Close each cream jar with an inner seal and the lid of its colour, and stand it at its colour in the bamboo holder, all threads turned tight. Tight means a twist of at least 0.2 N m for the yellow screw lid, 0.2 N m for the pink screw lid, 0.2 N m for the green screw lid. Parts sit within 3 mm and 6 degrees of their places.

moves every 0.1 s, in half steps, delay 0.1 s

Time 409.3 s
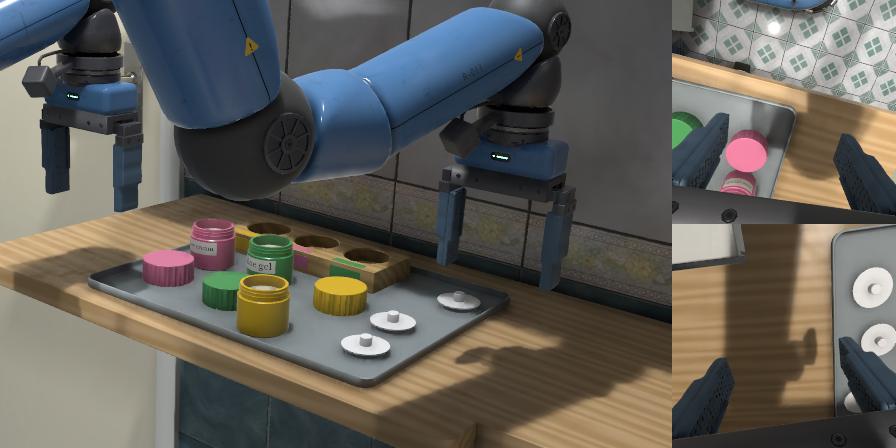C517 R541577469500600500415500553094e483535416 L434577510500600500415500553094e377542459

hold
B502500500
B507499500
B515499500
B521498500
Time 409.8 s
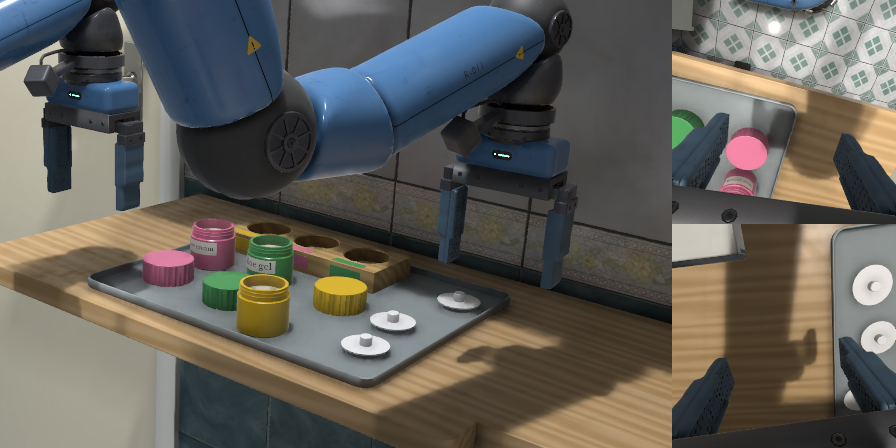C517 R542576470500600500415500553094e484535417 L435576511500600500415500553094e378542460

B526498500
B530497500
B532497500
B531497500
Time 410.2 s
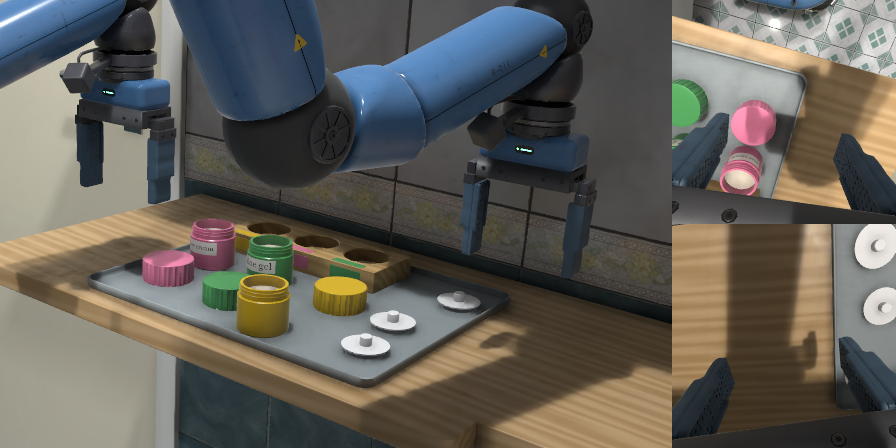C517 R551577481500600500415500553094e493535429 L444577523500600500415500553094e387542472

B528498500
B524498500
B519498500
B513499500
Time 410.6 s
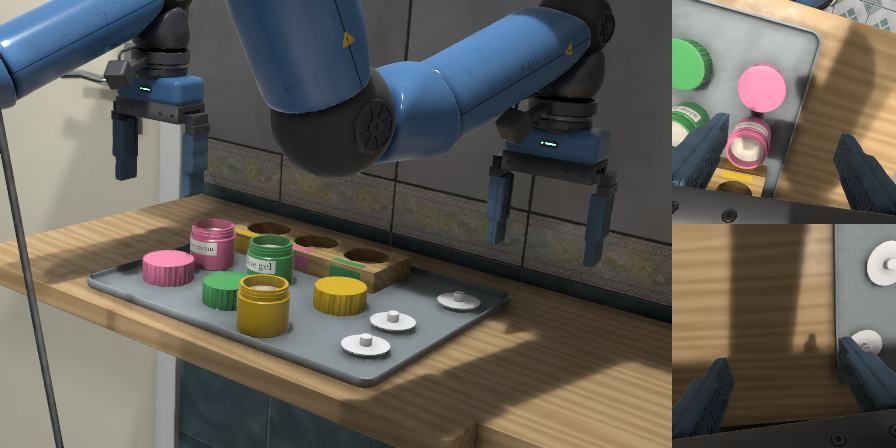C517 R557577491500600500415500553094e500535437 L451577532500600500415500553094e394542481

B506500500
hold
hold
R494500501500498500460 L499504494491494498492
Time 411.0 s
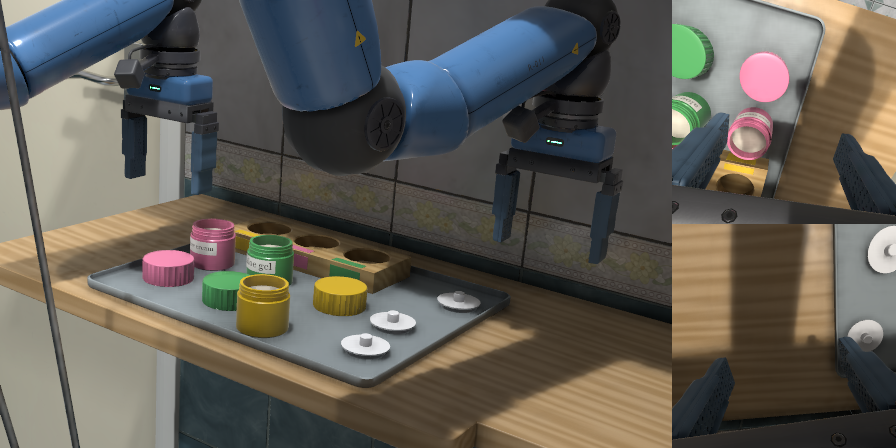C517 R558577492500600500415500553094e501535439 L451577533500600500415500553094e395542482

R492508510500496500460 L503516495480486494500
R486518523500494500460 L507528497463472489500
R477526531500492500500 L509532494446458486500
R474526534500492500500 L509524492438452483500
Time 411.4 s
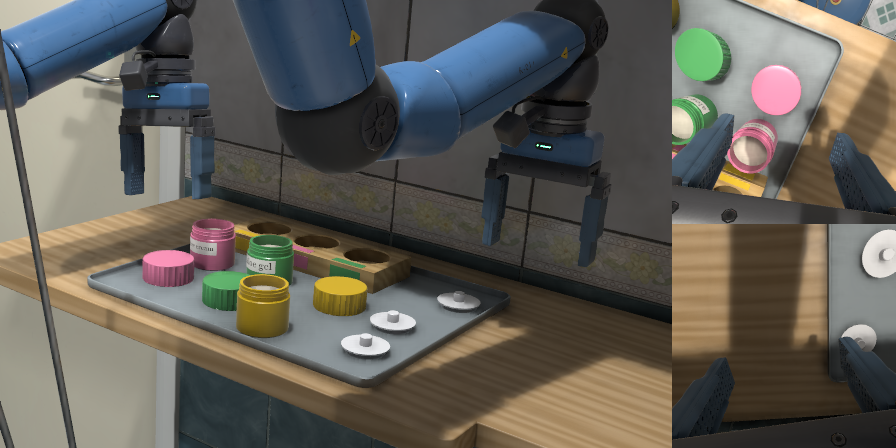C517 R555580495500600500413500549083e499535440 L453582532510596474407519532086e395541487

R473526532500492500460 L507514493435448482500
R473524530502492500460 L506502499435444482500
R473524530502492500472 L507494507435442480500
R473526532500492500500 L506486521433440480500
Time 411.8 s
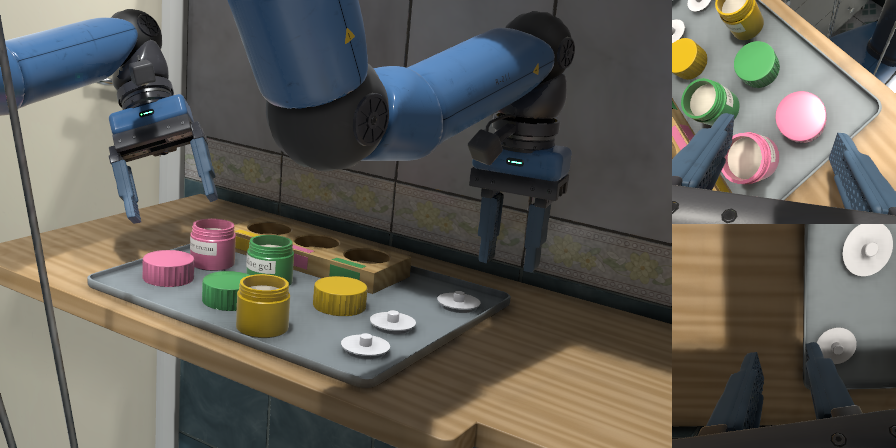C517 R549586502500600500410500544026e497535442 L455583532541570442409535477086e393539495

R474526534500490500500 L502482534431440479500
R474526534502490500500 L495480550430440477500
R475524531502492500500 L485478562432440476500
R477522527500492500500 L478478567437446477500
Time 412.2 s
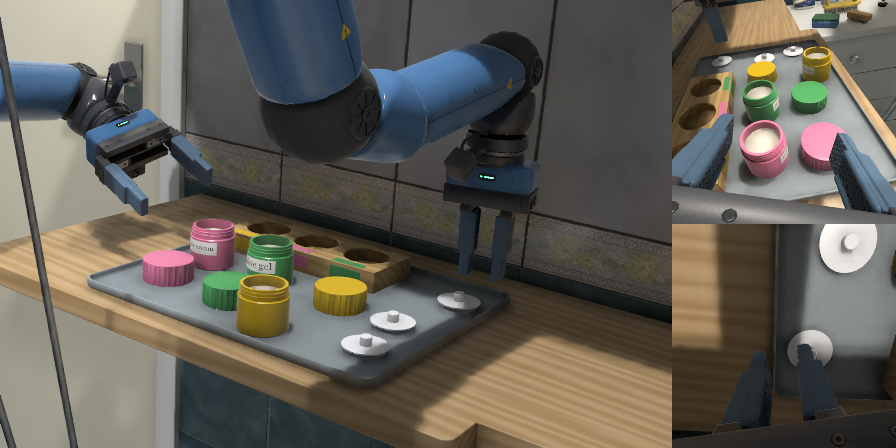C517 R543592510500600500407500537026e496534445 L453579543578528443438521425086e389537502

R480518522500492500500 L474480564445454478500
R487512517502494500500 L477486549462466483500
R492508510502496500500 L483492530478480490500
L492496514491492496500
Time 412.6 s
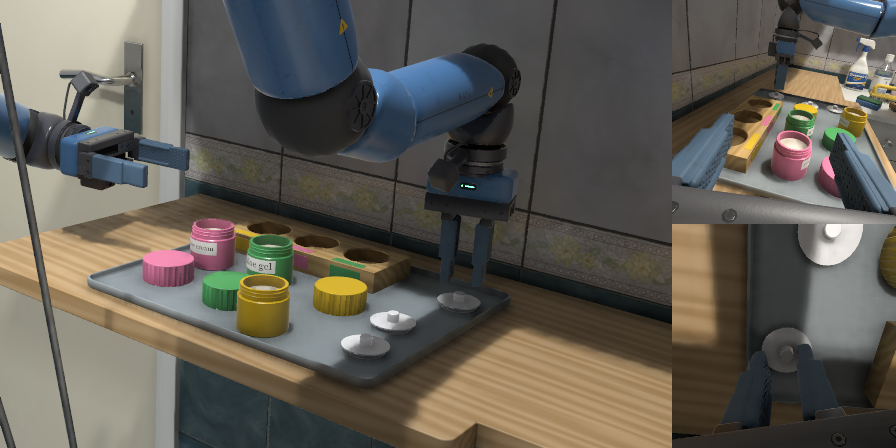C517 R540595514500600501406500533026e495533447 L448576554592501462462501408086e385535508

L498498502498498498500
hold
hold
R502510502498500500500
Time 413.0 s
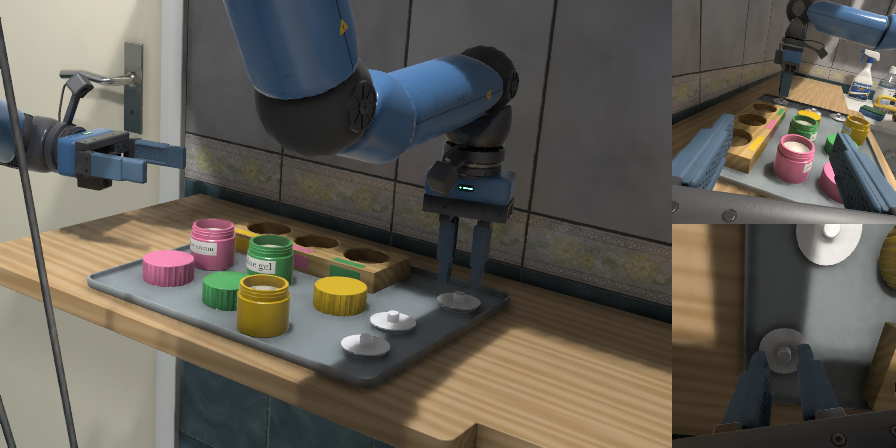C517 R540596514500600501405500533026e495533447 L448576554593500463463500407086e385535508

R503520506
R503522504 L500500500
R502520502
R500512500
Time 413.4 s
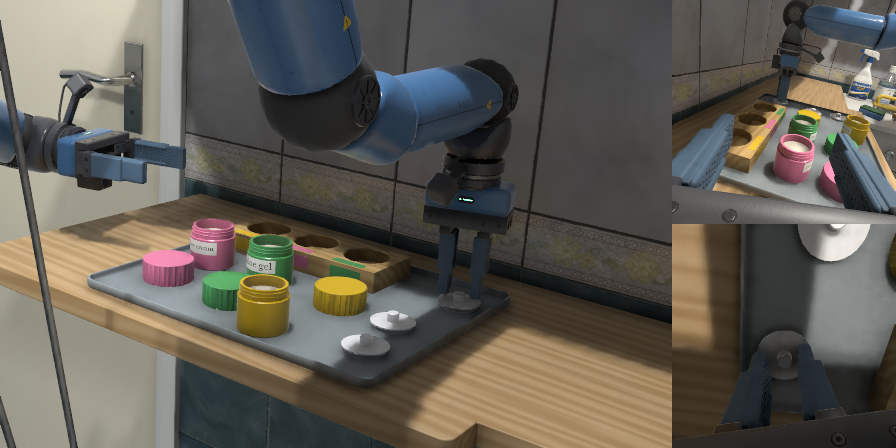C517 R540600514500600500405500533026e496532449 L448576554593500462462500407086e385535508

hold
hold
R500498500500500500483
R500500500
hold
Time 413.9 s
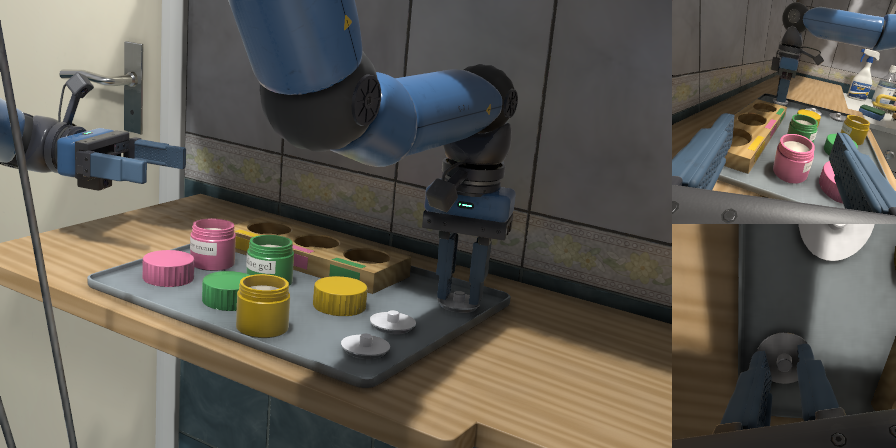C517 R540601514500600500405500533026e496532449 L448576554593500462462500407086e385535508

hold
hold
hold
hold
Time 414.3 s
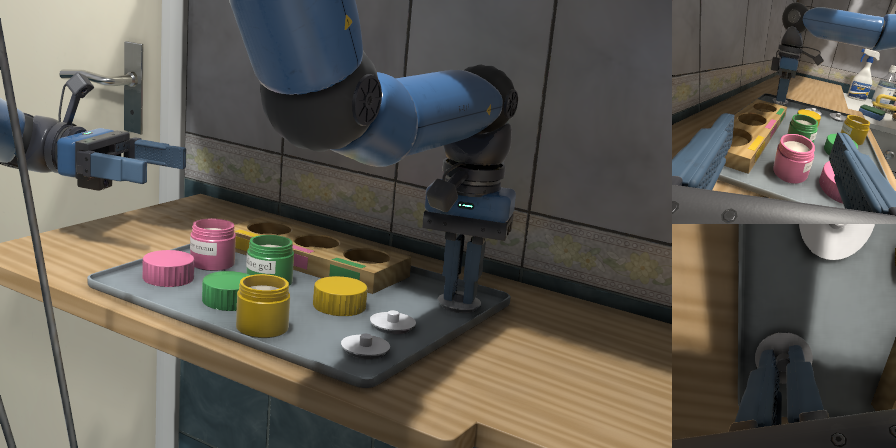C517 R540601514500600500405500533011e496532449 L448576554593500462462500407086e385535508

hold
R496486501500488500500
R486470503500474500500
R455462509500454500500
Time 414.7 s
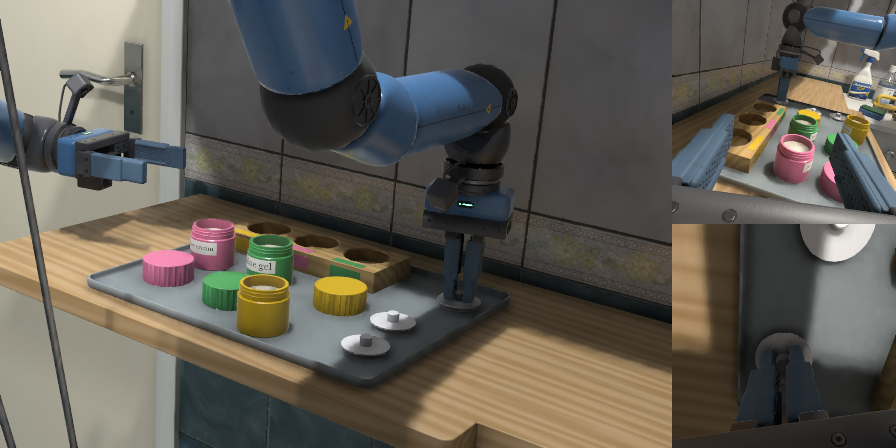C517 R540600514500600500404500529011e496533448 L448576554593500462462500407086e385535508

R419458515500438500500
R402462519500432500500
R398470520500432500500
R398474520498430500500
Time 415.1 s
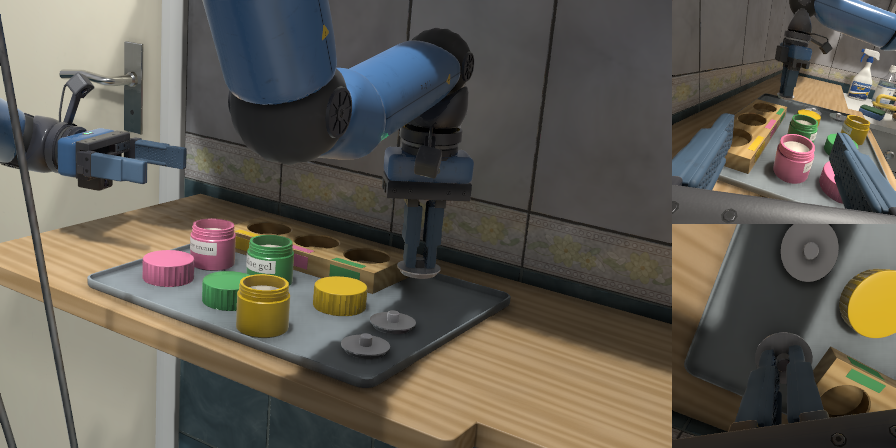C517 R522590518501600500402501480012e486536446 L448576554593500462462500407086e385535508

R398476520498430502500
R398478521500432502500
R400478521500432502500
R408480518500430500500
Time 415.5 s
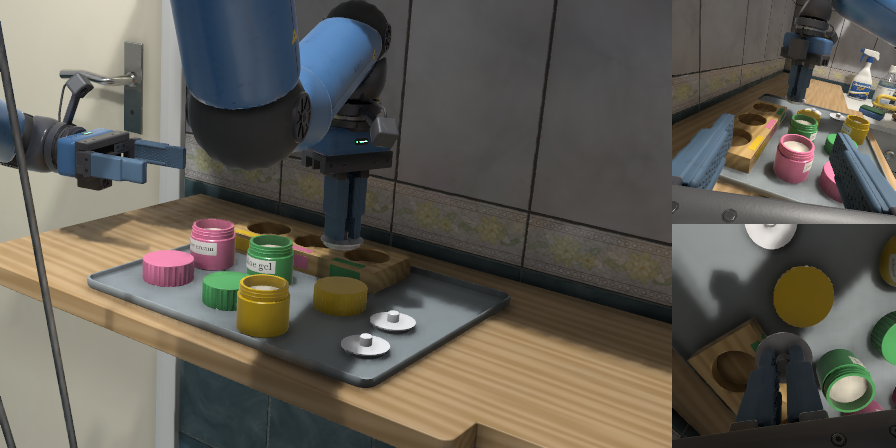C517 R502586522500600500421500438012e481537446 L448576554593500462462500407086e385535508

R421484515500434500500
R445488509500452502500
R467492506500470502500
R486496503500486500500
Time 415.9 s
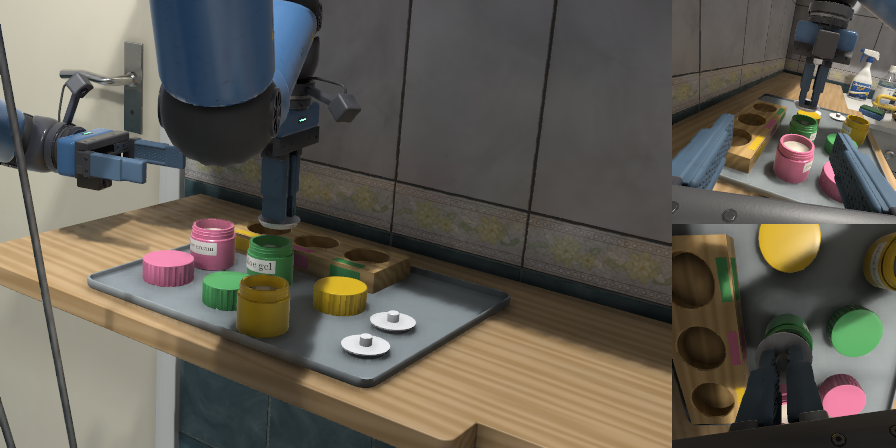C517 R484582525500600500461500408012e475537447 L448576554593500462462500407086e385535508

hold
R500500500
hold
R500500500
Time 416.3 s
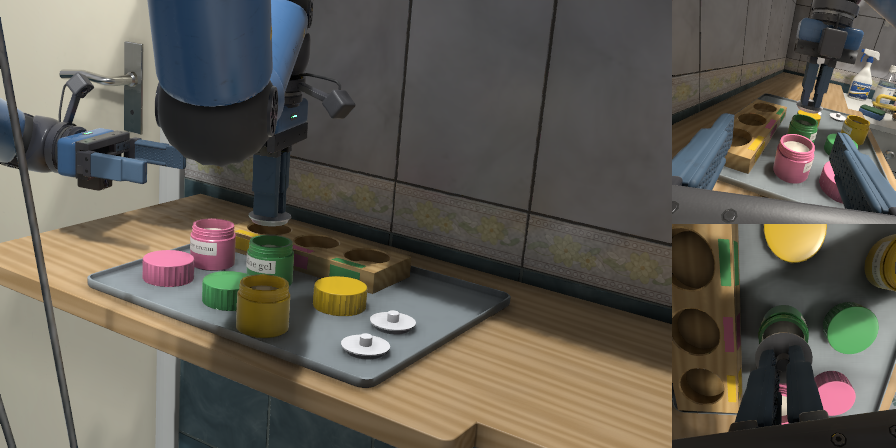C517 R483582525500600500464500407012e475537447 L448576554593500462462500407086e385535508

R502508500
R504516499
R504520497
R504520497
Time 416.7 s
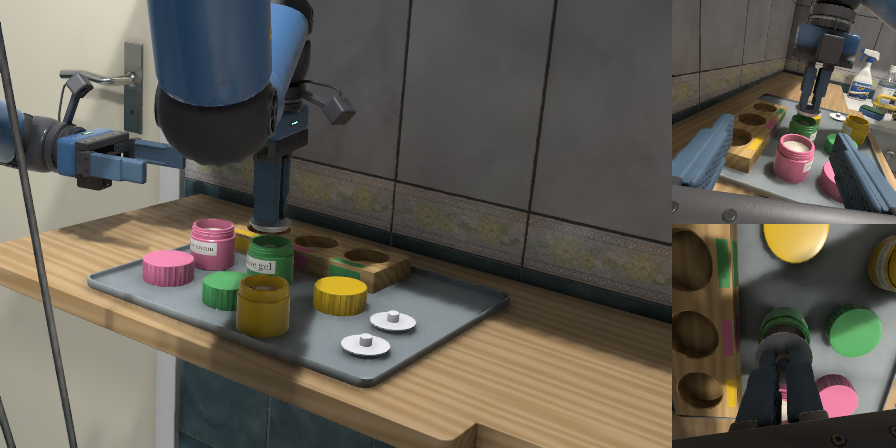C517 R484584525500600500464500407012e475537447 L448576554593500462462500407086e385535508

R502516500
R500512500
R500510500
R500512500
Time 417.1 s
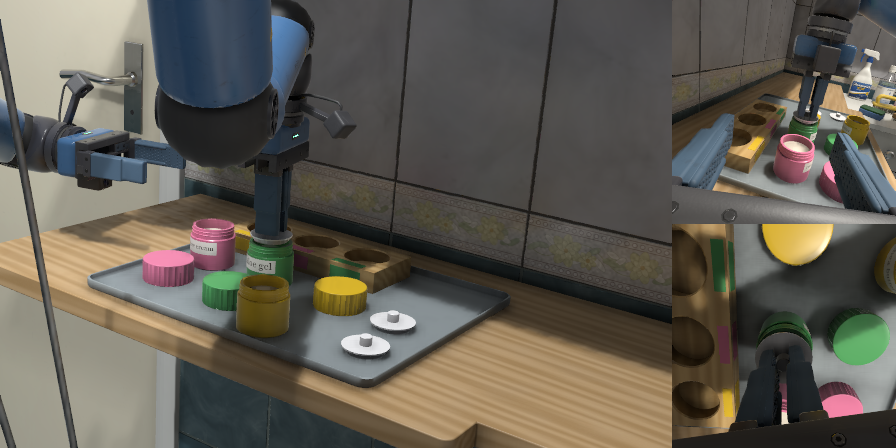C517 R484588525500600500464500407012e475537446 L448576554593500462462500407086e385535508

R500516498
R500522498
R500530500
R500536500
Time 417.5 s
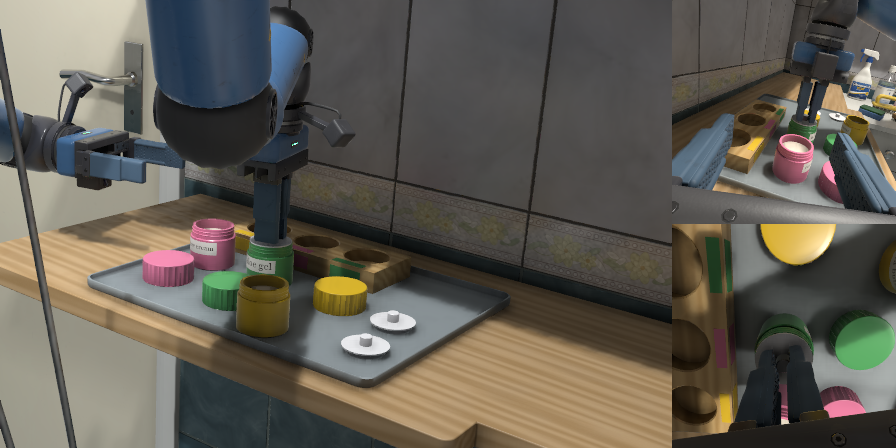C517 R484590525501600500464500407012e475537446 L448576554593500462462500407086e385535508

R502536500
hold
hold
R502516498498500502512
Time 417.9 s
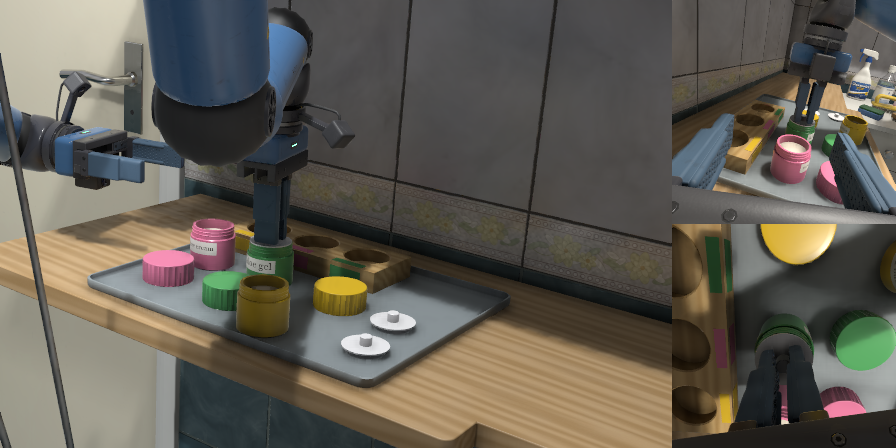C517 R484590525501600501464501407012e475537447 L447576553593500462462500407086e385535508

R502500498
R500498500
R500498500
hold
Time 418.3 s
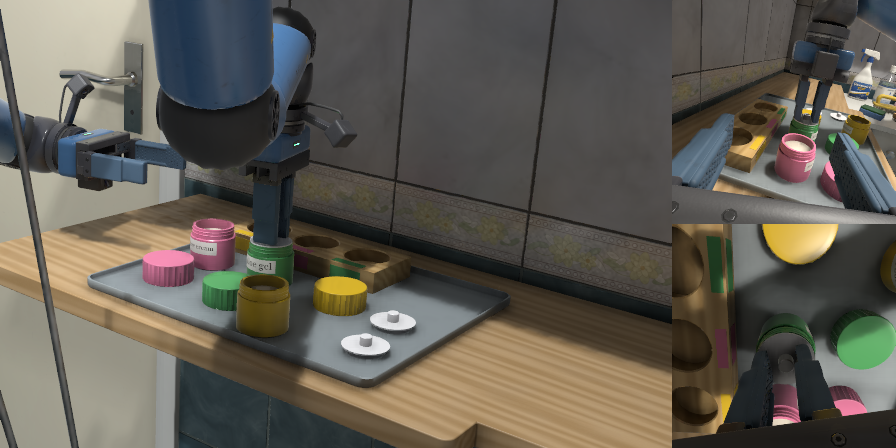C517 R484590526500600500464500407024e475537446 L448576555593500462462500407086e385535508

hold
hold
hold
hold
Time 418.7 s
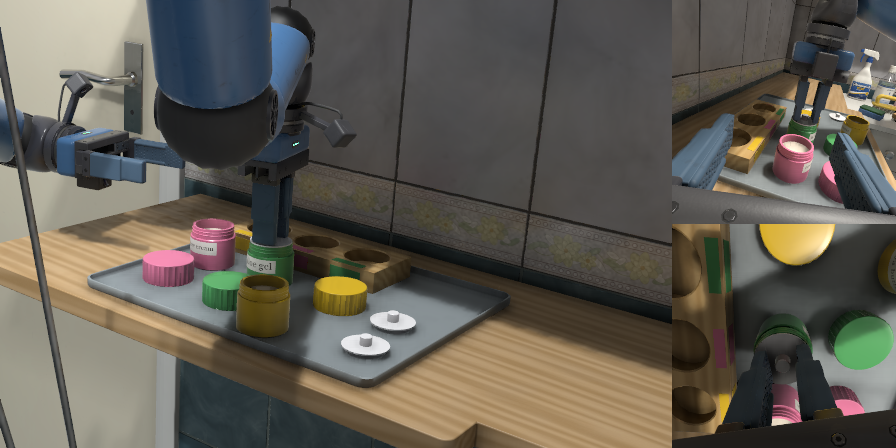C517 R484590525500600500464500407024e475537446 L448576554593500462462500407086e385535508

hold
hold
R500498500
hold
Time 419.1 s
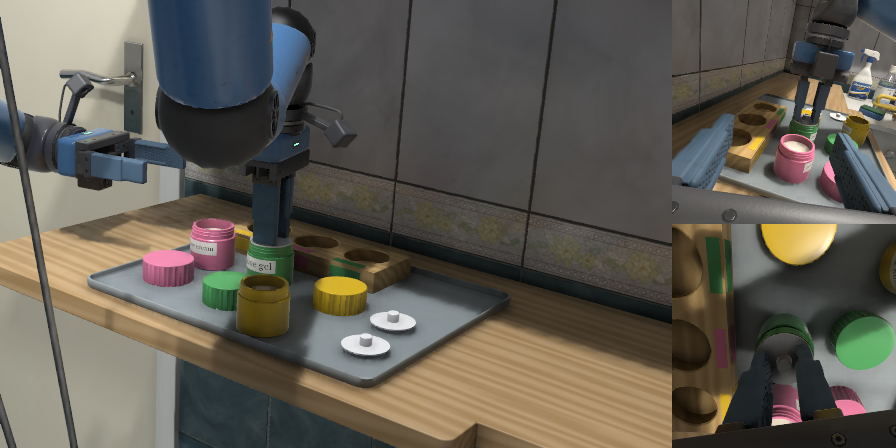C517 R484590525500600500464500407024e475537446 L448576554593500462462500407086e385535508

hold
hold
R500490500500484500500
R500478498500466500540
R494464489500442500540
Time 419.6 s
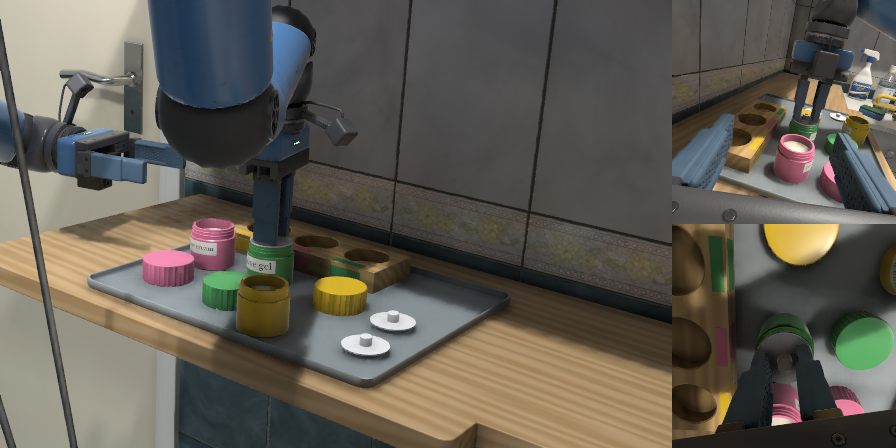C517 R484588526500600500472500404024e475537446 L448576554593500462462500407086e385535508

R488458478500420500540
R479482465500410498540
R473512456500408498540
R473534452500408500536
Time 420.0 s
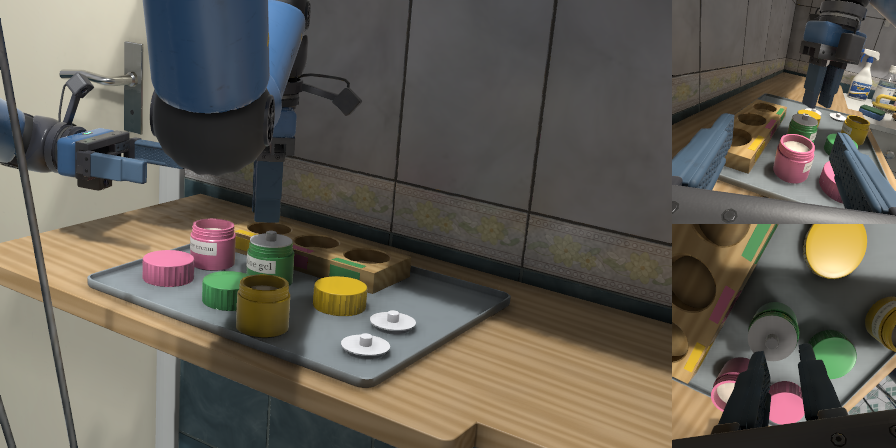C517 R481583520500600500531500405042e474539440 L448576554593500462462500407086e385535508

R475542456500408500500
R476540462500408500500
R479534467498412500500
R488524478498436500500
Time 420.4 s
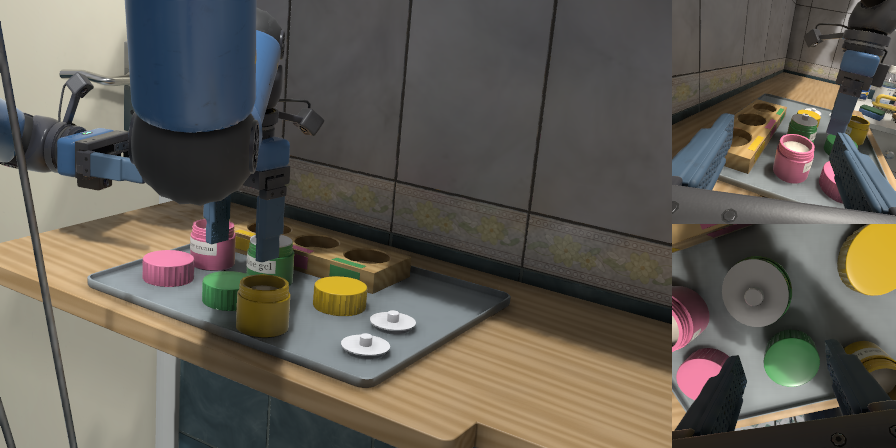C517 R475591510500600500585500448071e472542430 L448576554593500462462500407086e385535508

R491514487500460500500
R497506493500480500500
hold
hold
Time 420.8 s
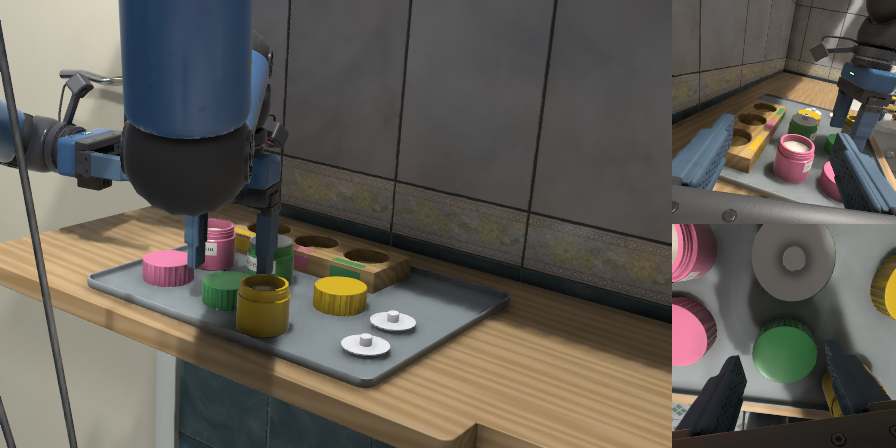C517 R474594508500600500596499473071e472542428 L448576554593500462462500407086e385535508

hold
R498514498
R498528498
R500532498
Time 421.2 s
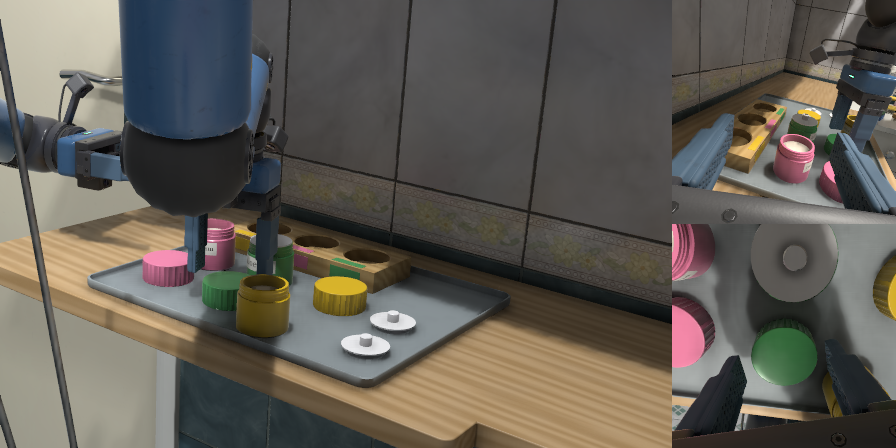C517 R474597508500600500596500472071e472542428 L448576554593500462462500407086e385535508

R500528498500500502480
R500518498
R500506500
hold
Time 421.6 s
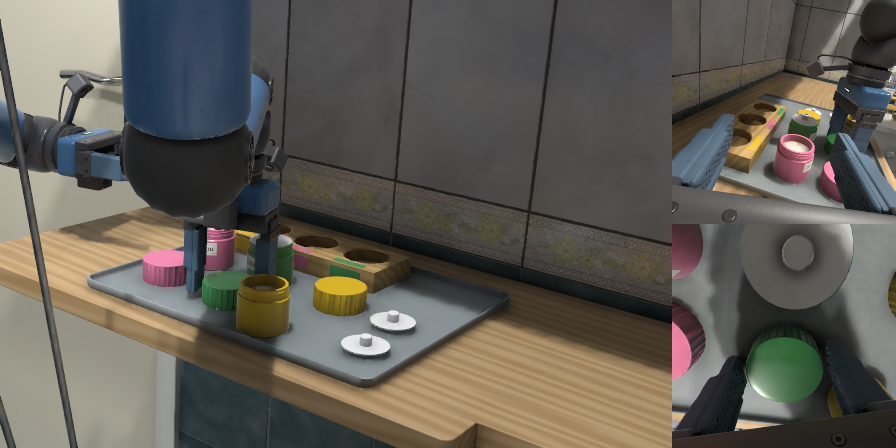C517 R474601508499600500596500472071e472542428 L448576554593500462462500407086e385535508

hold
hold
hold
hold
R500482500502502500490
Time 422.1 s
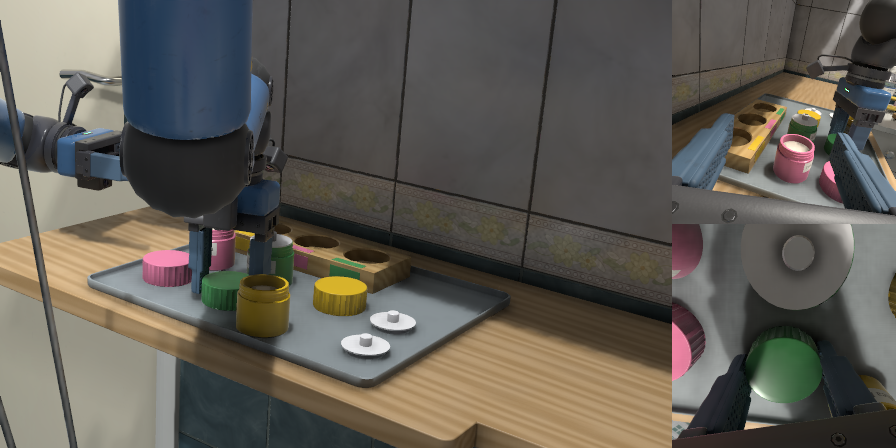C517 R474601508500600500596500472059e472542428 L448576554593500462462500407086e385535508

R503458504504502499500
R511424514508504498500
R519400527508504498500
R534422549508504498500
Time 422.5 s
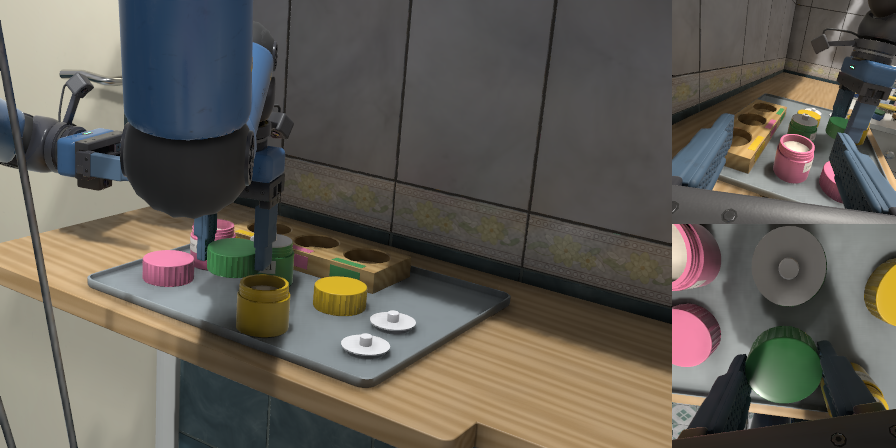C517 R476586511500600505595501470059e472542429 L448576554593500462462500407086e385535508

R545462563508506498500
R538490552508504500500
R525502534506502499500
R511504514
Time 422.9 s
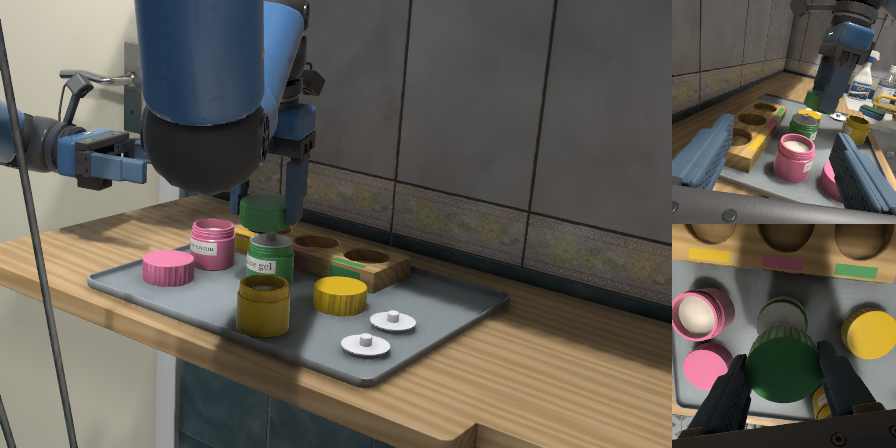C517 R484582522501600510594502467059e474540438 L448576554593500462462500407086e385535508

R502500502
hold
hold
R501514504506500501500
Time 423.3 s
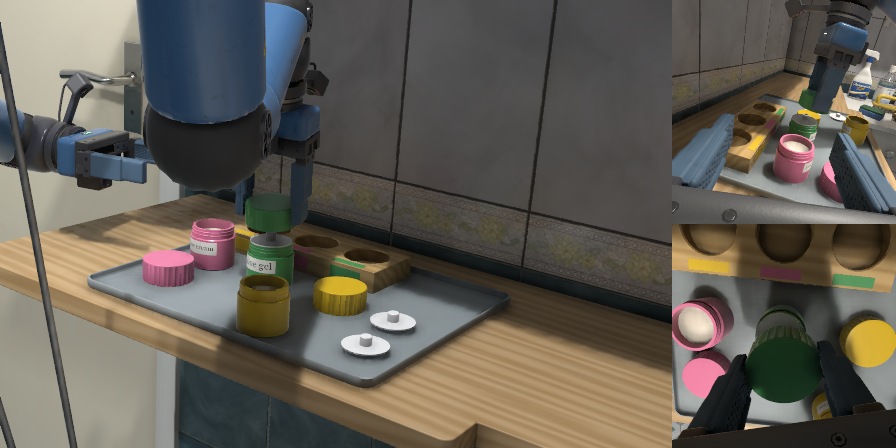C517 R484582522501599510594502467059e475540438 L448576554593500462462500407086e385535508

R500528508510500500500
R499530506508500498500
R501522504
R501512504
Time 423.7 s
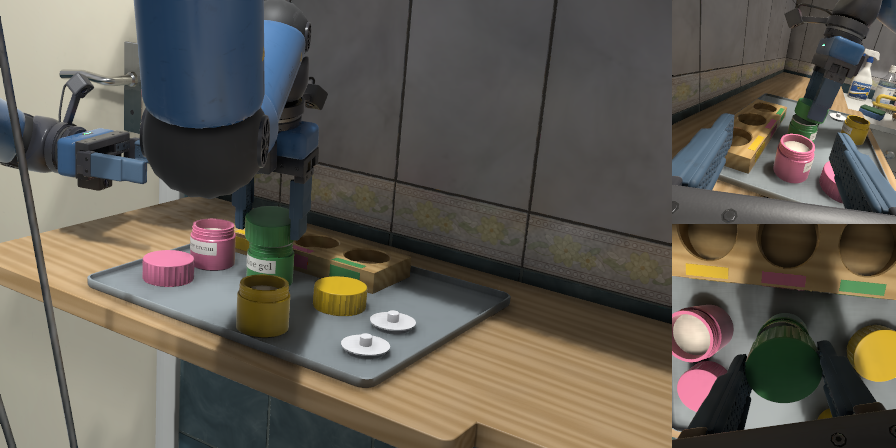C517 R484588523502599515594503467059e474541436 L448576554593500462462500407086e385535508

R499504506
R500502510498500500500
R502502510494500501500
R501502506486500503500
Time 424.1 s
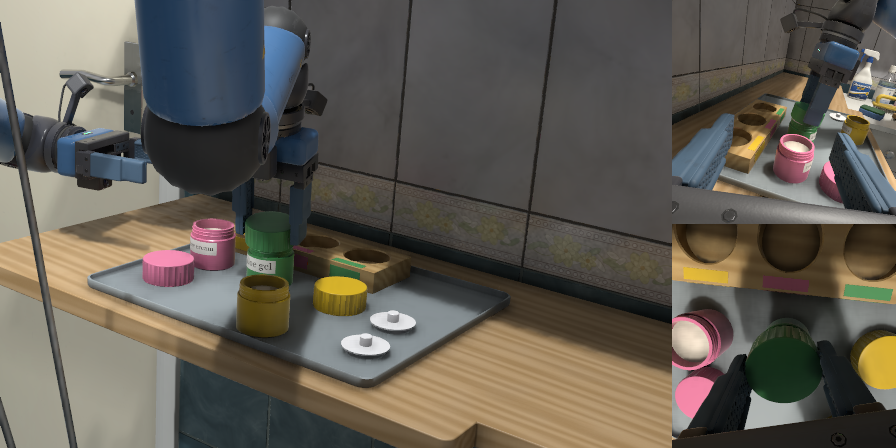C517 R484588525502599513594503467059e475540439 L448576554593500462462500407086e385535508

R500504502480500504500
R500508502482500501500
R500510500488500500500
R500506498494500501500
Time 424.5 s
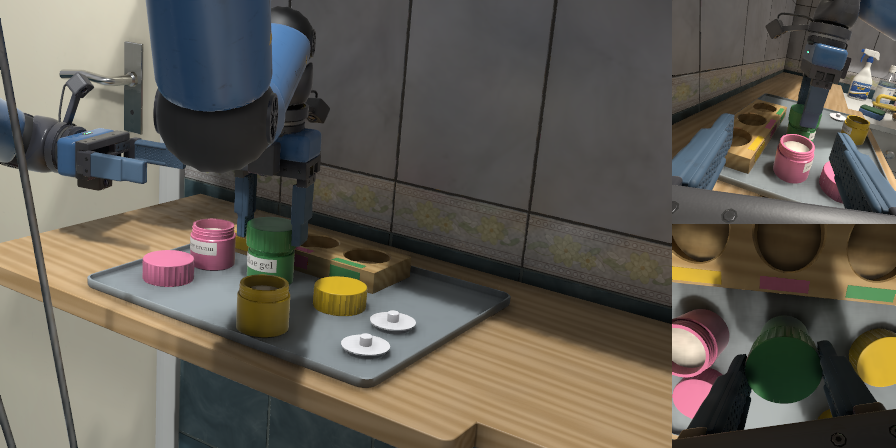C517 R484590526500600501594500467059e475537446 L448576554593500462462500407086e385535508

hold
hold
hold
R500508498498520500500
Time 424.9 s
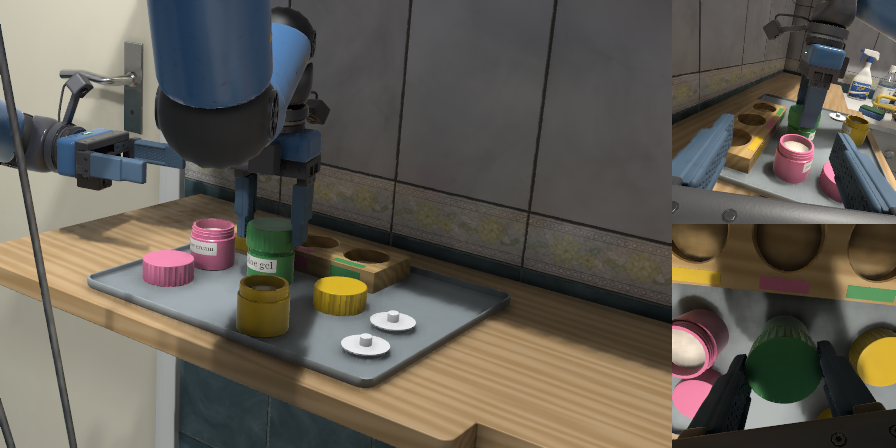C517 R484590526500600501594500467059e475537446 L448576554593500462462500407086e385535508

R500510498498544500500
R500510498498574500500
R500510498498598502500
R500510498498608502500
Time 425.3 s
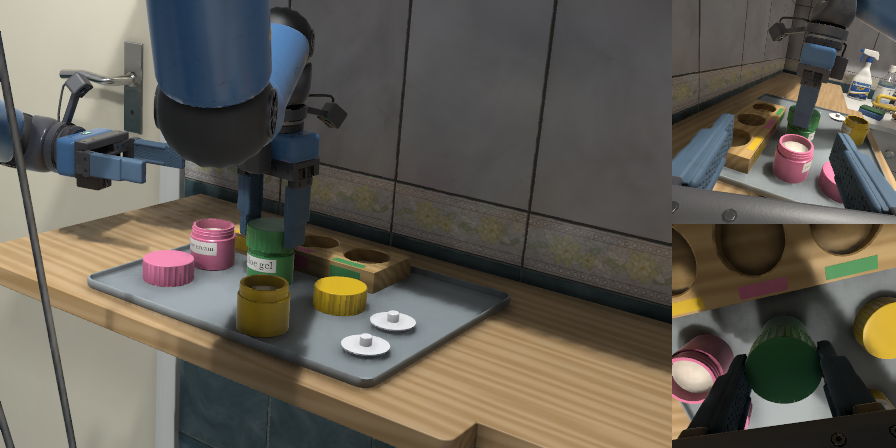C517 R484590526501600501573500431059e475537446 L448576554593500462462500407086e385535508

R500510498498612502500
R499510496498612502500
R499510496500612502500
R500510498500612502500
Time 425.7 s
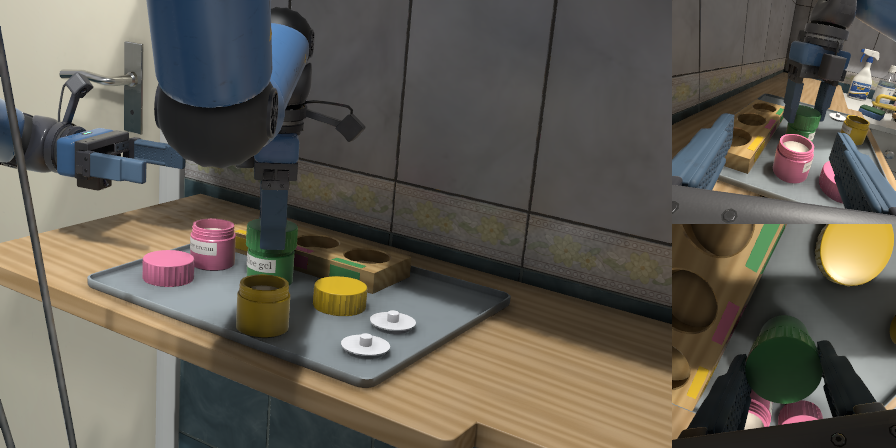C517 R484590526501600500487500401059e475537446 L448576554593500462462500407086e385535508

R500510498500612502500
R500510498500612502500
R500510498500612502500
R500510498500610502500
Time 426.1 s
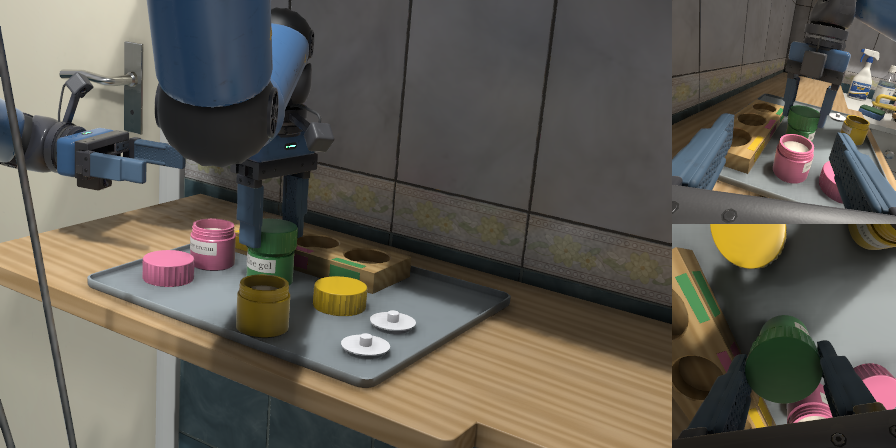C517 R484590526501600500418500443059e475537447 L448576554593500462462500407086e385535508

R500510498502612502500
R500510498502612500500
R500510498500612500500
R500510498500612502500
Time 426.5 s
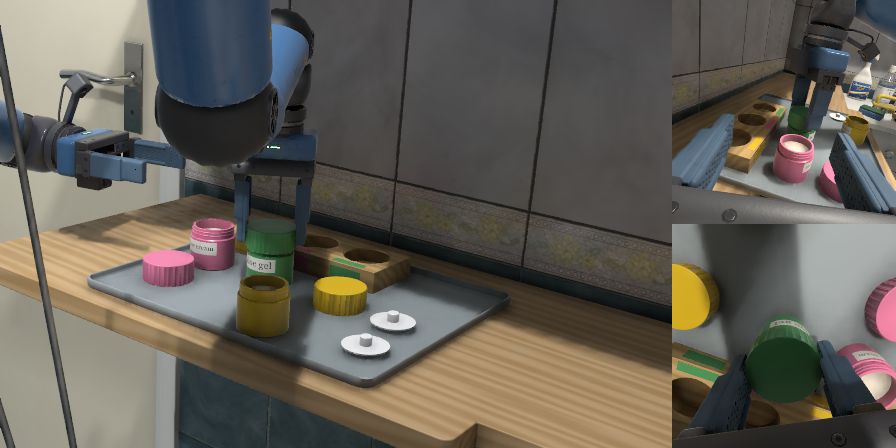C517 R484590526501600500401501513059e475537447 L448576554593500462462500407086e385535508

R500510498500612502500
R500510498500612500500
R500510498500612500500
R500510498500612500500
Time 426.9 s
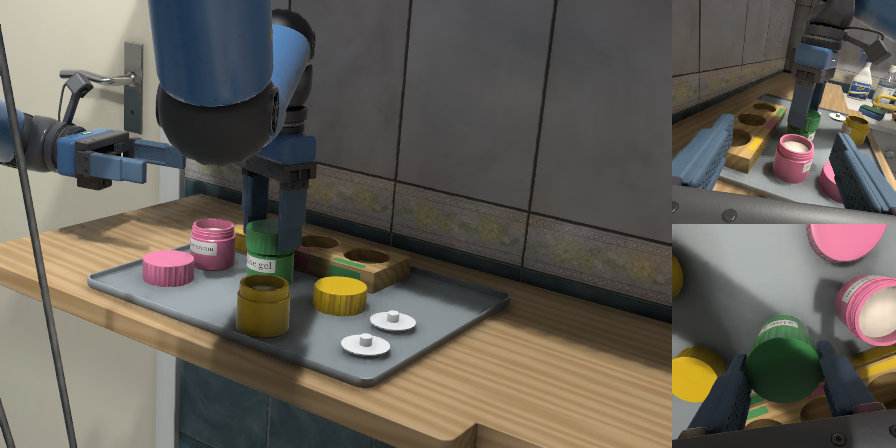C517 R484590526500600500453500588059e476537447 L448576554593500462462500407086e385535508

R500510498500612500500
R500510498500612500500
R500510498500612500500
R500510498500612500500
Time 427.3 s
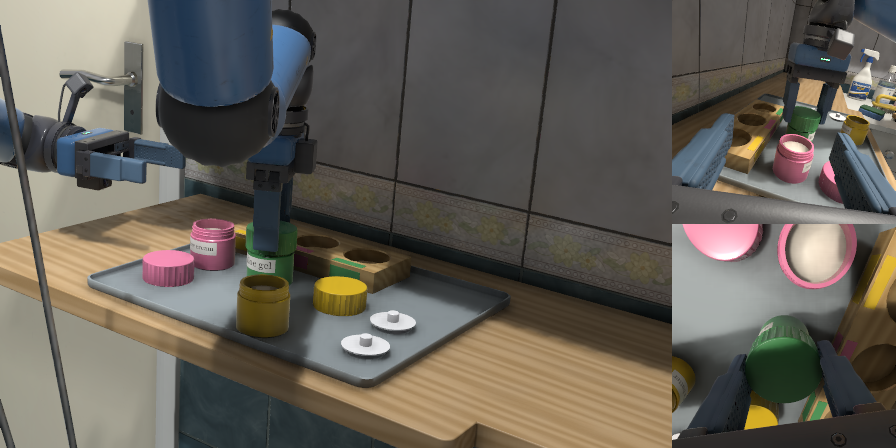C517 R484591526500600500535500594059e476537447 L448576554593500462462500407086e385535508

R500510498500612500500
R500510498500612500500
R500510498500608500500
R500508498500584500500
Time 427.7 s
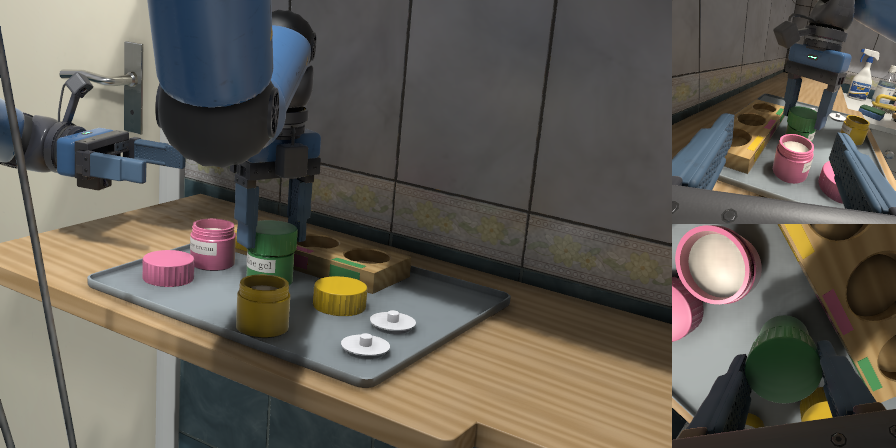C517 R484591526500600500589500546059e476537447 L448576554593500462462500407086e385535508

R500504498500556500500
R500504498500530500500
hold
hold
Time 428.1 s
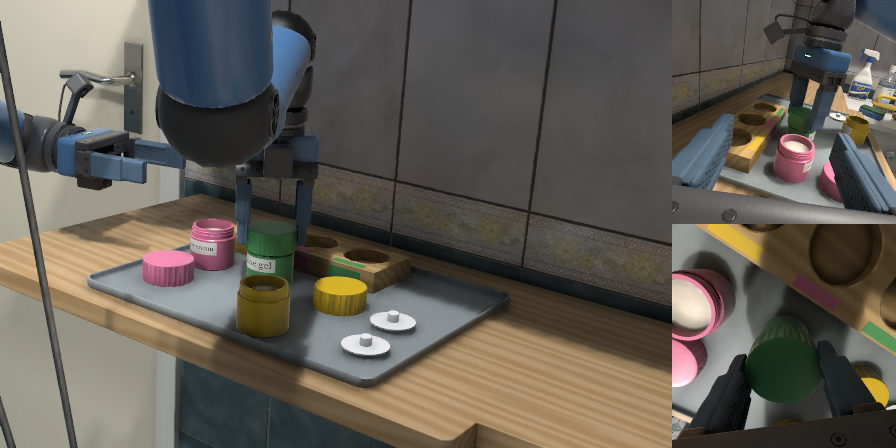C517 R484591526500600500599500512059e475537446 L448576554593500462462500407086e385535508

R500494498
R500484498500498500500
R498462502500484500500
R493446507500466500500
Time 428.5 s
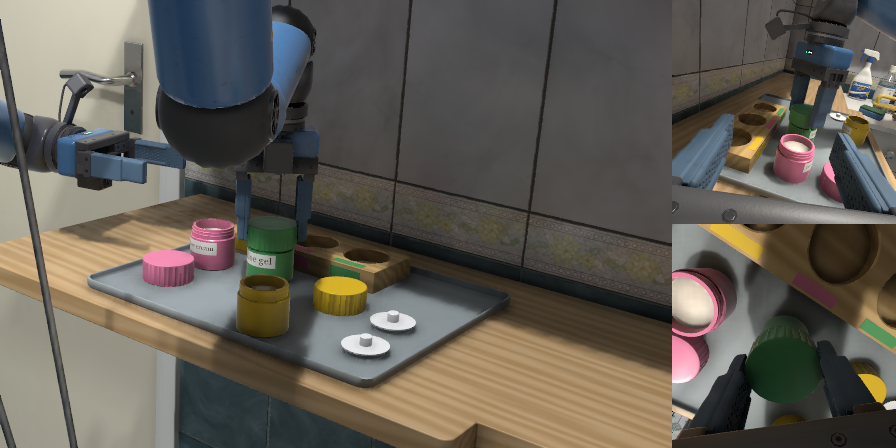C517 R484587526500600500599500517059e475537447 L448576554593500462462500407086e385535508

R486442513500436500500
R477446519500412500500
R468454526500402500500
R464464533500400500500
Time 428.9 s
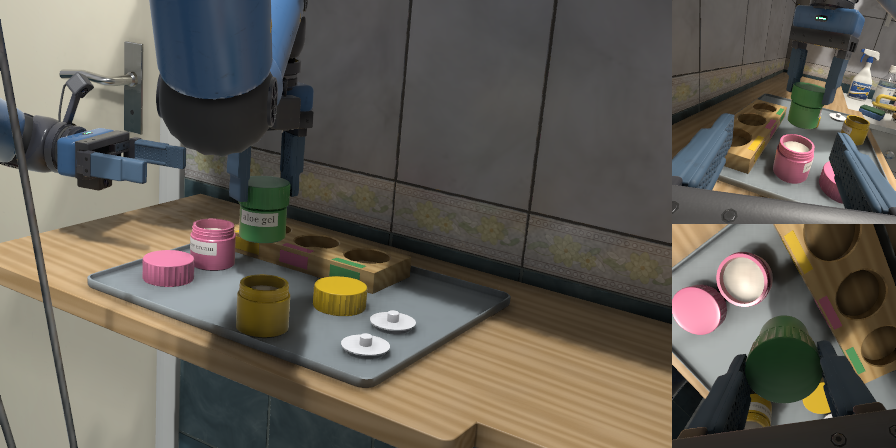C517 R479575530500600500571500570059e474534452 L448576554593500462462500407086e385535508

R460474536500400500500
R457480539500398500500
R457486541500398500500
R457490541500400500500
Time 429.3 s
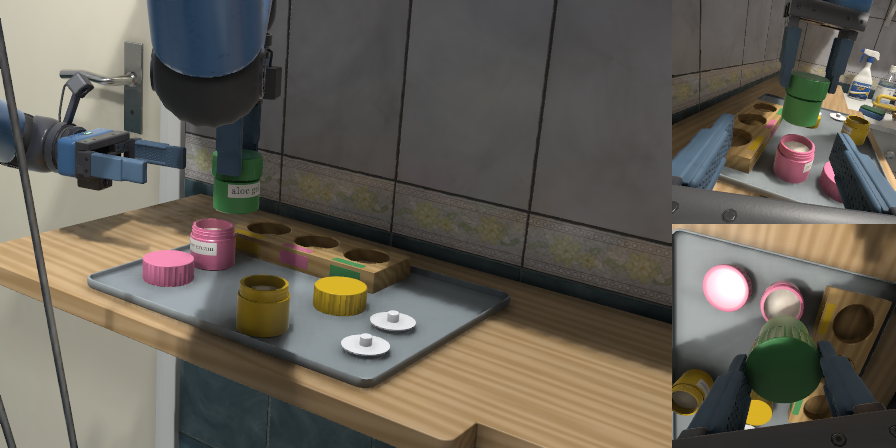C517 R471571537500600499511501599059e472531459 L448576554593500462462500407086e385535508

R453490540500400500500
R452490538500400502500
R452492536500400502500
R451494534500398500500
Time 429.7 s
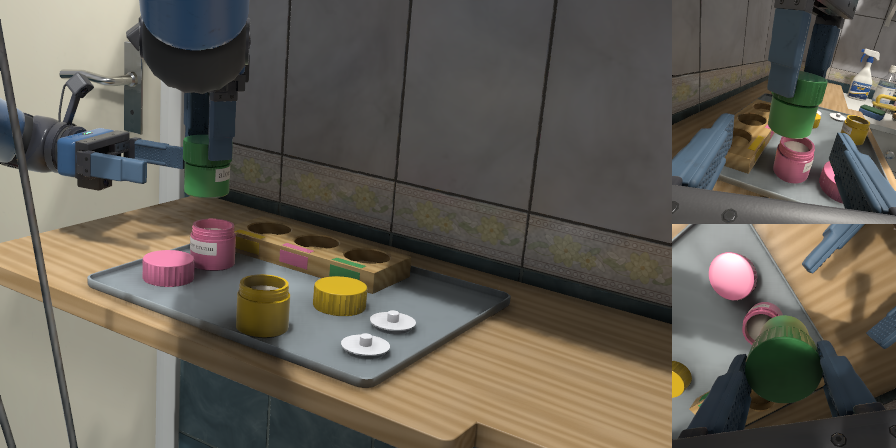C517 R460569547500600499432500573059e467524469 L448576554593500462462500407086e385535508

R449494534500398500500
R449494530500400502500 L500498500500500500465
R452494525502400502500
R459496520502404500500
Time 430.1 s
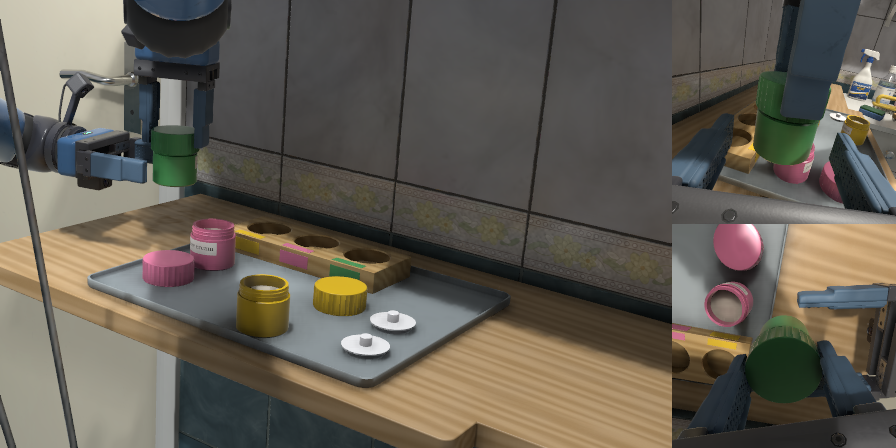C517 R450568553500600499401500514059e463519474 L448576554593500462462500407086e385535508

R470498512500428500500 L500500498
R481498506500456500500
R493498503500478500500
hold
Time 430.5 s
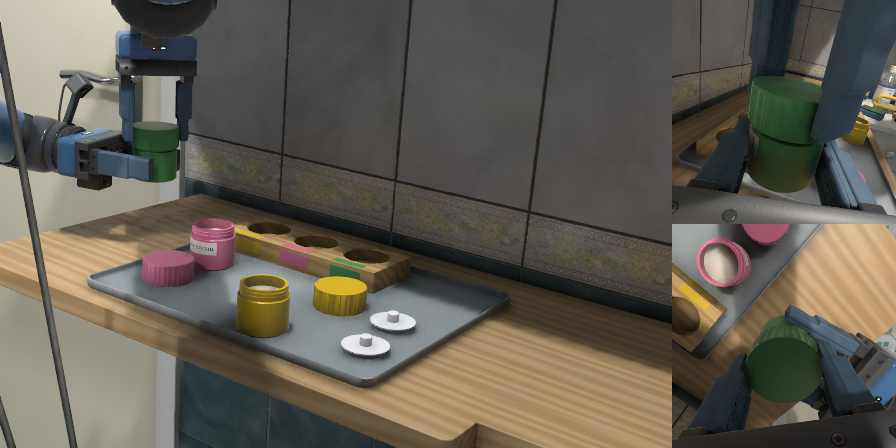C517 R444568556500600499406500466059e459515478 L448576554593500463463500407055e385535508

hold
L502500498500500500495
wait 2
R498498500502518502500
R498498500502540502500
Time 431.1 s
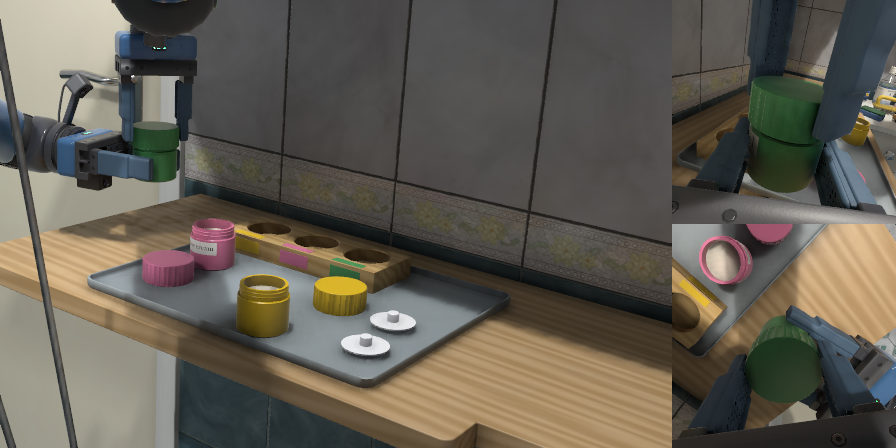C517 R444568556501600499405500467059e459515478 L448576554593500463463500407055e385535508

R498498500500566500500
R498498500500588500500
R498500500502600500500
R498500500502602500500
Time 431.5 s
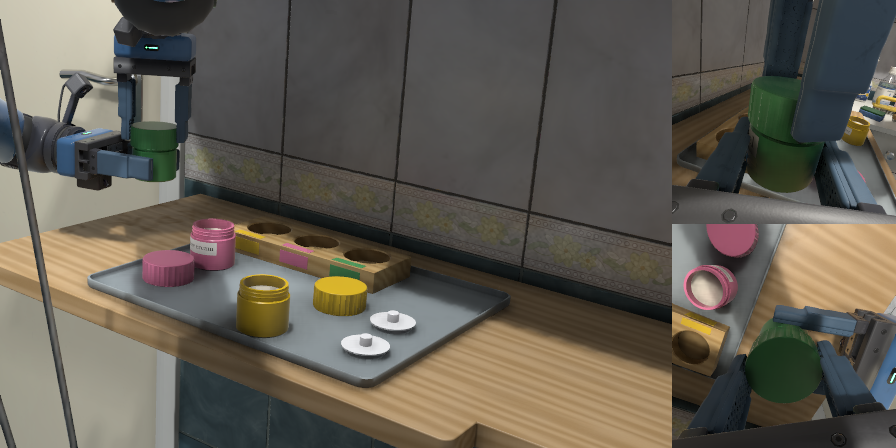C517 R444568556501600499401501511059e459514478 L448576554593500463463500407055e385535508

R498498500502600502500
R500498500502600502500
R500500500500600500500
R498500500500600500500
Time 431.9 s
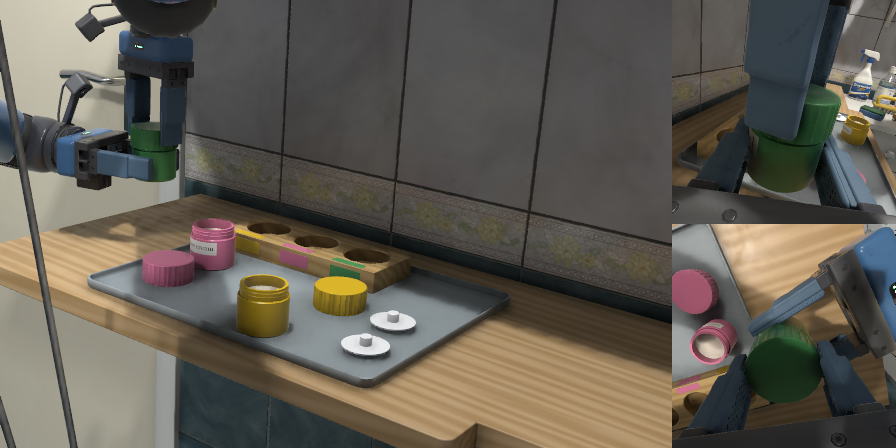C517 R444569556500600499443501582059e459514478 L448576554593500463463500407055e385535508

R498498502502600500500
R498498502502600500500
R500498500502594500500
R500498500502584500500
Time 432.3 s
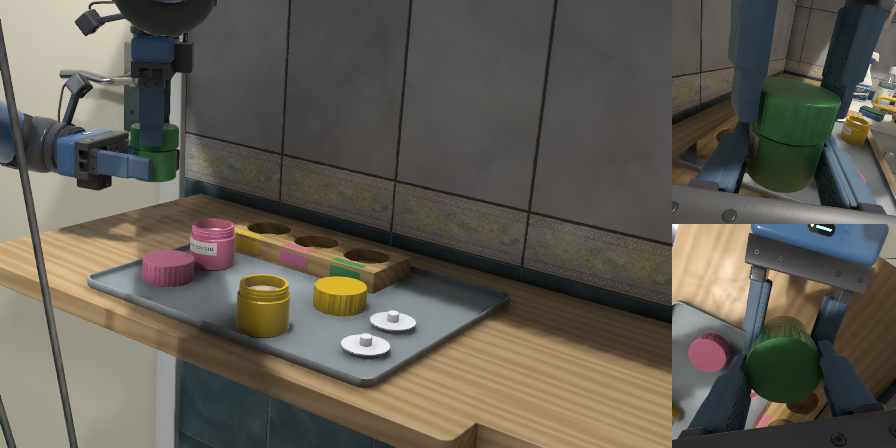C517 R444569556500600499505501600059e459514478 L448576554593500462462500407055e385535509

R500498502502564500500
R500498502502542502500
R500500502502524502500
hold
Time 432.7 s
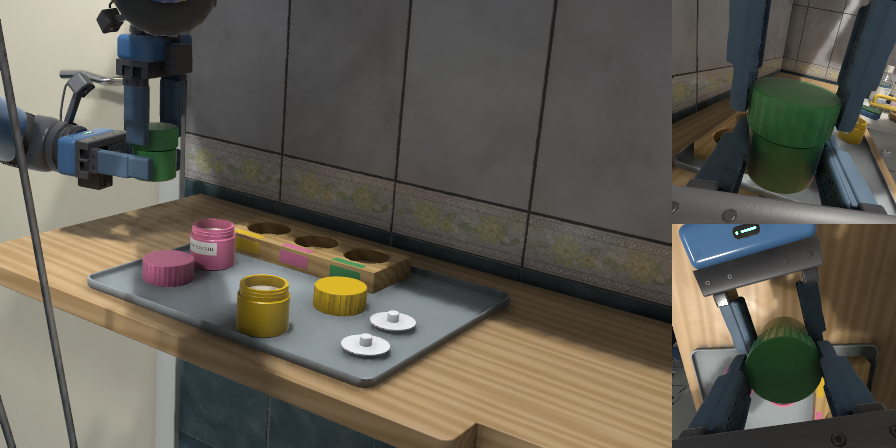C517 R444569556500600499547501588059e459515478 L448576554592500461461499408056e385534509

hold
L500500500500500500500
hold
hold
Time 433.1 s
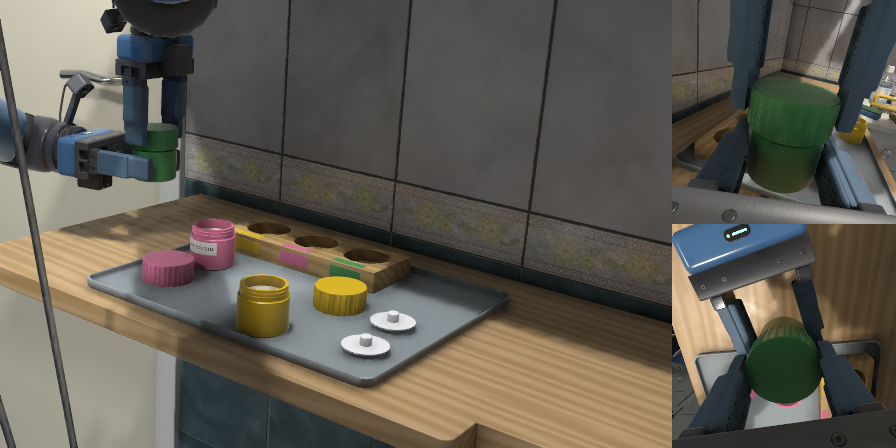C517 R444569556500600499551501586059e459515478 L448576554592500460460500408055e385534510

hold
L500500500500500500500
hold
hold
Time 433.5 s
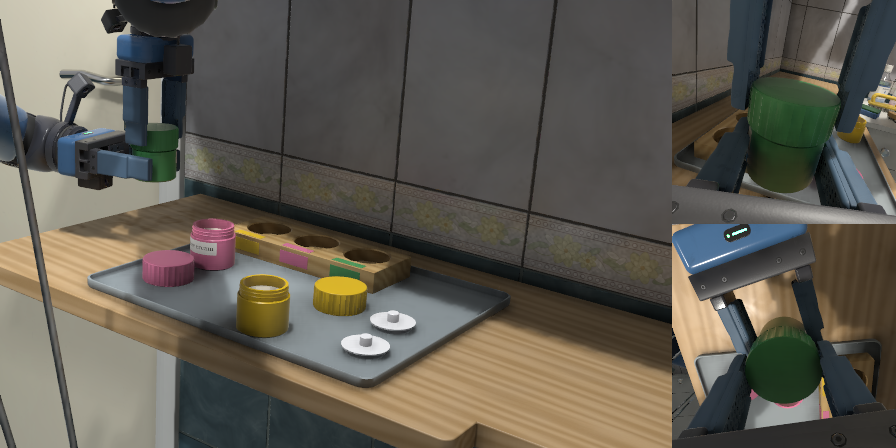C517 R444569556500600499551501586059e459515478 L448576554592500460460500408055e385534510

L500498498
L500498498500500500511
hold
hold
hold
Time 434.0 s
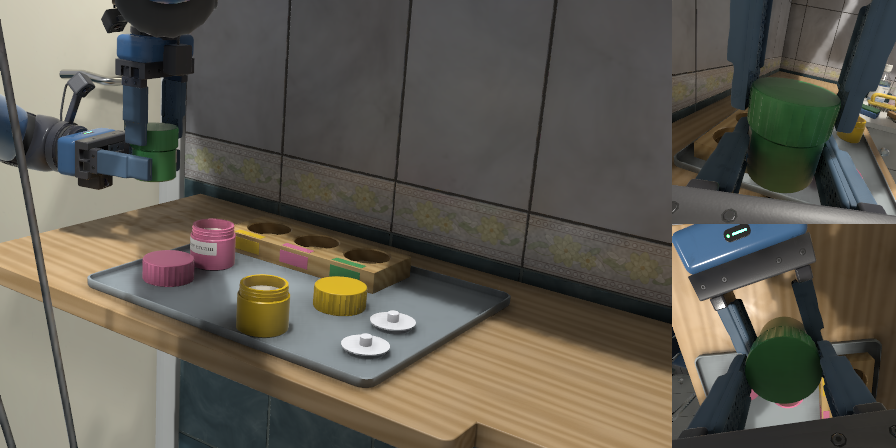C517 R444569556500600499552501586059e459515478 L448576554592500460460500408055e385534510

hold
hold
L500500500500498500520
R511498494500496500500
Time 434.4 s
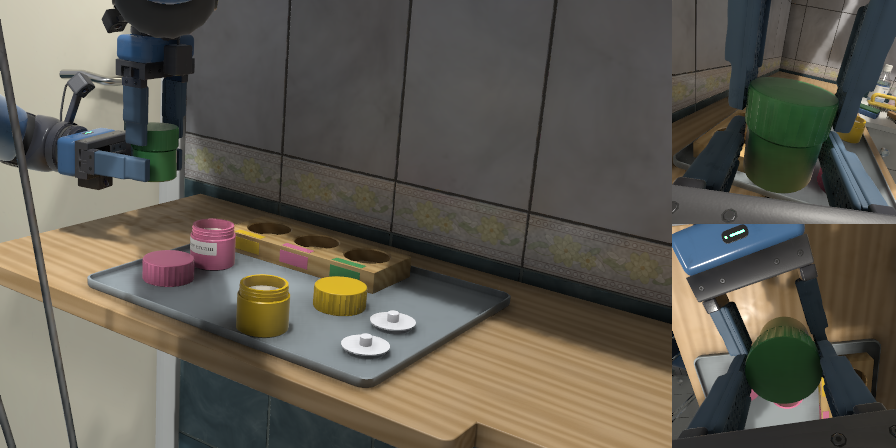C517 R444569556500600500552500586059e459515478 L448576554592500460460500408073e385534510

R528498488500492500500 L500498500500500500500
R559500481500486500500
R594504470500478500500
R615508464498474500500
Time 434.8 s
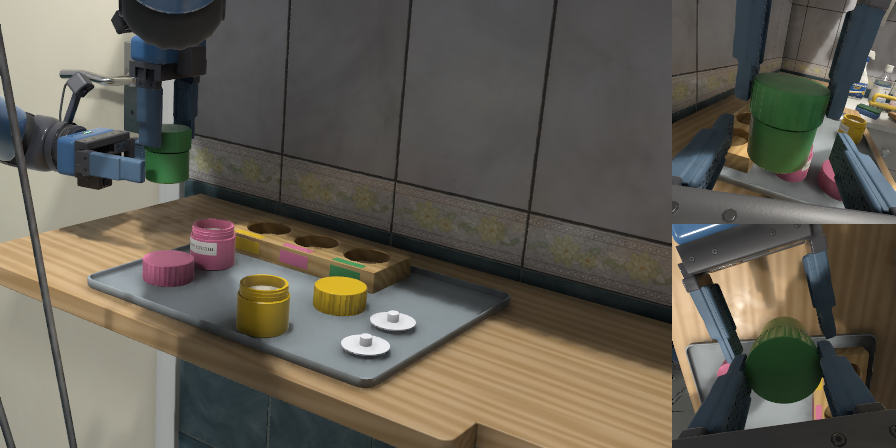C517 R453569553500600500544500590059e465520473 L447576554592500460460500408086e385534510

R621510463500472500500
R622510465500472498500
R618512467500472498500
R616512470500472498500
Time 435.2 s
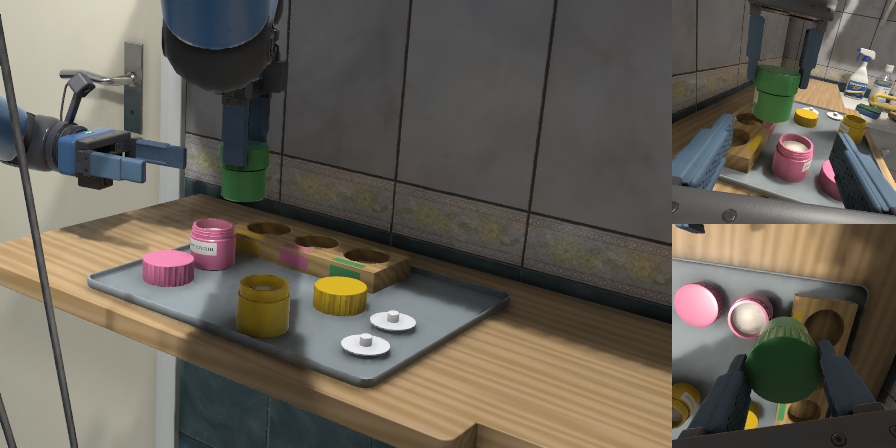C517 R480571545500600500524500597059e477526466 L448576554592500460460500408086e385534510

R618512469500472500500
R612510470500472500500
R599510473500472498500
R575508479500478498500
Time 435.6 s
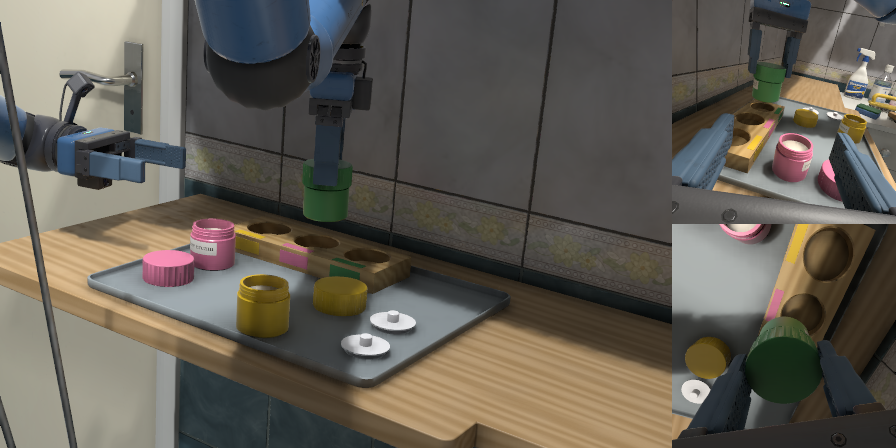C517 R503574539499600500505500600059e484527463 L448576554592500460460500408086e385534510

R548504487500484500500
R523500494
hold
hold
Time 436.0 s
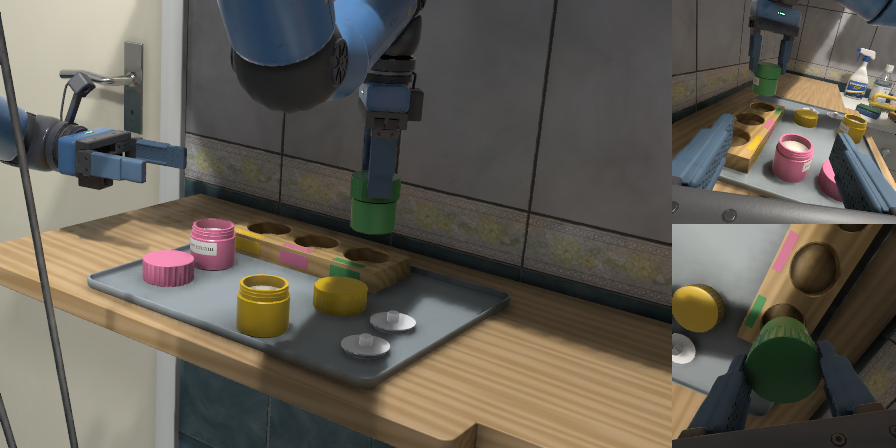C517 R515575536500600500493500600059e489527461 L448576554592500460460500408086e385534510

hold
hold
hold
hold
hold
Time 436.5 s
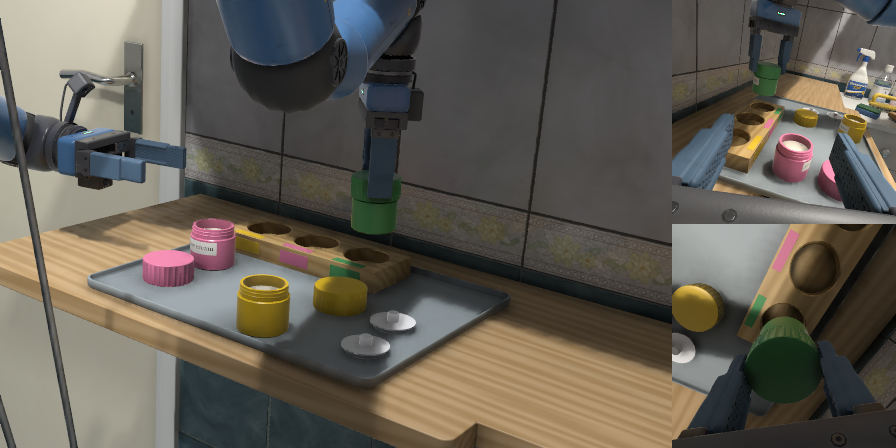C517 R515575536500600500493500600059e489527462 L448576554592500460460500408086e385534510

hold
R496512499500498502500
R495526497
R495532497500500502500
R496528499
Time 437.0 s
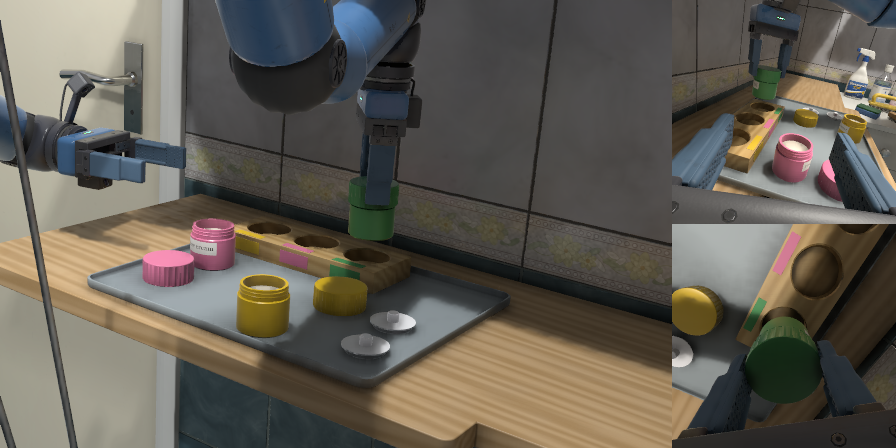C517 R514579536499600500492500600059e489528461 L448576554592500460460500408086e385534510

R498522498
R498516498
R500514498
R500514500
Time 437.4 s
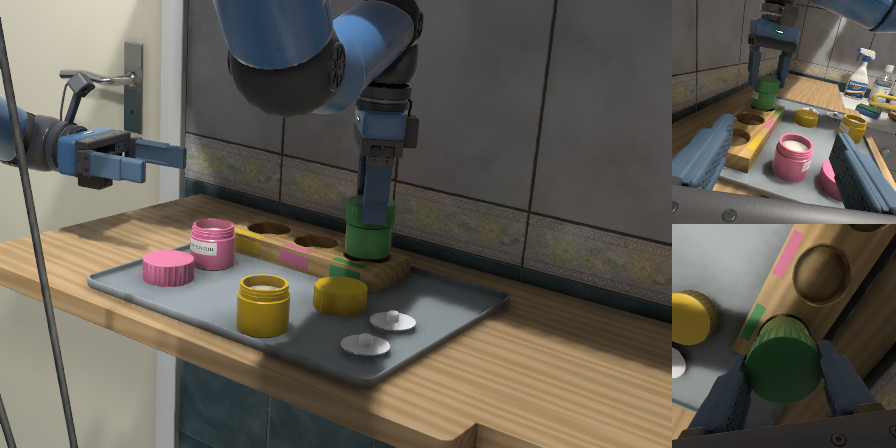C517 R513584536498600500492500600059e488528460 L448576554592500460460500408086e385534510

R500514500
R500514500
R500512500
R500508500
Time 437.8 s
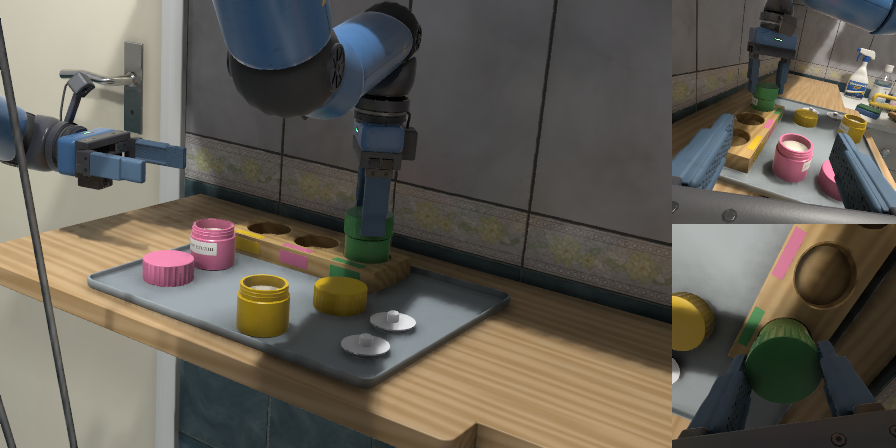C517 R514588536498600500492500600059e488528460 L448576554592500460460500408086e385534510

hold
hold
R500500500500500500510 L500500500
hold
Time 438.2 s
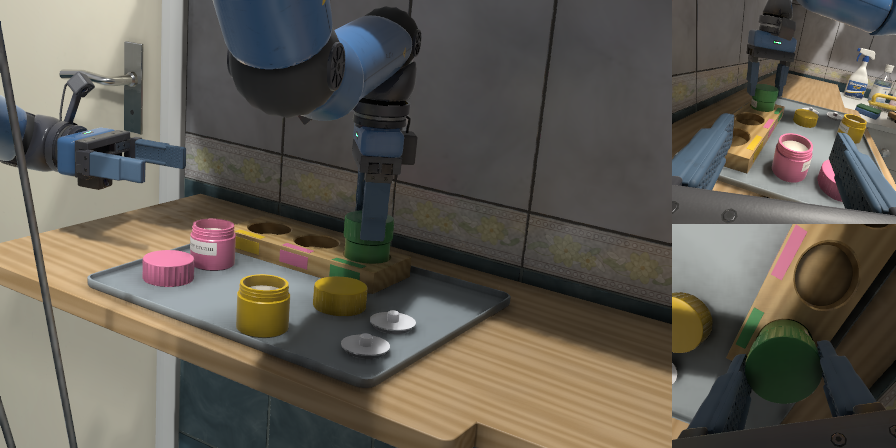C517 R514589536498600500492500600059e488528460 L448576554592500460460500408086e385534510

hold
R500498498
R500498498
hold
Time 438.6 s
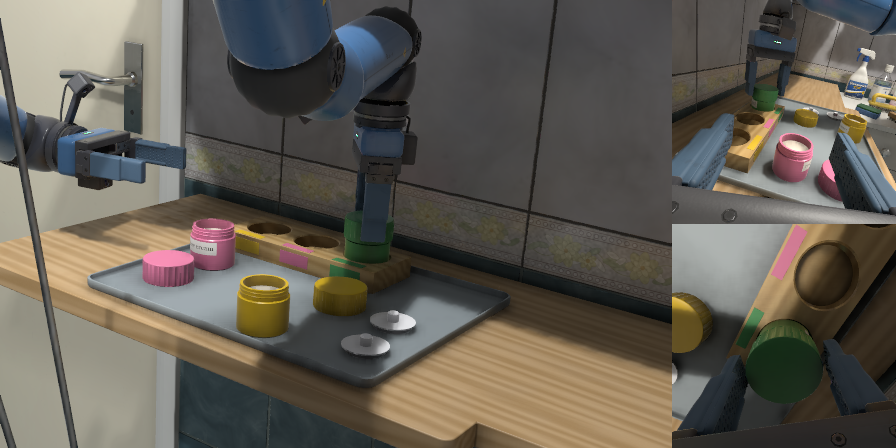C517 R514589536498600500492500600069e488528460 L448576554592500460460500408086e385534510

hold
hold
R500482500
R501460496500498500460
R503436475500486500460
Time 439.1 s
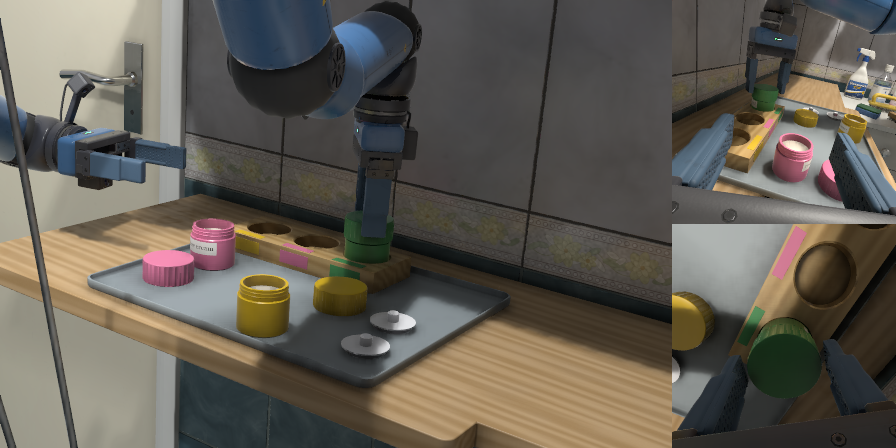C517 R514584536498600500492500600069e488528460 L448576554592500460460500408086e385534510

R507428450500470500460
R511470419500446500500
R517524395500424498500
R517556389500414498469
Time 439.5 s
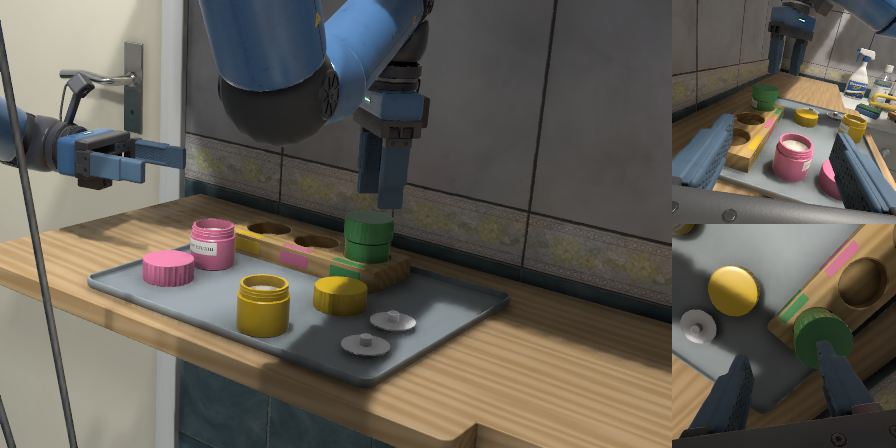C517 R516578519499600500454499589043e486535447 L448576554592500460460500408086e385534510

R516564393500414498500
R515564408500414498500
R512558426500418498500
R507544454500438498500
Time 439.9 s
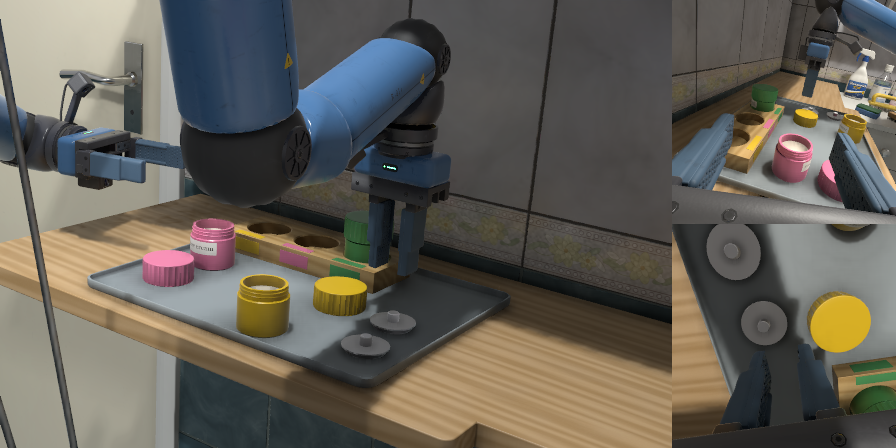C517 R520592499500600500410500543026e481542429 L448576554592500460460500408086e385534510

R502530477500460500500
R500516492498482500500
hold
R500498500500500500500
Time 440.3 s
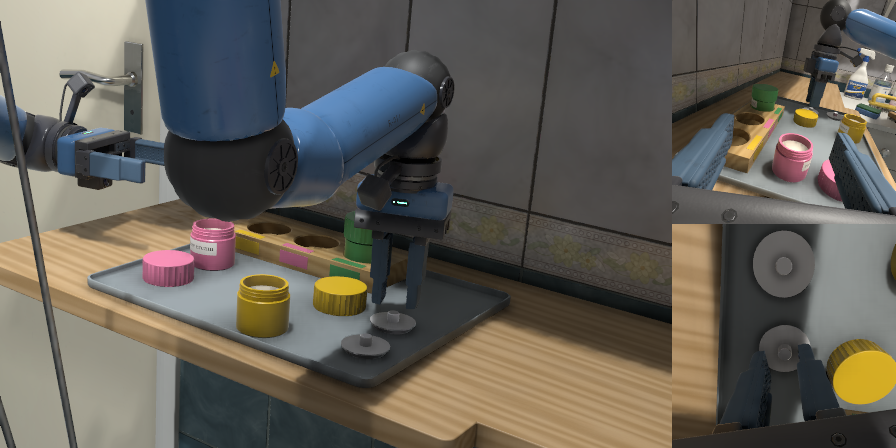C517 R520596496500600500404500526026e480542427 L448576554592500460460500408086e385534510

hold
R500502498
R498510500
R498518500
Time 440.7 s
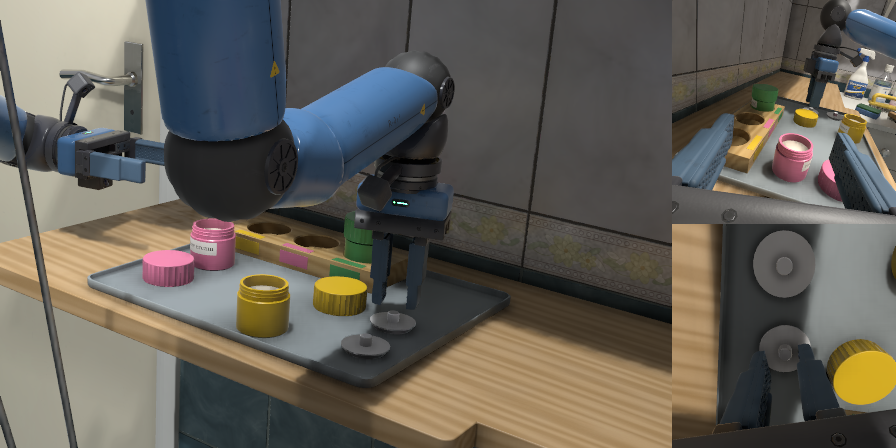C517 R520597496500600500404500526026e480542427 L448576554592500460460500408086e385534510

R500520500
R500518500
R500510500
hold
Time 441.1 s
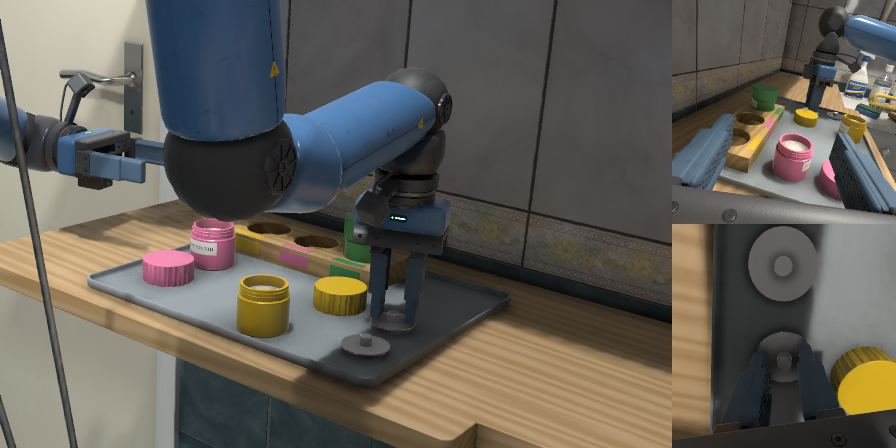C517 R520601496500600500404500526026e480542427 L448576554592500460460500408086e385534510

hold
R500500500500500500483
hold
hold
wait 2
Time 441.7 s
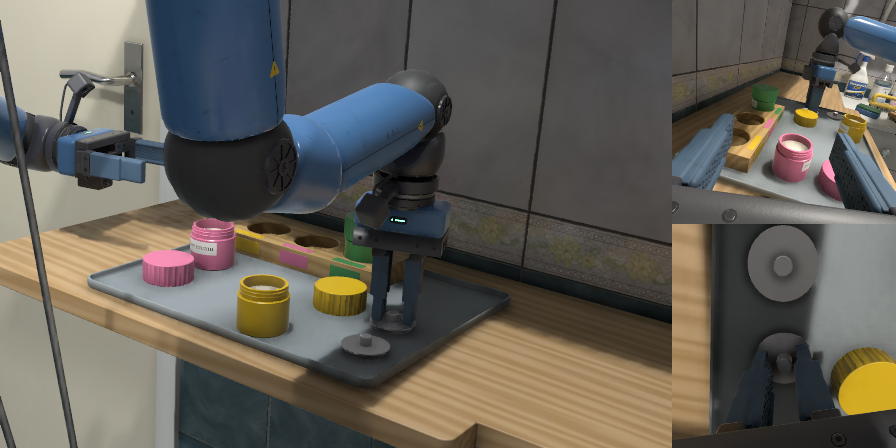C517 R520601496500600500404500526015e480542427 L448576554592500460460500408086e385534510

hold
hold
R500500500500500500497
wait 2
R500484500500490500500
R496464503500476500500
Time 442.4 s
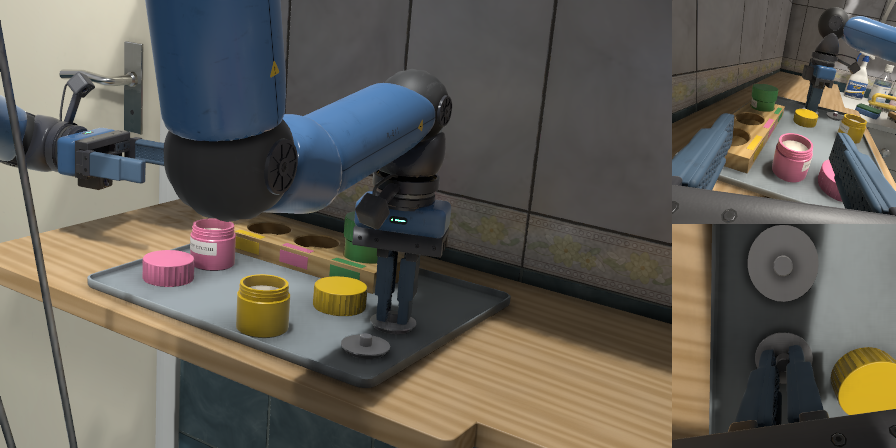C517 R520600496500600500403500523012e480542427 L448576554592500460460500408086e385534510

R479440516500458500500
R455428533500444500500
R432448552500438500500
R417476565500438500500
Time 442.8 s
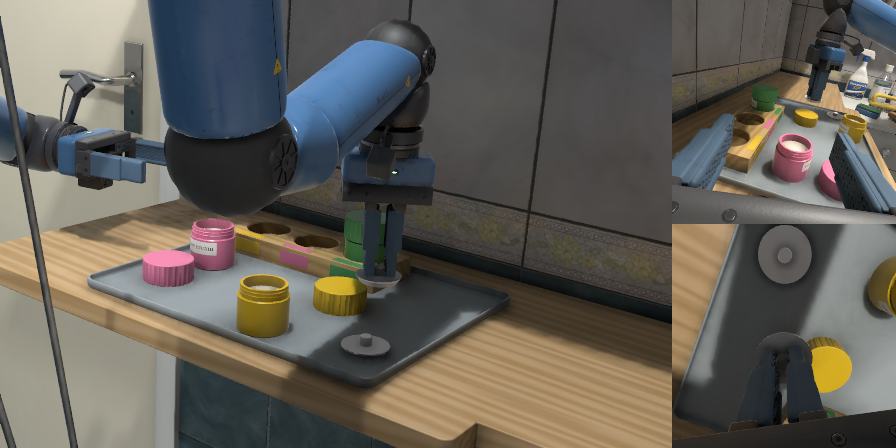C517 R511587503500600500401500484012e480541431 L448576554592500460460500408086e385534510

R412488570500438500500
R412490570500438500500
R410490570500438500500
R409490568500438502500
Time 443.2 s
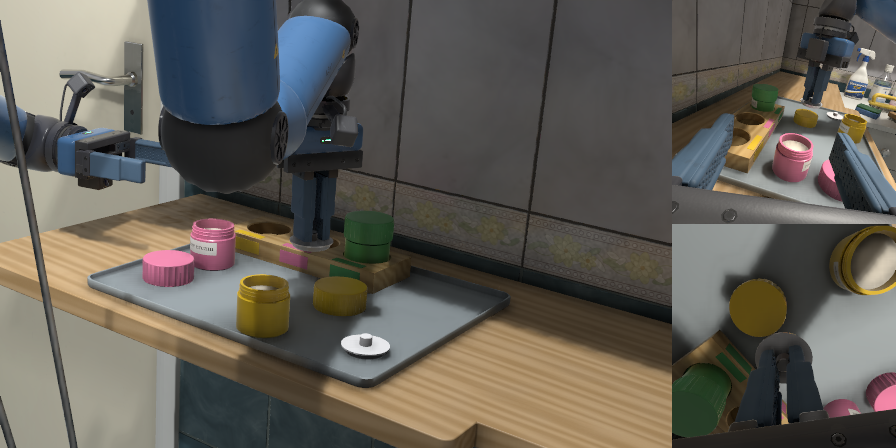C517 R491585518501600500420500440012e477539441 L448576554592500460460500408086e385534510

R411490568500438502500
R413490567500438502500
R420490562500438502500
R431492554502442500500
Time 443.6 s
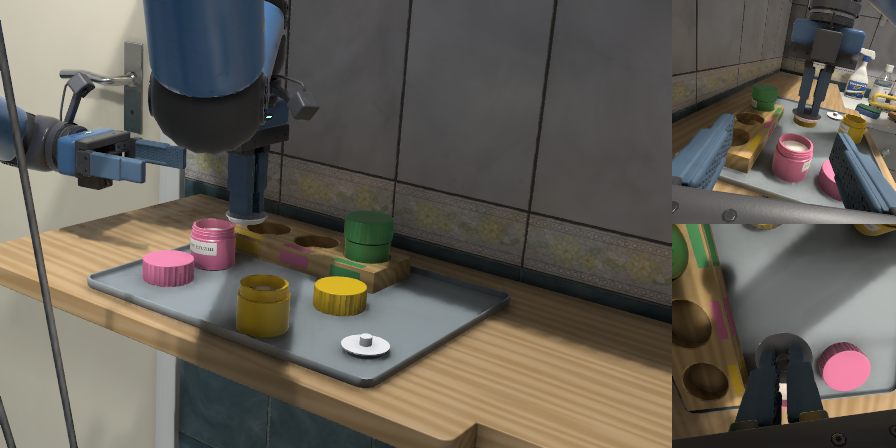C517 R472583533500600499457499410012e472534454 L448576554592500460460500408086e385534510

R452494538502456500500
R474496521500472502500
R489498508500488502500
hold
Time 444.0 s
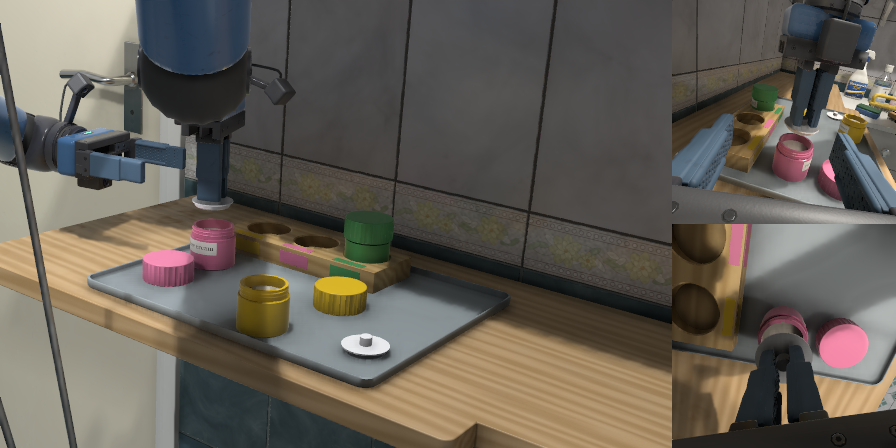C517 R464582539500600500479500402012e469530459 L448576554592500460460500408086e385534510

R500500498
hold
R500500500
R502508500
R506516499
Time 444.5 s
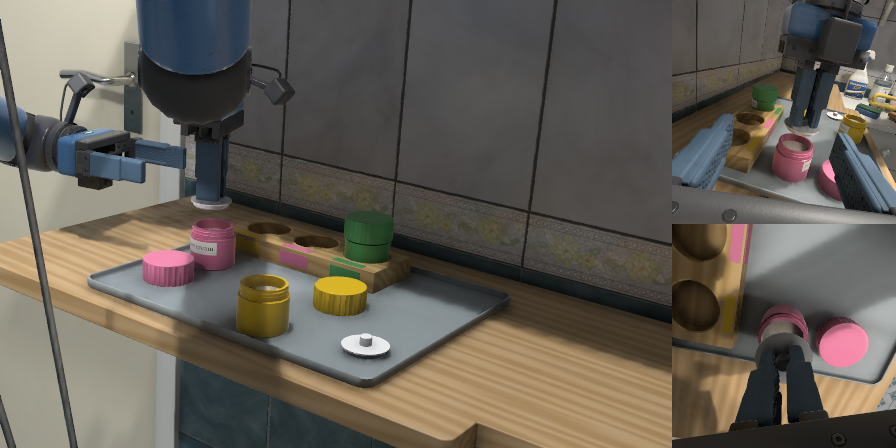C517 R464582539500600500479500402012e469531459 L448576554592500460460500408086e385534510

R506520499
R504520499
R502516500
R500512500
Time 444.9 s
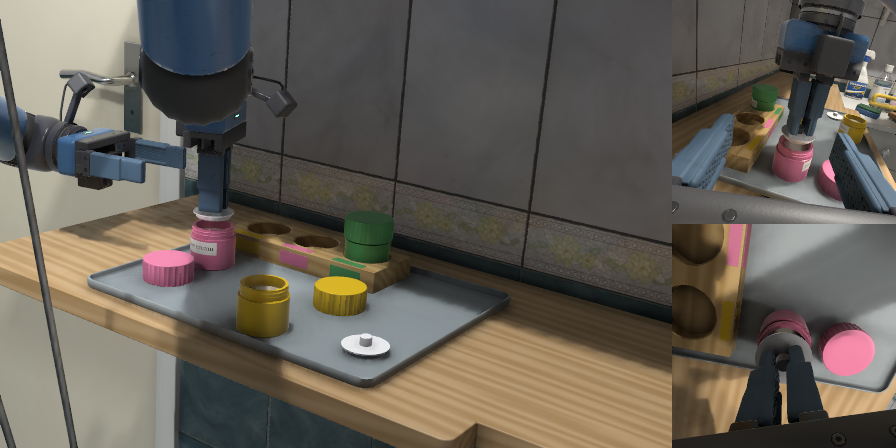C517 R465587538500600500479500402012e469531459 L448576554592500460460500408086e385534510

R500510500
R500512498
R500516500
R500520500
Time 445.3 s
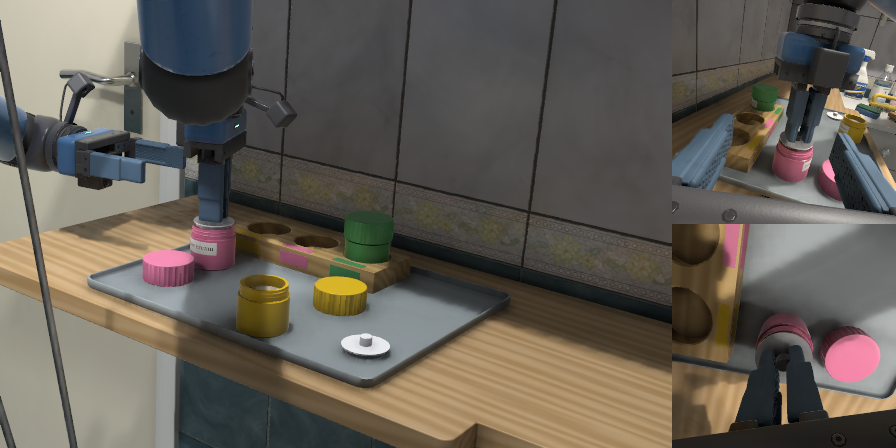C517 R465589539500600500479500402012e469531459 L448576554592500460460500408086e385534510

R500528500
R500538498
R502538498
R502538498
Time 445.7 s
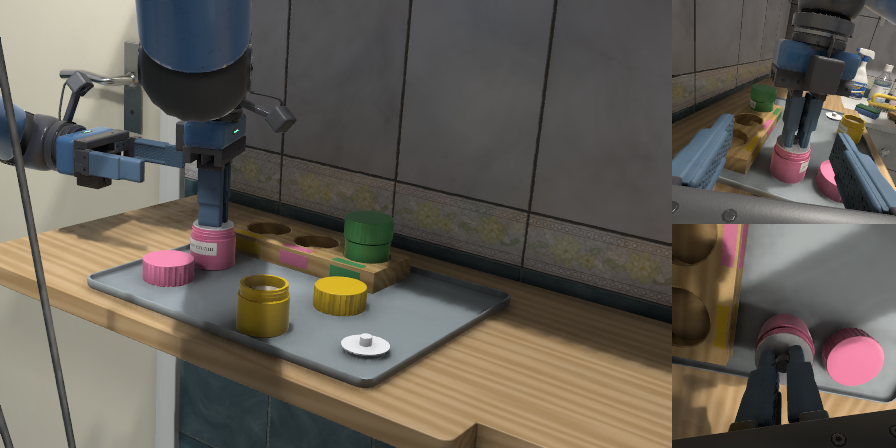C517 R465590539500600501479501402012e469530460 L447575553592500460460500408086e385534510

hold
hold
R502518498500500500512
R502500498
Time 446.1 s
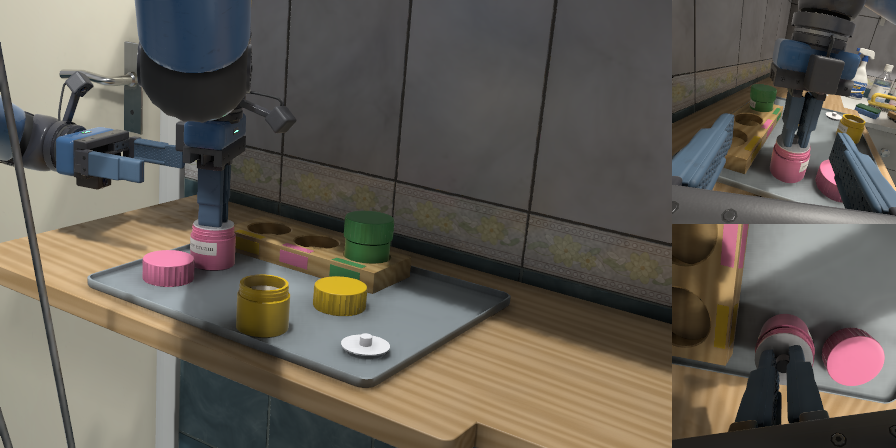C517 R465590539500600500479501402012e469530460 L447576553592500460460500408086e385534510

R500498498
R500498498
hold
hold
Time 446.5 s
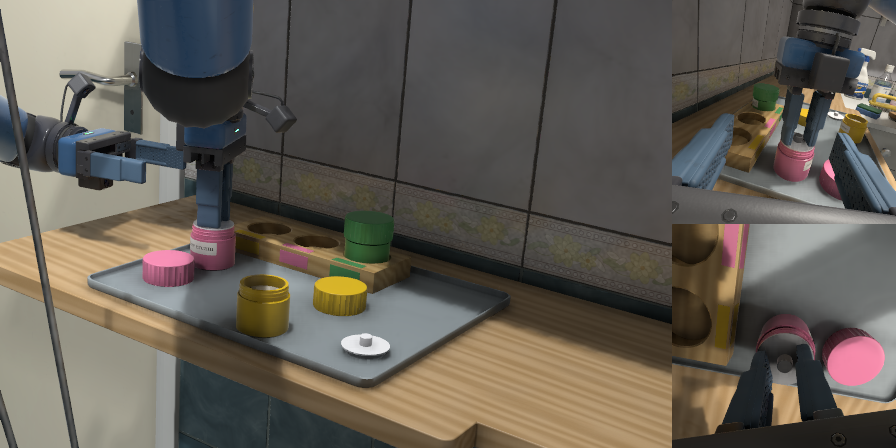C517 R465590539500600500479500402024e469531459 L448576555592500460460500408086e385534510

hold
hold
hold
hold
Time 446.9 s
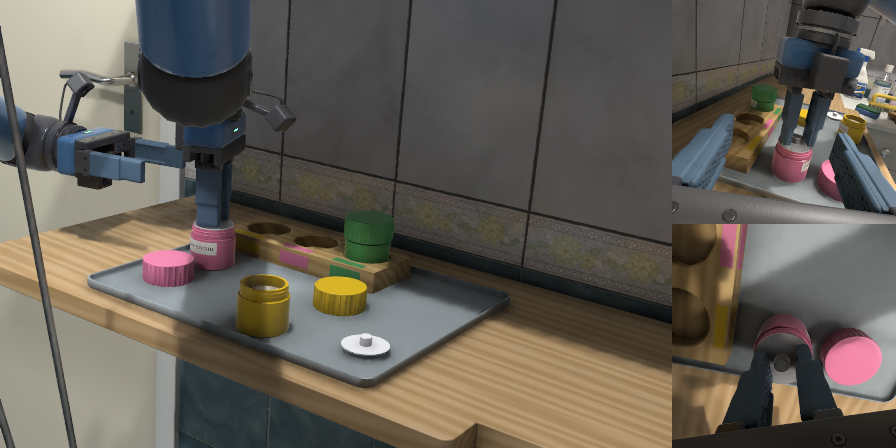C517 R465590538500600501479501402024e469531458 L448576554592500460460500408086e385534510

R500486500500486500500
R497472496500470500540
R486458482500448500540
R475458466500428500540
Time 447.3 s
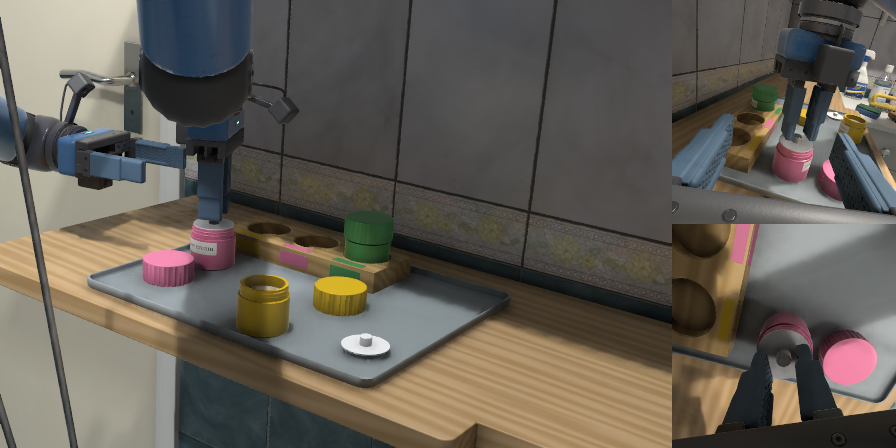C517 R465585538500600501495501400024e469532457 L448576554592500460460500408086e385534510

R465492454500420500540
R459534447498420500534
R464552450498420500500
R472550461500424500500
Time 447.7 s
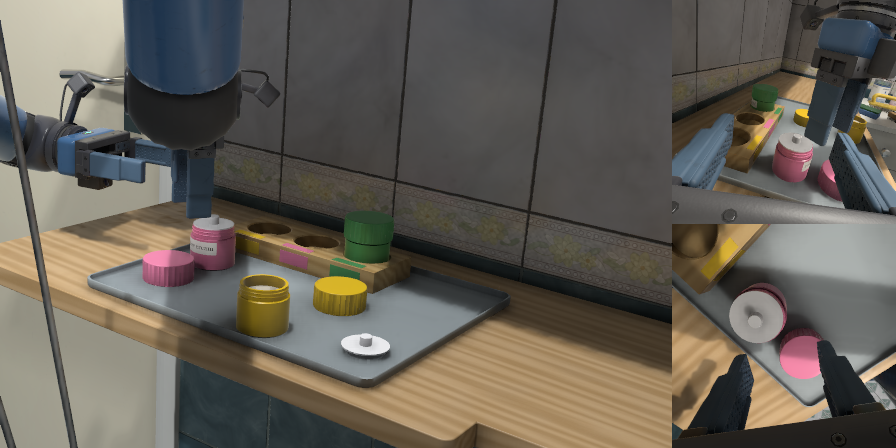C517 R457587528500600500553500415071e467536448 L448576554592500460460500408086e385534510

R483538477500442500500
R492526489500464500500
R497512496500484500500
hold
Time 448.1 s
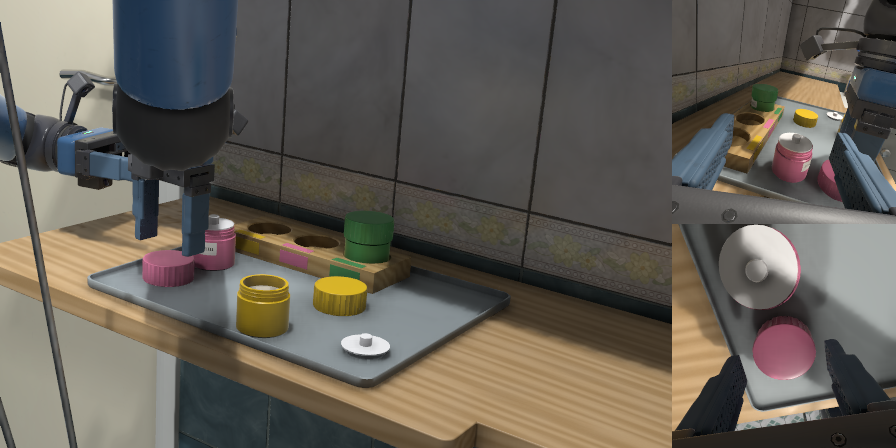C517 R454594523500600500581500441071e467538444 L448576554592500460460500408086e385534510

hold
R500514500500500500500
R500528500
R500532500
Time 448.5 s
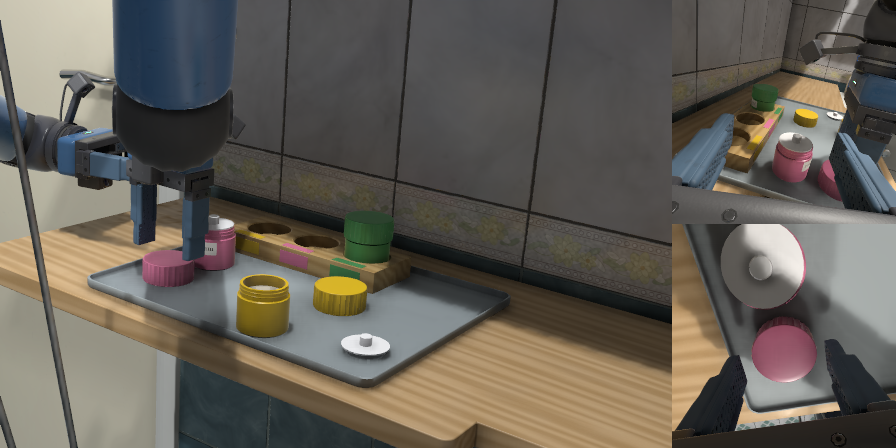C517 R454596523500600500581500441071e467538444 L448576554592500460460500408086e385534510

R500526500500500500480
R498516500
R498506500
hold
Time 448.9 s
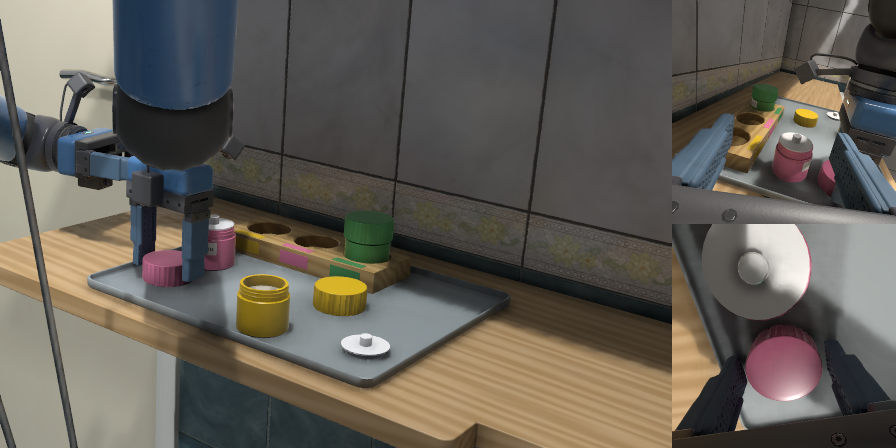C517 R454601523500600500581500441061e466538445 L448576554592500460460500408086e385534510

hold
hold
hold
R500486500502496500500
R502468502504488501500
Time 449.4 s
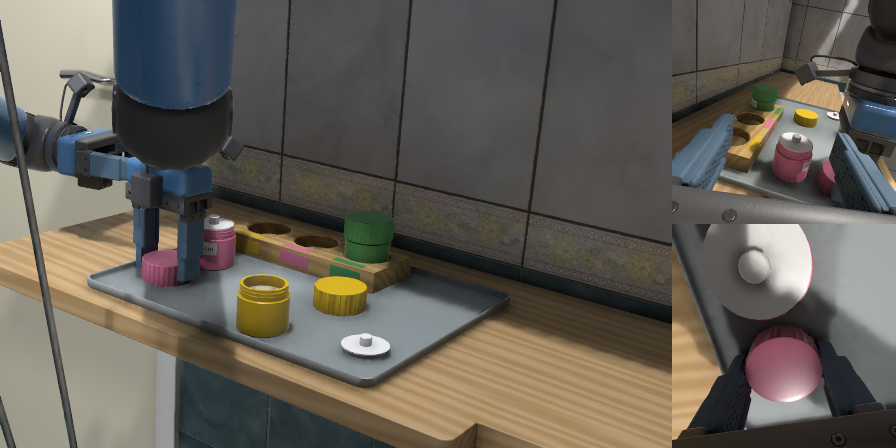C517 R454601523500600500581500442059e467538444 L448576554592500460460500408086e385534510

R503440504504480501500
R507416507506472499500
R520412519508468498500
R532426530506470499500
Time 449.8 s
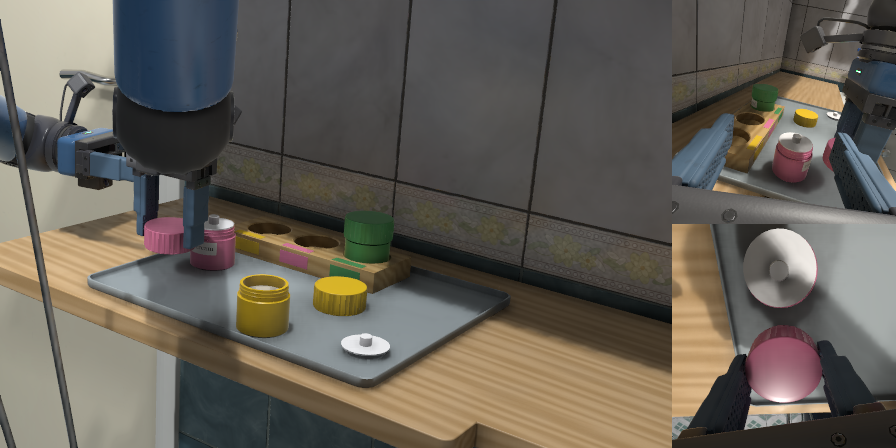C517 R455586525500600505590503457059e467538444 L448576554592500460460500408086e385534510

R542462541506470497500
R545498544506470497500
R535514534506478499500
R520514521506486499500
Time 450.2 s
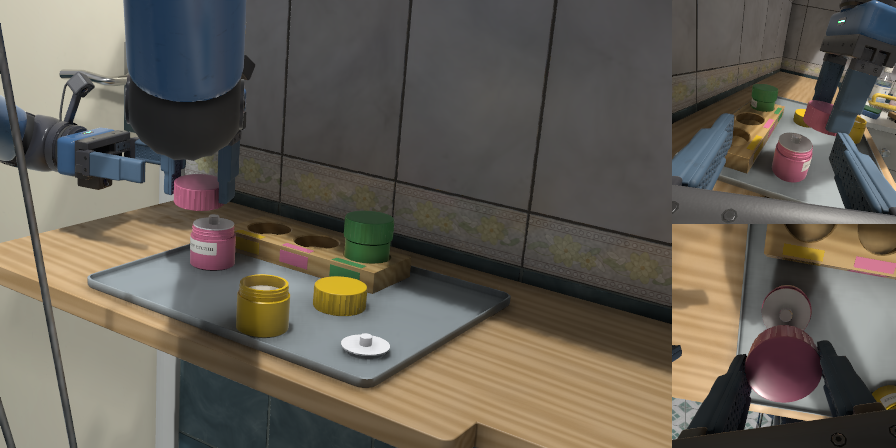C517 R464580534499600509598503478059e470536450 L448576554592500460460500408086e385534510

R508506509
R502500500
R500498498500500500500
R500500500
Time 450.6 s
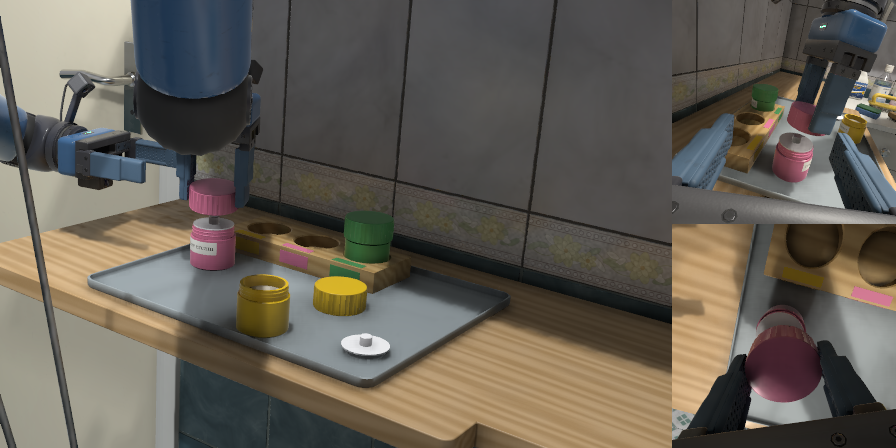C517 R466582535499599511598503482059e470535450 L448576554592500460460500408086e385534510

hold
R500502500
R498514502506500501500
R497526507510500500500
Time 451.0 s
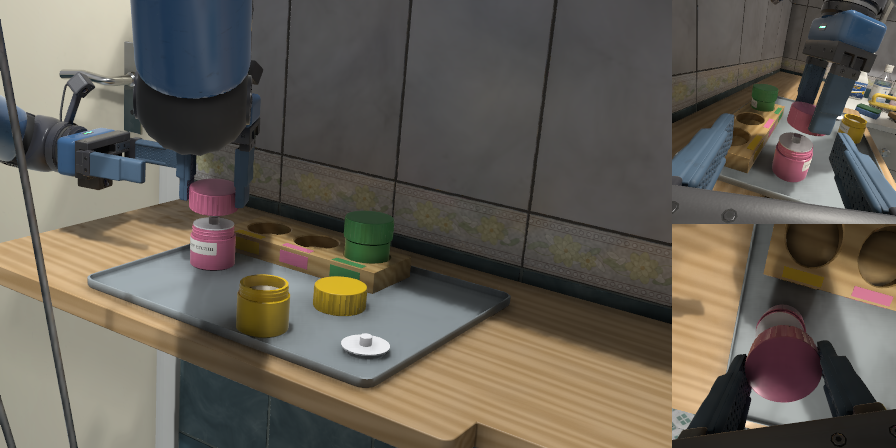C517 R466582535499599510598503482059e470535450 L448576554592500460460500408086e385534510

R499528504508500498500
R501522504
R499514506
R500506508
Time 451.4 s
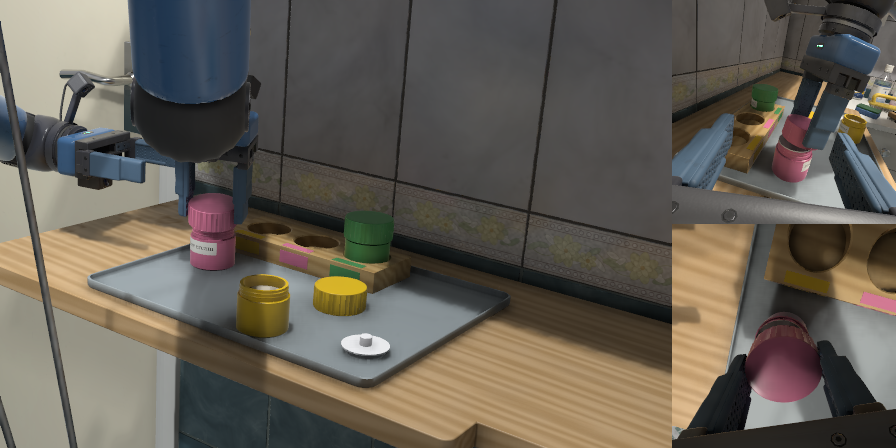C517 R466588537500599516598503483059e470536448 L448576554592500460460500408086e385534510

R500502508498500500500
R500500510494500501500
R499502506488500500500
R500504502482500499500
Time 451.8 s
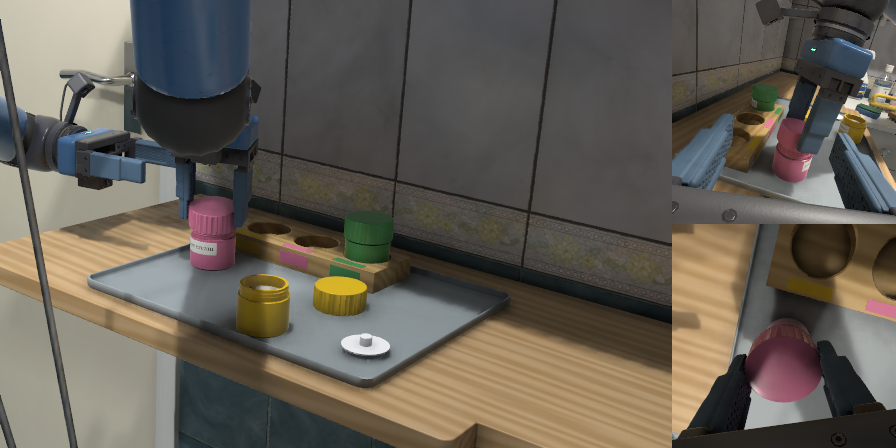C517 R465589539499599512598503483059e470534453 L448576554592500460460500408086e385534510

R500508500482500499500
R500508500485500499500
R500506500
hold
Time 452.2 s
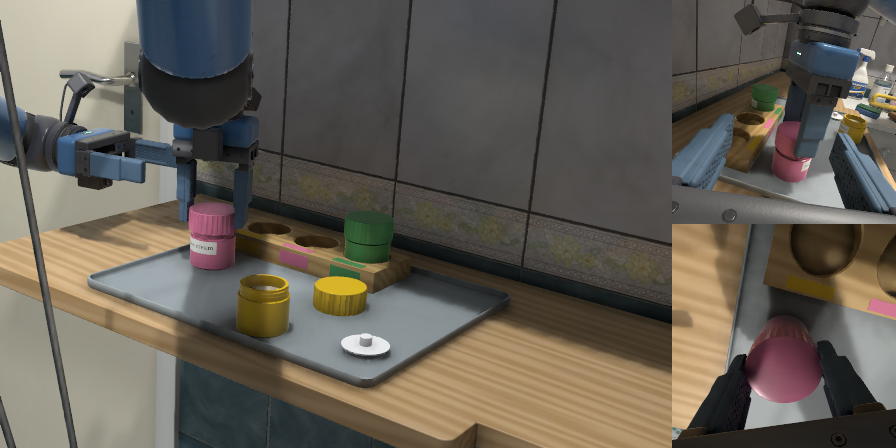C517 R465590539500600500598500482059e469531459 L448576554592500460460500408086e385534510

R500506498500500500490
hold
hold
hold
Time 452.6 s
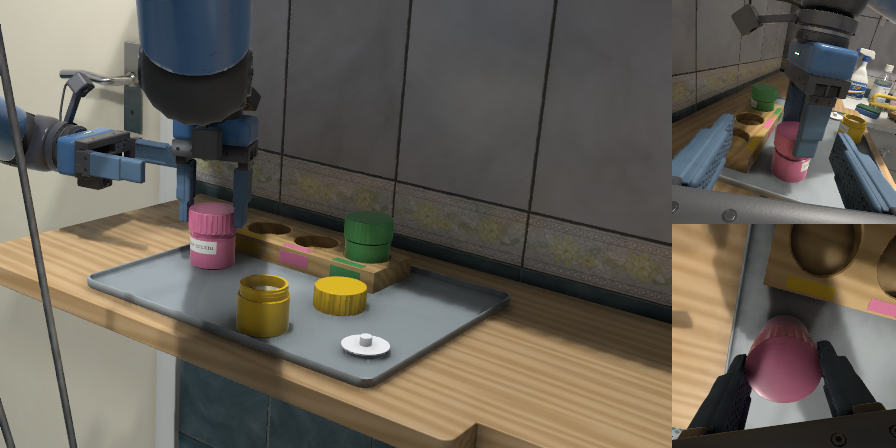C517 R465590539500600501598500482058e469531459 L448576554592500460460500408086e385534510

hold
hold
R500508498498520500500
R500510498498544500500
R500510498500572500500
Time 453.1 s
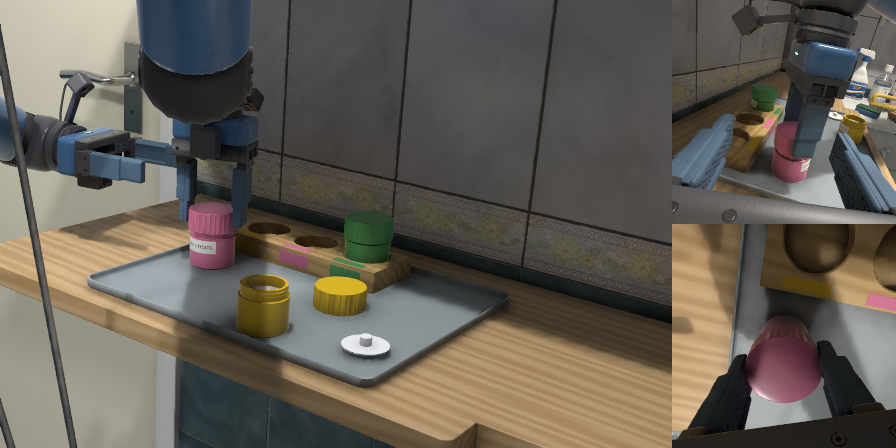C517 R465590539500600500594500467058e469531459 L448576554592500460460500408086e385534510

R502512498500598500500
R502512498498610502500
R502510498498612502500
R500512498498612502500
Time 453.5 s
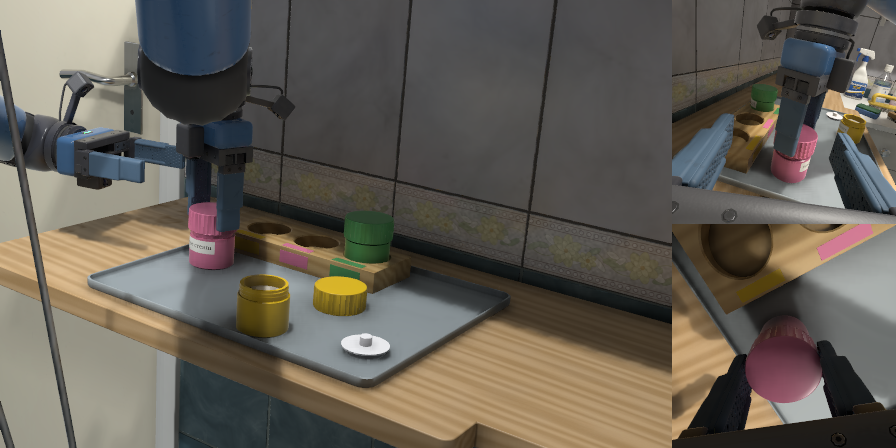C517 R465590539500600501544501410058e469531459 L447576554592500460460500408086e385534510

R500512498498612502500
R500512498500612502500
R500512498500612502500
R499512496500610502500
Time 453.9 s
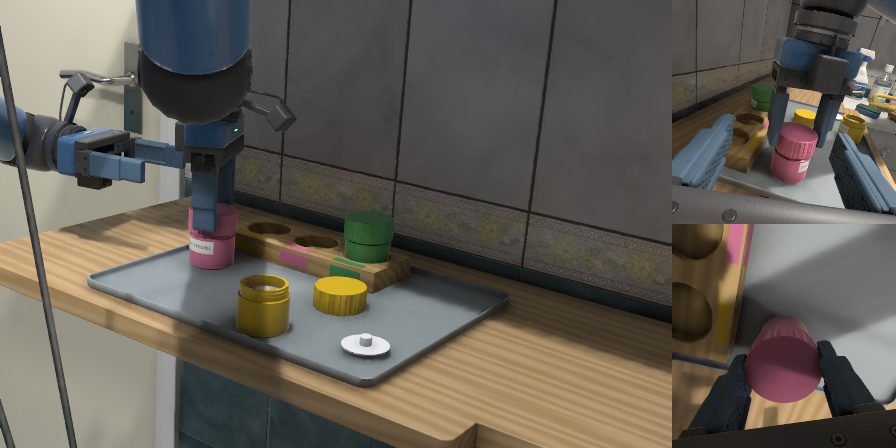C517 R465590539501600501462501407058e469531459 L448576554592500460460500408086e385534510

R502510498500612502500
R502510498500612502500
R502510498500612502500
R499510496500612502500
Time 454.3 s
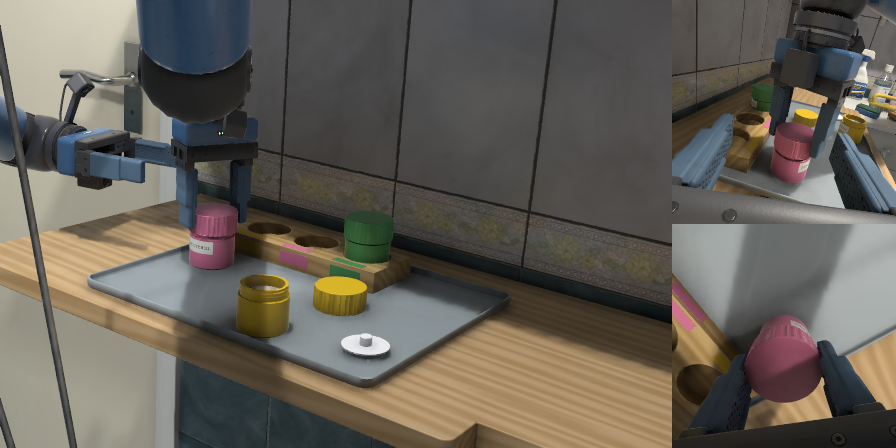C517 R465590539500600500406500466059e469530459 L448576554592500460460500408086e385534510

R499510496500612500500
R499510496500612500500
R502510498500612502500
R502510498500612502500
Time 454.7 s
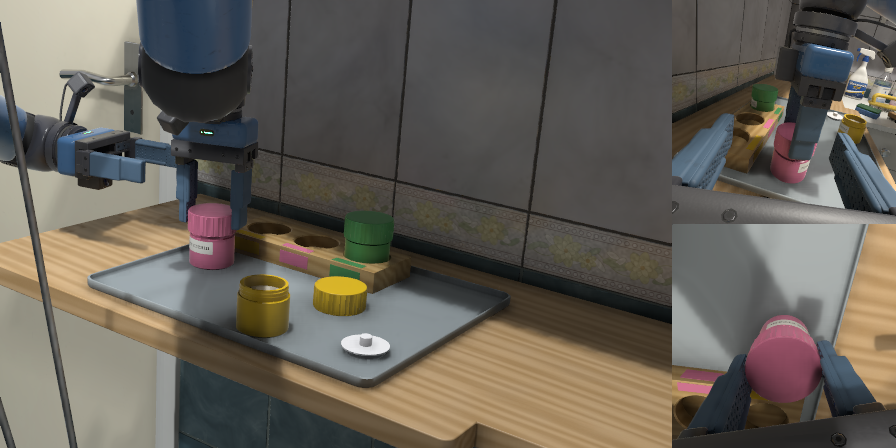C517 R465590539500600500412500548059e469530460 L448576554592500460460500408086e385534510

R502510498500612500500
R499510496500612498500
R499510496502612500500
R501510496502612500500
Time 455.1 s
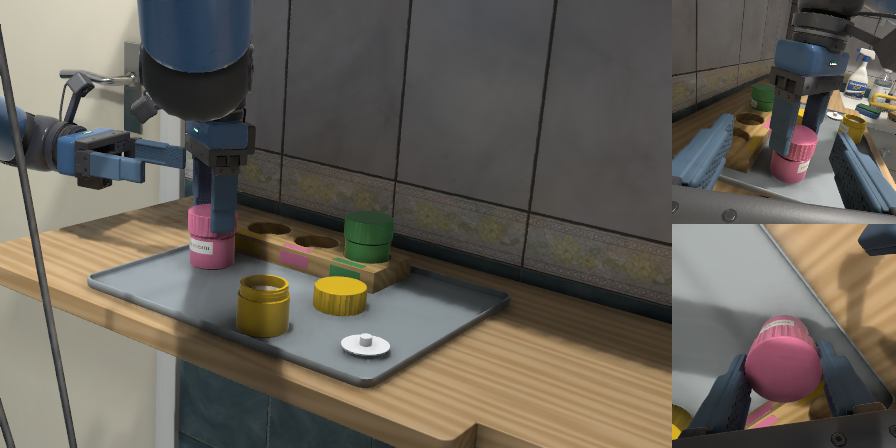C517 R465590539500600500478500598059e469530459 L448576554592500460460500408086e385534510

R502510498500610500500
R502510498500610500500
R502510498500612498500
R501510496500612498500
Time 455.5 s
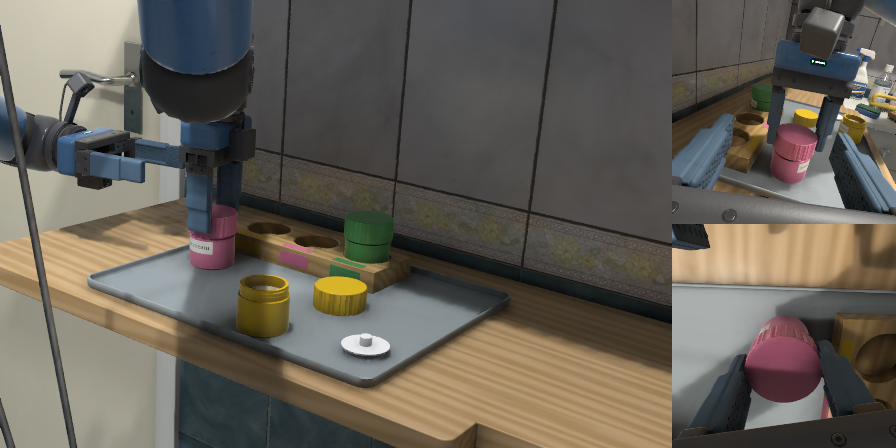C517 R465591539499600500558500582059e469530459 L448576554592500460460500408086e385534510

R501510496500608498500
R502508498498586500500
R502504498498558500500
R501504496500530498500
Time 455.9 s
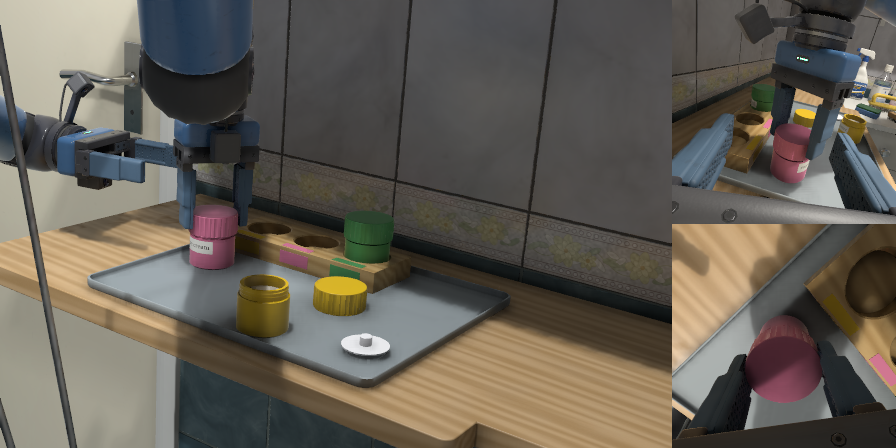C517 R465591539499600500595501532059e470531459 L448576554592500460460500408086e385534510

hold
hold
R502498498
R500490498498498498500
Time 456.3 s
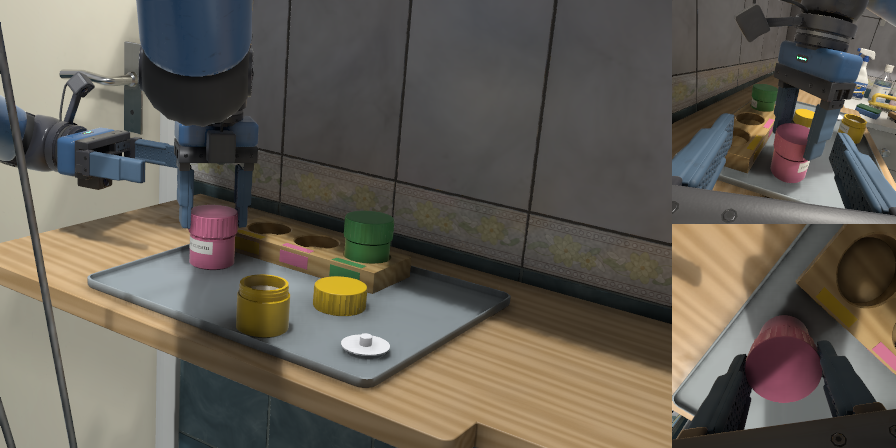C517 R465591539500600500596500527059e469531459 L448576554592500460460500408086e385534510

R496474503500482500500
R493462507500462500500
R490460514500432500500
R487462519500406500500
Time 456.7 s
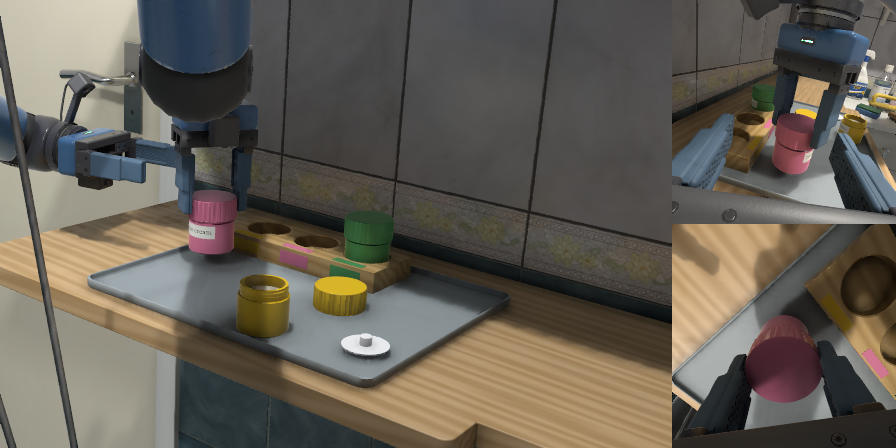C517 R464584540500600500583500555059e469530461 L448576554592500460460500408086e385534510

R484462521500394500500
R482466522500392500500
R482466522500392500500
R482468522500392500500
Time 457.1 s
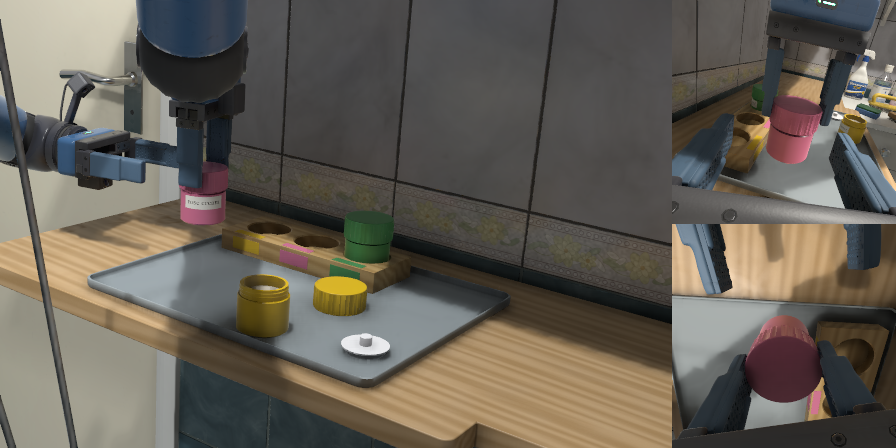C517 R460576545500600500517500599059e467526466 L448576554592500460460500408086e385534510

R478470523500392500500
R474472521500392500500
R472476522500390500500
R470480522500390500500
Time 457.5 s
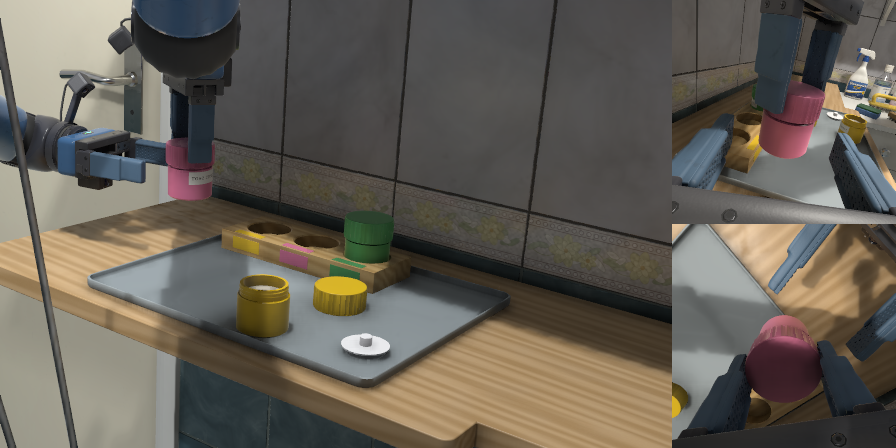C517 R456571550500600500447500585059e465523470 L448576554592500460460500408086e385534510

R465486521500392500500
R463490517500392500500 L500500500500500500465
R464494515500390500500
R470496512500396500500
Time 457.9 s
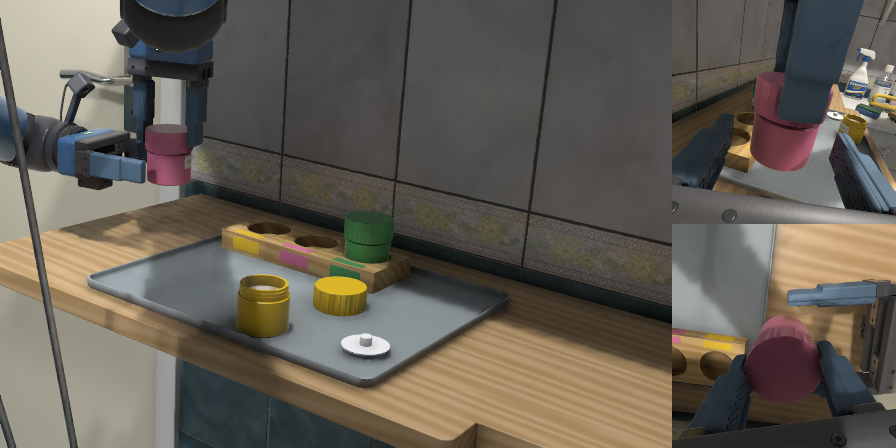C517 R447568555500600500400500507059e461517476 L448576554592500460460500408082e385534510

R479498508500422500500
R487498505500452500500
R494498501500478502500
R496498501
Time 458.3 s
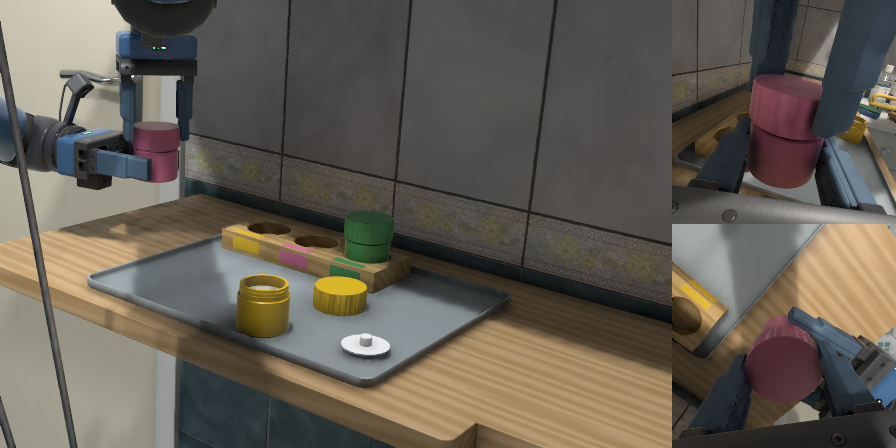C517 R444568556501600499406501467059e459515478 L447576555592500461461500408055e385534510

L504498497500500500495
R496498501500500502500
hold
hold
hold
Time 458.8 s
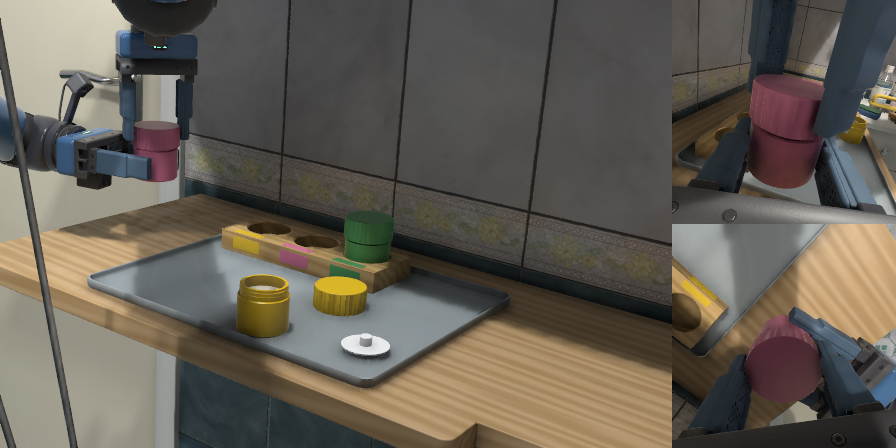C517 R444568556501600499406501466059e459514478 L447576555592500461461499408055e385534510

hold
R496500501502518502500
R496500501502540502500
R496500501500566502500
R496500501500588502500 L504500497
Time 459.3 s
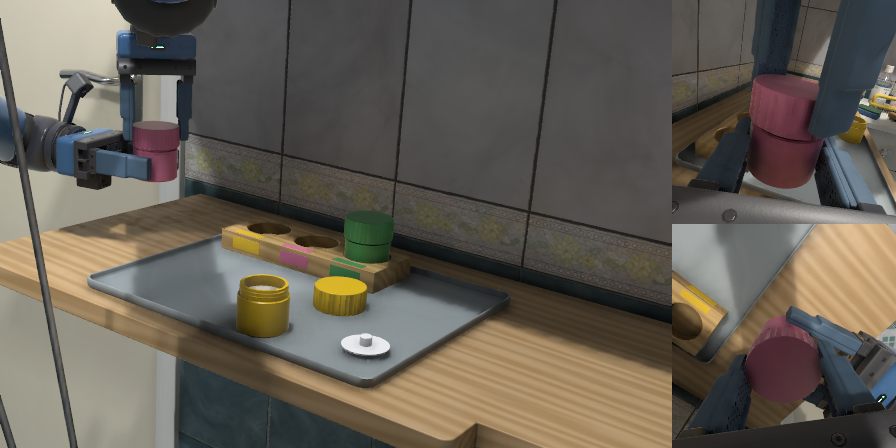C517 R444568556501600499401501485059e459514478 L447576555592500461461500408055e385534510

R496500501502600502500
R498500500502602502500
R498500500502600502500
R498500500502600500500
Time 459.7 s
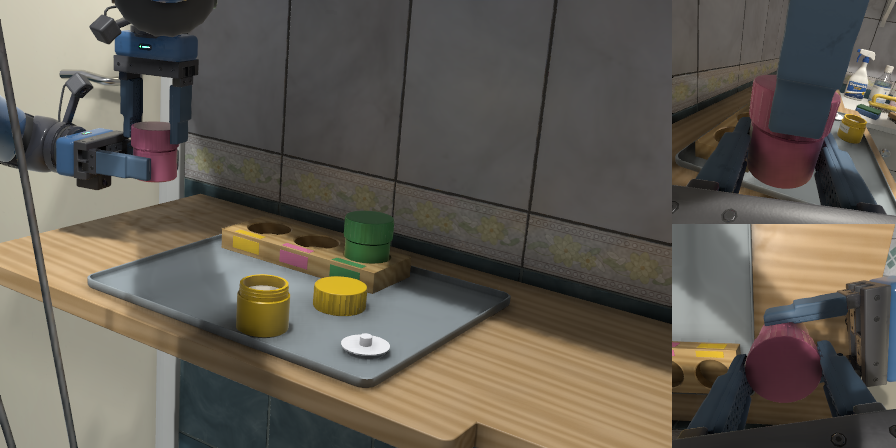C517 R444568556500600499417501555059e459514478 L447576555592500461461500408055e385534510

R496500501502602500500
R496500501502602502500
R496500501502600502500
R498500500502600502500
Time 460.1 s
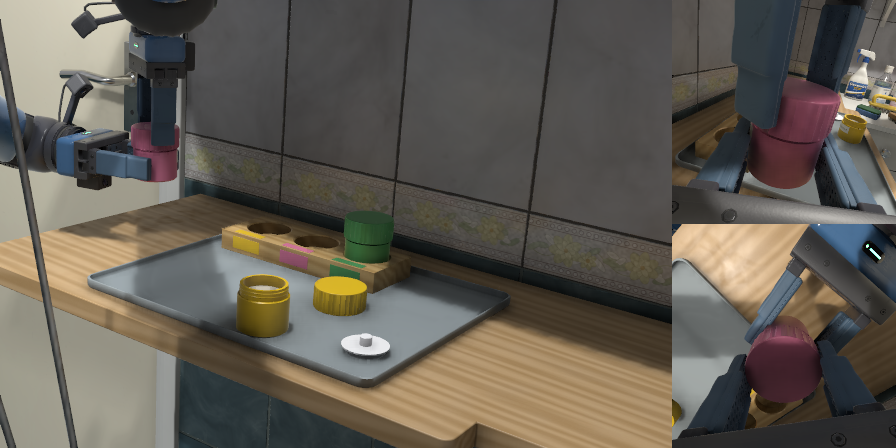C517 R444568556500600499477501597059e459514478 L447576555592500461461500408055e385534510

R498500500500594500500
R498498500500584500500
R498498500502564502500
R498500500502542502500
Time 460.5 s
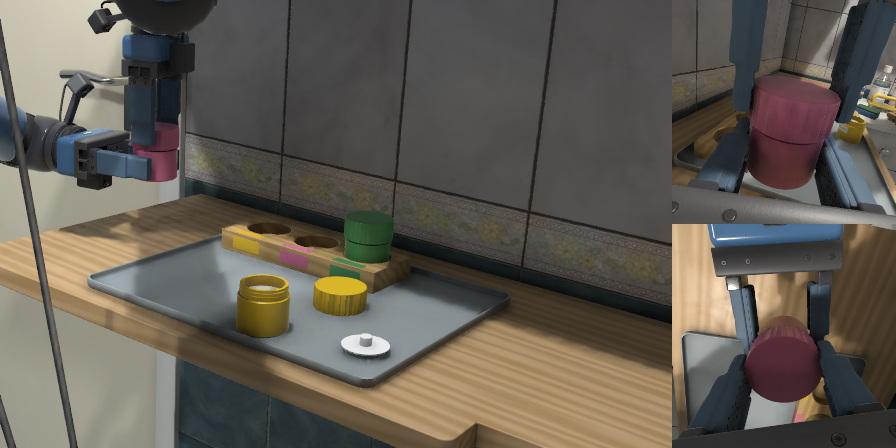C517 R444568556500600499539501592059e459514478 L447576554592500460460500408055e385534511

R498500500502522500500
R500500500502512500500
hold
hold
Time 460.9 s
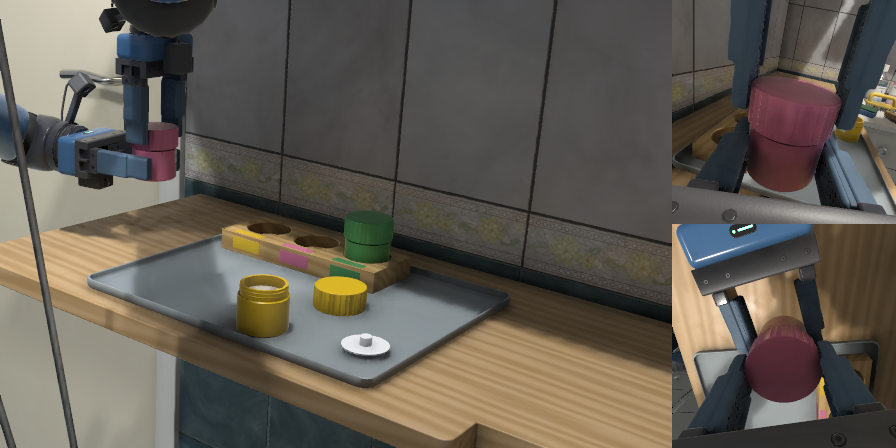C517 R444568556500600499549501587059e459515478 L447576554591500459459500409055e385533511

L502500500500496500511
hold
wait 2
R500500500
hold
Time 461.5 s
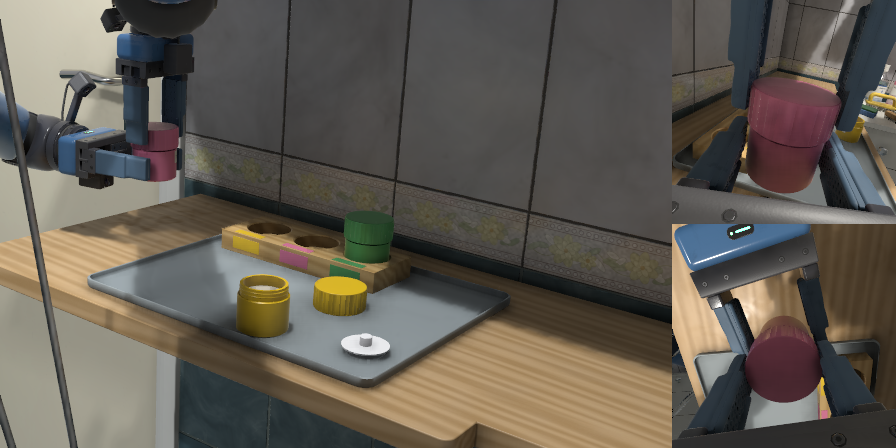C517 R444569556500600500552500586059e459515478 L448576554591500459459500409066e385534511

R509498496500496500500 L498500500500498500520
R522498490500492500500
R552500484500484500500
R587506477500472500500
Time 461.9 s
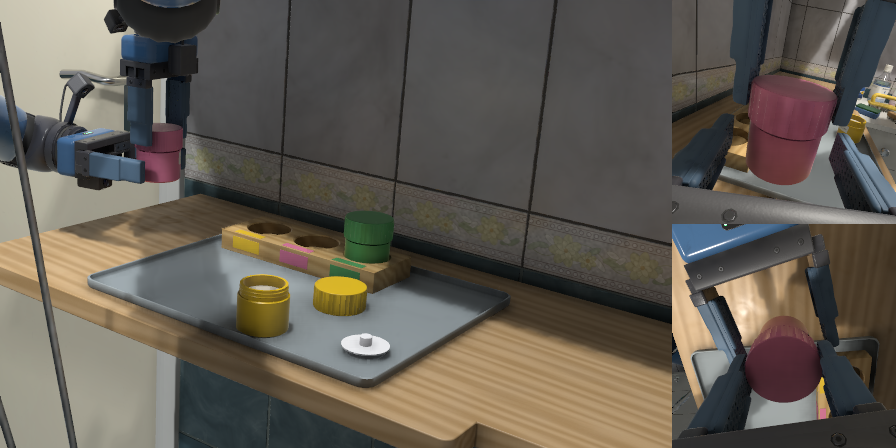C517 R447569555500600500548500588059e462518475 L447576554592500460460500408086e385534510

R609510475498466500500 L502498498
R616512478500466500500
R615514482500466500500
R613516486500466498500
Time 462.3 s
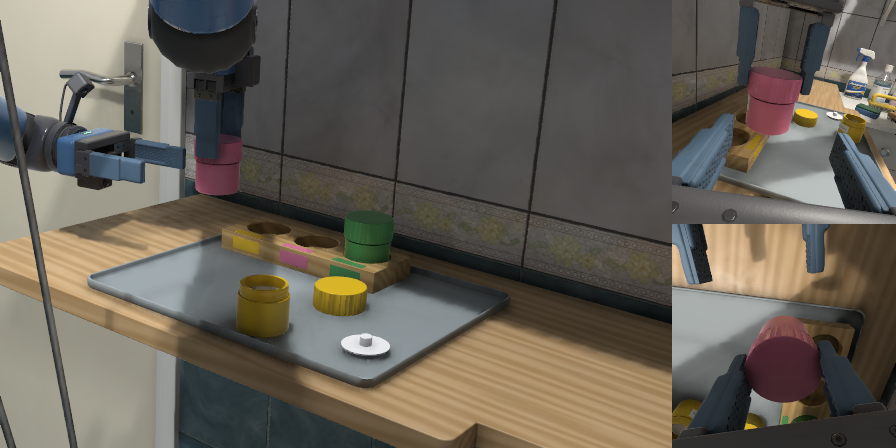C517 R468571550500600500528500596059e470522471 L448576554592500460460500408086e385534510

R608516488500466498500
R594514490500466500500
R574510492500470500500
R548504495500480500500
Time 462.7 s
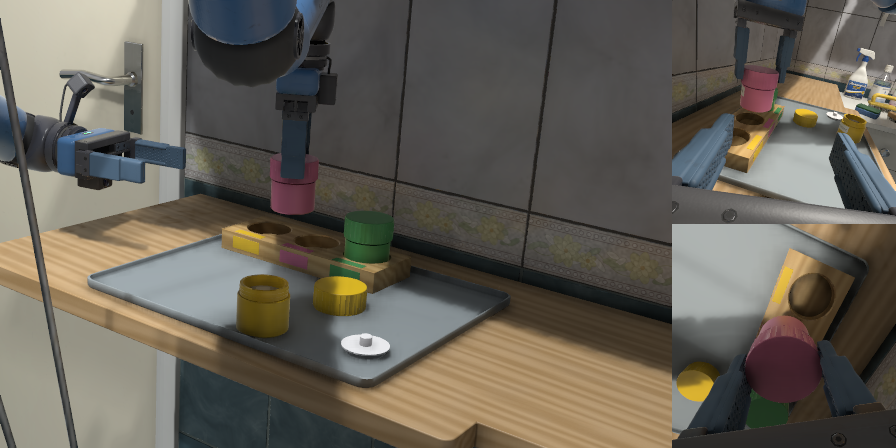C517 R494575548499600500499500600059e482523469 L448576554592500460460500408086e385534510

R526502497500490498500
hold
R500498500
hold
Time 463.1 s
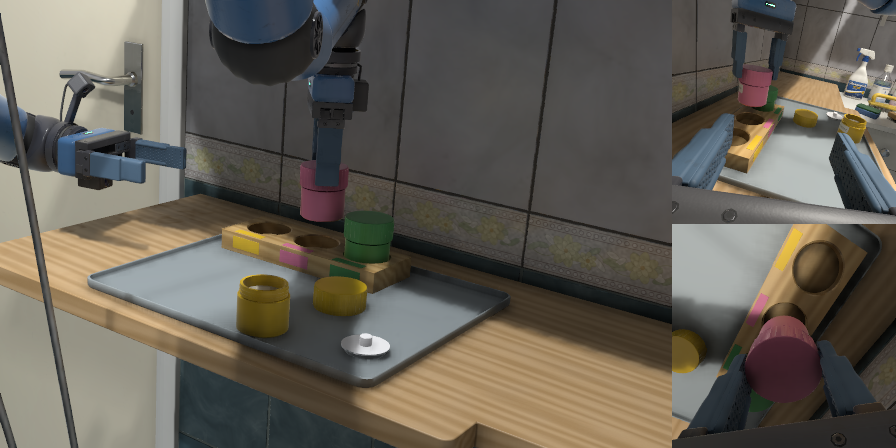C517 R499576547500600499492501600059e483523469 L448576554592500460460500408086e385534510

hold
hold
R498512498
R496526499
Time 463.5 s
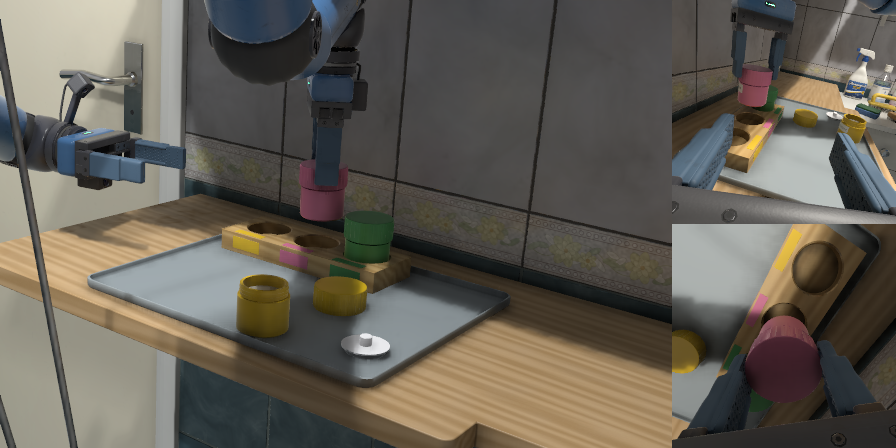C517 R499577547500600499492501600059e483523469 L448576554592500460460500408086e385534510

R496530499
R496528501502498500500
R498522498
R500516498
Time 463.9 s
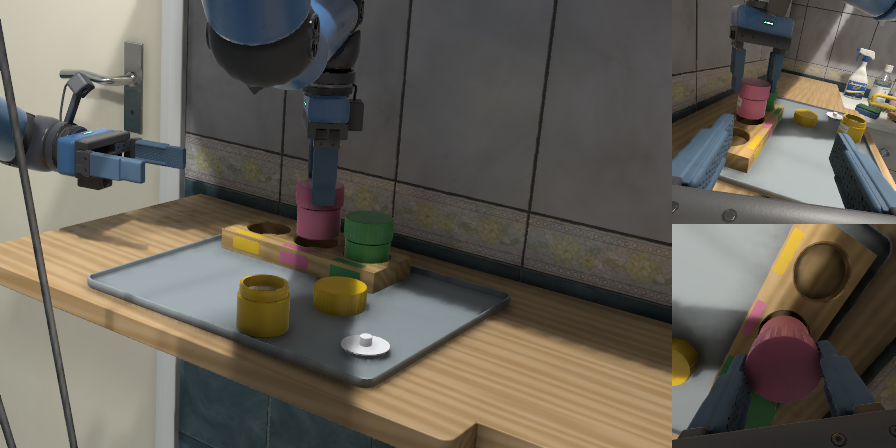C517 R498583547500600500491500600059e483523469 L448576554592500460460500408086e385534510

R500514500
R500514500
R500514500
R500514500
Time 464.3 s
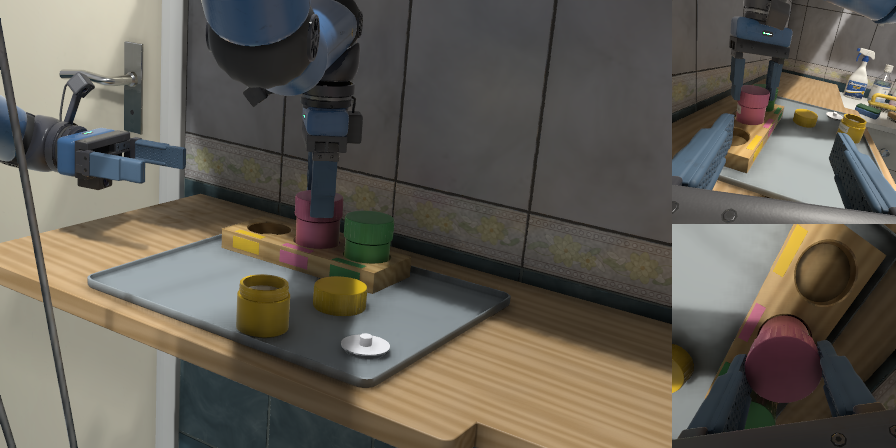C517 R498587547500600500491500600059e483523469 L448576554592500460460500408086e385534510

R500512500
R500508500
hold
hold
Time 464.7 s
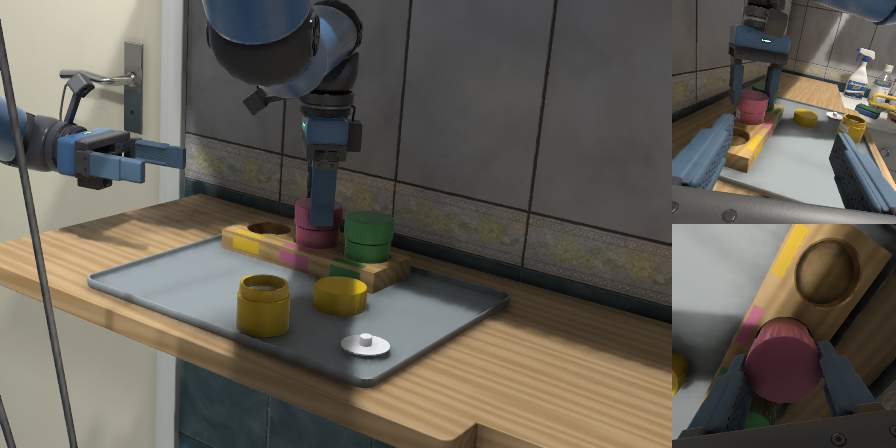C517 R498588547500600500491500600059e483523469 L448576554592500460460500408086e385534510

hold
R500502498500500500510
hold
R500500500
hold
R500500500
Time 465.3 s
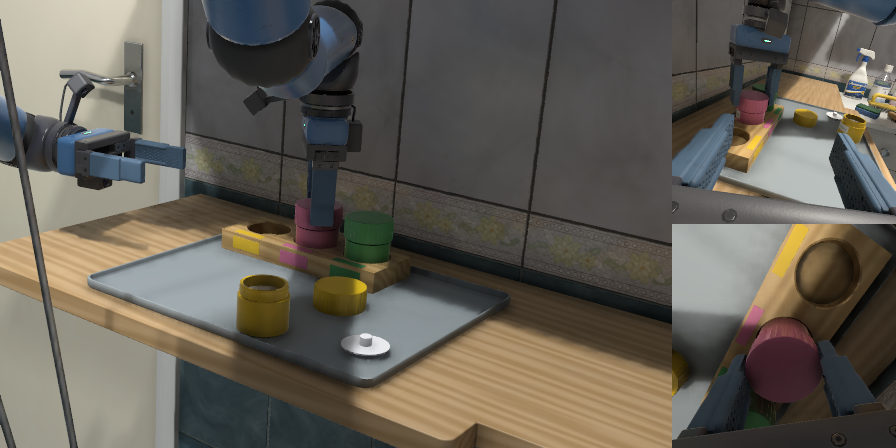C517 R498589547500600500491500600069e483523469 L448576554592500460460500408086e385534510

hold
hold
hold
R500482498
R499460496500500500460
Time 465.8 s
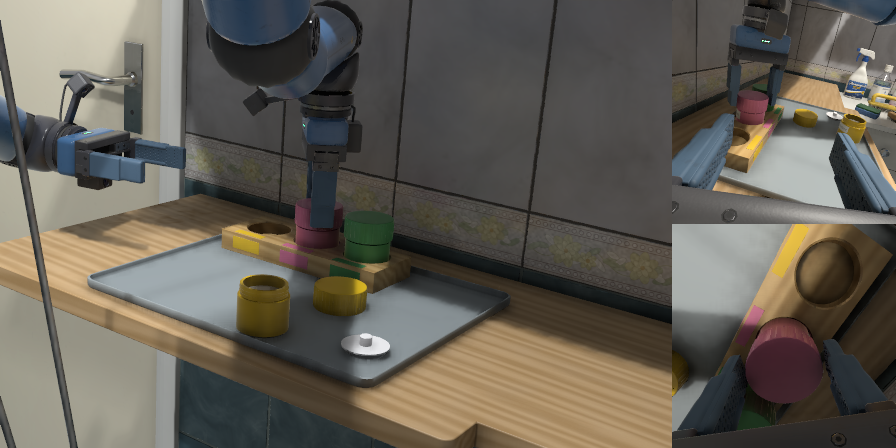C517 R498587547500600500491500600069e483523469 L448576554592500460460500408086e385534510

R504438477500492500460
R509430451498480500460
R517468419498466500500
R522514394498452500466
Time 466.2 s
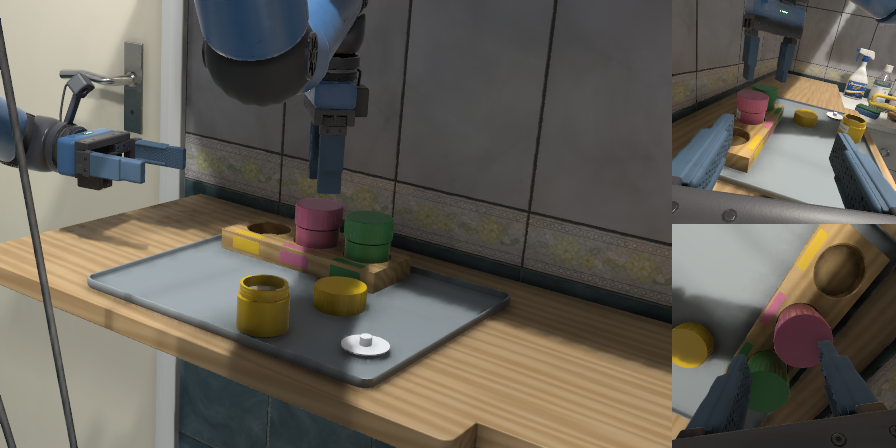C517 R499575540500600501480500598053e483527464 L447576554592500460460500408086e385534510

R523538384498446500500
R523542384500446500500
R523542386500444500500
R521540388498444500500
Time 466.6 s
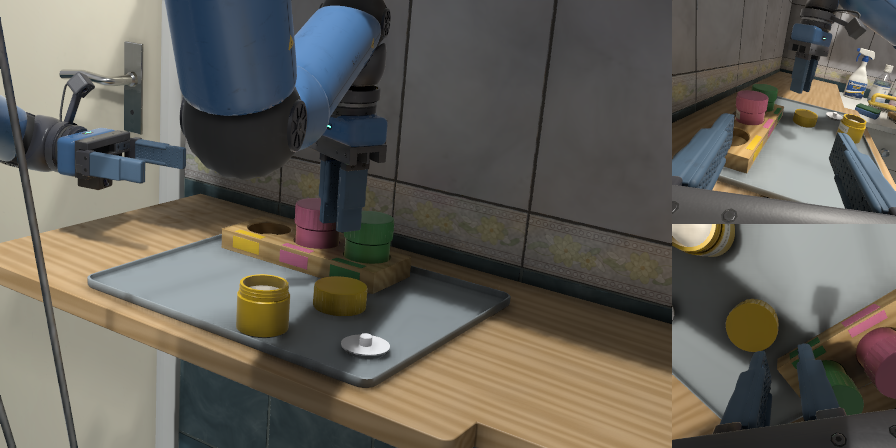C517 R505584512500600501439499579026e480540437 L448576554592500460460500408086e385534510

R521540388498446498500
R521540388500446498500
R519536399500446500500
R518530415498448500500
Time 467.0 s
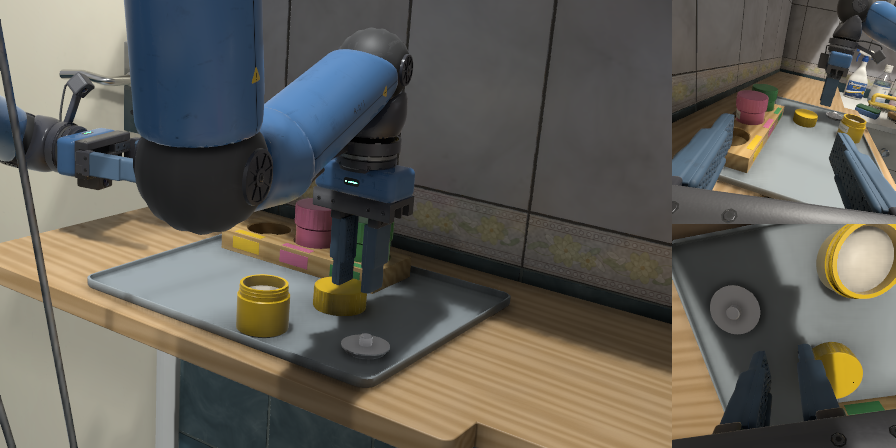C517 R509592490500600501415500552026e476543421 L447576554592500460460500408086e385534510

R513520440498460498500
R507512464500476498500
R503506483500488500500
hold
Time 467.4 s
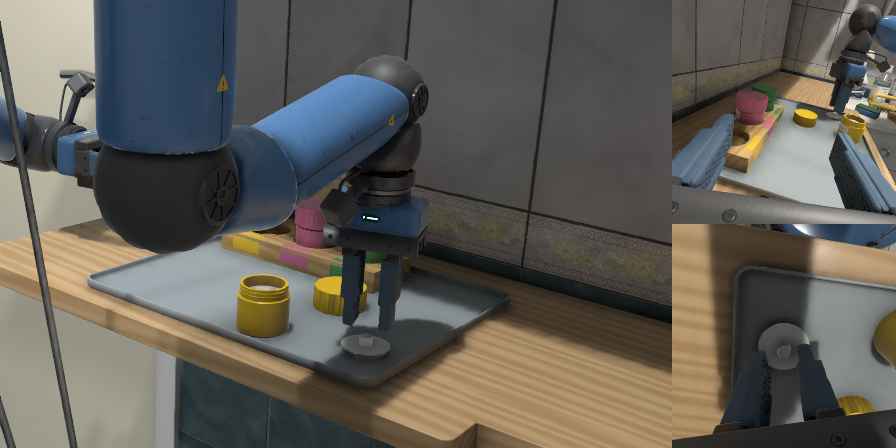C517 R512596479500600501404500528026e470544410 L448576554592500460460500408086e385534510

hold
R498510500
R498520500
R500522498
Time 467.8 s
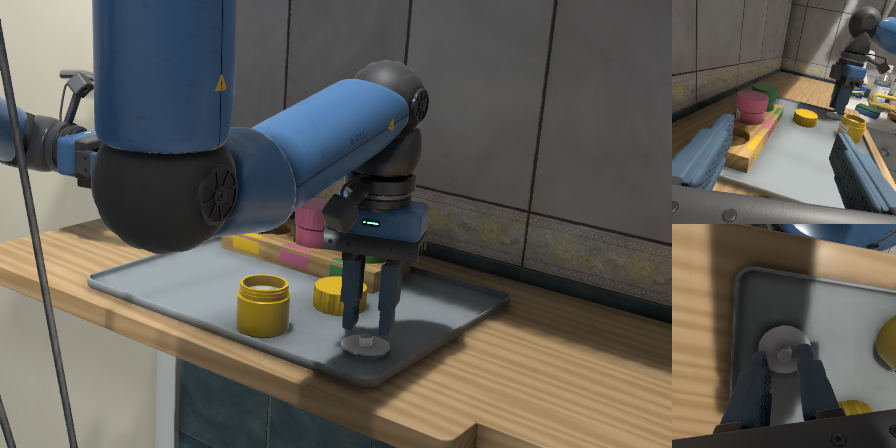C517 R512598479500600500404500528026e470544410 L448576554592500460460500408086e385534510

R500518500
R500510500
hold
hold
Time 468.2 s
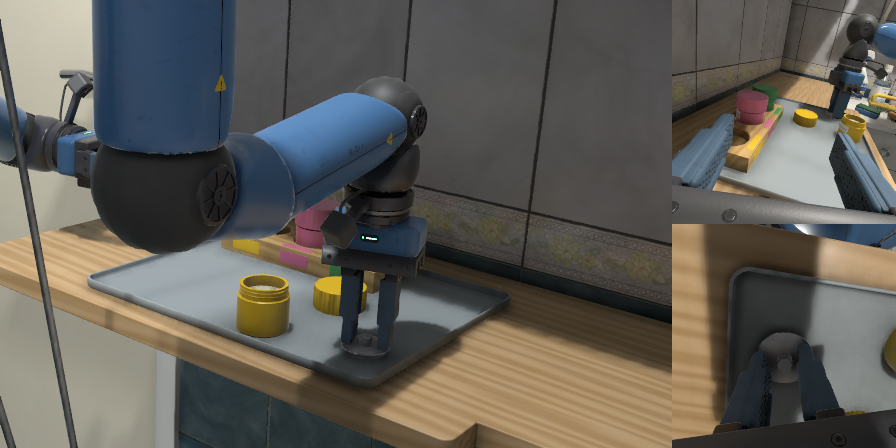C517 R512601479500600500404500528026e470544410 L448576554592500460460500408086e385534510

R500500500500500500483
hold
R500500500
hold
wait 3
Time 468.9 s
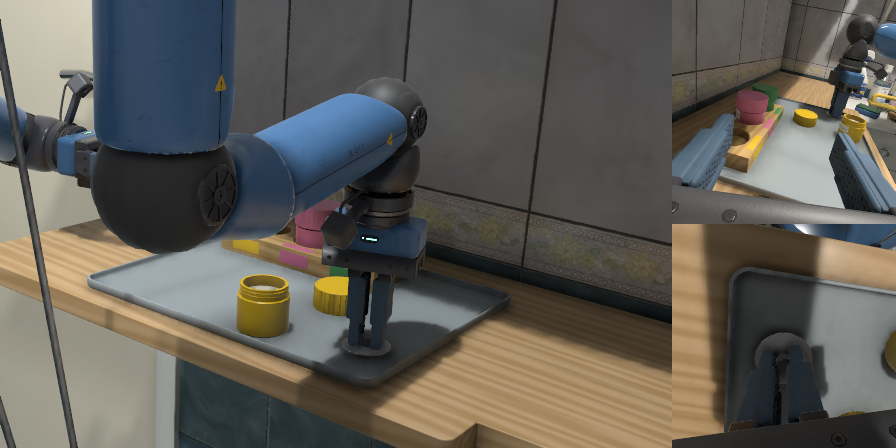C517 R512601479500600500404500528012e470544410 L448576554592500460460500408086e385534510

R500500500500500500497
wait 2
R498484500500484500500
R494466501500464498500
R473444509500436498500
R449430520498412500500
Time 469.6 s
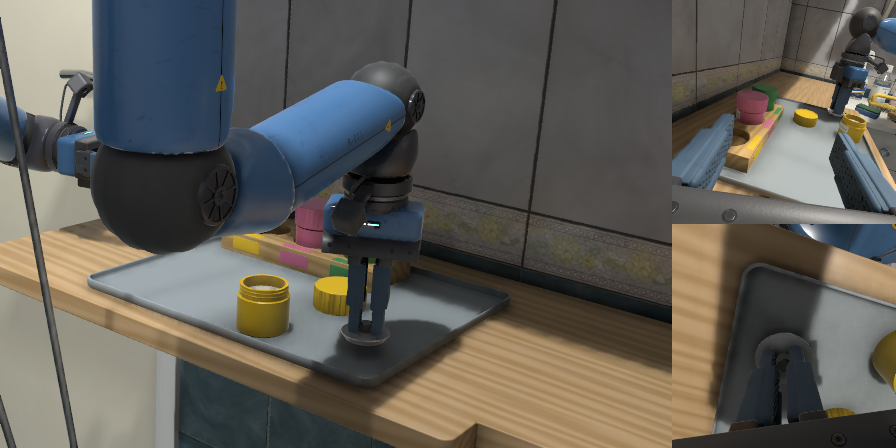C517 R511596479501600500400501509012e470544410 L448576554592500460460500408086e385534510

R426438530498402500500
R413458537500400500500
R415474535500400502500
R424482531500406502500
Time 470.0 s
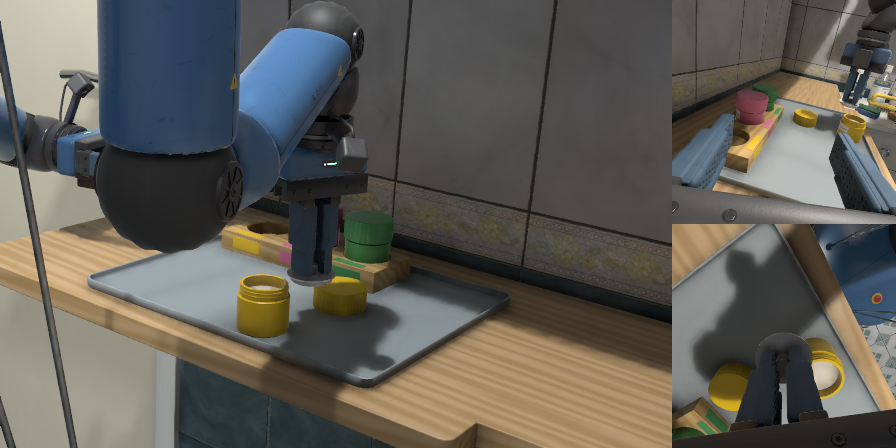C517 R492584487501600500427501431012e471544412 L447576554592500460460500408086e385534510

R445490523500428500500
R468494512500456500500
R487498505500480502500
R496498501
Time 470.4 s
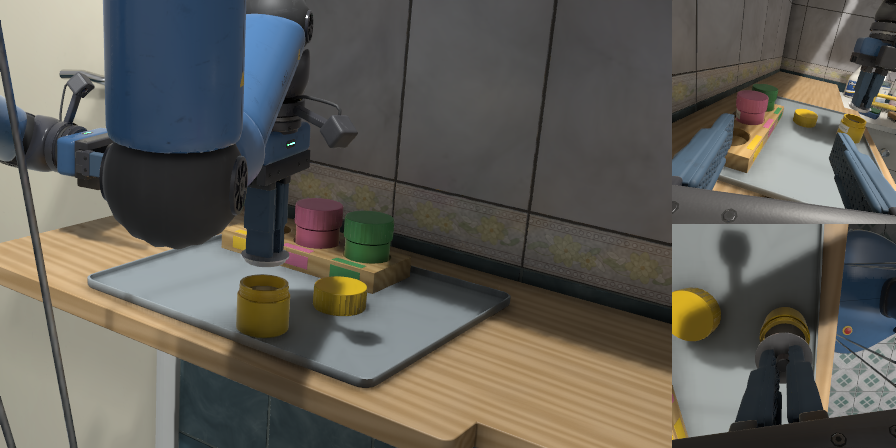C517 R484582490501600500458501409012e472544413 L447576554592500460460500408086e385534510

hold
R500500500
hold
hold
R502508500
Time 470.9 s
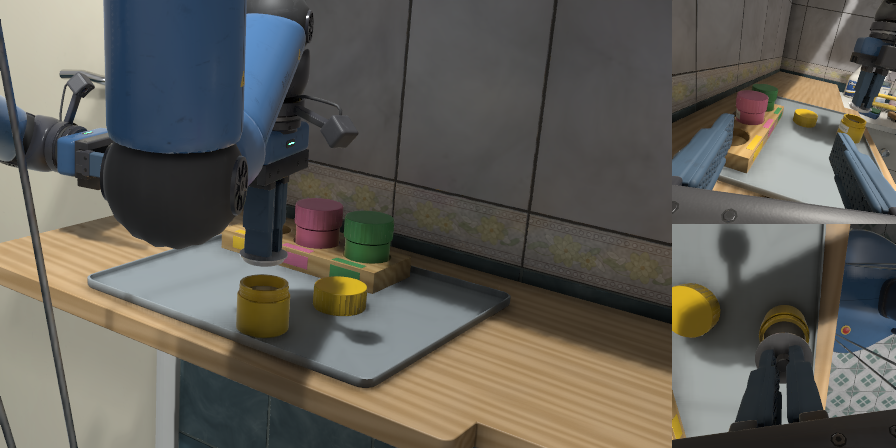C517 R484582490500600501458501409012e472544413 L448576554592500460460500408086e385534510

R502516498
R502520498
R502520500
R502518500
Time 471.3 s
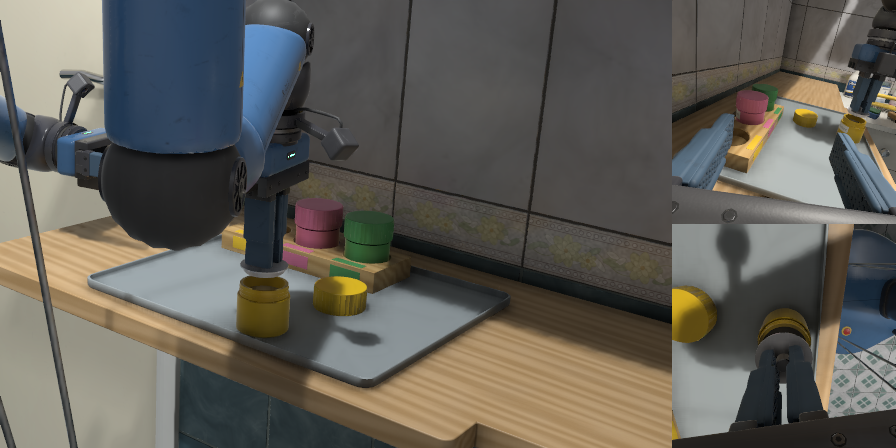C517 R484586490500600500458500409012e472544412 L448576554592500460460500408086e385534510

R500514500
R500510500
R500510498
R500514498
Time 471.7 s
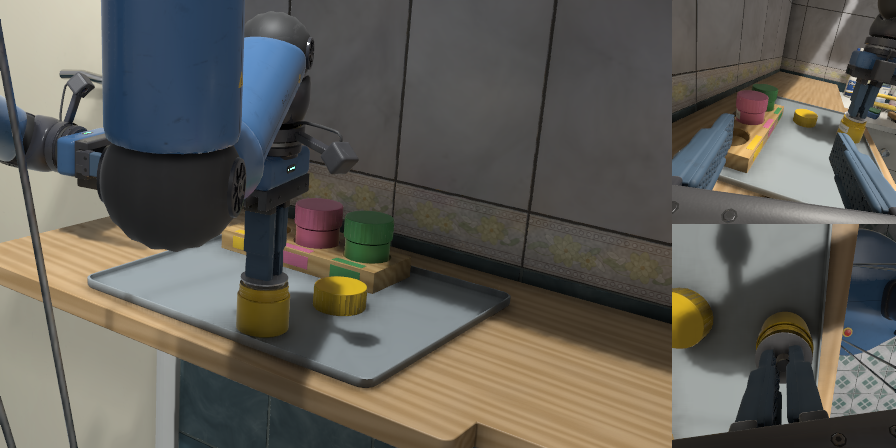C517 R484589490500600501458501409012e472544412 L447576554592500460460500408086e385534510

R500520500
R500524500
R500530500498500500500
R500532500
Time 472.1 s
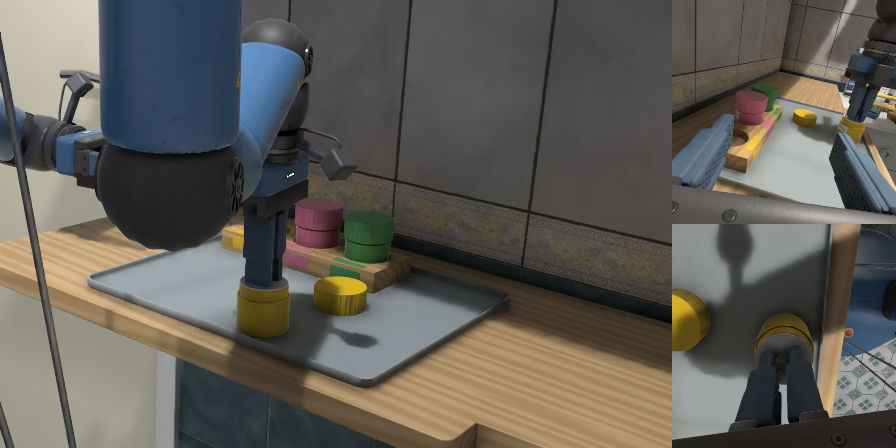C517 R484590490500600501458501409012e472543412 L447576554592500460460500408086e385534510

hold
hold
R502514500498500500512
R502500500
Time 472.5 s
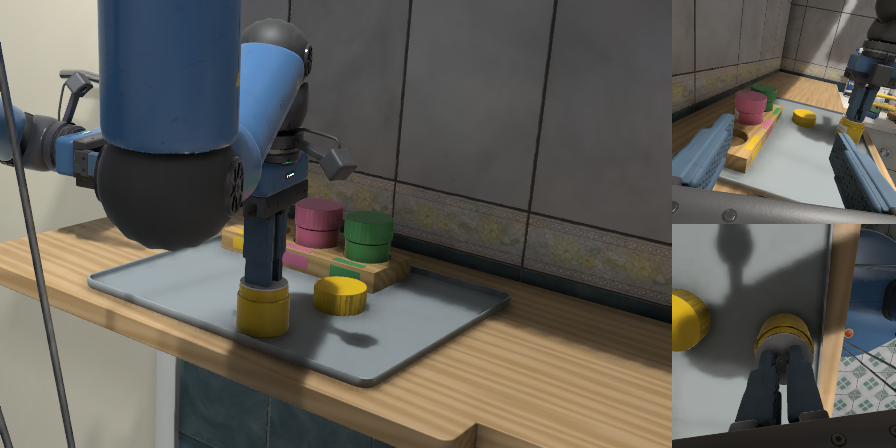C517 R484590490500600500458500409012e472544412 L447576554592500460460500408086e385534510

R500498500 L503500504
R500498500
hold
hold
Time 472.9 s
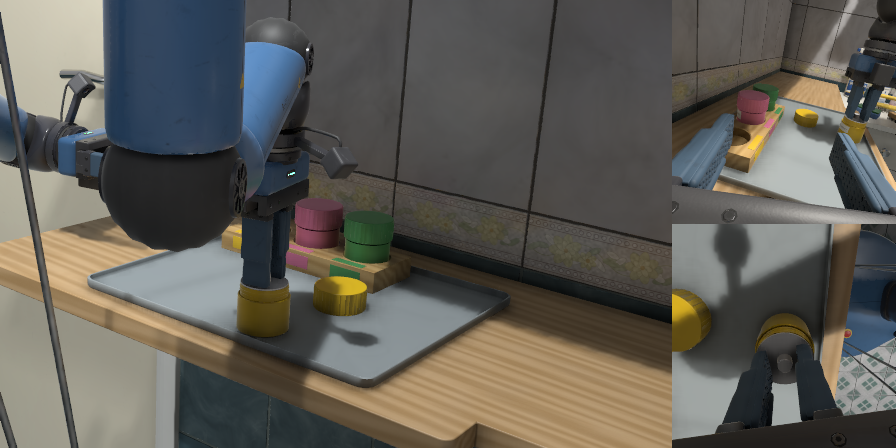C517 R484590490500600500458500409024e472544412 L448576554592500460460500408086e385534510

hold
hold
hold
hold
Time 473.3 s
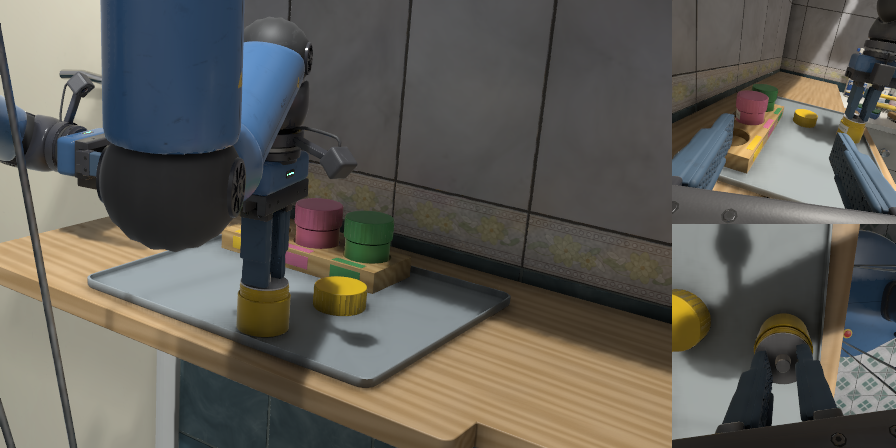C517 R484590490500600500458500409024e472544412 L448576554592500460460500408086e385534510

R500484500500490500500
R505468503500476500540
R525462522500460500540
R547470542500446500540
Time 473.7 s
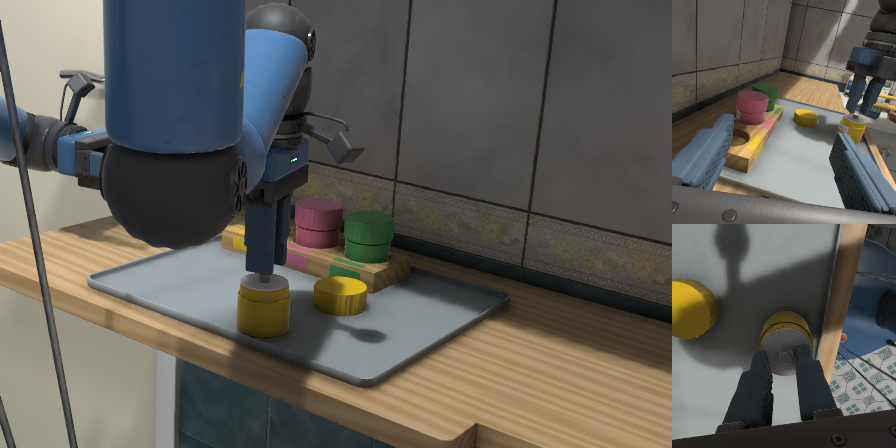C517 R486584492500600500475500403024e472544415 L448576554592500460460500408086e385534510

R562502557500440500540
R567534561500438500540
R561546553500438500534
R551546543500442500500
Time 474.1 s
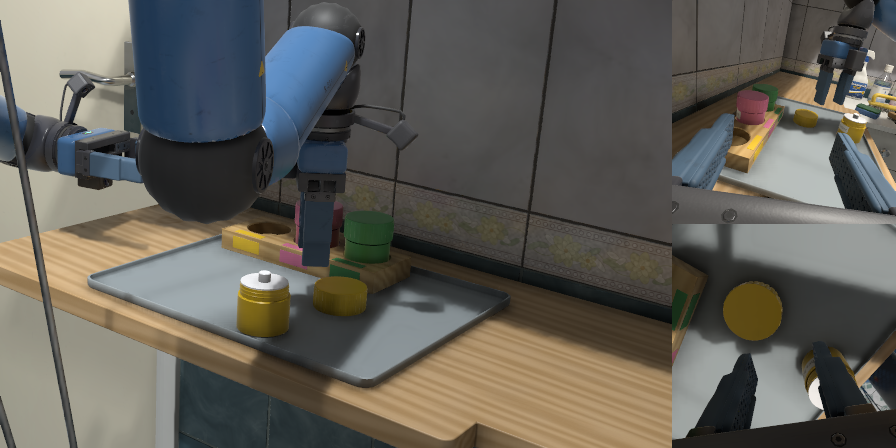C517 R500589504500600500521500402065e477542429 L448576554592500460460500408086e385534510

R534534530502456500500
R520520519502472498500
R507510507
hold
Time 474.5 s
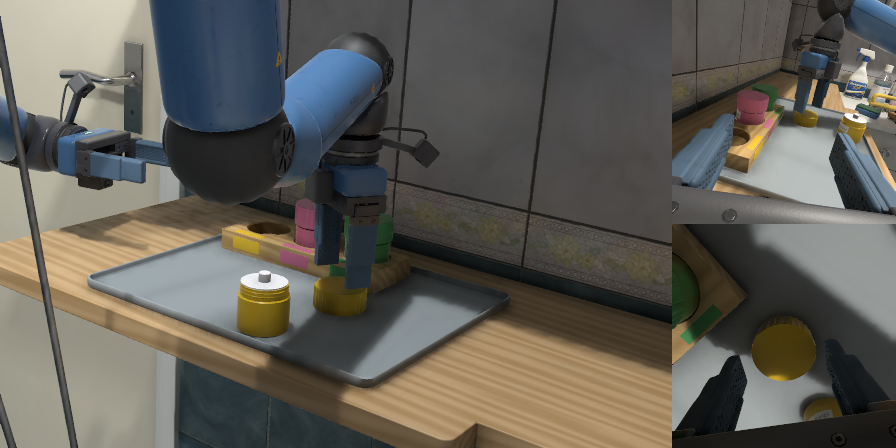C517 R505594509500600500543500410071e479541434 L448576554592500460460500408086e385534510

R500500500500500500500
R500500500
R500502500
R498514498
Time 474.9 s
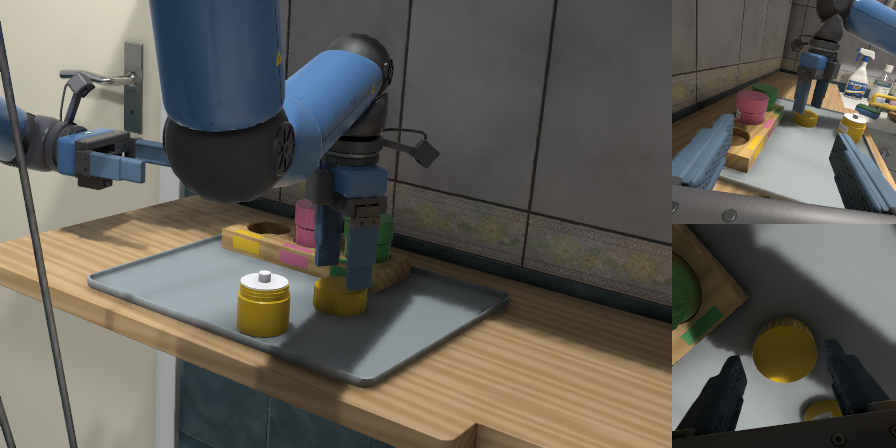C517 R505594509500600500543500410071e479541434 L448576554592500460460500408086e385534510

R498526498
R498532498
R500528500502500500480
R500516500
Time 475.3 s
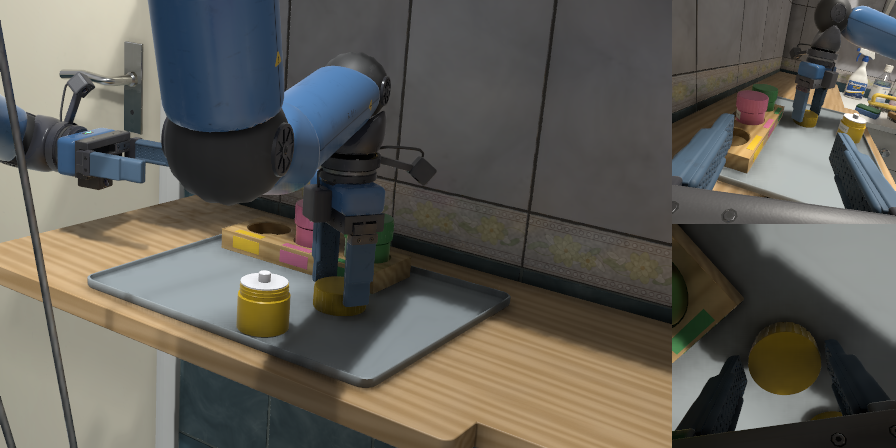C517 R505601509500600500543500410071e479541433 L448576554592500460460500408086e385534510

R500506500
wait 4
R500502498500500500490
hold
hold
R499484496500492500500
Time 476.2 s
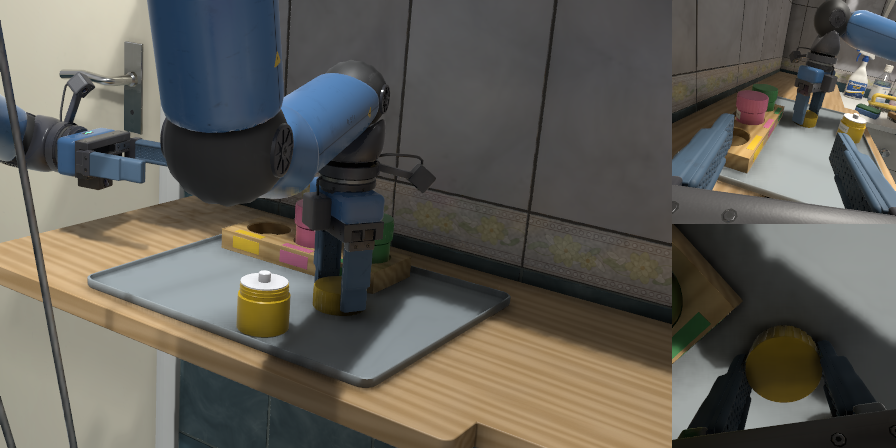C517 R505601509500600500543500410058e479541433 L448576554592500460460500408086e385534510

R492466491502480500500
R472442473504466499500
R452428450506456499500
R439428434507450497500
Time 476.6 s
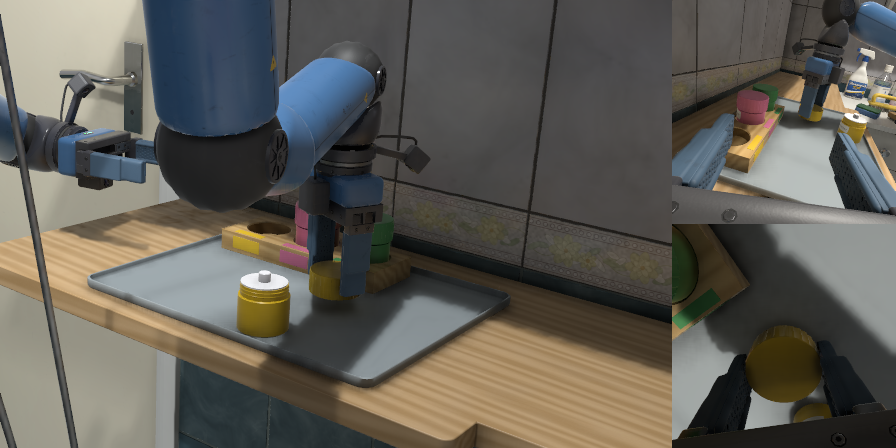C517 R501592505501600503560502420058e476543425 L448576554592500460460500408086e385534510

R434436429506448497500
R436454433506448497500
R446474441506452497500
R464498462504464497500
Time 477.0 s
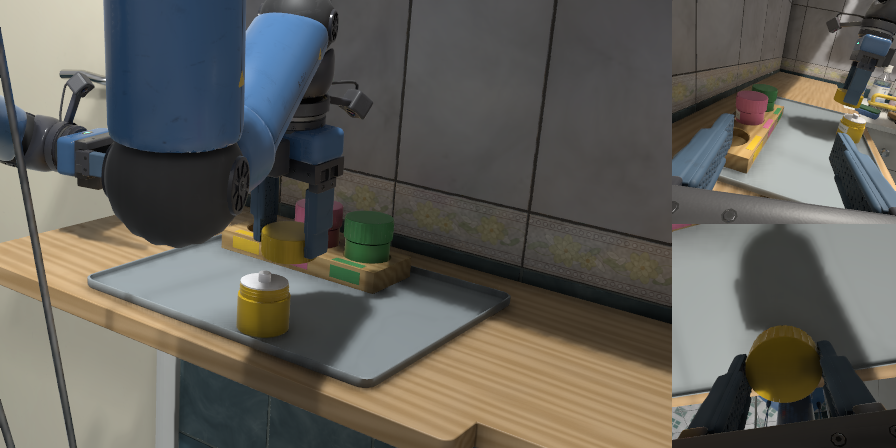C517 R487580490502600509586503449058e471544408 L447576554592500460460500408086e385534510

R484516483502478498500
R495514495500490500500
R498506498500496500500
hold
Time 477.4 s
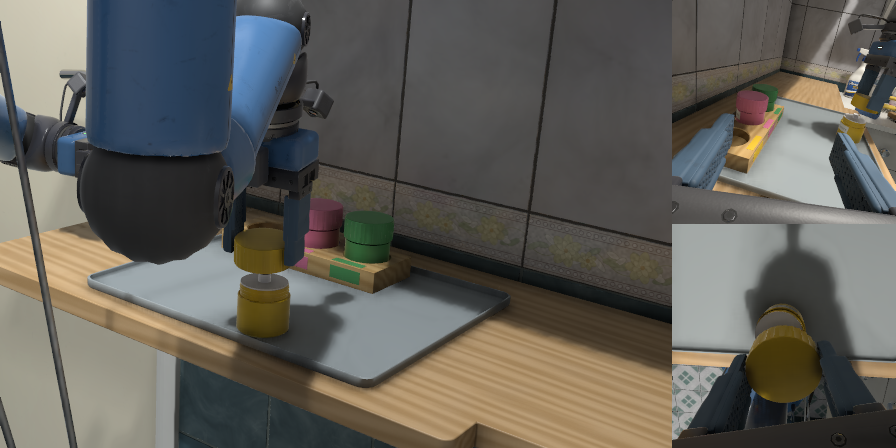C517 R484581486501599510592503462058e470543404 L448576554592500460460500408086e385534510

hold
R501514504506500499500
R502528508512500498500
R502528508
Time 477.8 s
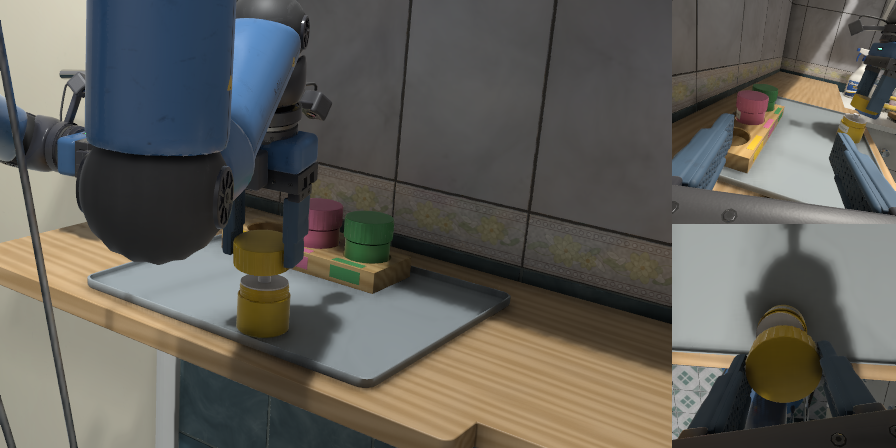C517 R484584487502599513593503462058e470543401 L448576554592500460460500408086e385534510

R501522506
R501512506
R502506508
R502502510
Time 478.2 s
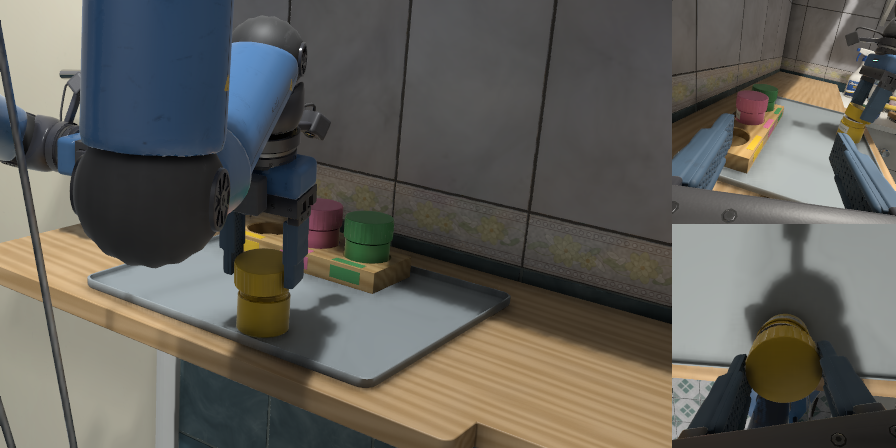C517 R484588488502599515593504462058e470543402 L448576554592500460460500408086e385534510

R502500508496500501500
R501502504486500503500
R500504502480500504500
R500508502482500503500
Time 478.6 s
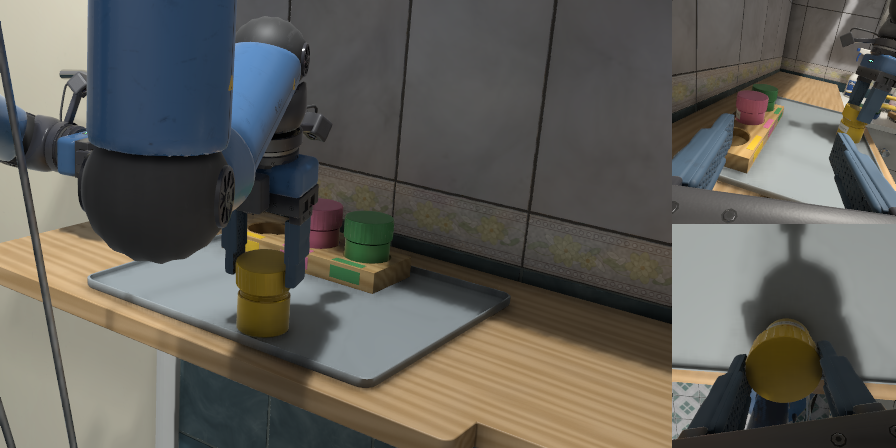C517 R484589490501600509593502462058e471544408 L448576554592500460460500408086e385534510

R500510500486500503500
R500506500
R500506498
hold
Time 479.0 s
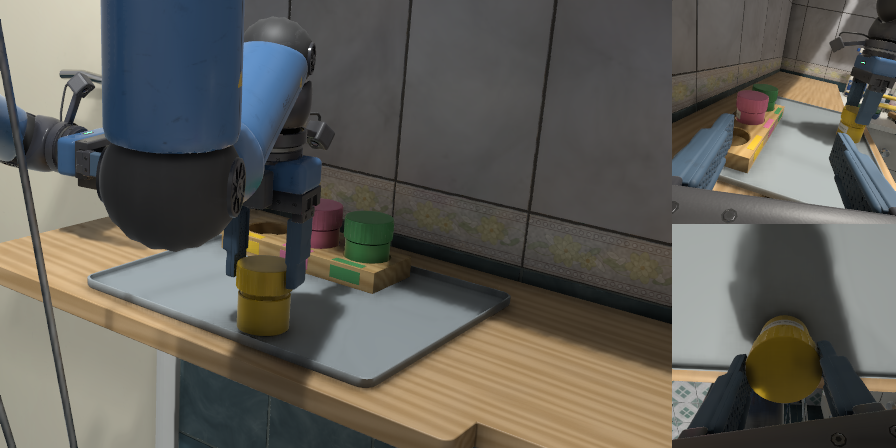C517 R485590490500600501593500462058e472544412 L448576554592500460460500408086e385534510

R500506498498500500500
R500506500498504500500
R500508500498520500500
R500510498498542500500
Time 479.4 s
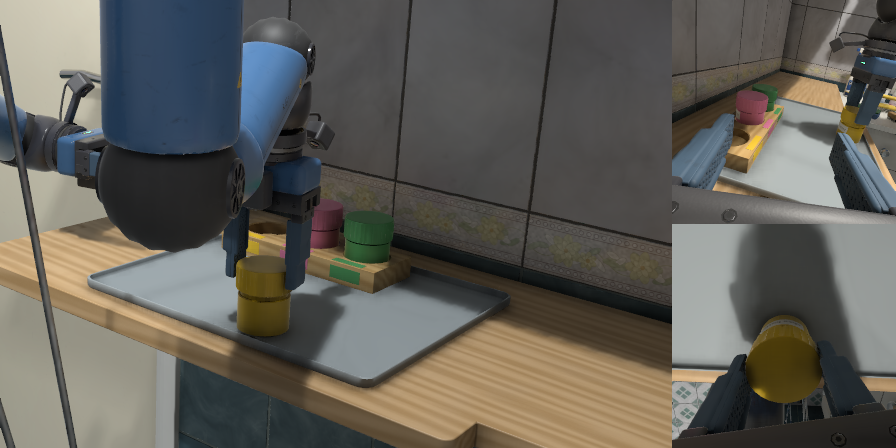C517 R485590490500600501591501459058e472544412 L448576554592500460460500408086e385534510

R500510498498572500500
R500510498498598500500
R500510498498610500500
R500510498498612500500
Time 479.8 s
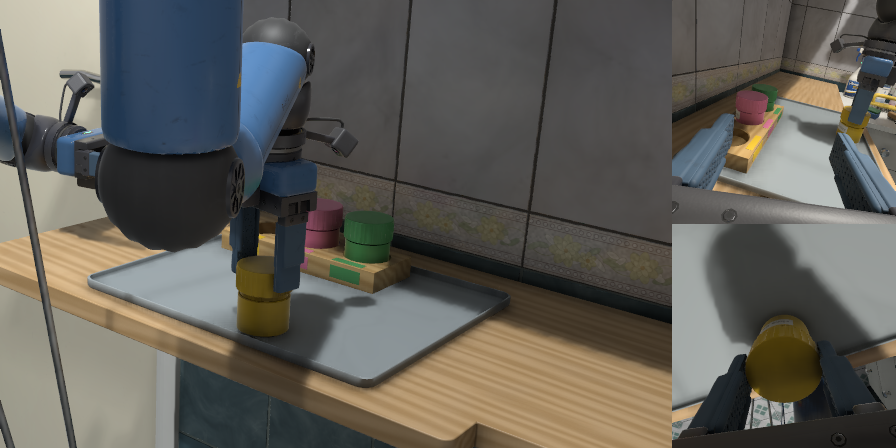C517 R485590490500600501553501415058e472544412 L447576554592500460460500408086e385534510

R500510498498612500500
R500510498498612502500
R500510498500612502500
R500510498500610500500
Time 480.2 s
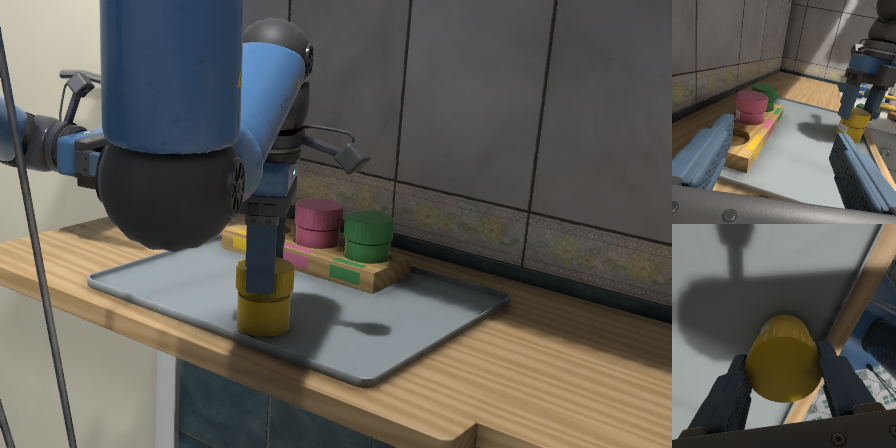C517 R484590490500600501471501404058e472544412 L447576554592500460460500408086e385534510

R500510498498610502500
R500510498500612502500
R500510498500612500500
R498510498500612502500
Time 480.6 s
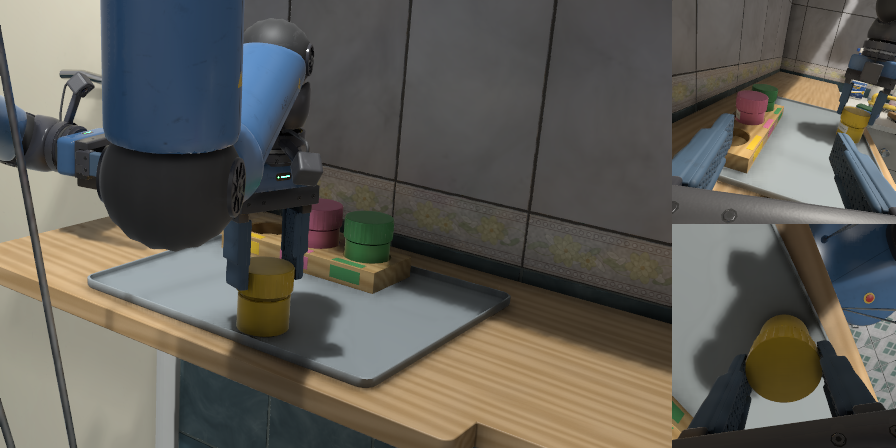C517 R485590490501600500410501457058e472544412 L448576554592500460460500408086e385534510

R498510498500612502500
R498510498500612502500
R498510498500612502500
R498510498500612502500
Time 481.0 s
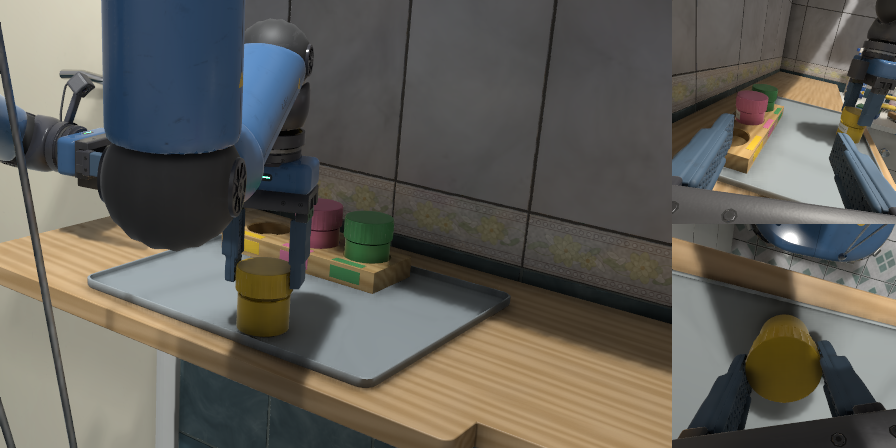C517 R485590490501600500408501539058e472544412 L448576554592500460460500408086e385534510

R498510498500612502500
R498510498502612502500
R498510498502610500500
R498510500500610500500
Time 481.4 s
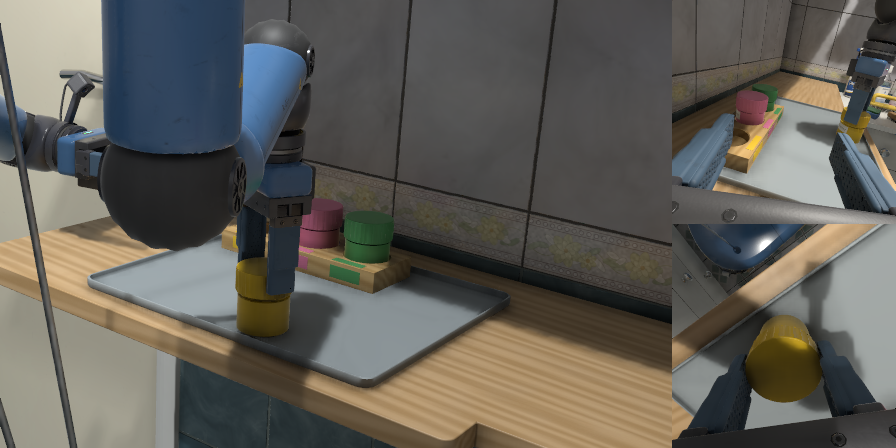C517 R485590490500600500468500595058e472544412 L448576554592500460460500408086e385534510

R498510500500612502500
R498510500502612502500
R498510500502612500500
R500510500502612500500
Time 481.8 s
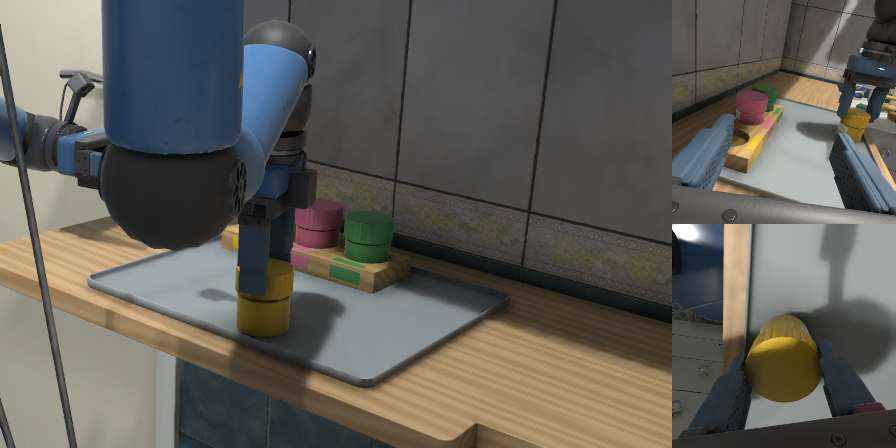C517 R485590490500600499540501592058e472544412 L448576554592500460460500408086e385534510

R500510500502612500500
R500510500500608500500
R500508500500586500500
R500504500502556500500
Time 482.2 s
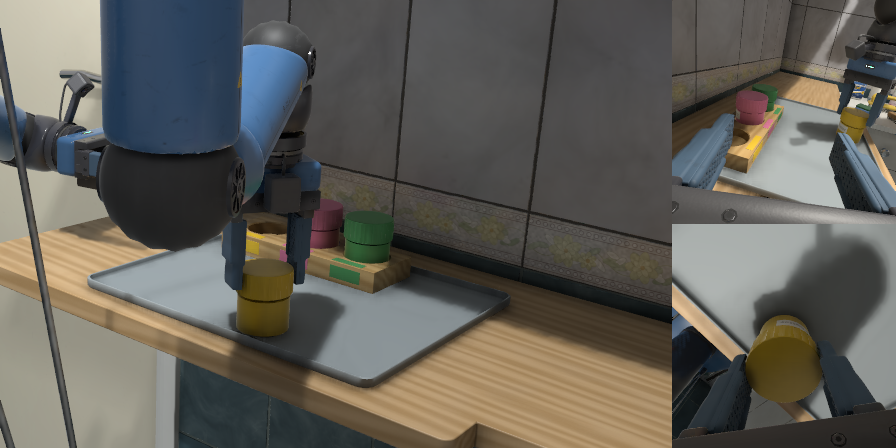C517 R484591490499600500597501525058e472544412 L447576554592500460460500408086e385534510

R500504500500530498500
hold
hold
R500492500502500500500
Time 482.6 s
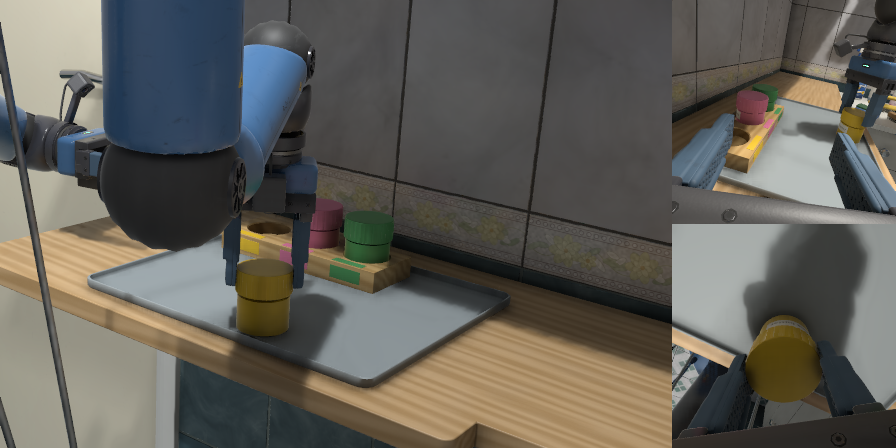C517 R484591490500600500600500506058e472544412 L448576554592500460460500408086e385534510

R499480504502498500500
R487468527500484500500
R476464554500464500500
R470466567500434500500
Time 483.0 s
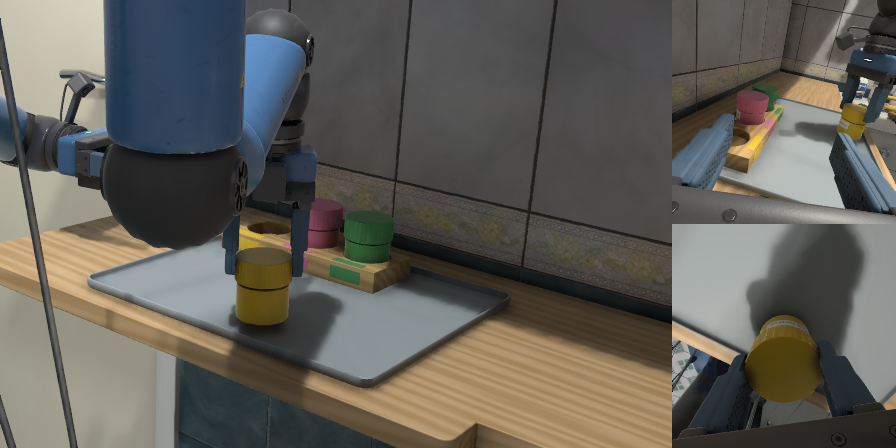C517 R483586494500600500599500515058e472543418 L448576554592500460460500408086e385534510

R467472571500410500500
R465476574500400500500
R467478571500398500500
R467478571500398502500
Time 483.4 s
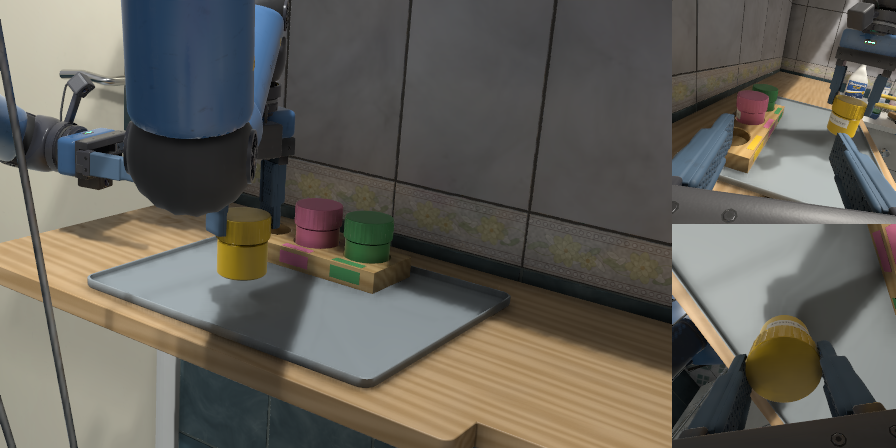C517 R475580510500600500567500574058e472541435 L448576554592500460460500408086e385534510

R467478571500398502500
R467476573500398500500
R467476573500398500500
R467478571500398502500
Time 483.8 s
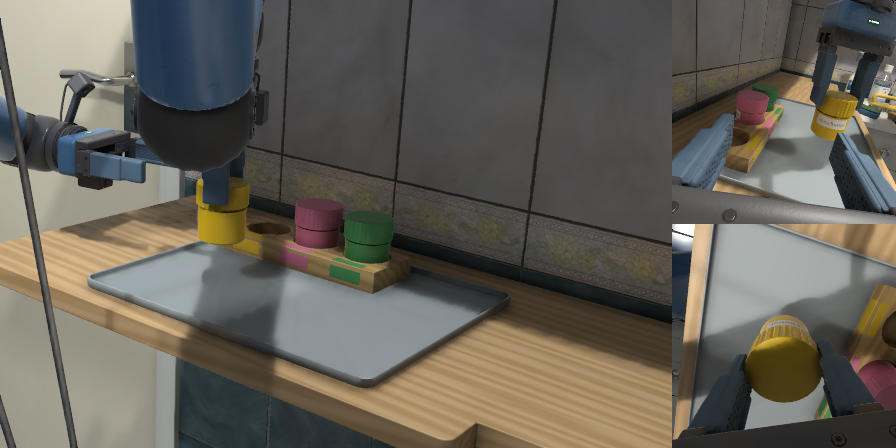C517 R468575526500600499495501600058e470535451 L448576554592500460460500408086e385534510

R467478571502398502500
R464478570502398500500
R460480567500398500500
R453482564500398500500
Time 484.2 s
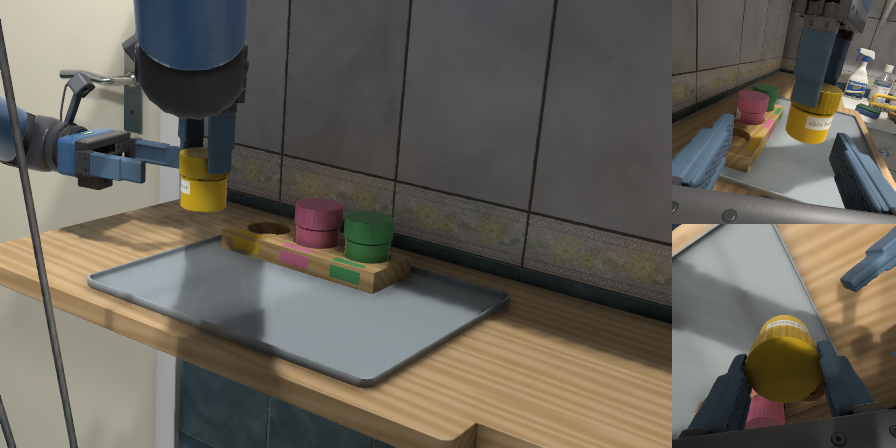C517 R460571542500600499426501567058e466526466 L448576554592500460460500408086e385534510

R446484559500398502500 L500500500500500500465
R446488547500398502500
R449492532502402502500
R461496520502426500500 L500498498
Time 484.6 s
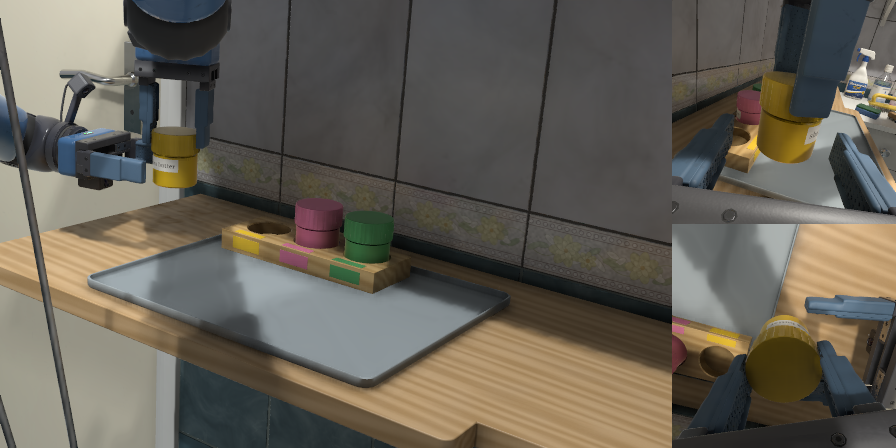C517 R448568554500600499400500496058e461517476 L448576554592500460460500408072e385534510

R475498509500456500500
R486498503500478502500
hold
L507500497500500500495
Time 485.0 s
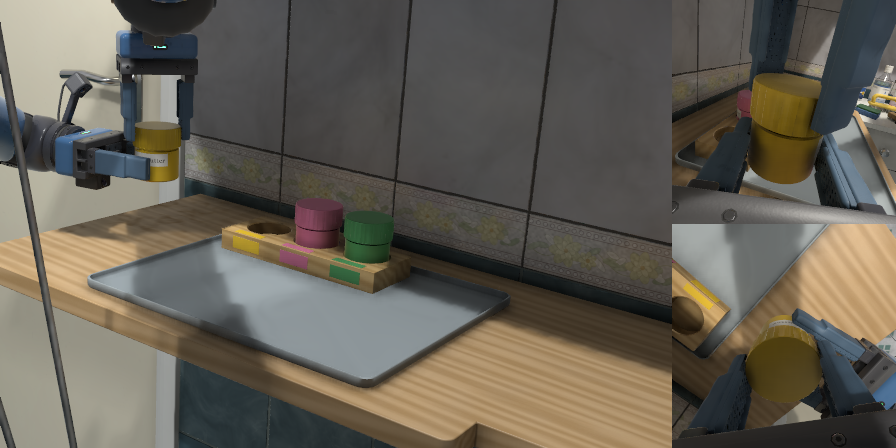C517 R445568556502600499406501467058e459514478 L447576555592500461461499408055e385534510

hold
hold
hold
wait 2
R494500501501518504500
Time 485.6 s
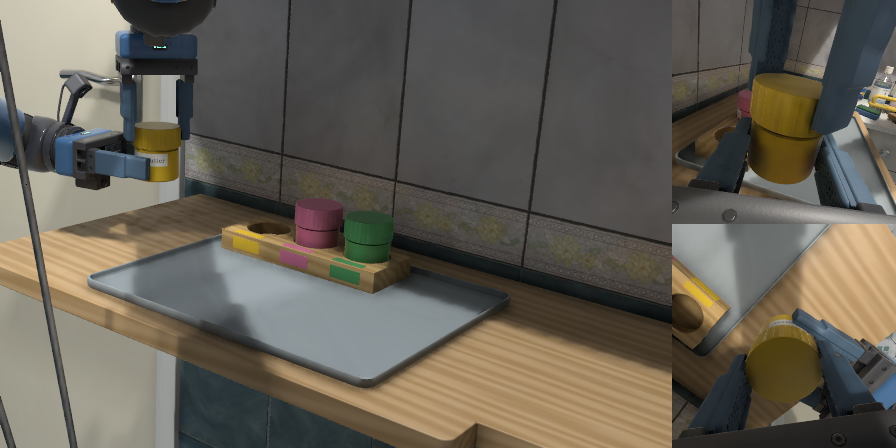C517 R445568556502600499406501466058e459514478 L447576555592500461461499408055e385534510

R494500501501540504500
R494500501503566504500
R494500499503588504500
R492500500503600504500
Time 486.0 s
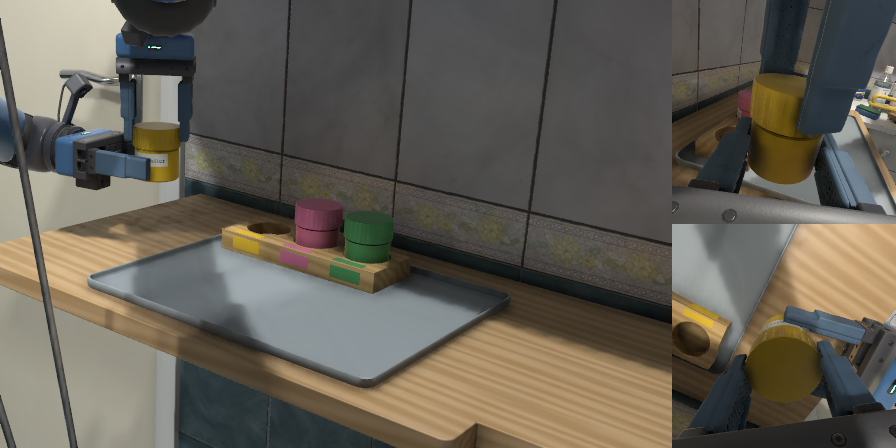C517 R445568556502600499401502511058e459514478 L447576555592500461461499408055e385534510

R492500502503602504500
R492498502503600504500
R492498502503600504500
R492500502503600506500
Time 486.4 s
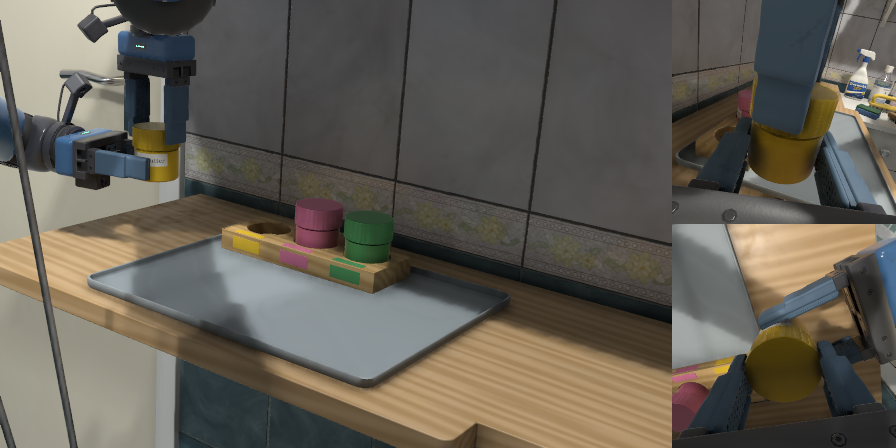C517 R445568556503600498435503576058e459514478 L447576555592500461461499408055e385534510

R492500502503602506500
R492500502503602504500
R494498501505598503500
R494498503505594503500
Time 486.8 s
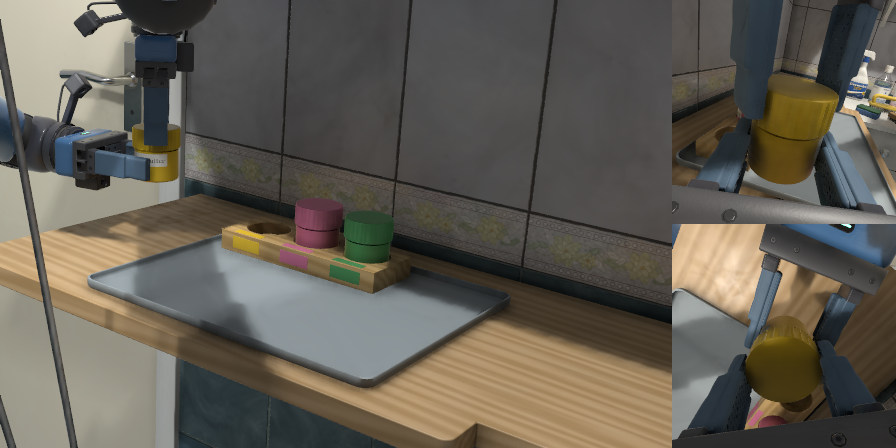C517 R445568556501600498504502600058e459514478 L447576555592500460460500408055e385534511

R494500503504586501500
R494500503502564502500
R498500502502542502500
R500500500502524502500
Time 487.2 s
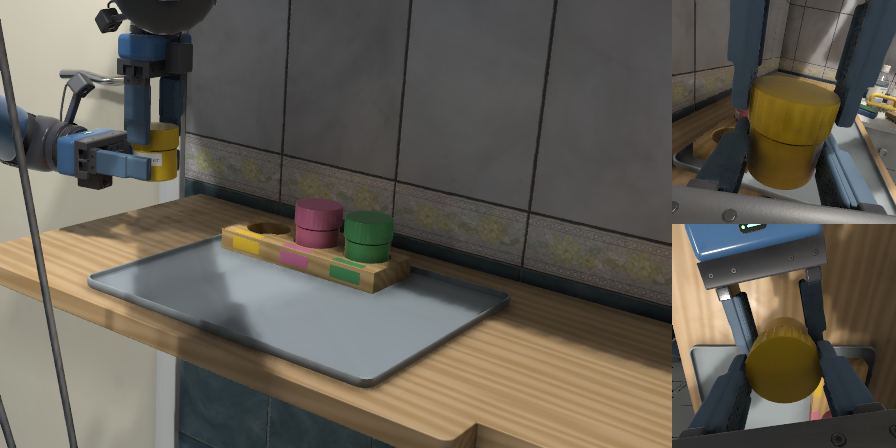C517 R444568556500600499547501588058e459514478 L448576554591500459459499409055e385534511

hold
hold
hold
L500500500500498500511
hold
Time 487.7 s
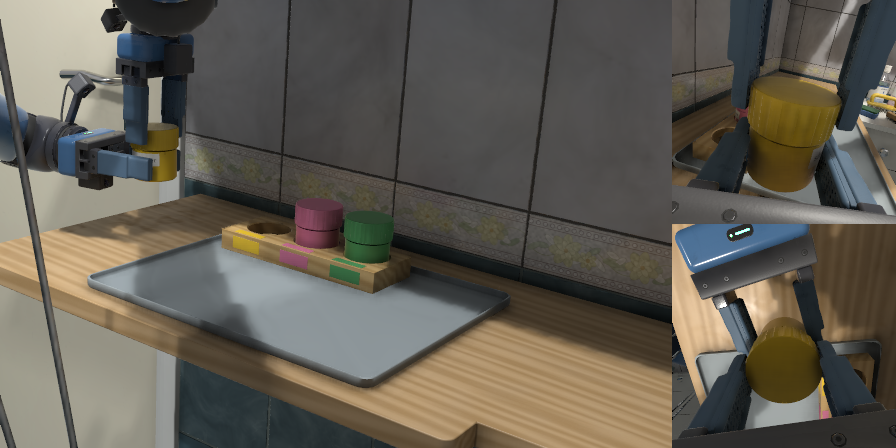C517 R444569556499600499551501586058e459514478 L448576554591500460460499409055e385534511

hold
hold
hold
hold
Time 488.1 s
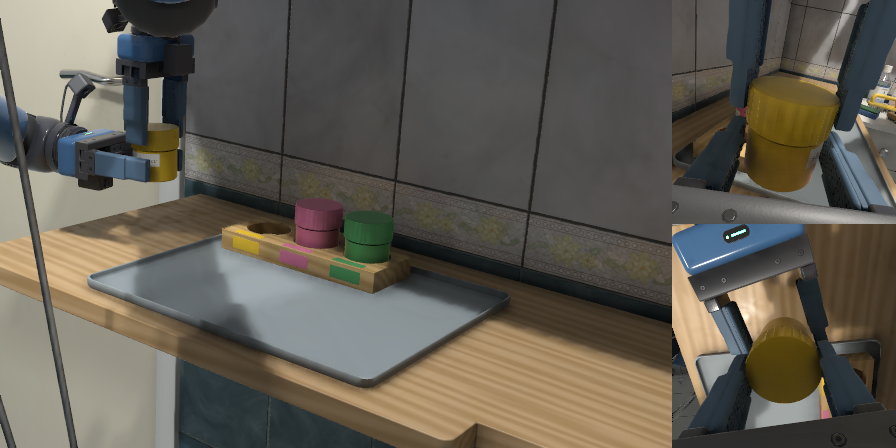C517 R444569556500600499552501586058e459515478 L448576554592500460460499408066e385534510

R507498497500496500500 L500498500500500500520
R521498492500490500500
R549502489500478500500
R584506490500466500500
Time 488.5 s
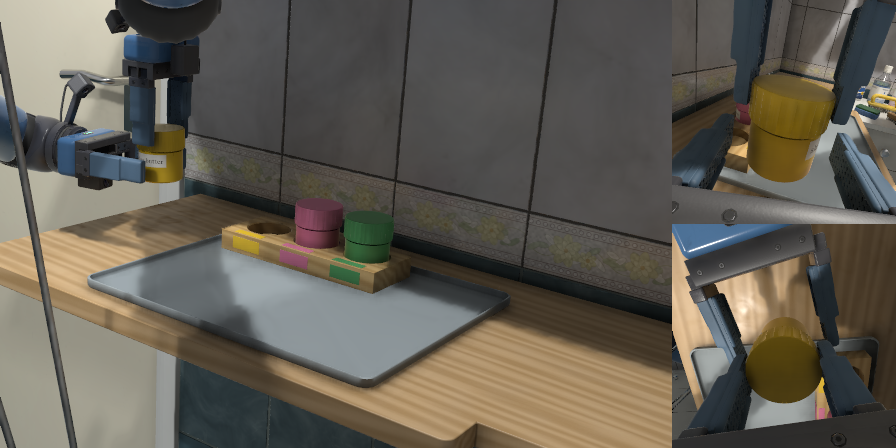C517 R449569555500600499544501590058e462517476 L447576554592500460460499408086e385534510

R605514494500460500500
R607518506500458500500
R601520515500456500500 L500500500
R587518520502456500500
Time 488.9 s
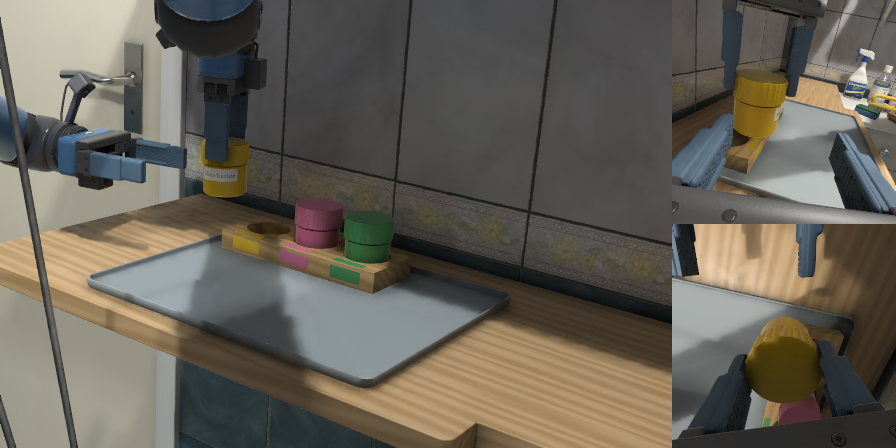C517 R472573556499600499513501599058e472517476 L448576554592500460460499408086e385534510

R566514516502464500500
R543508510500476498500
R523504506500486498500
hold
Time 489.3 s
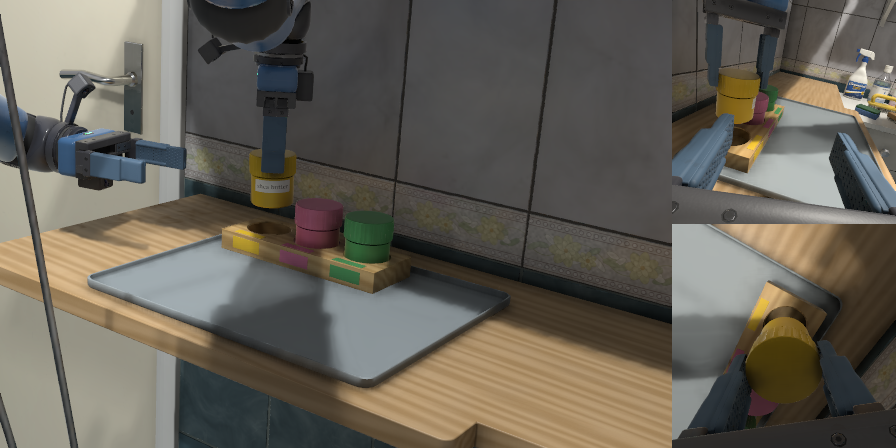C517 R483575559500600499493501600058e477514479 L448576554592500460460499408086e385534510

hold
hold
R496512499501500504500
R494526499501500506500
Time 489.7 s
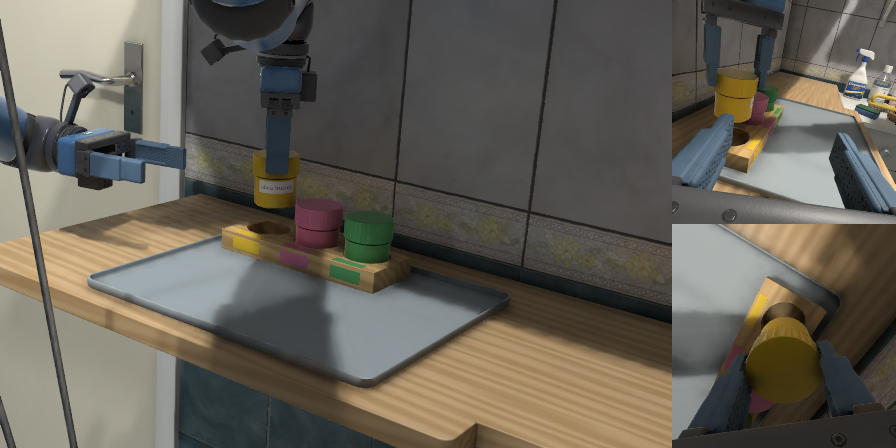C517 R483577559499600500492500600058e477514479 L448576554592500460460499408086e385534510

R496530499
R496528501
R496522501
R498516500
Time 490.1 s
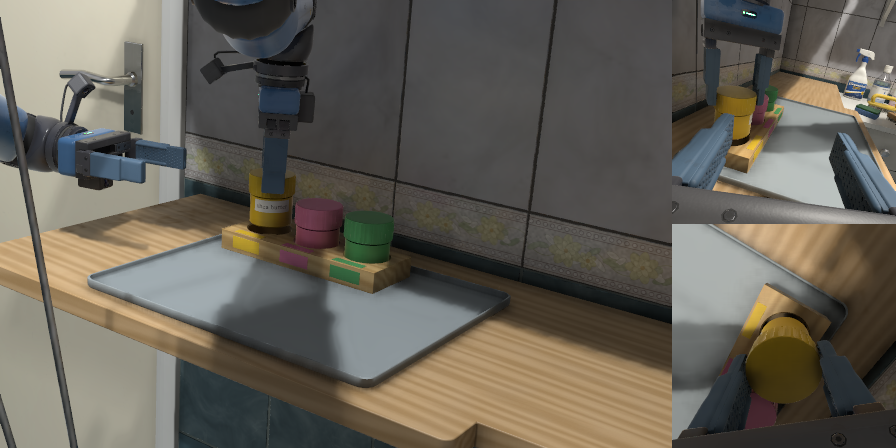C517 R482583558497600500492500600058e477514480 L448576554592500460460499408086e385534510

R500512500
R500512500
R500514498
R500514498
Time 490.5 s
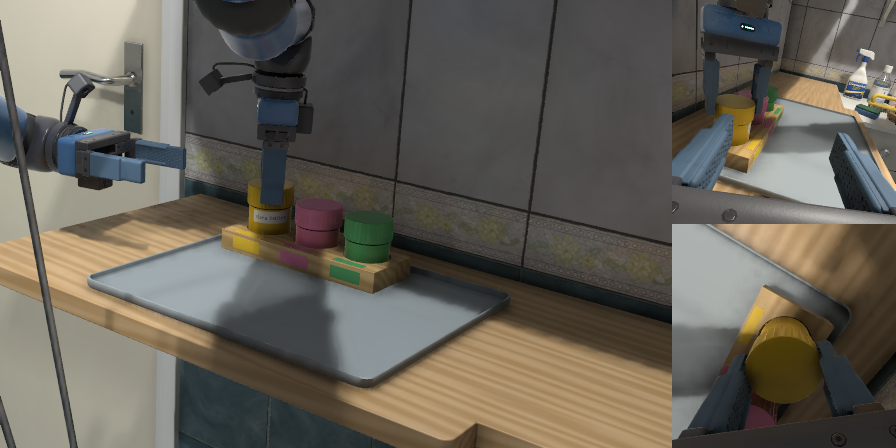C517 R482587558497600500492500600058e477513480 L448576554592500460460499408086e385534510

R500512500
R500508500
hold
hold
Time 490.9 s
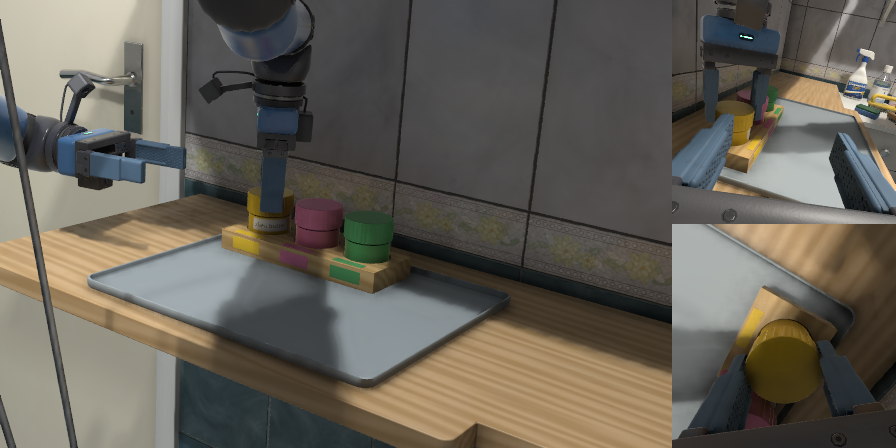C517 R482588559497600500492500600058e477512481 L448576554592500460460499408086e385534510

R500502500500500500511
hold
R500500500
hold
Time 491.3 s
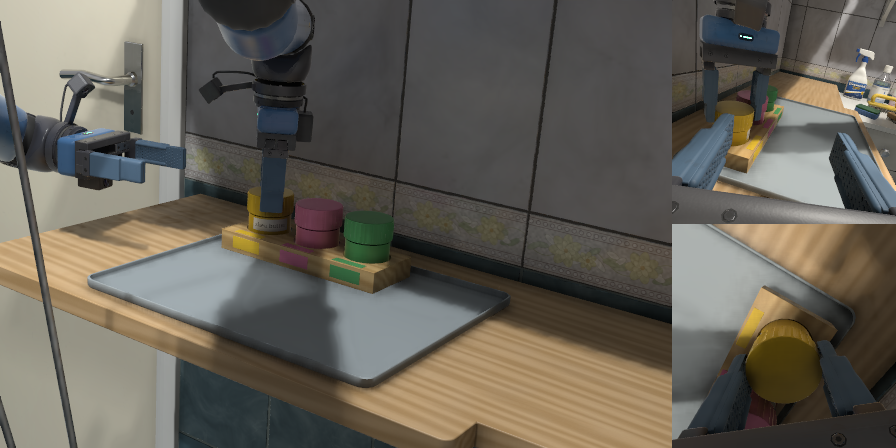C517 R482588559497600500492500600061e477512481 L448576554592500460460499408086e385534510

hold
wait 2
R500500498
hold
hold
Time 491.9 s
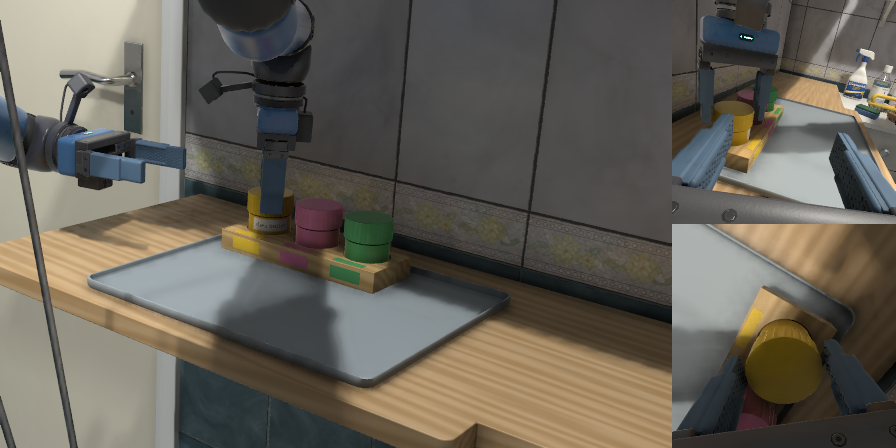C517 R482589558497600500492500600069e477513481 L448576554592500460460499408086e385534510

hold
R500482500
R499462496500500500511
R498444480500500498500
R499430462
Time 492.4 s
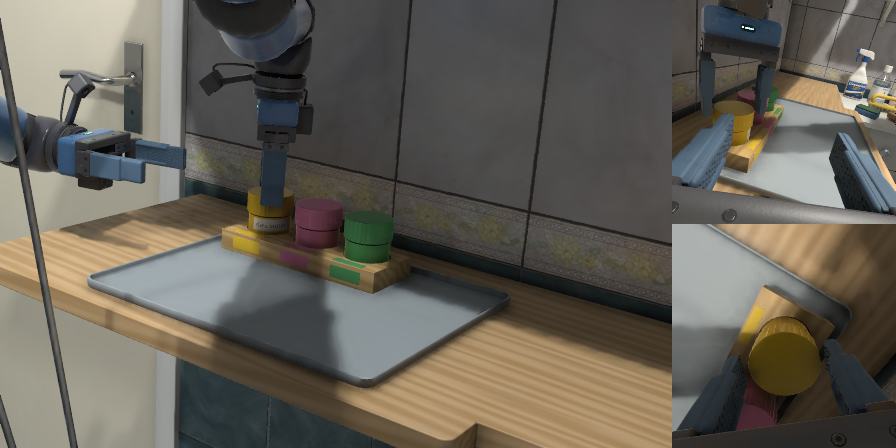C517 R482585558497600500492500600069e477514479 L448576554592500460460499408086e385534510

R497436443500500498500
R496456425
R494476424500500498500
R495486444
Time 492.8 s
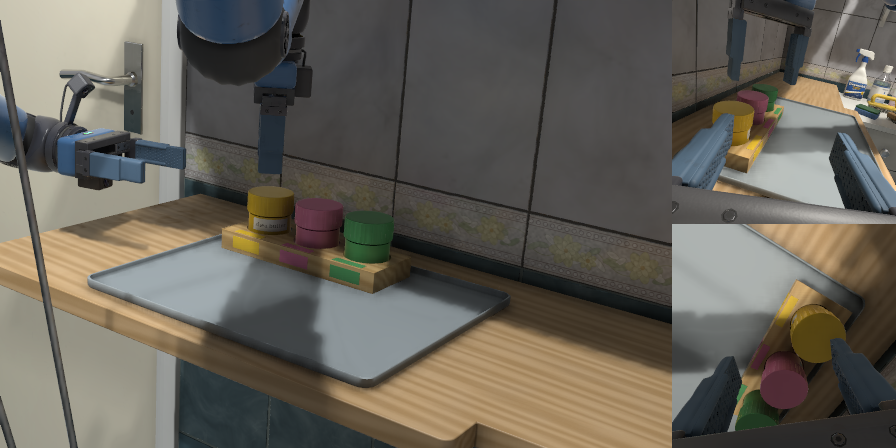C517 R481571544499600501492499600080e475528464 L448576554592500460460499408086e385534510

R498492470498500498500
R500498490
hold
hold
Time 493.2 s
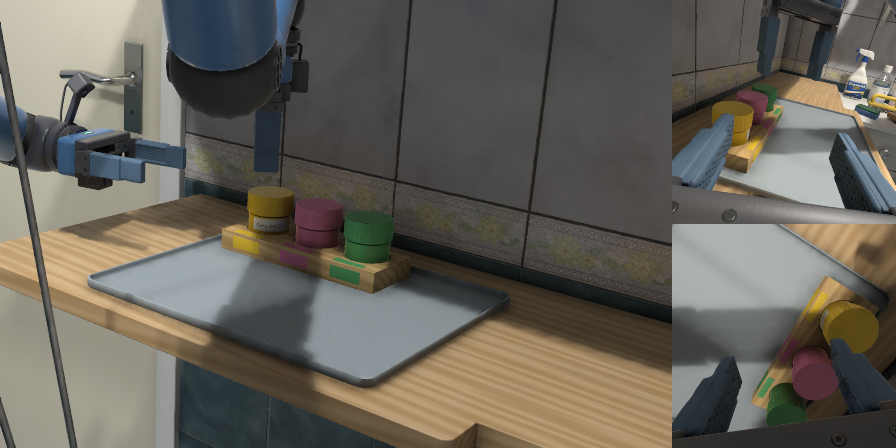C517 R481570539500600500492500600080e475529461 L448576554592500460460499408086e385534510

hold
hold
hold
hold
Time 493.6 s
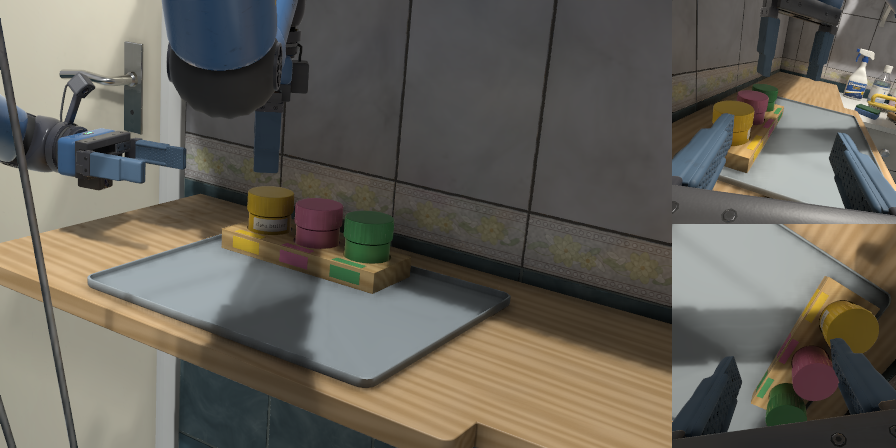C517 R481570539500600500492500600080e475529461 L448576554592500460460499408086e385534510

hold
hold
hold
hold
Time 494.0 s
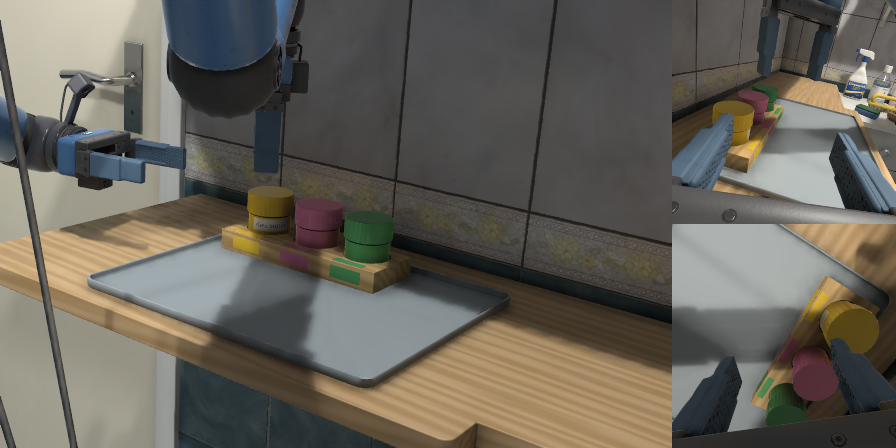C517 R481570539500600500492500600080e475529461 L448576554592500460460499408086e385534510

hold
hold
hold
hold
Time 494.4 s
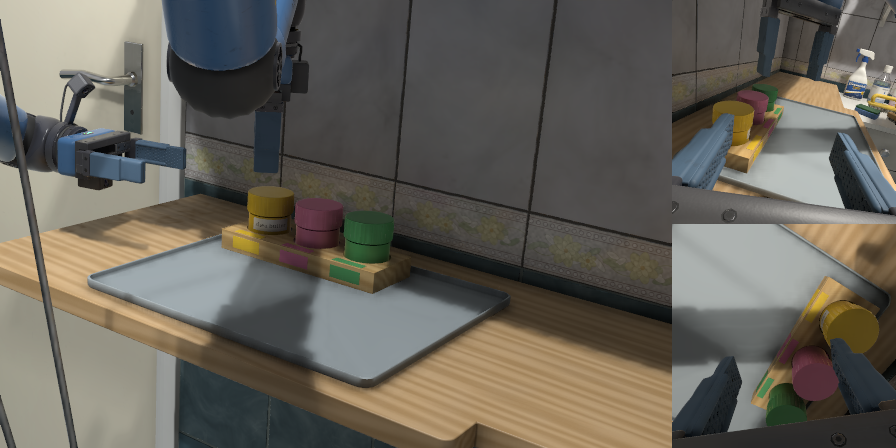C517 R481570539500600500492500600080e475529461 L448576554592500460460499408086e385534510

done
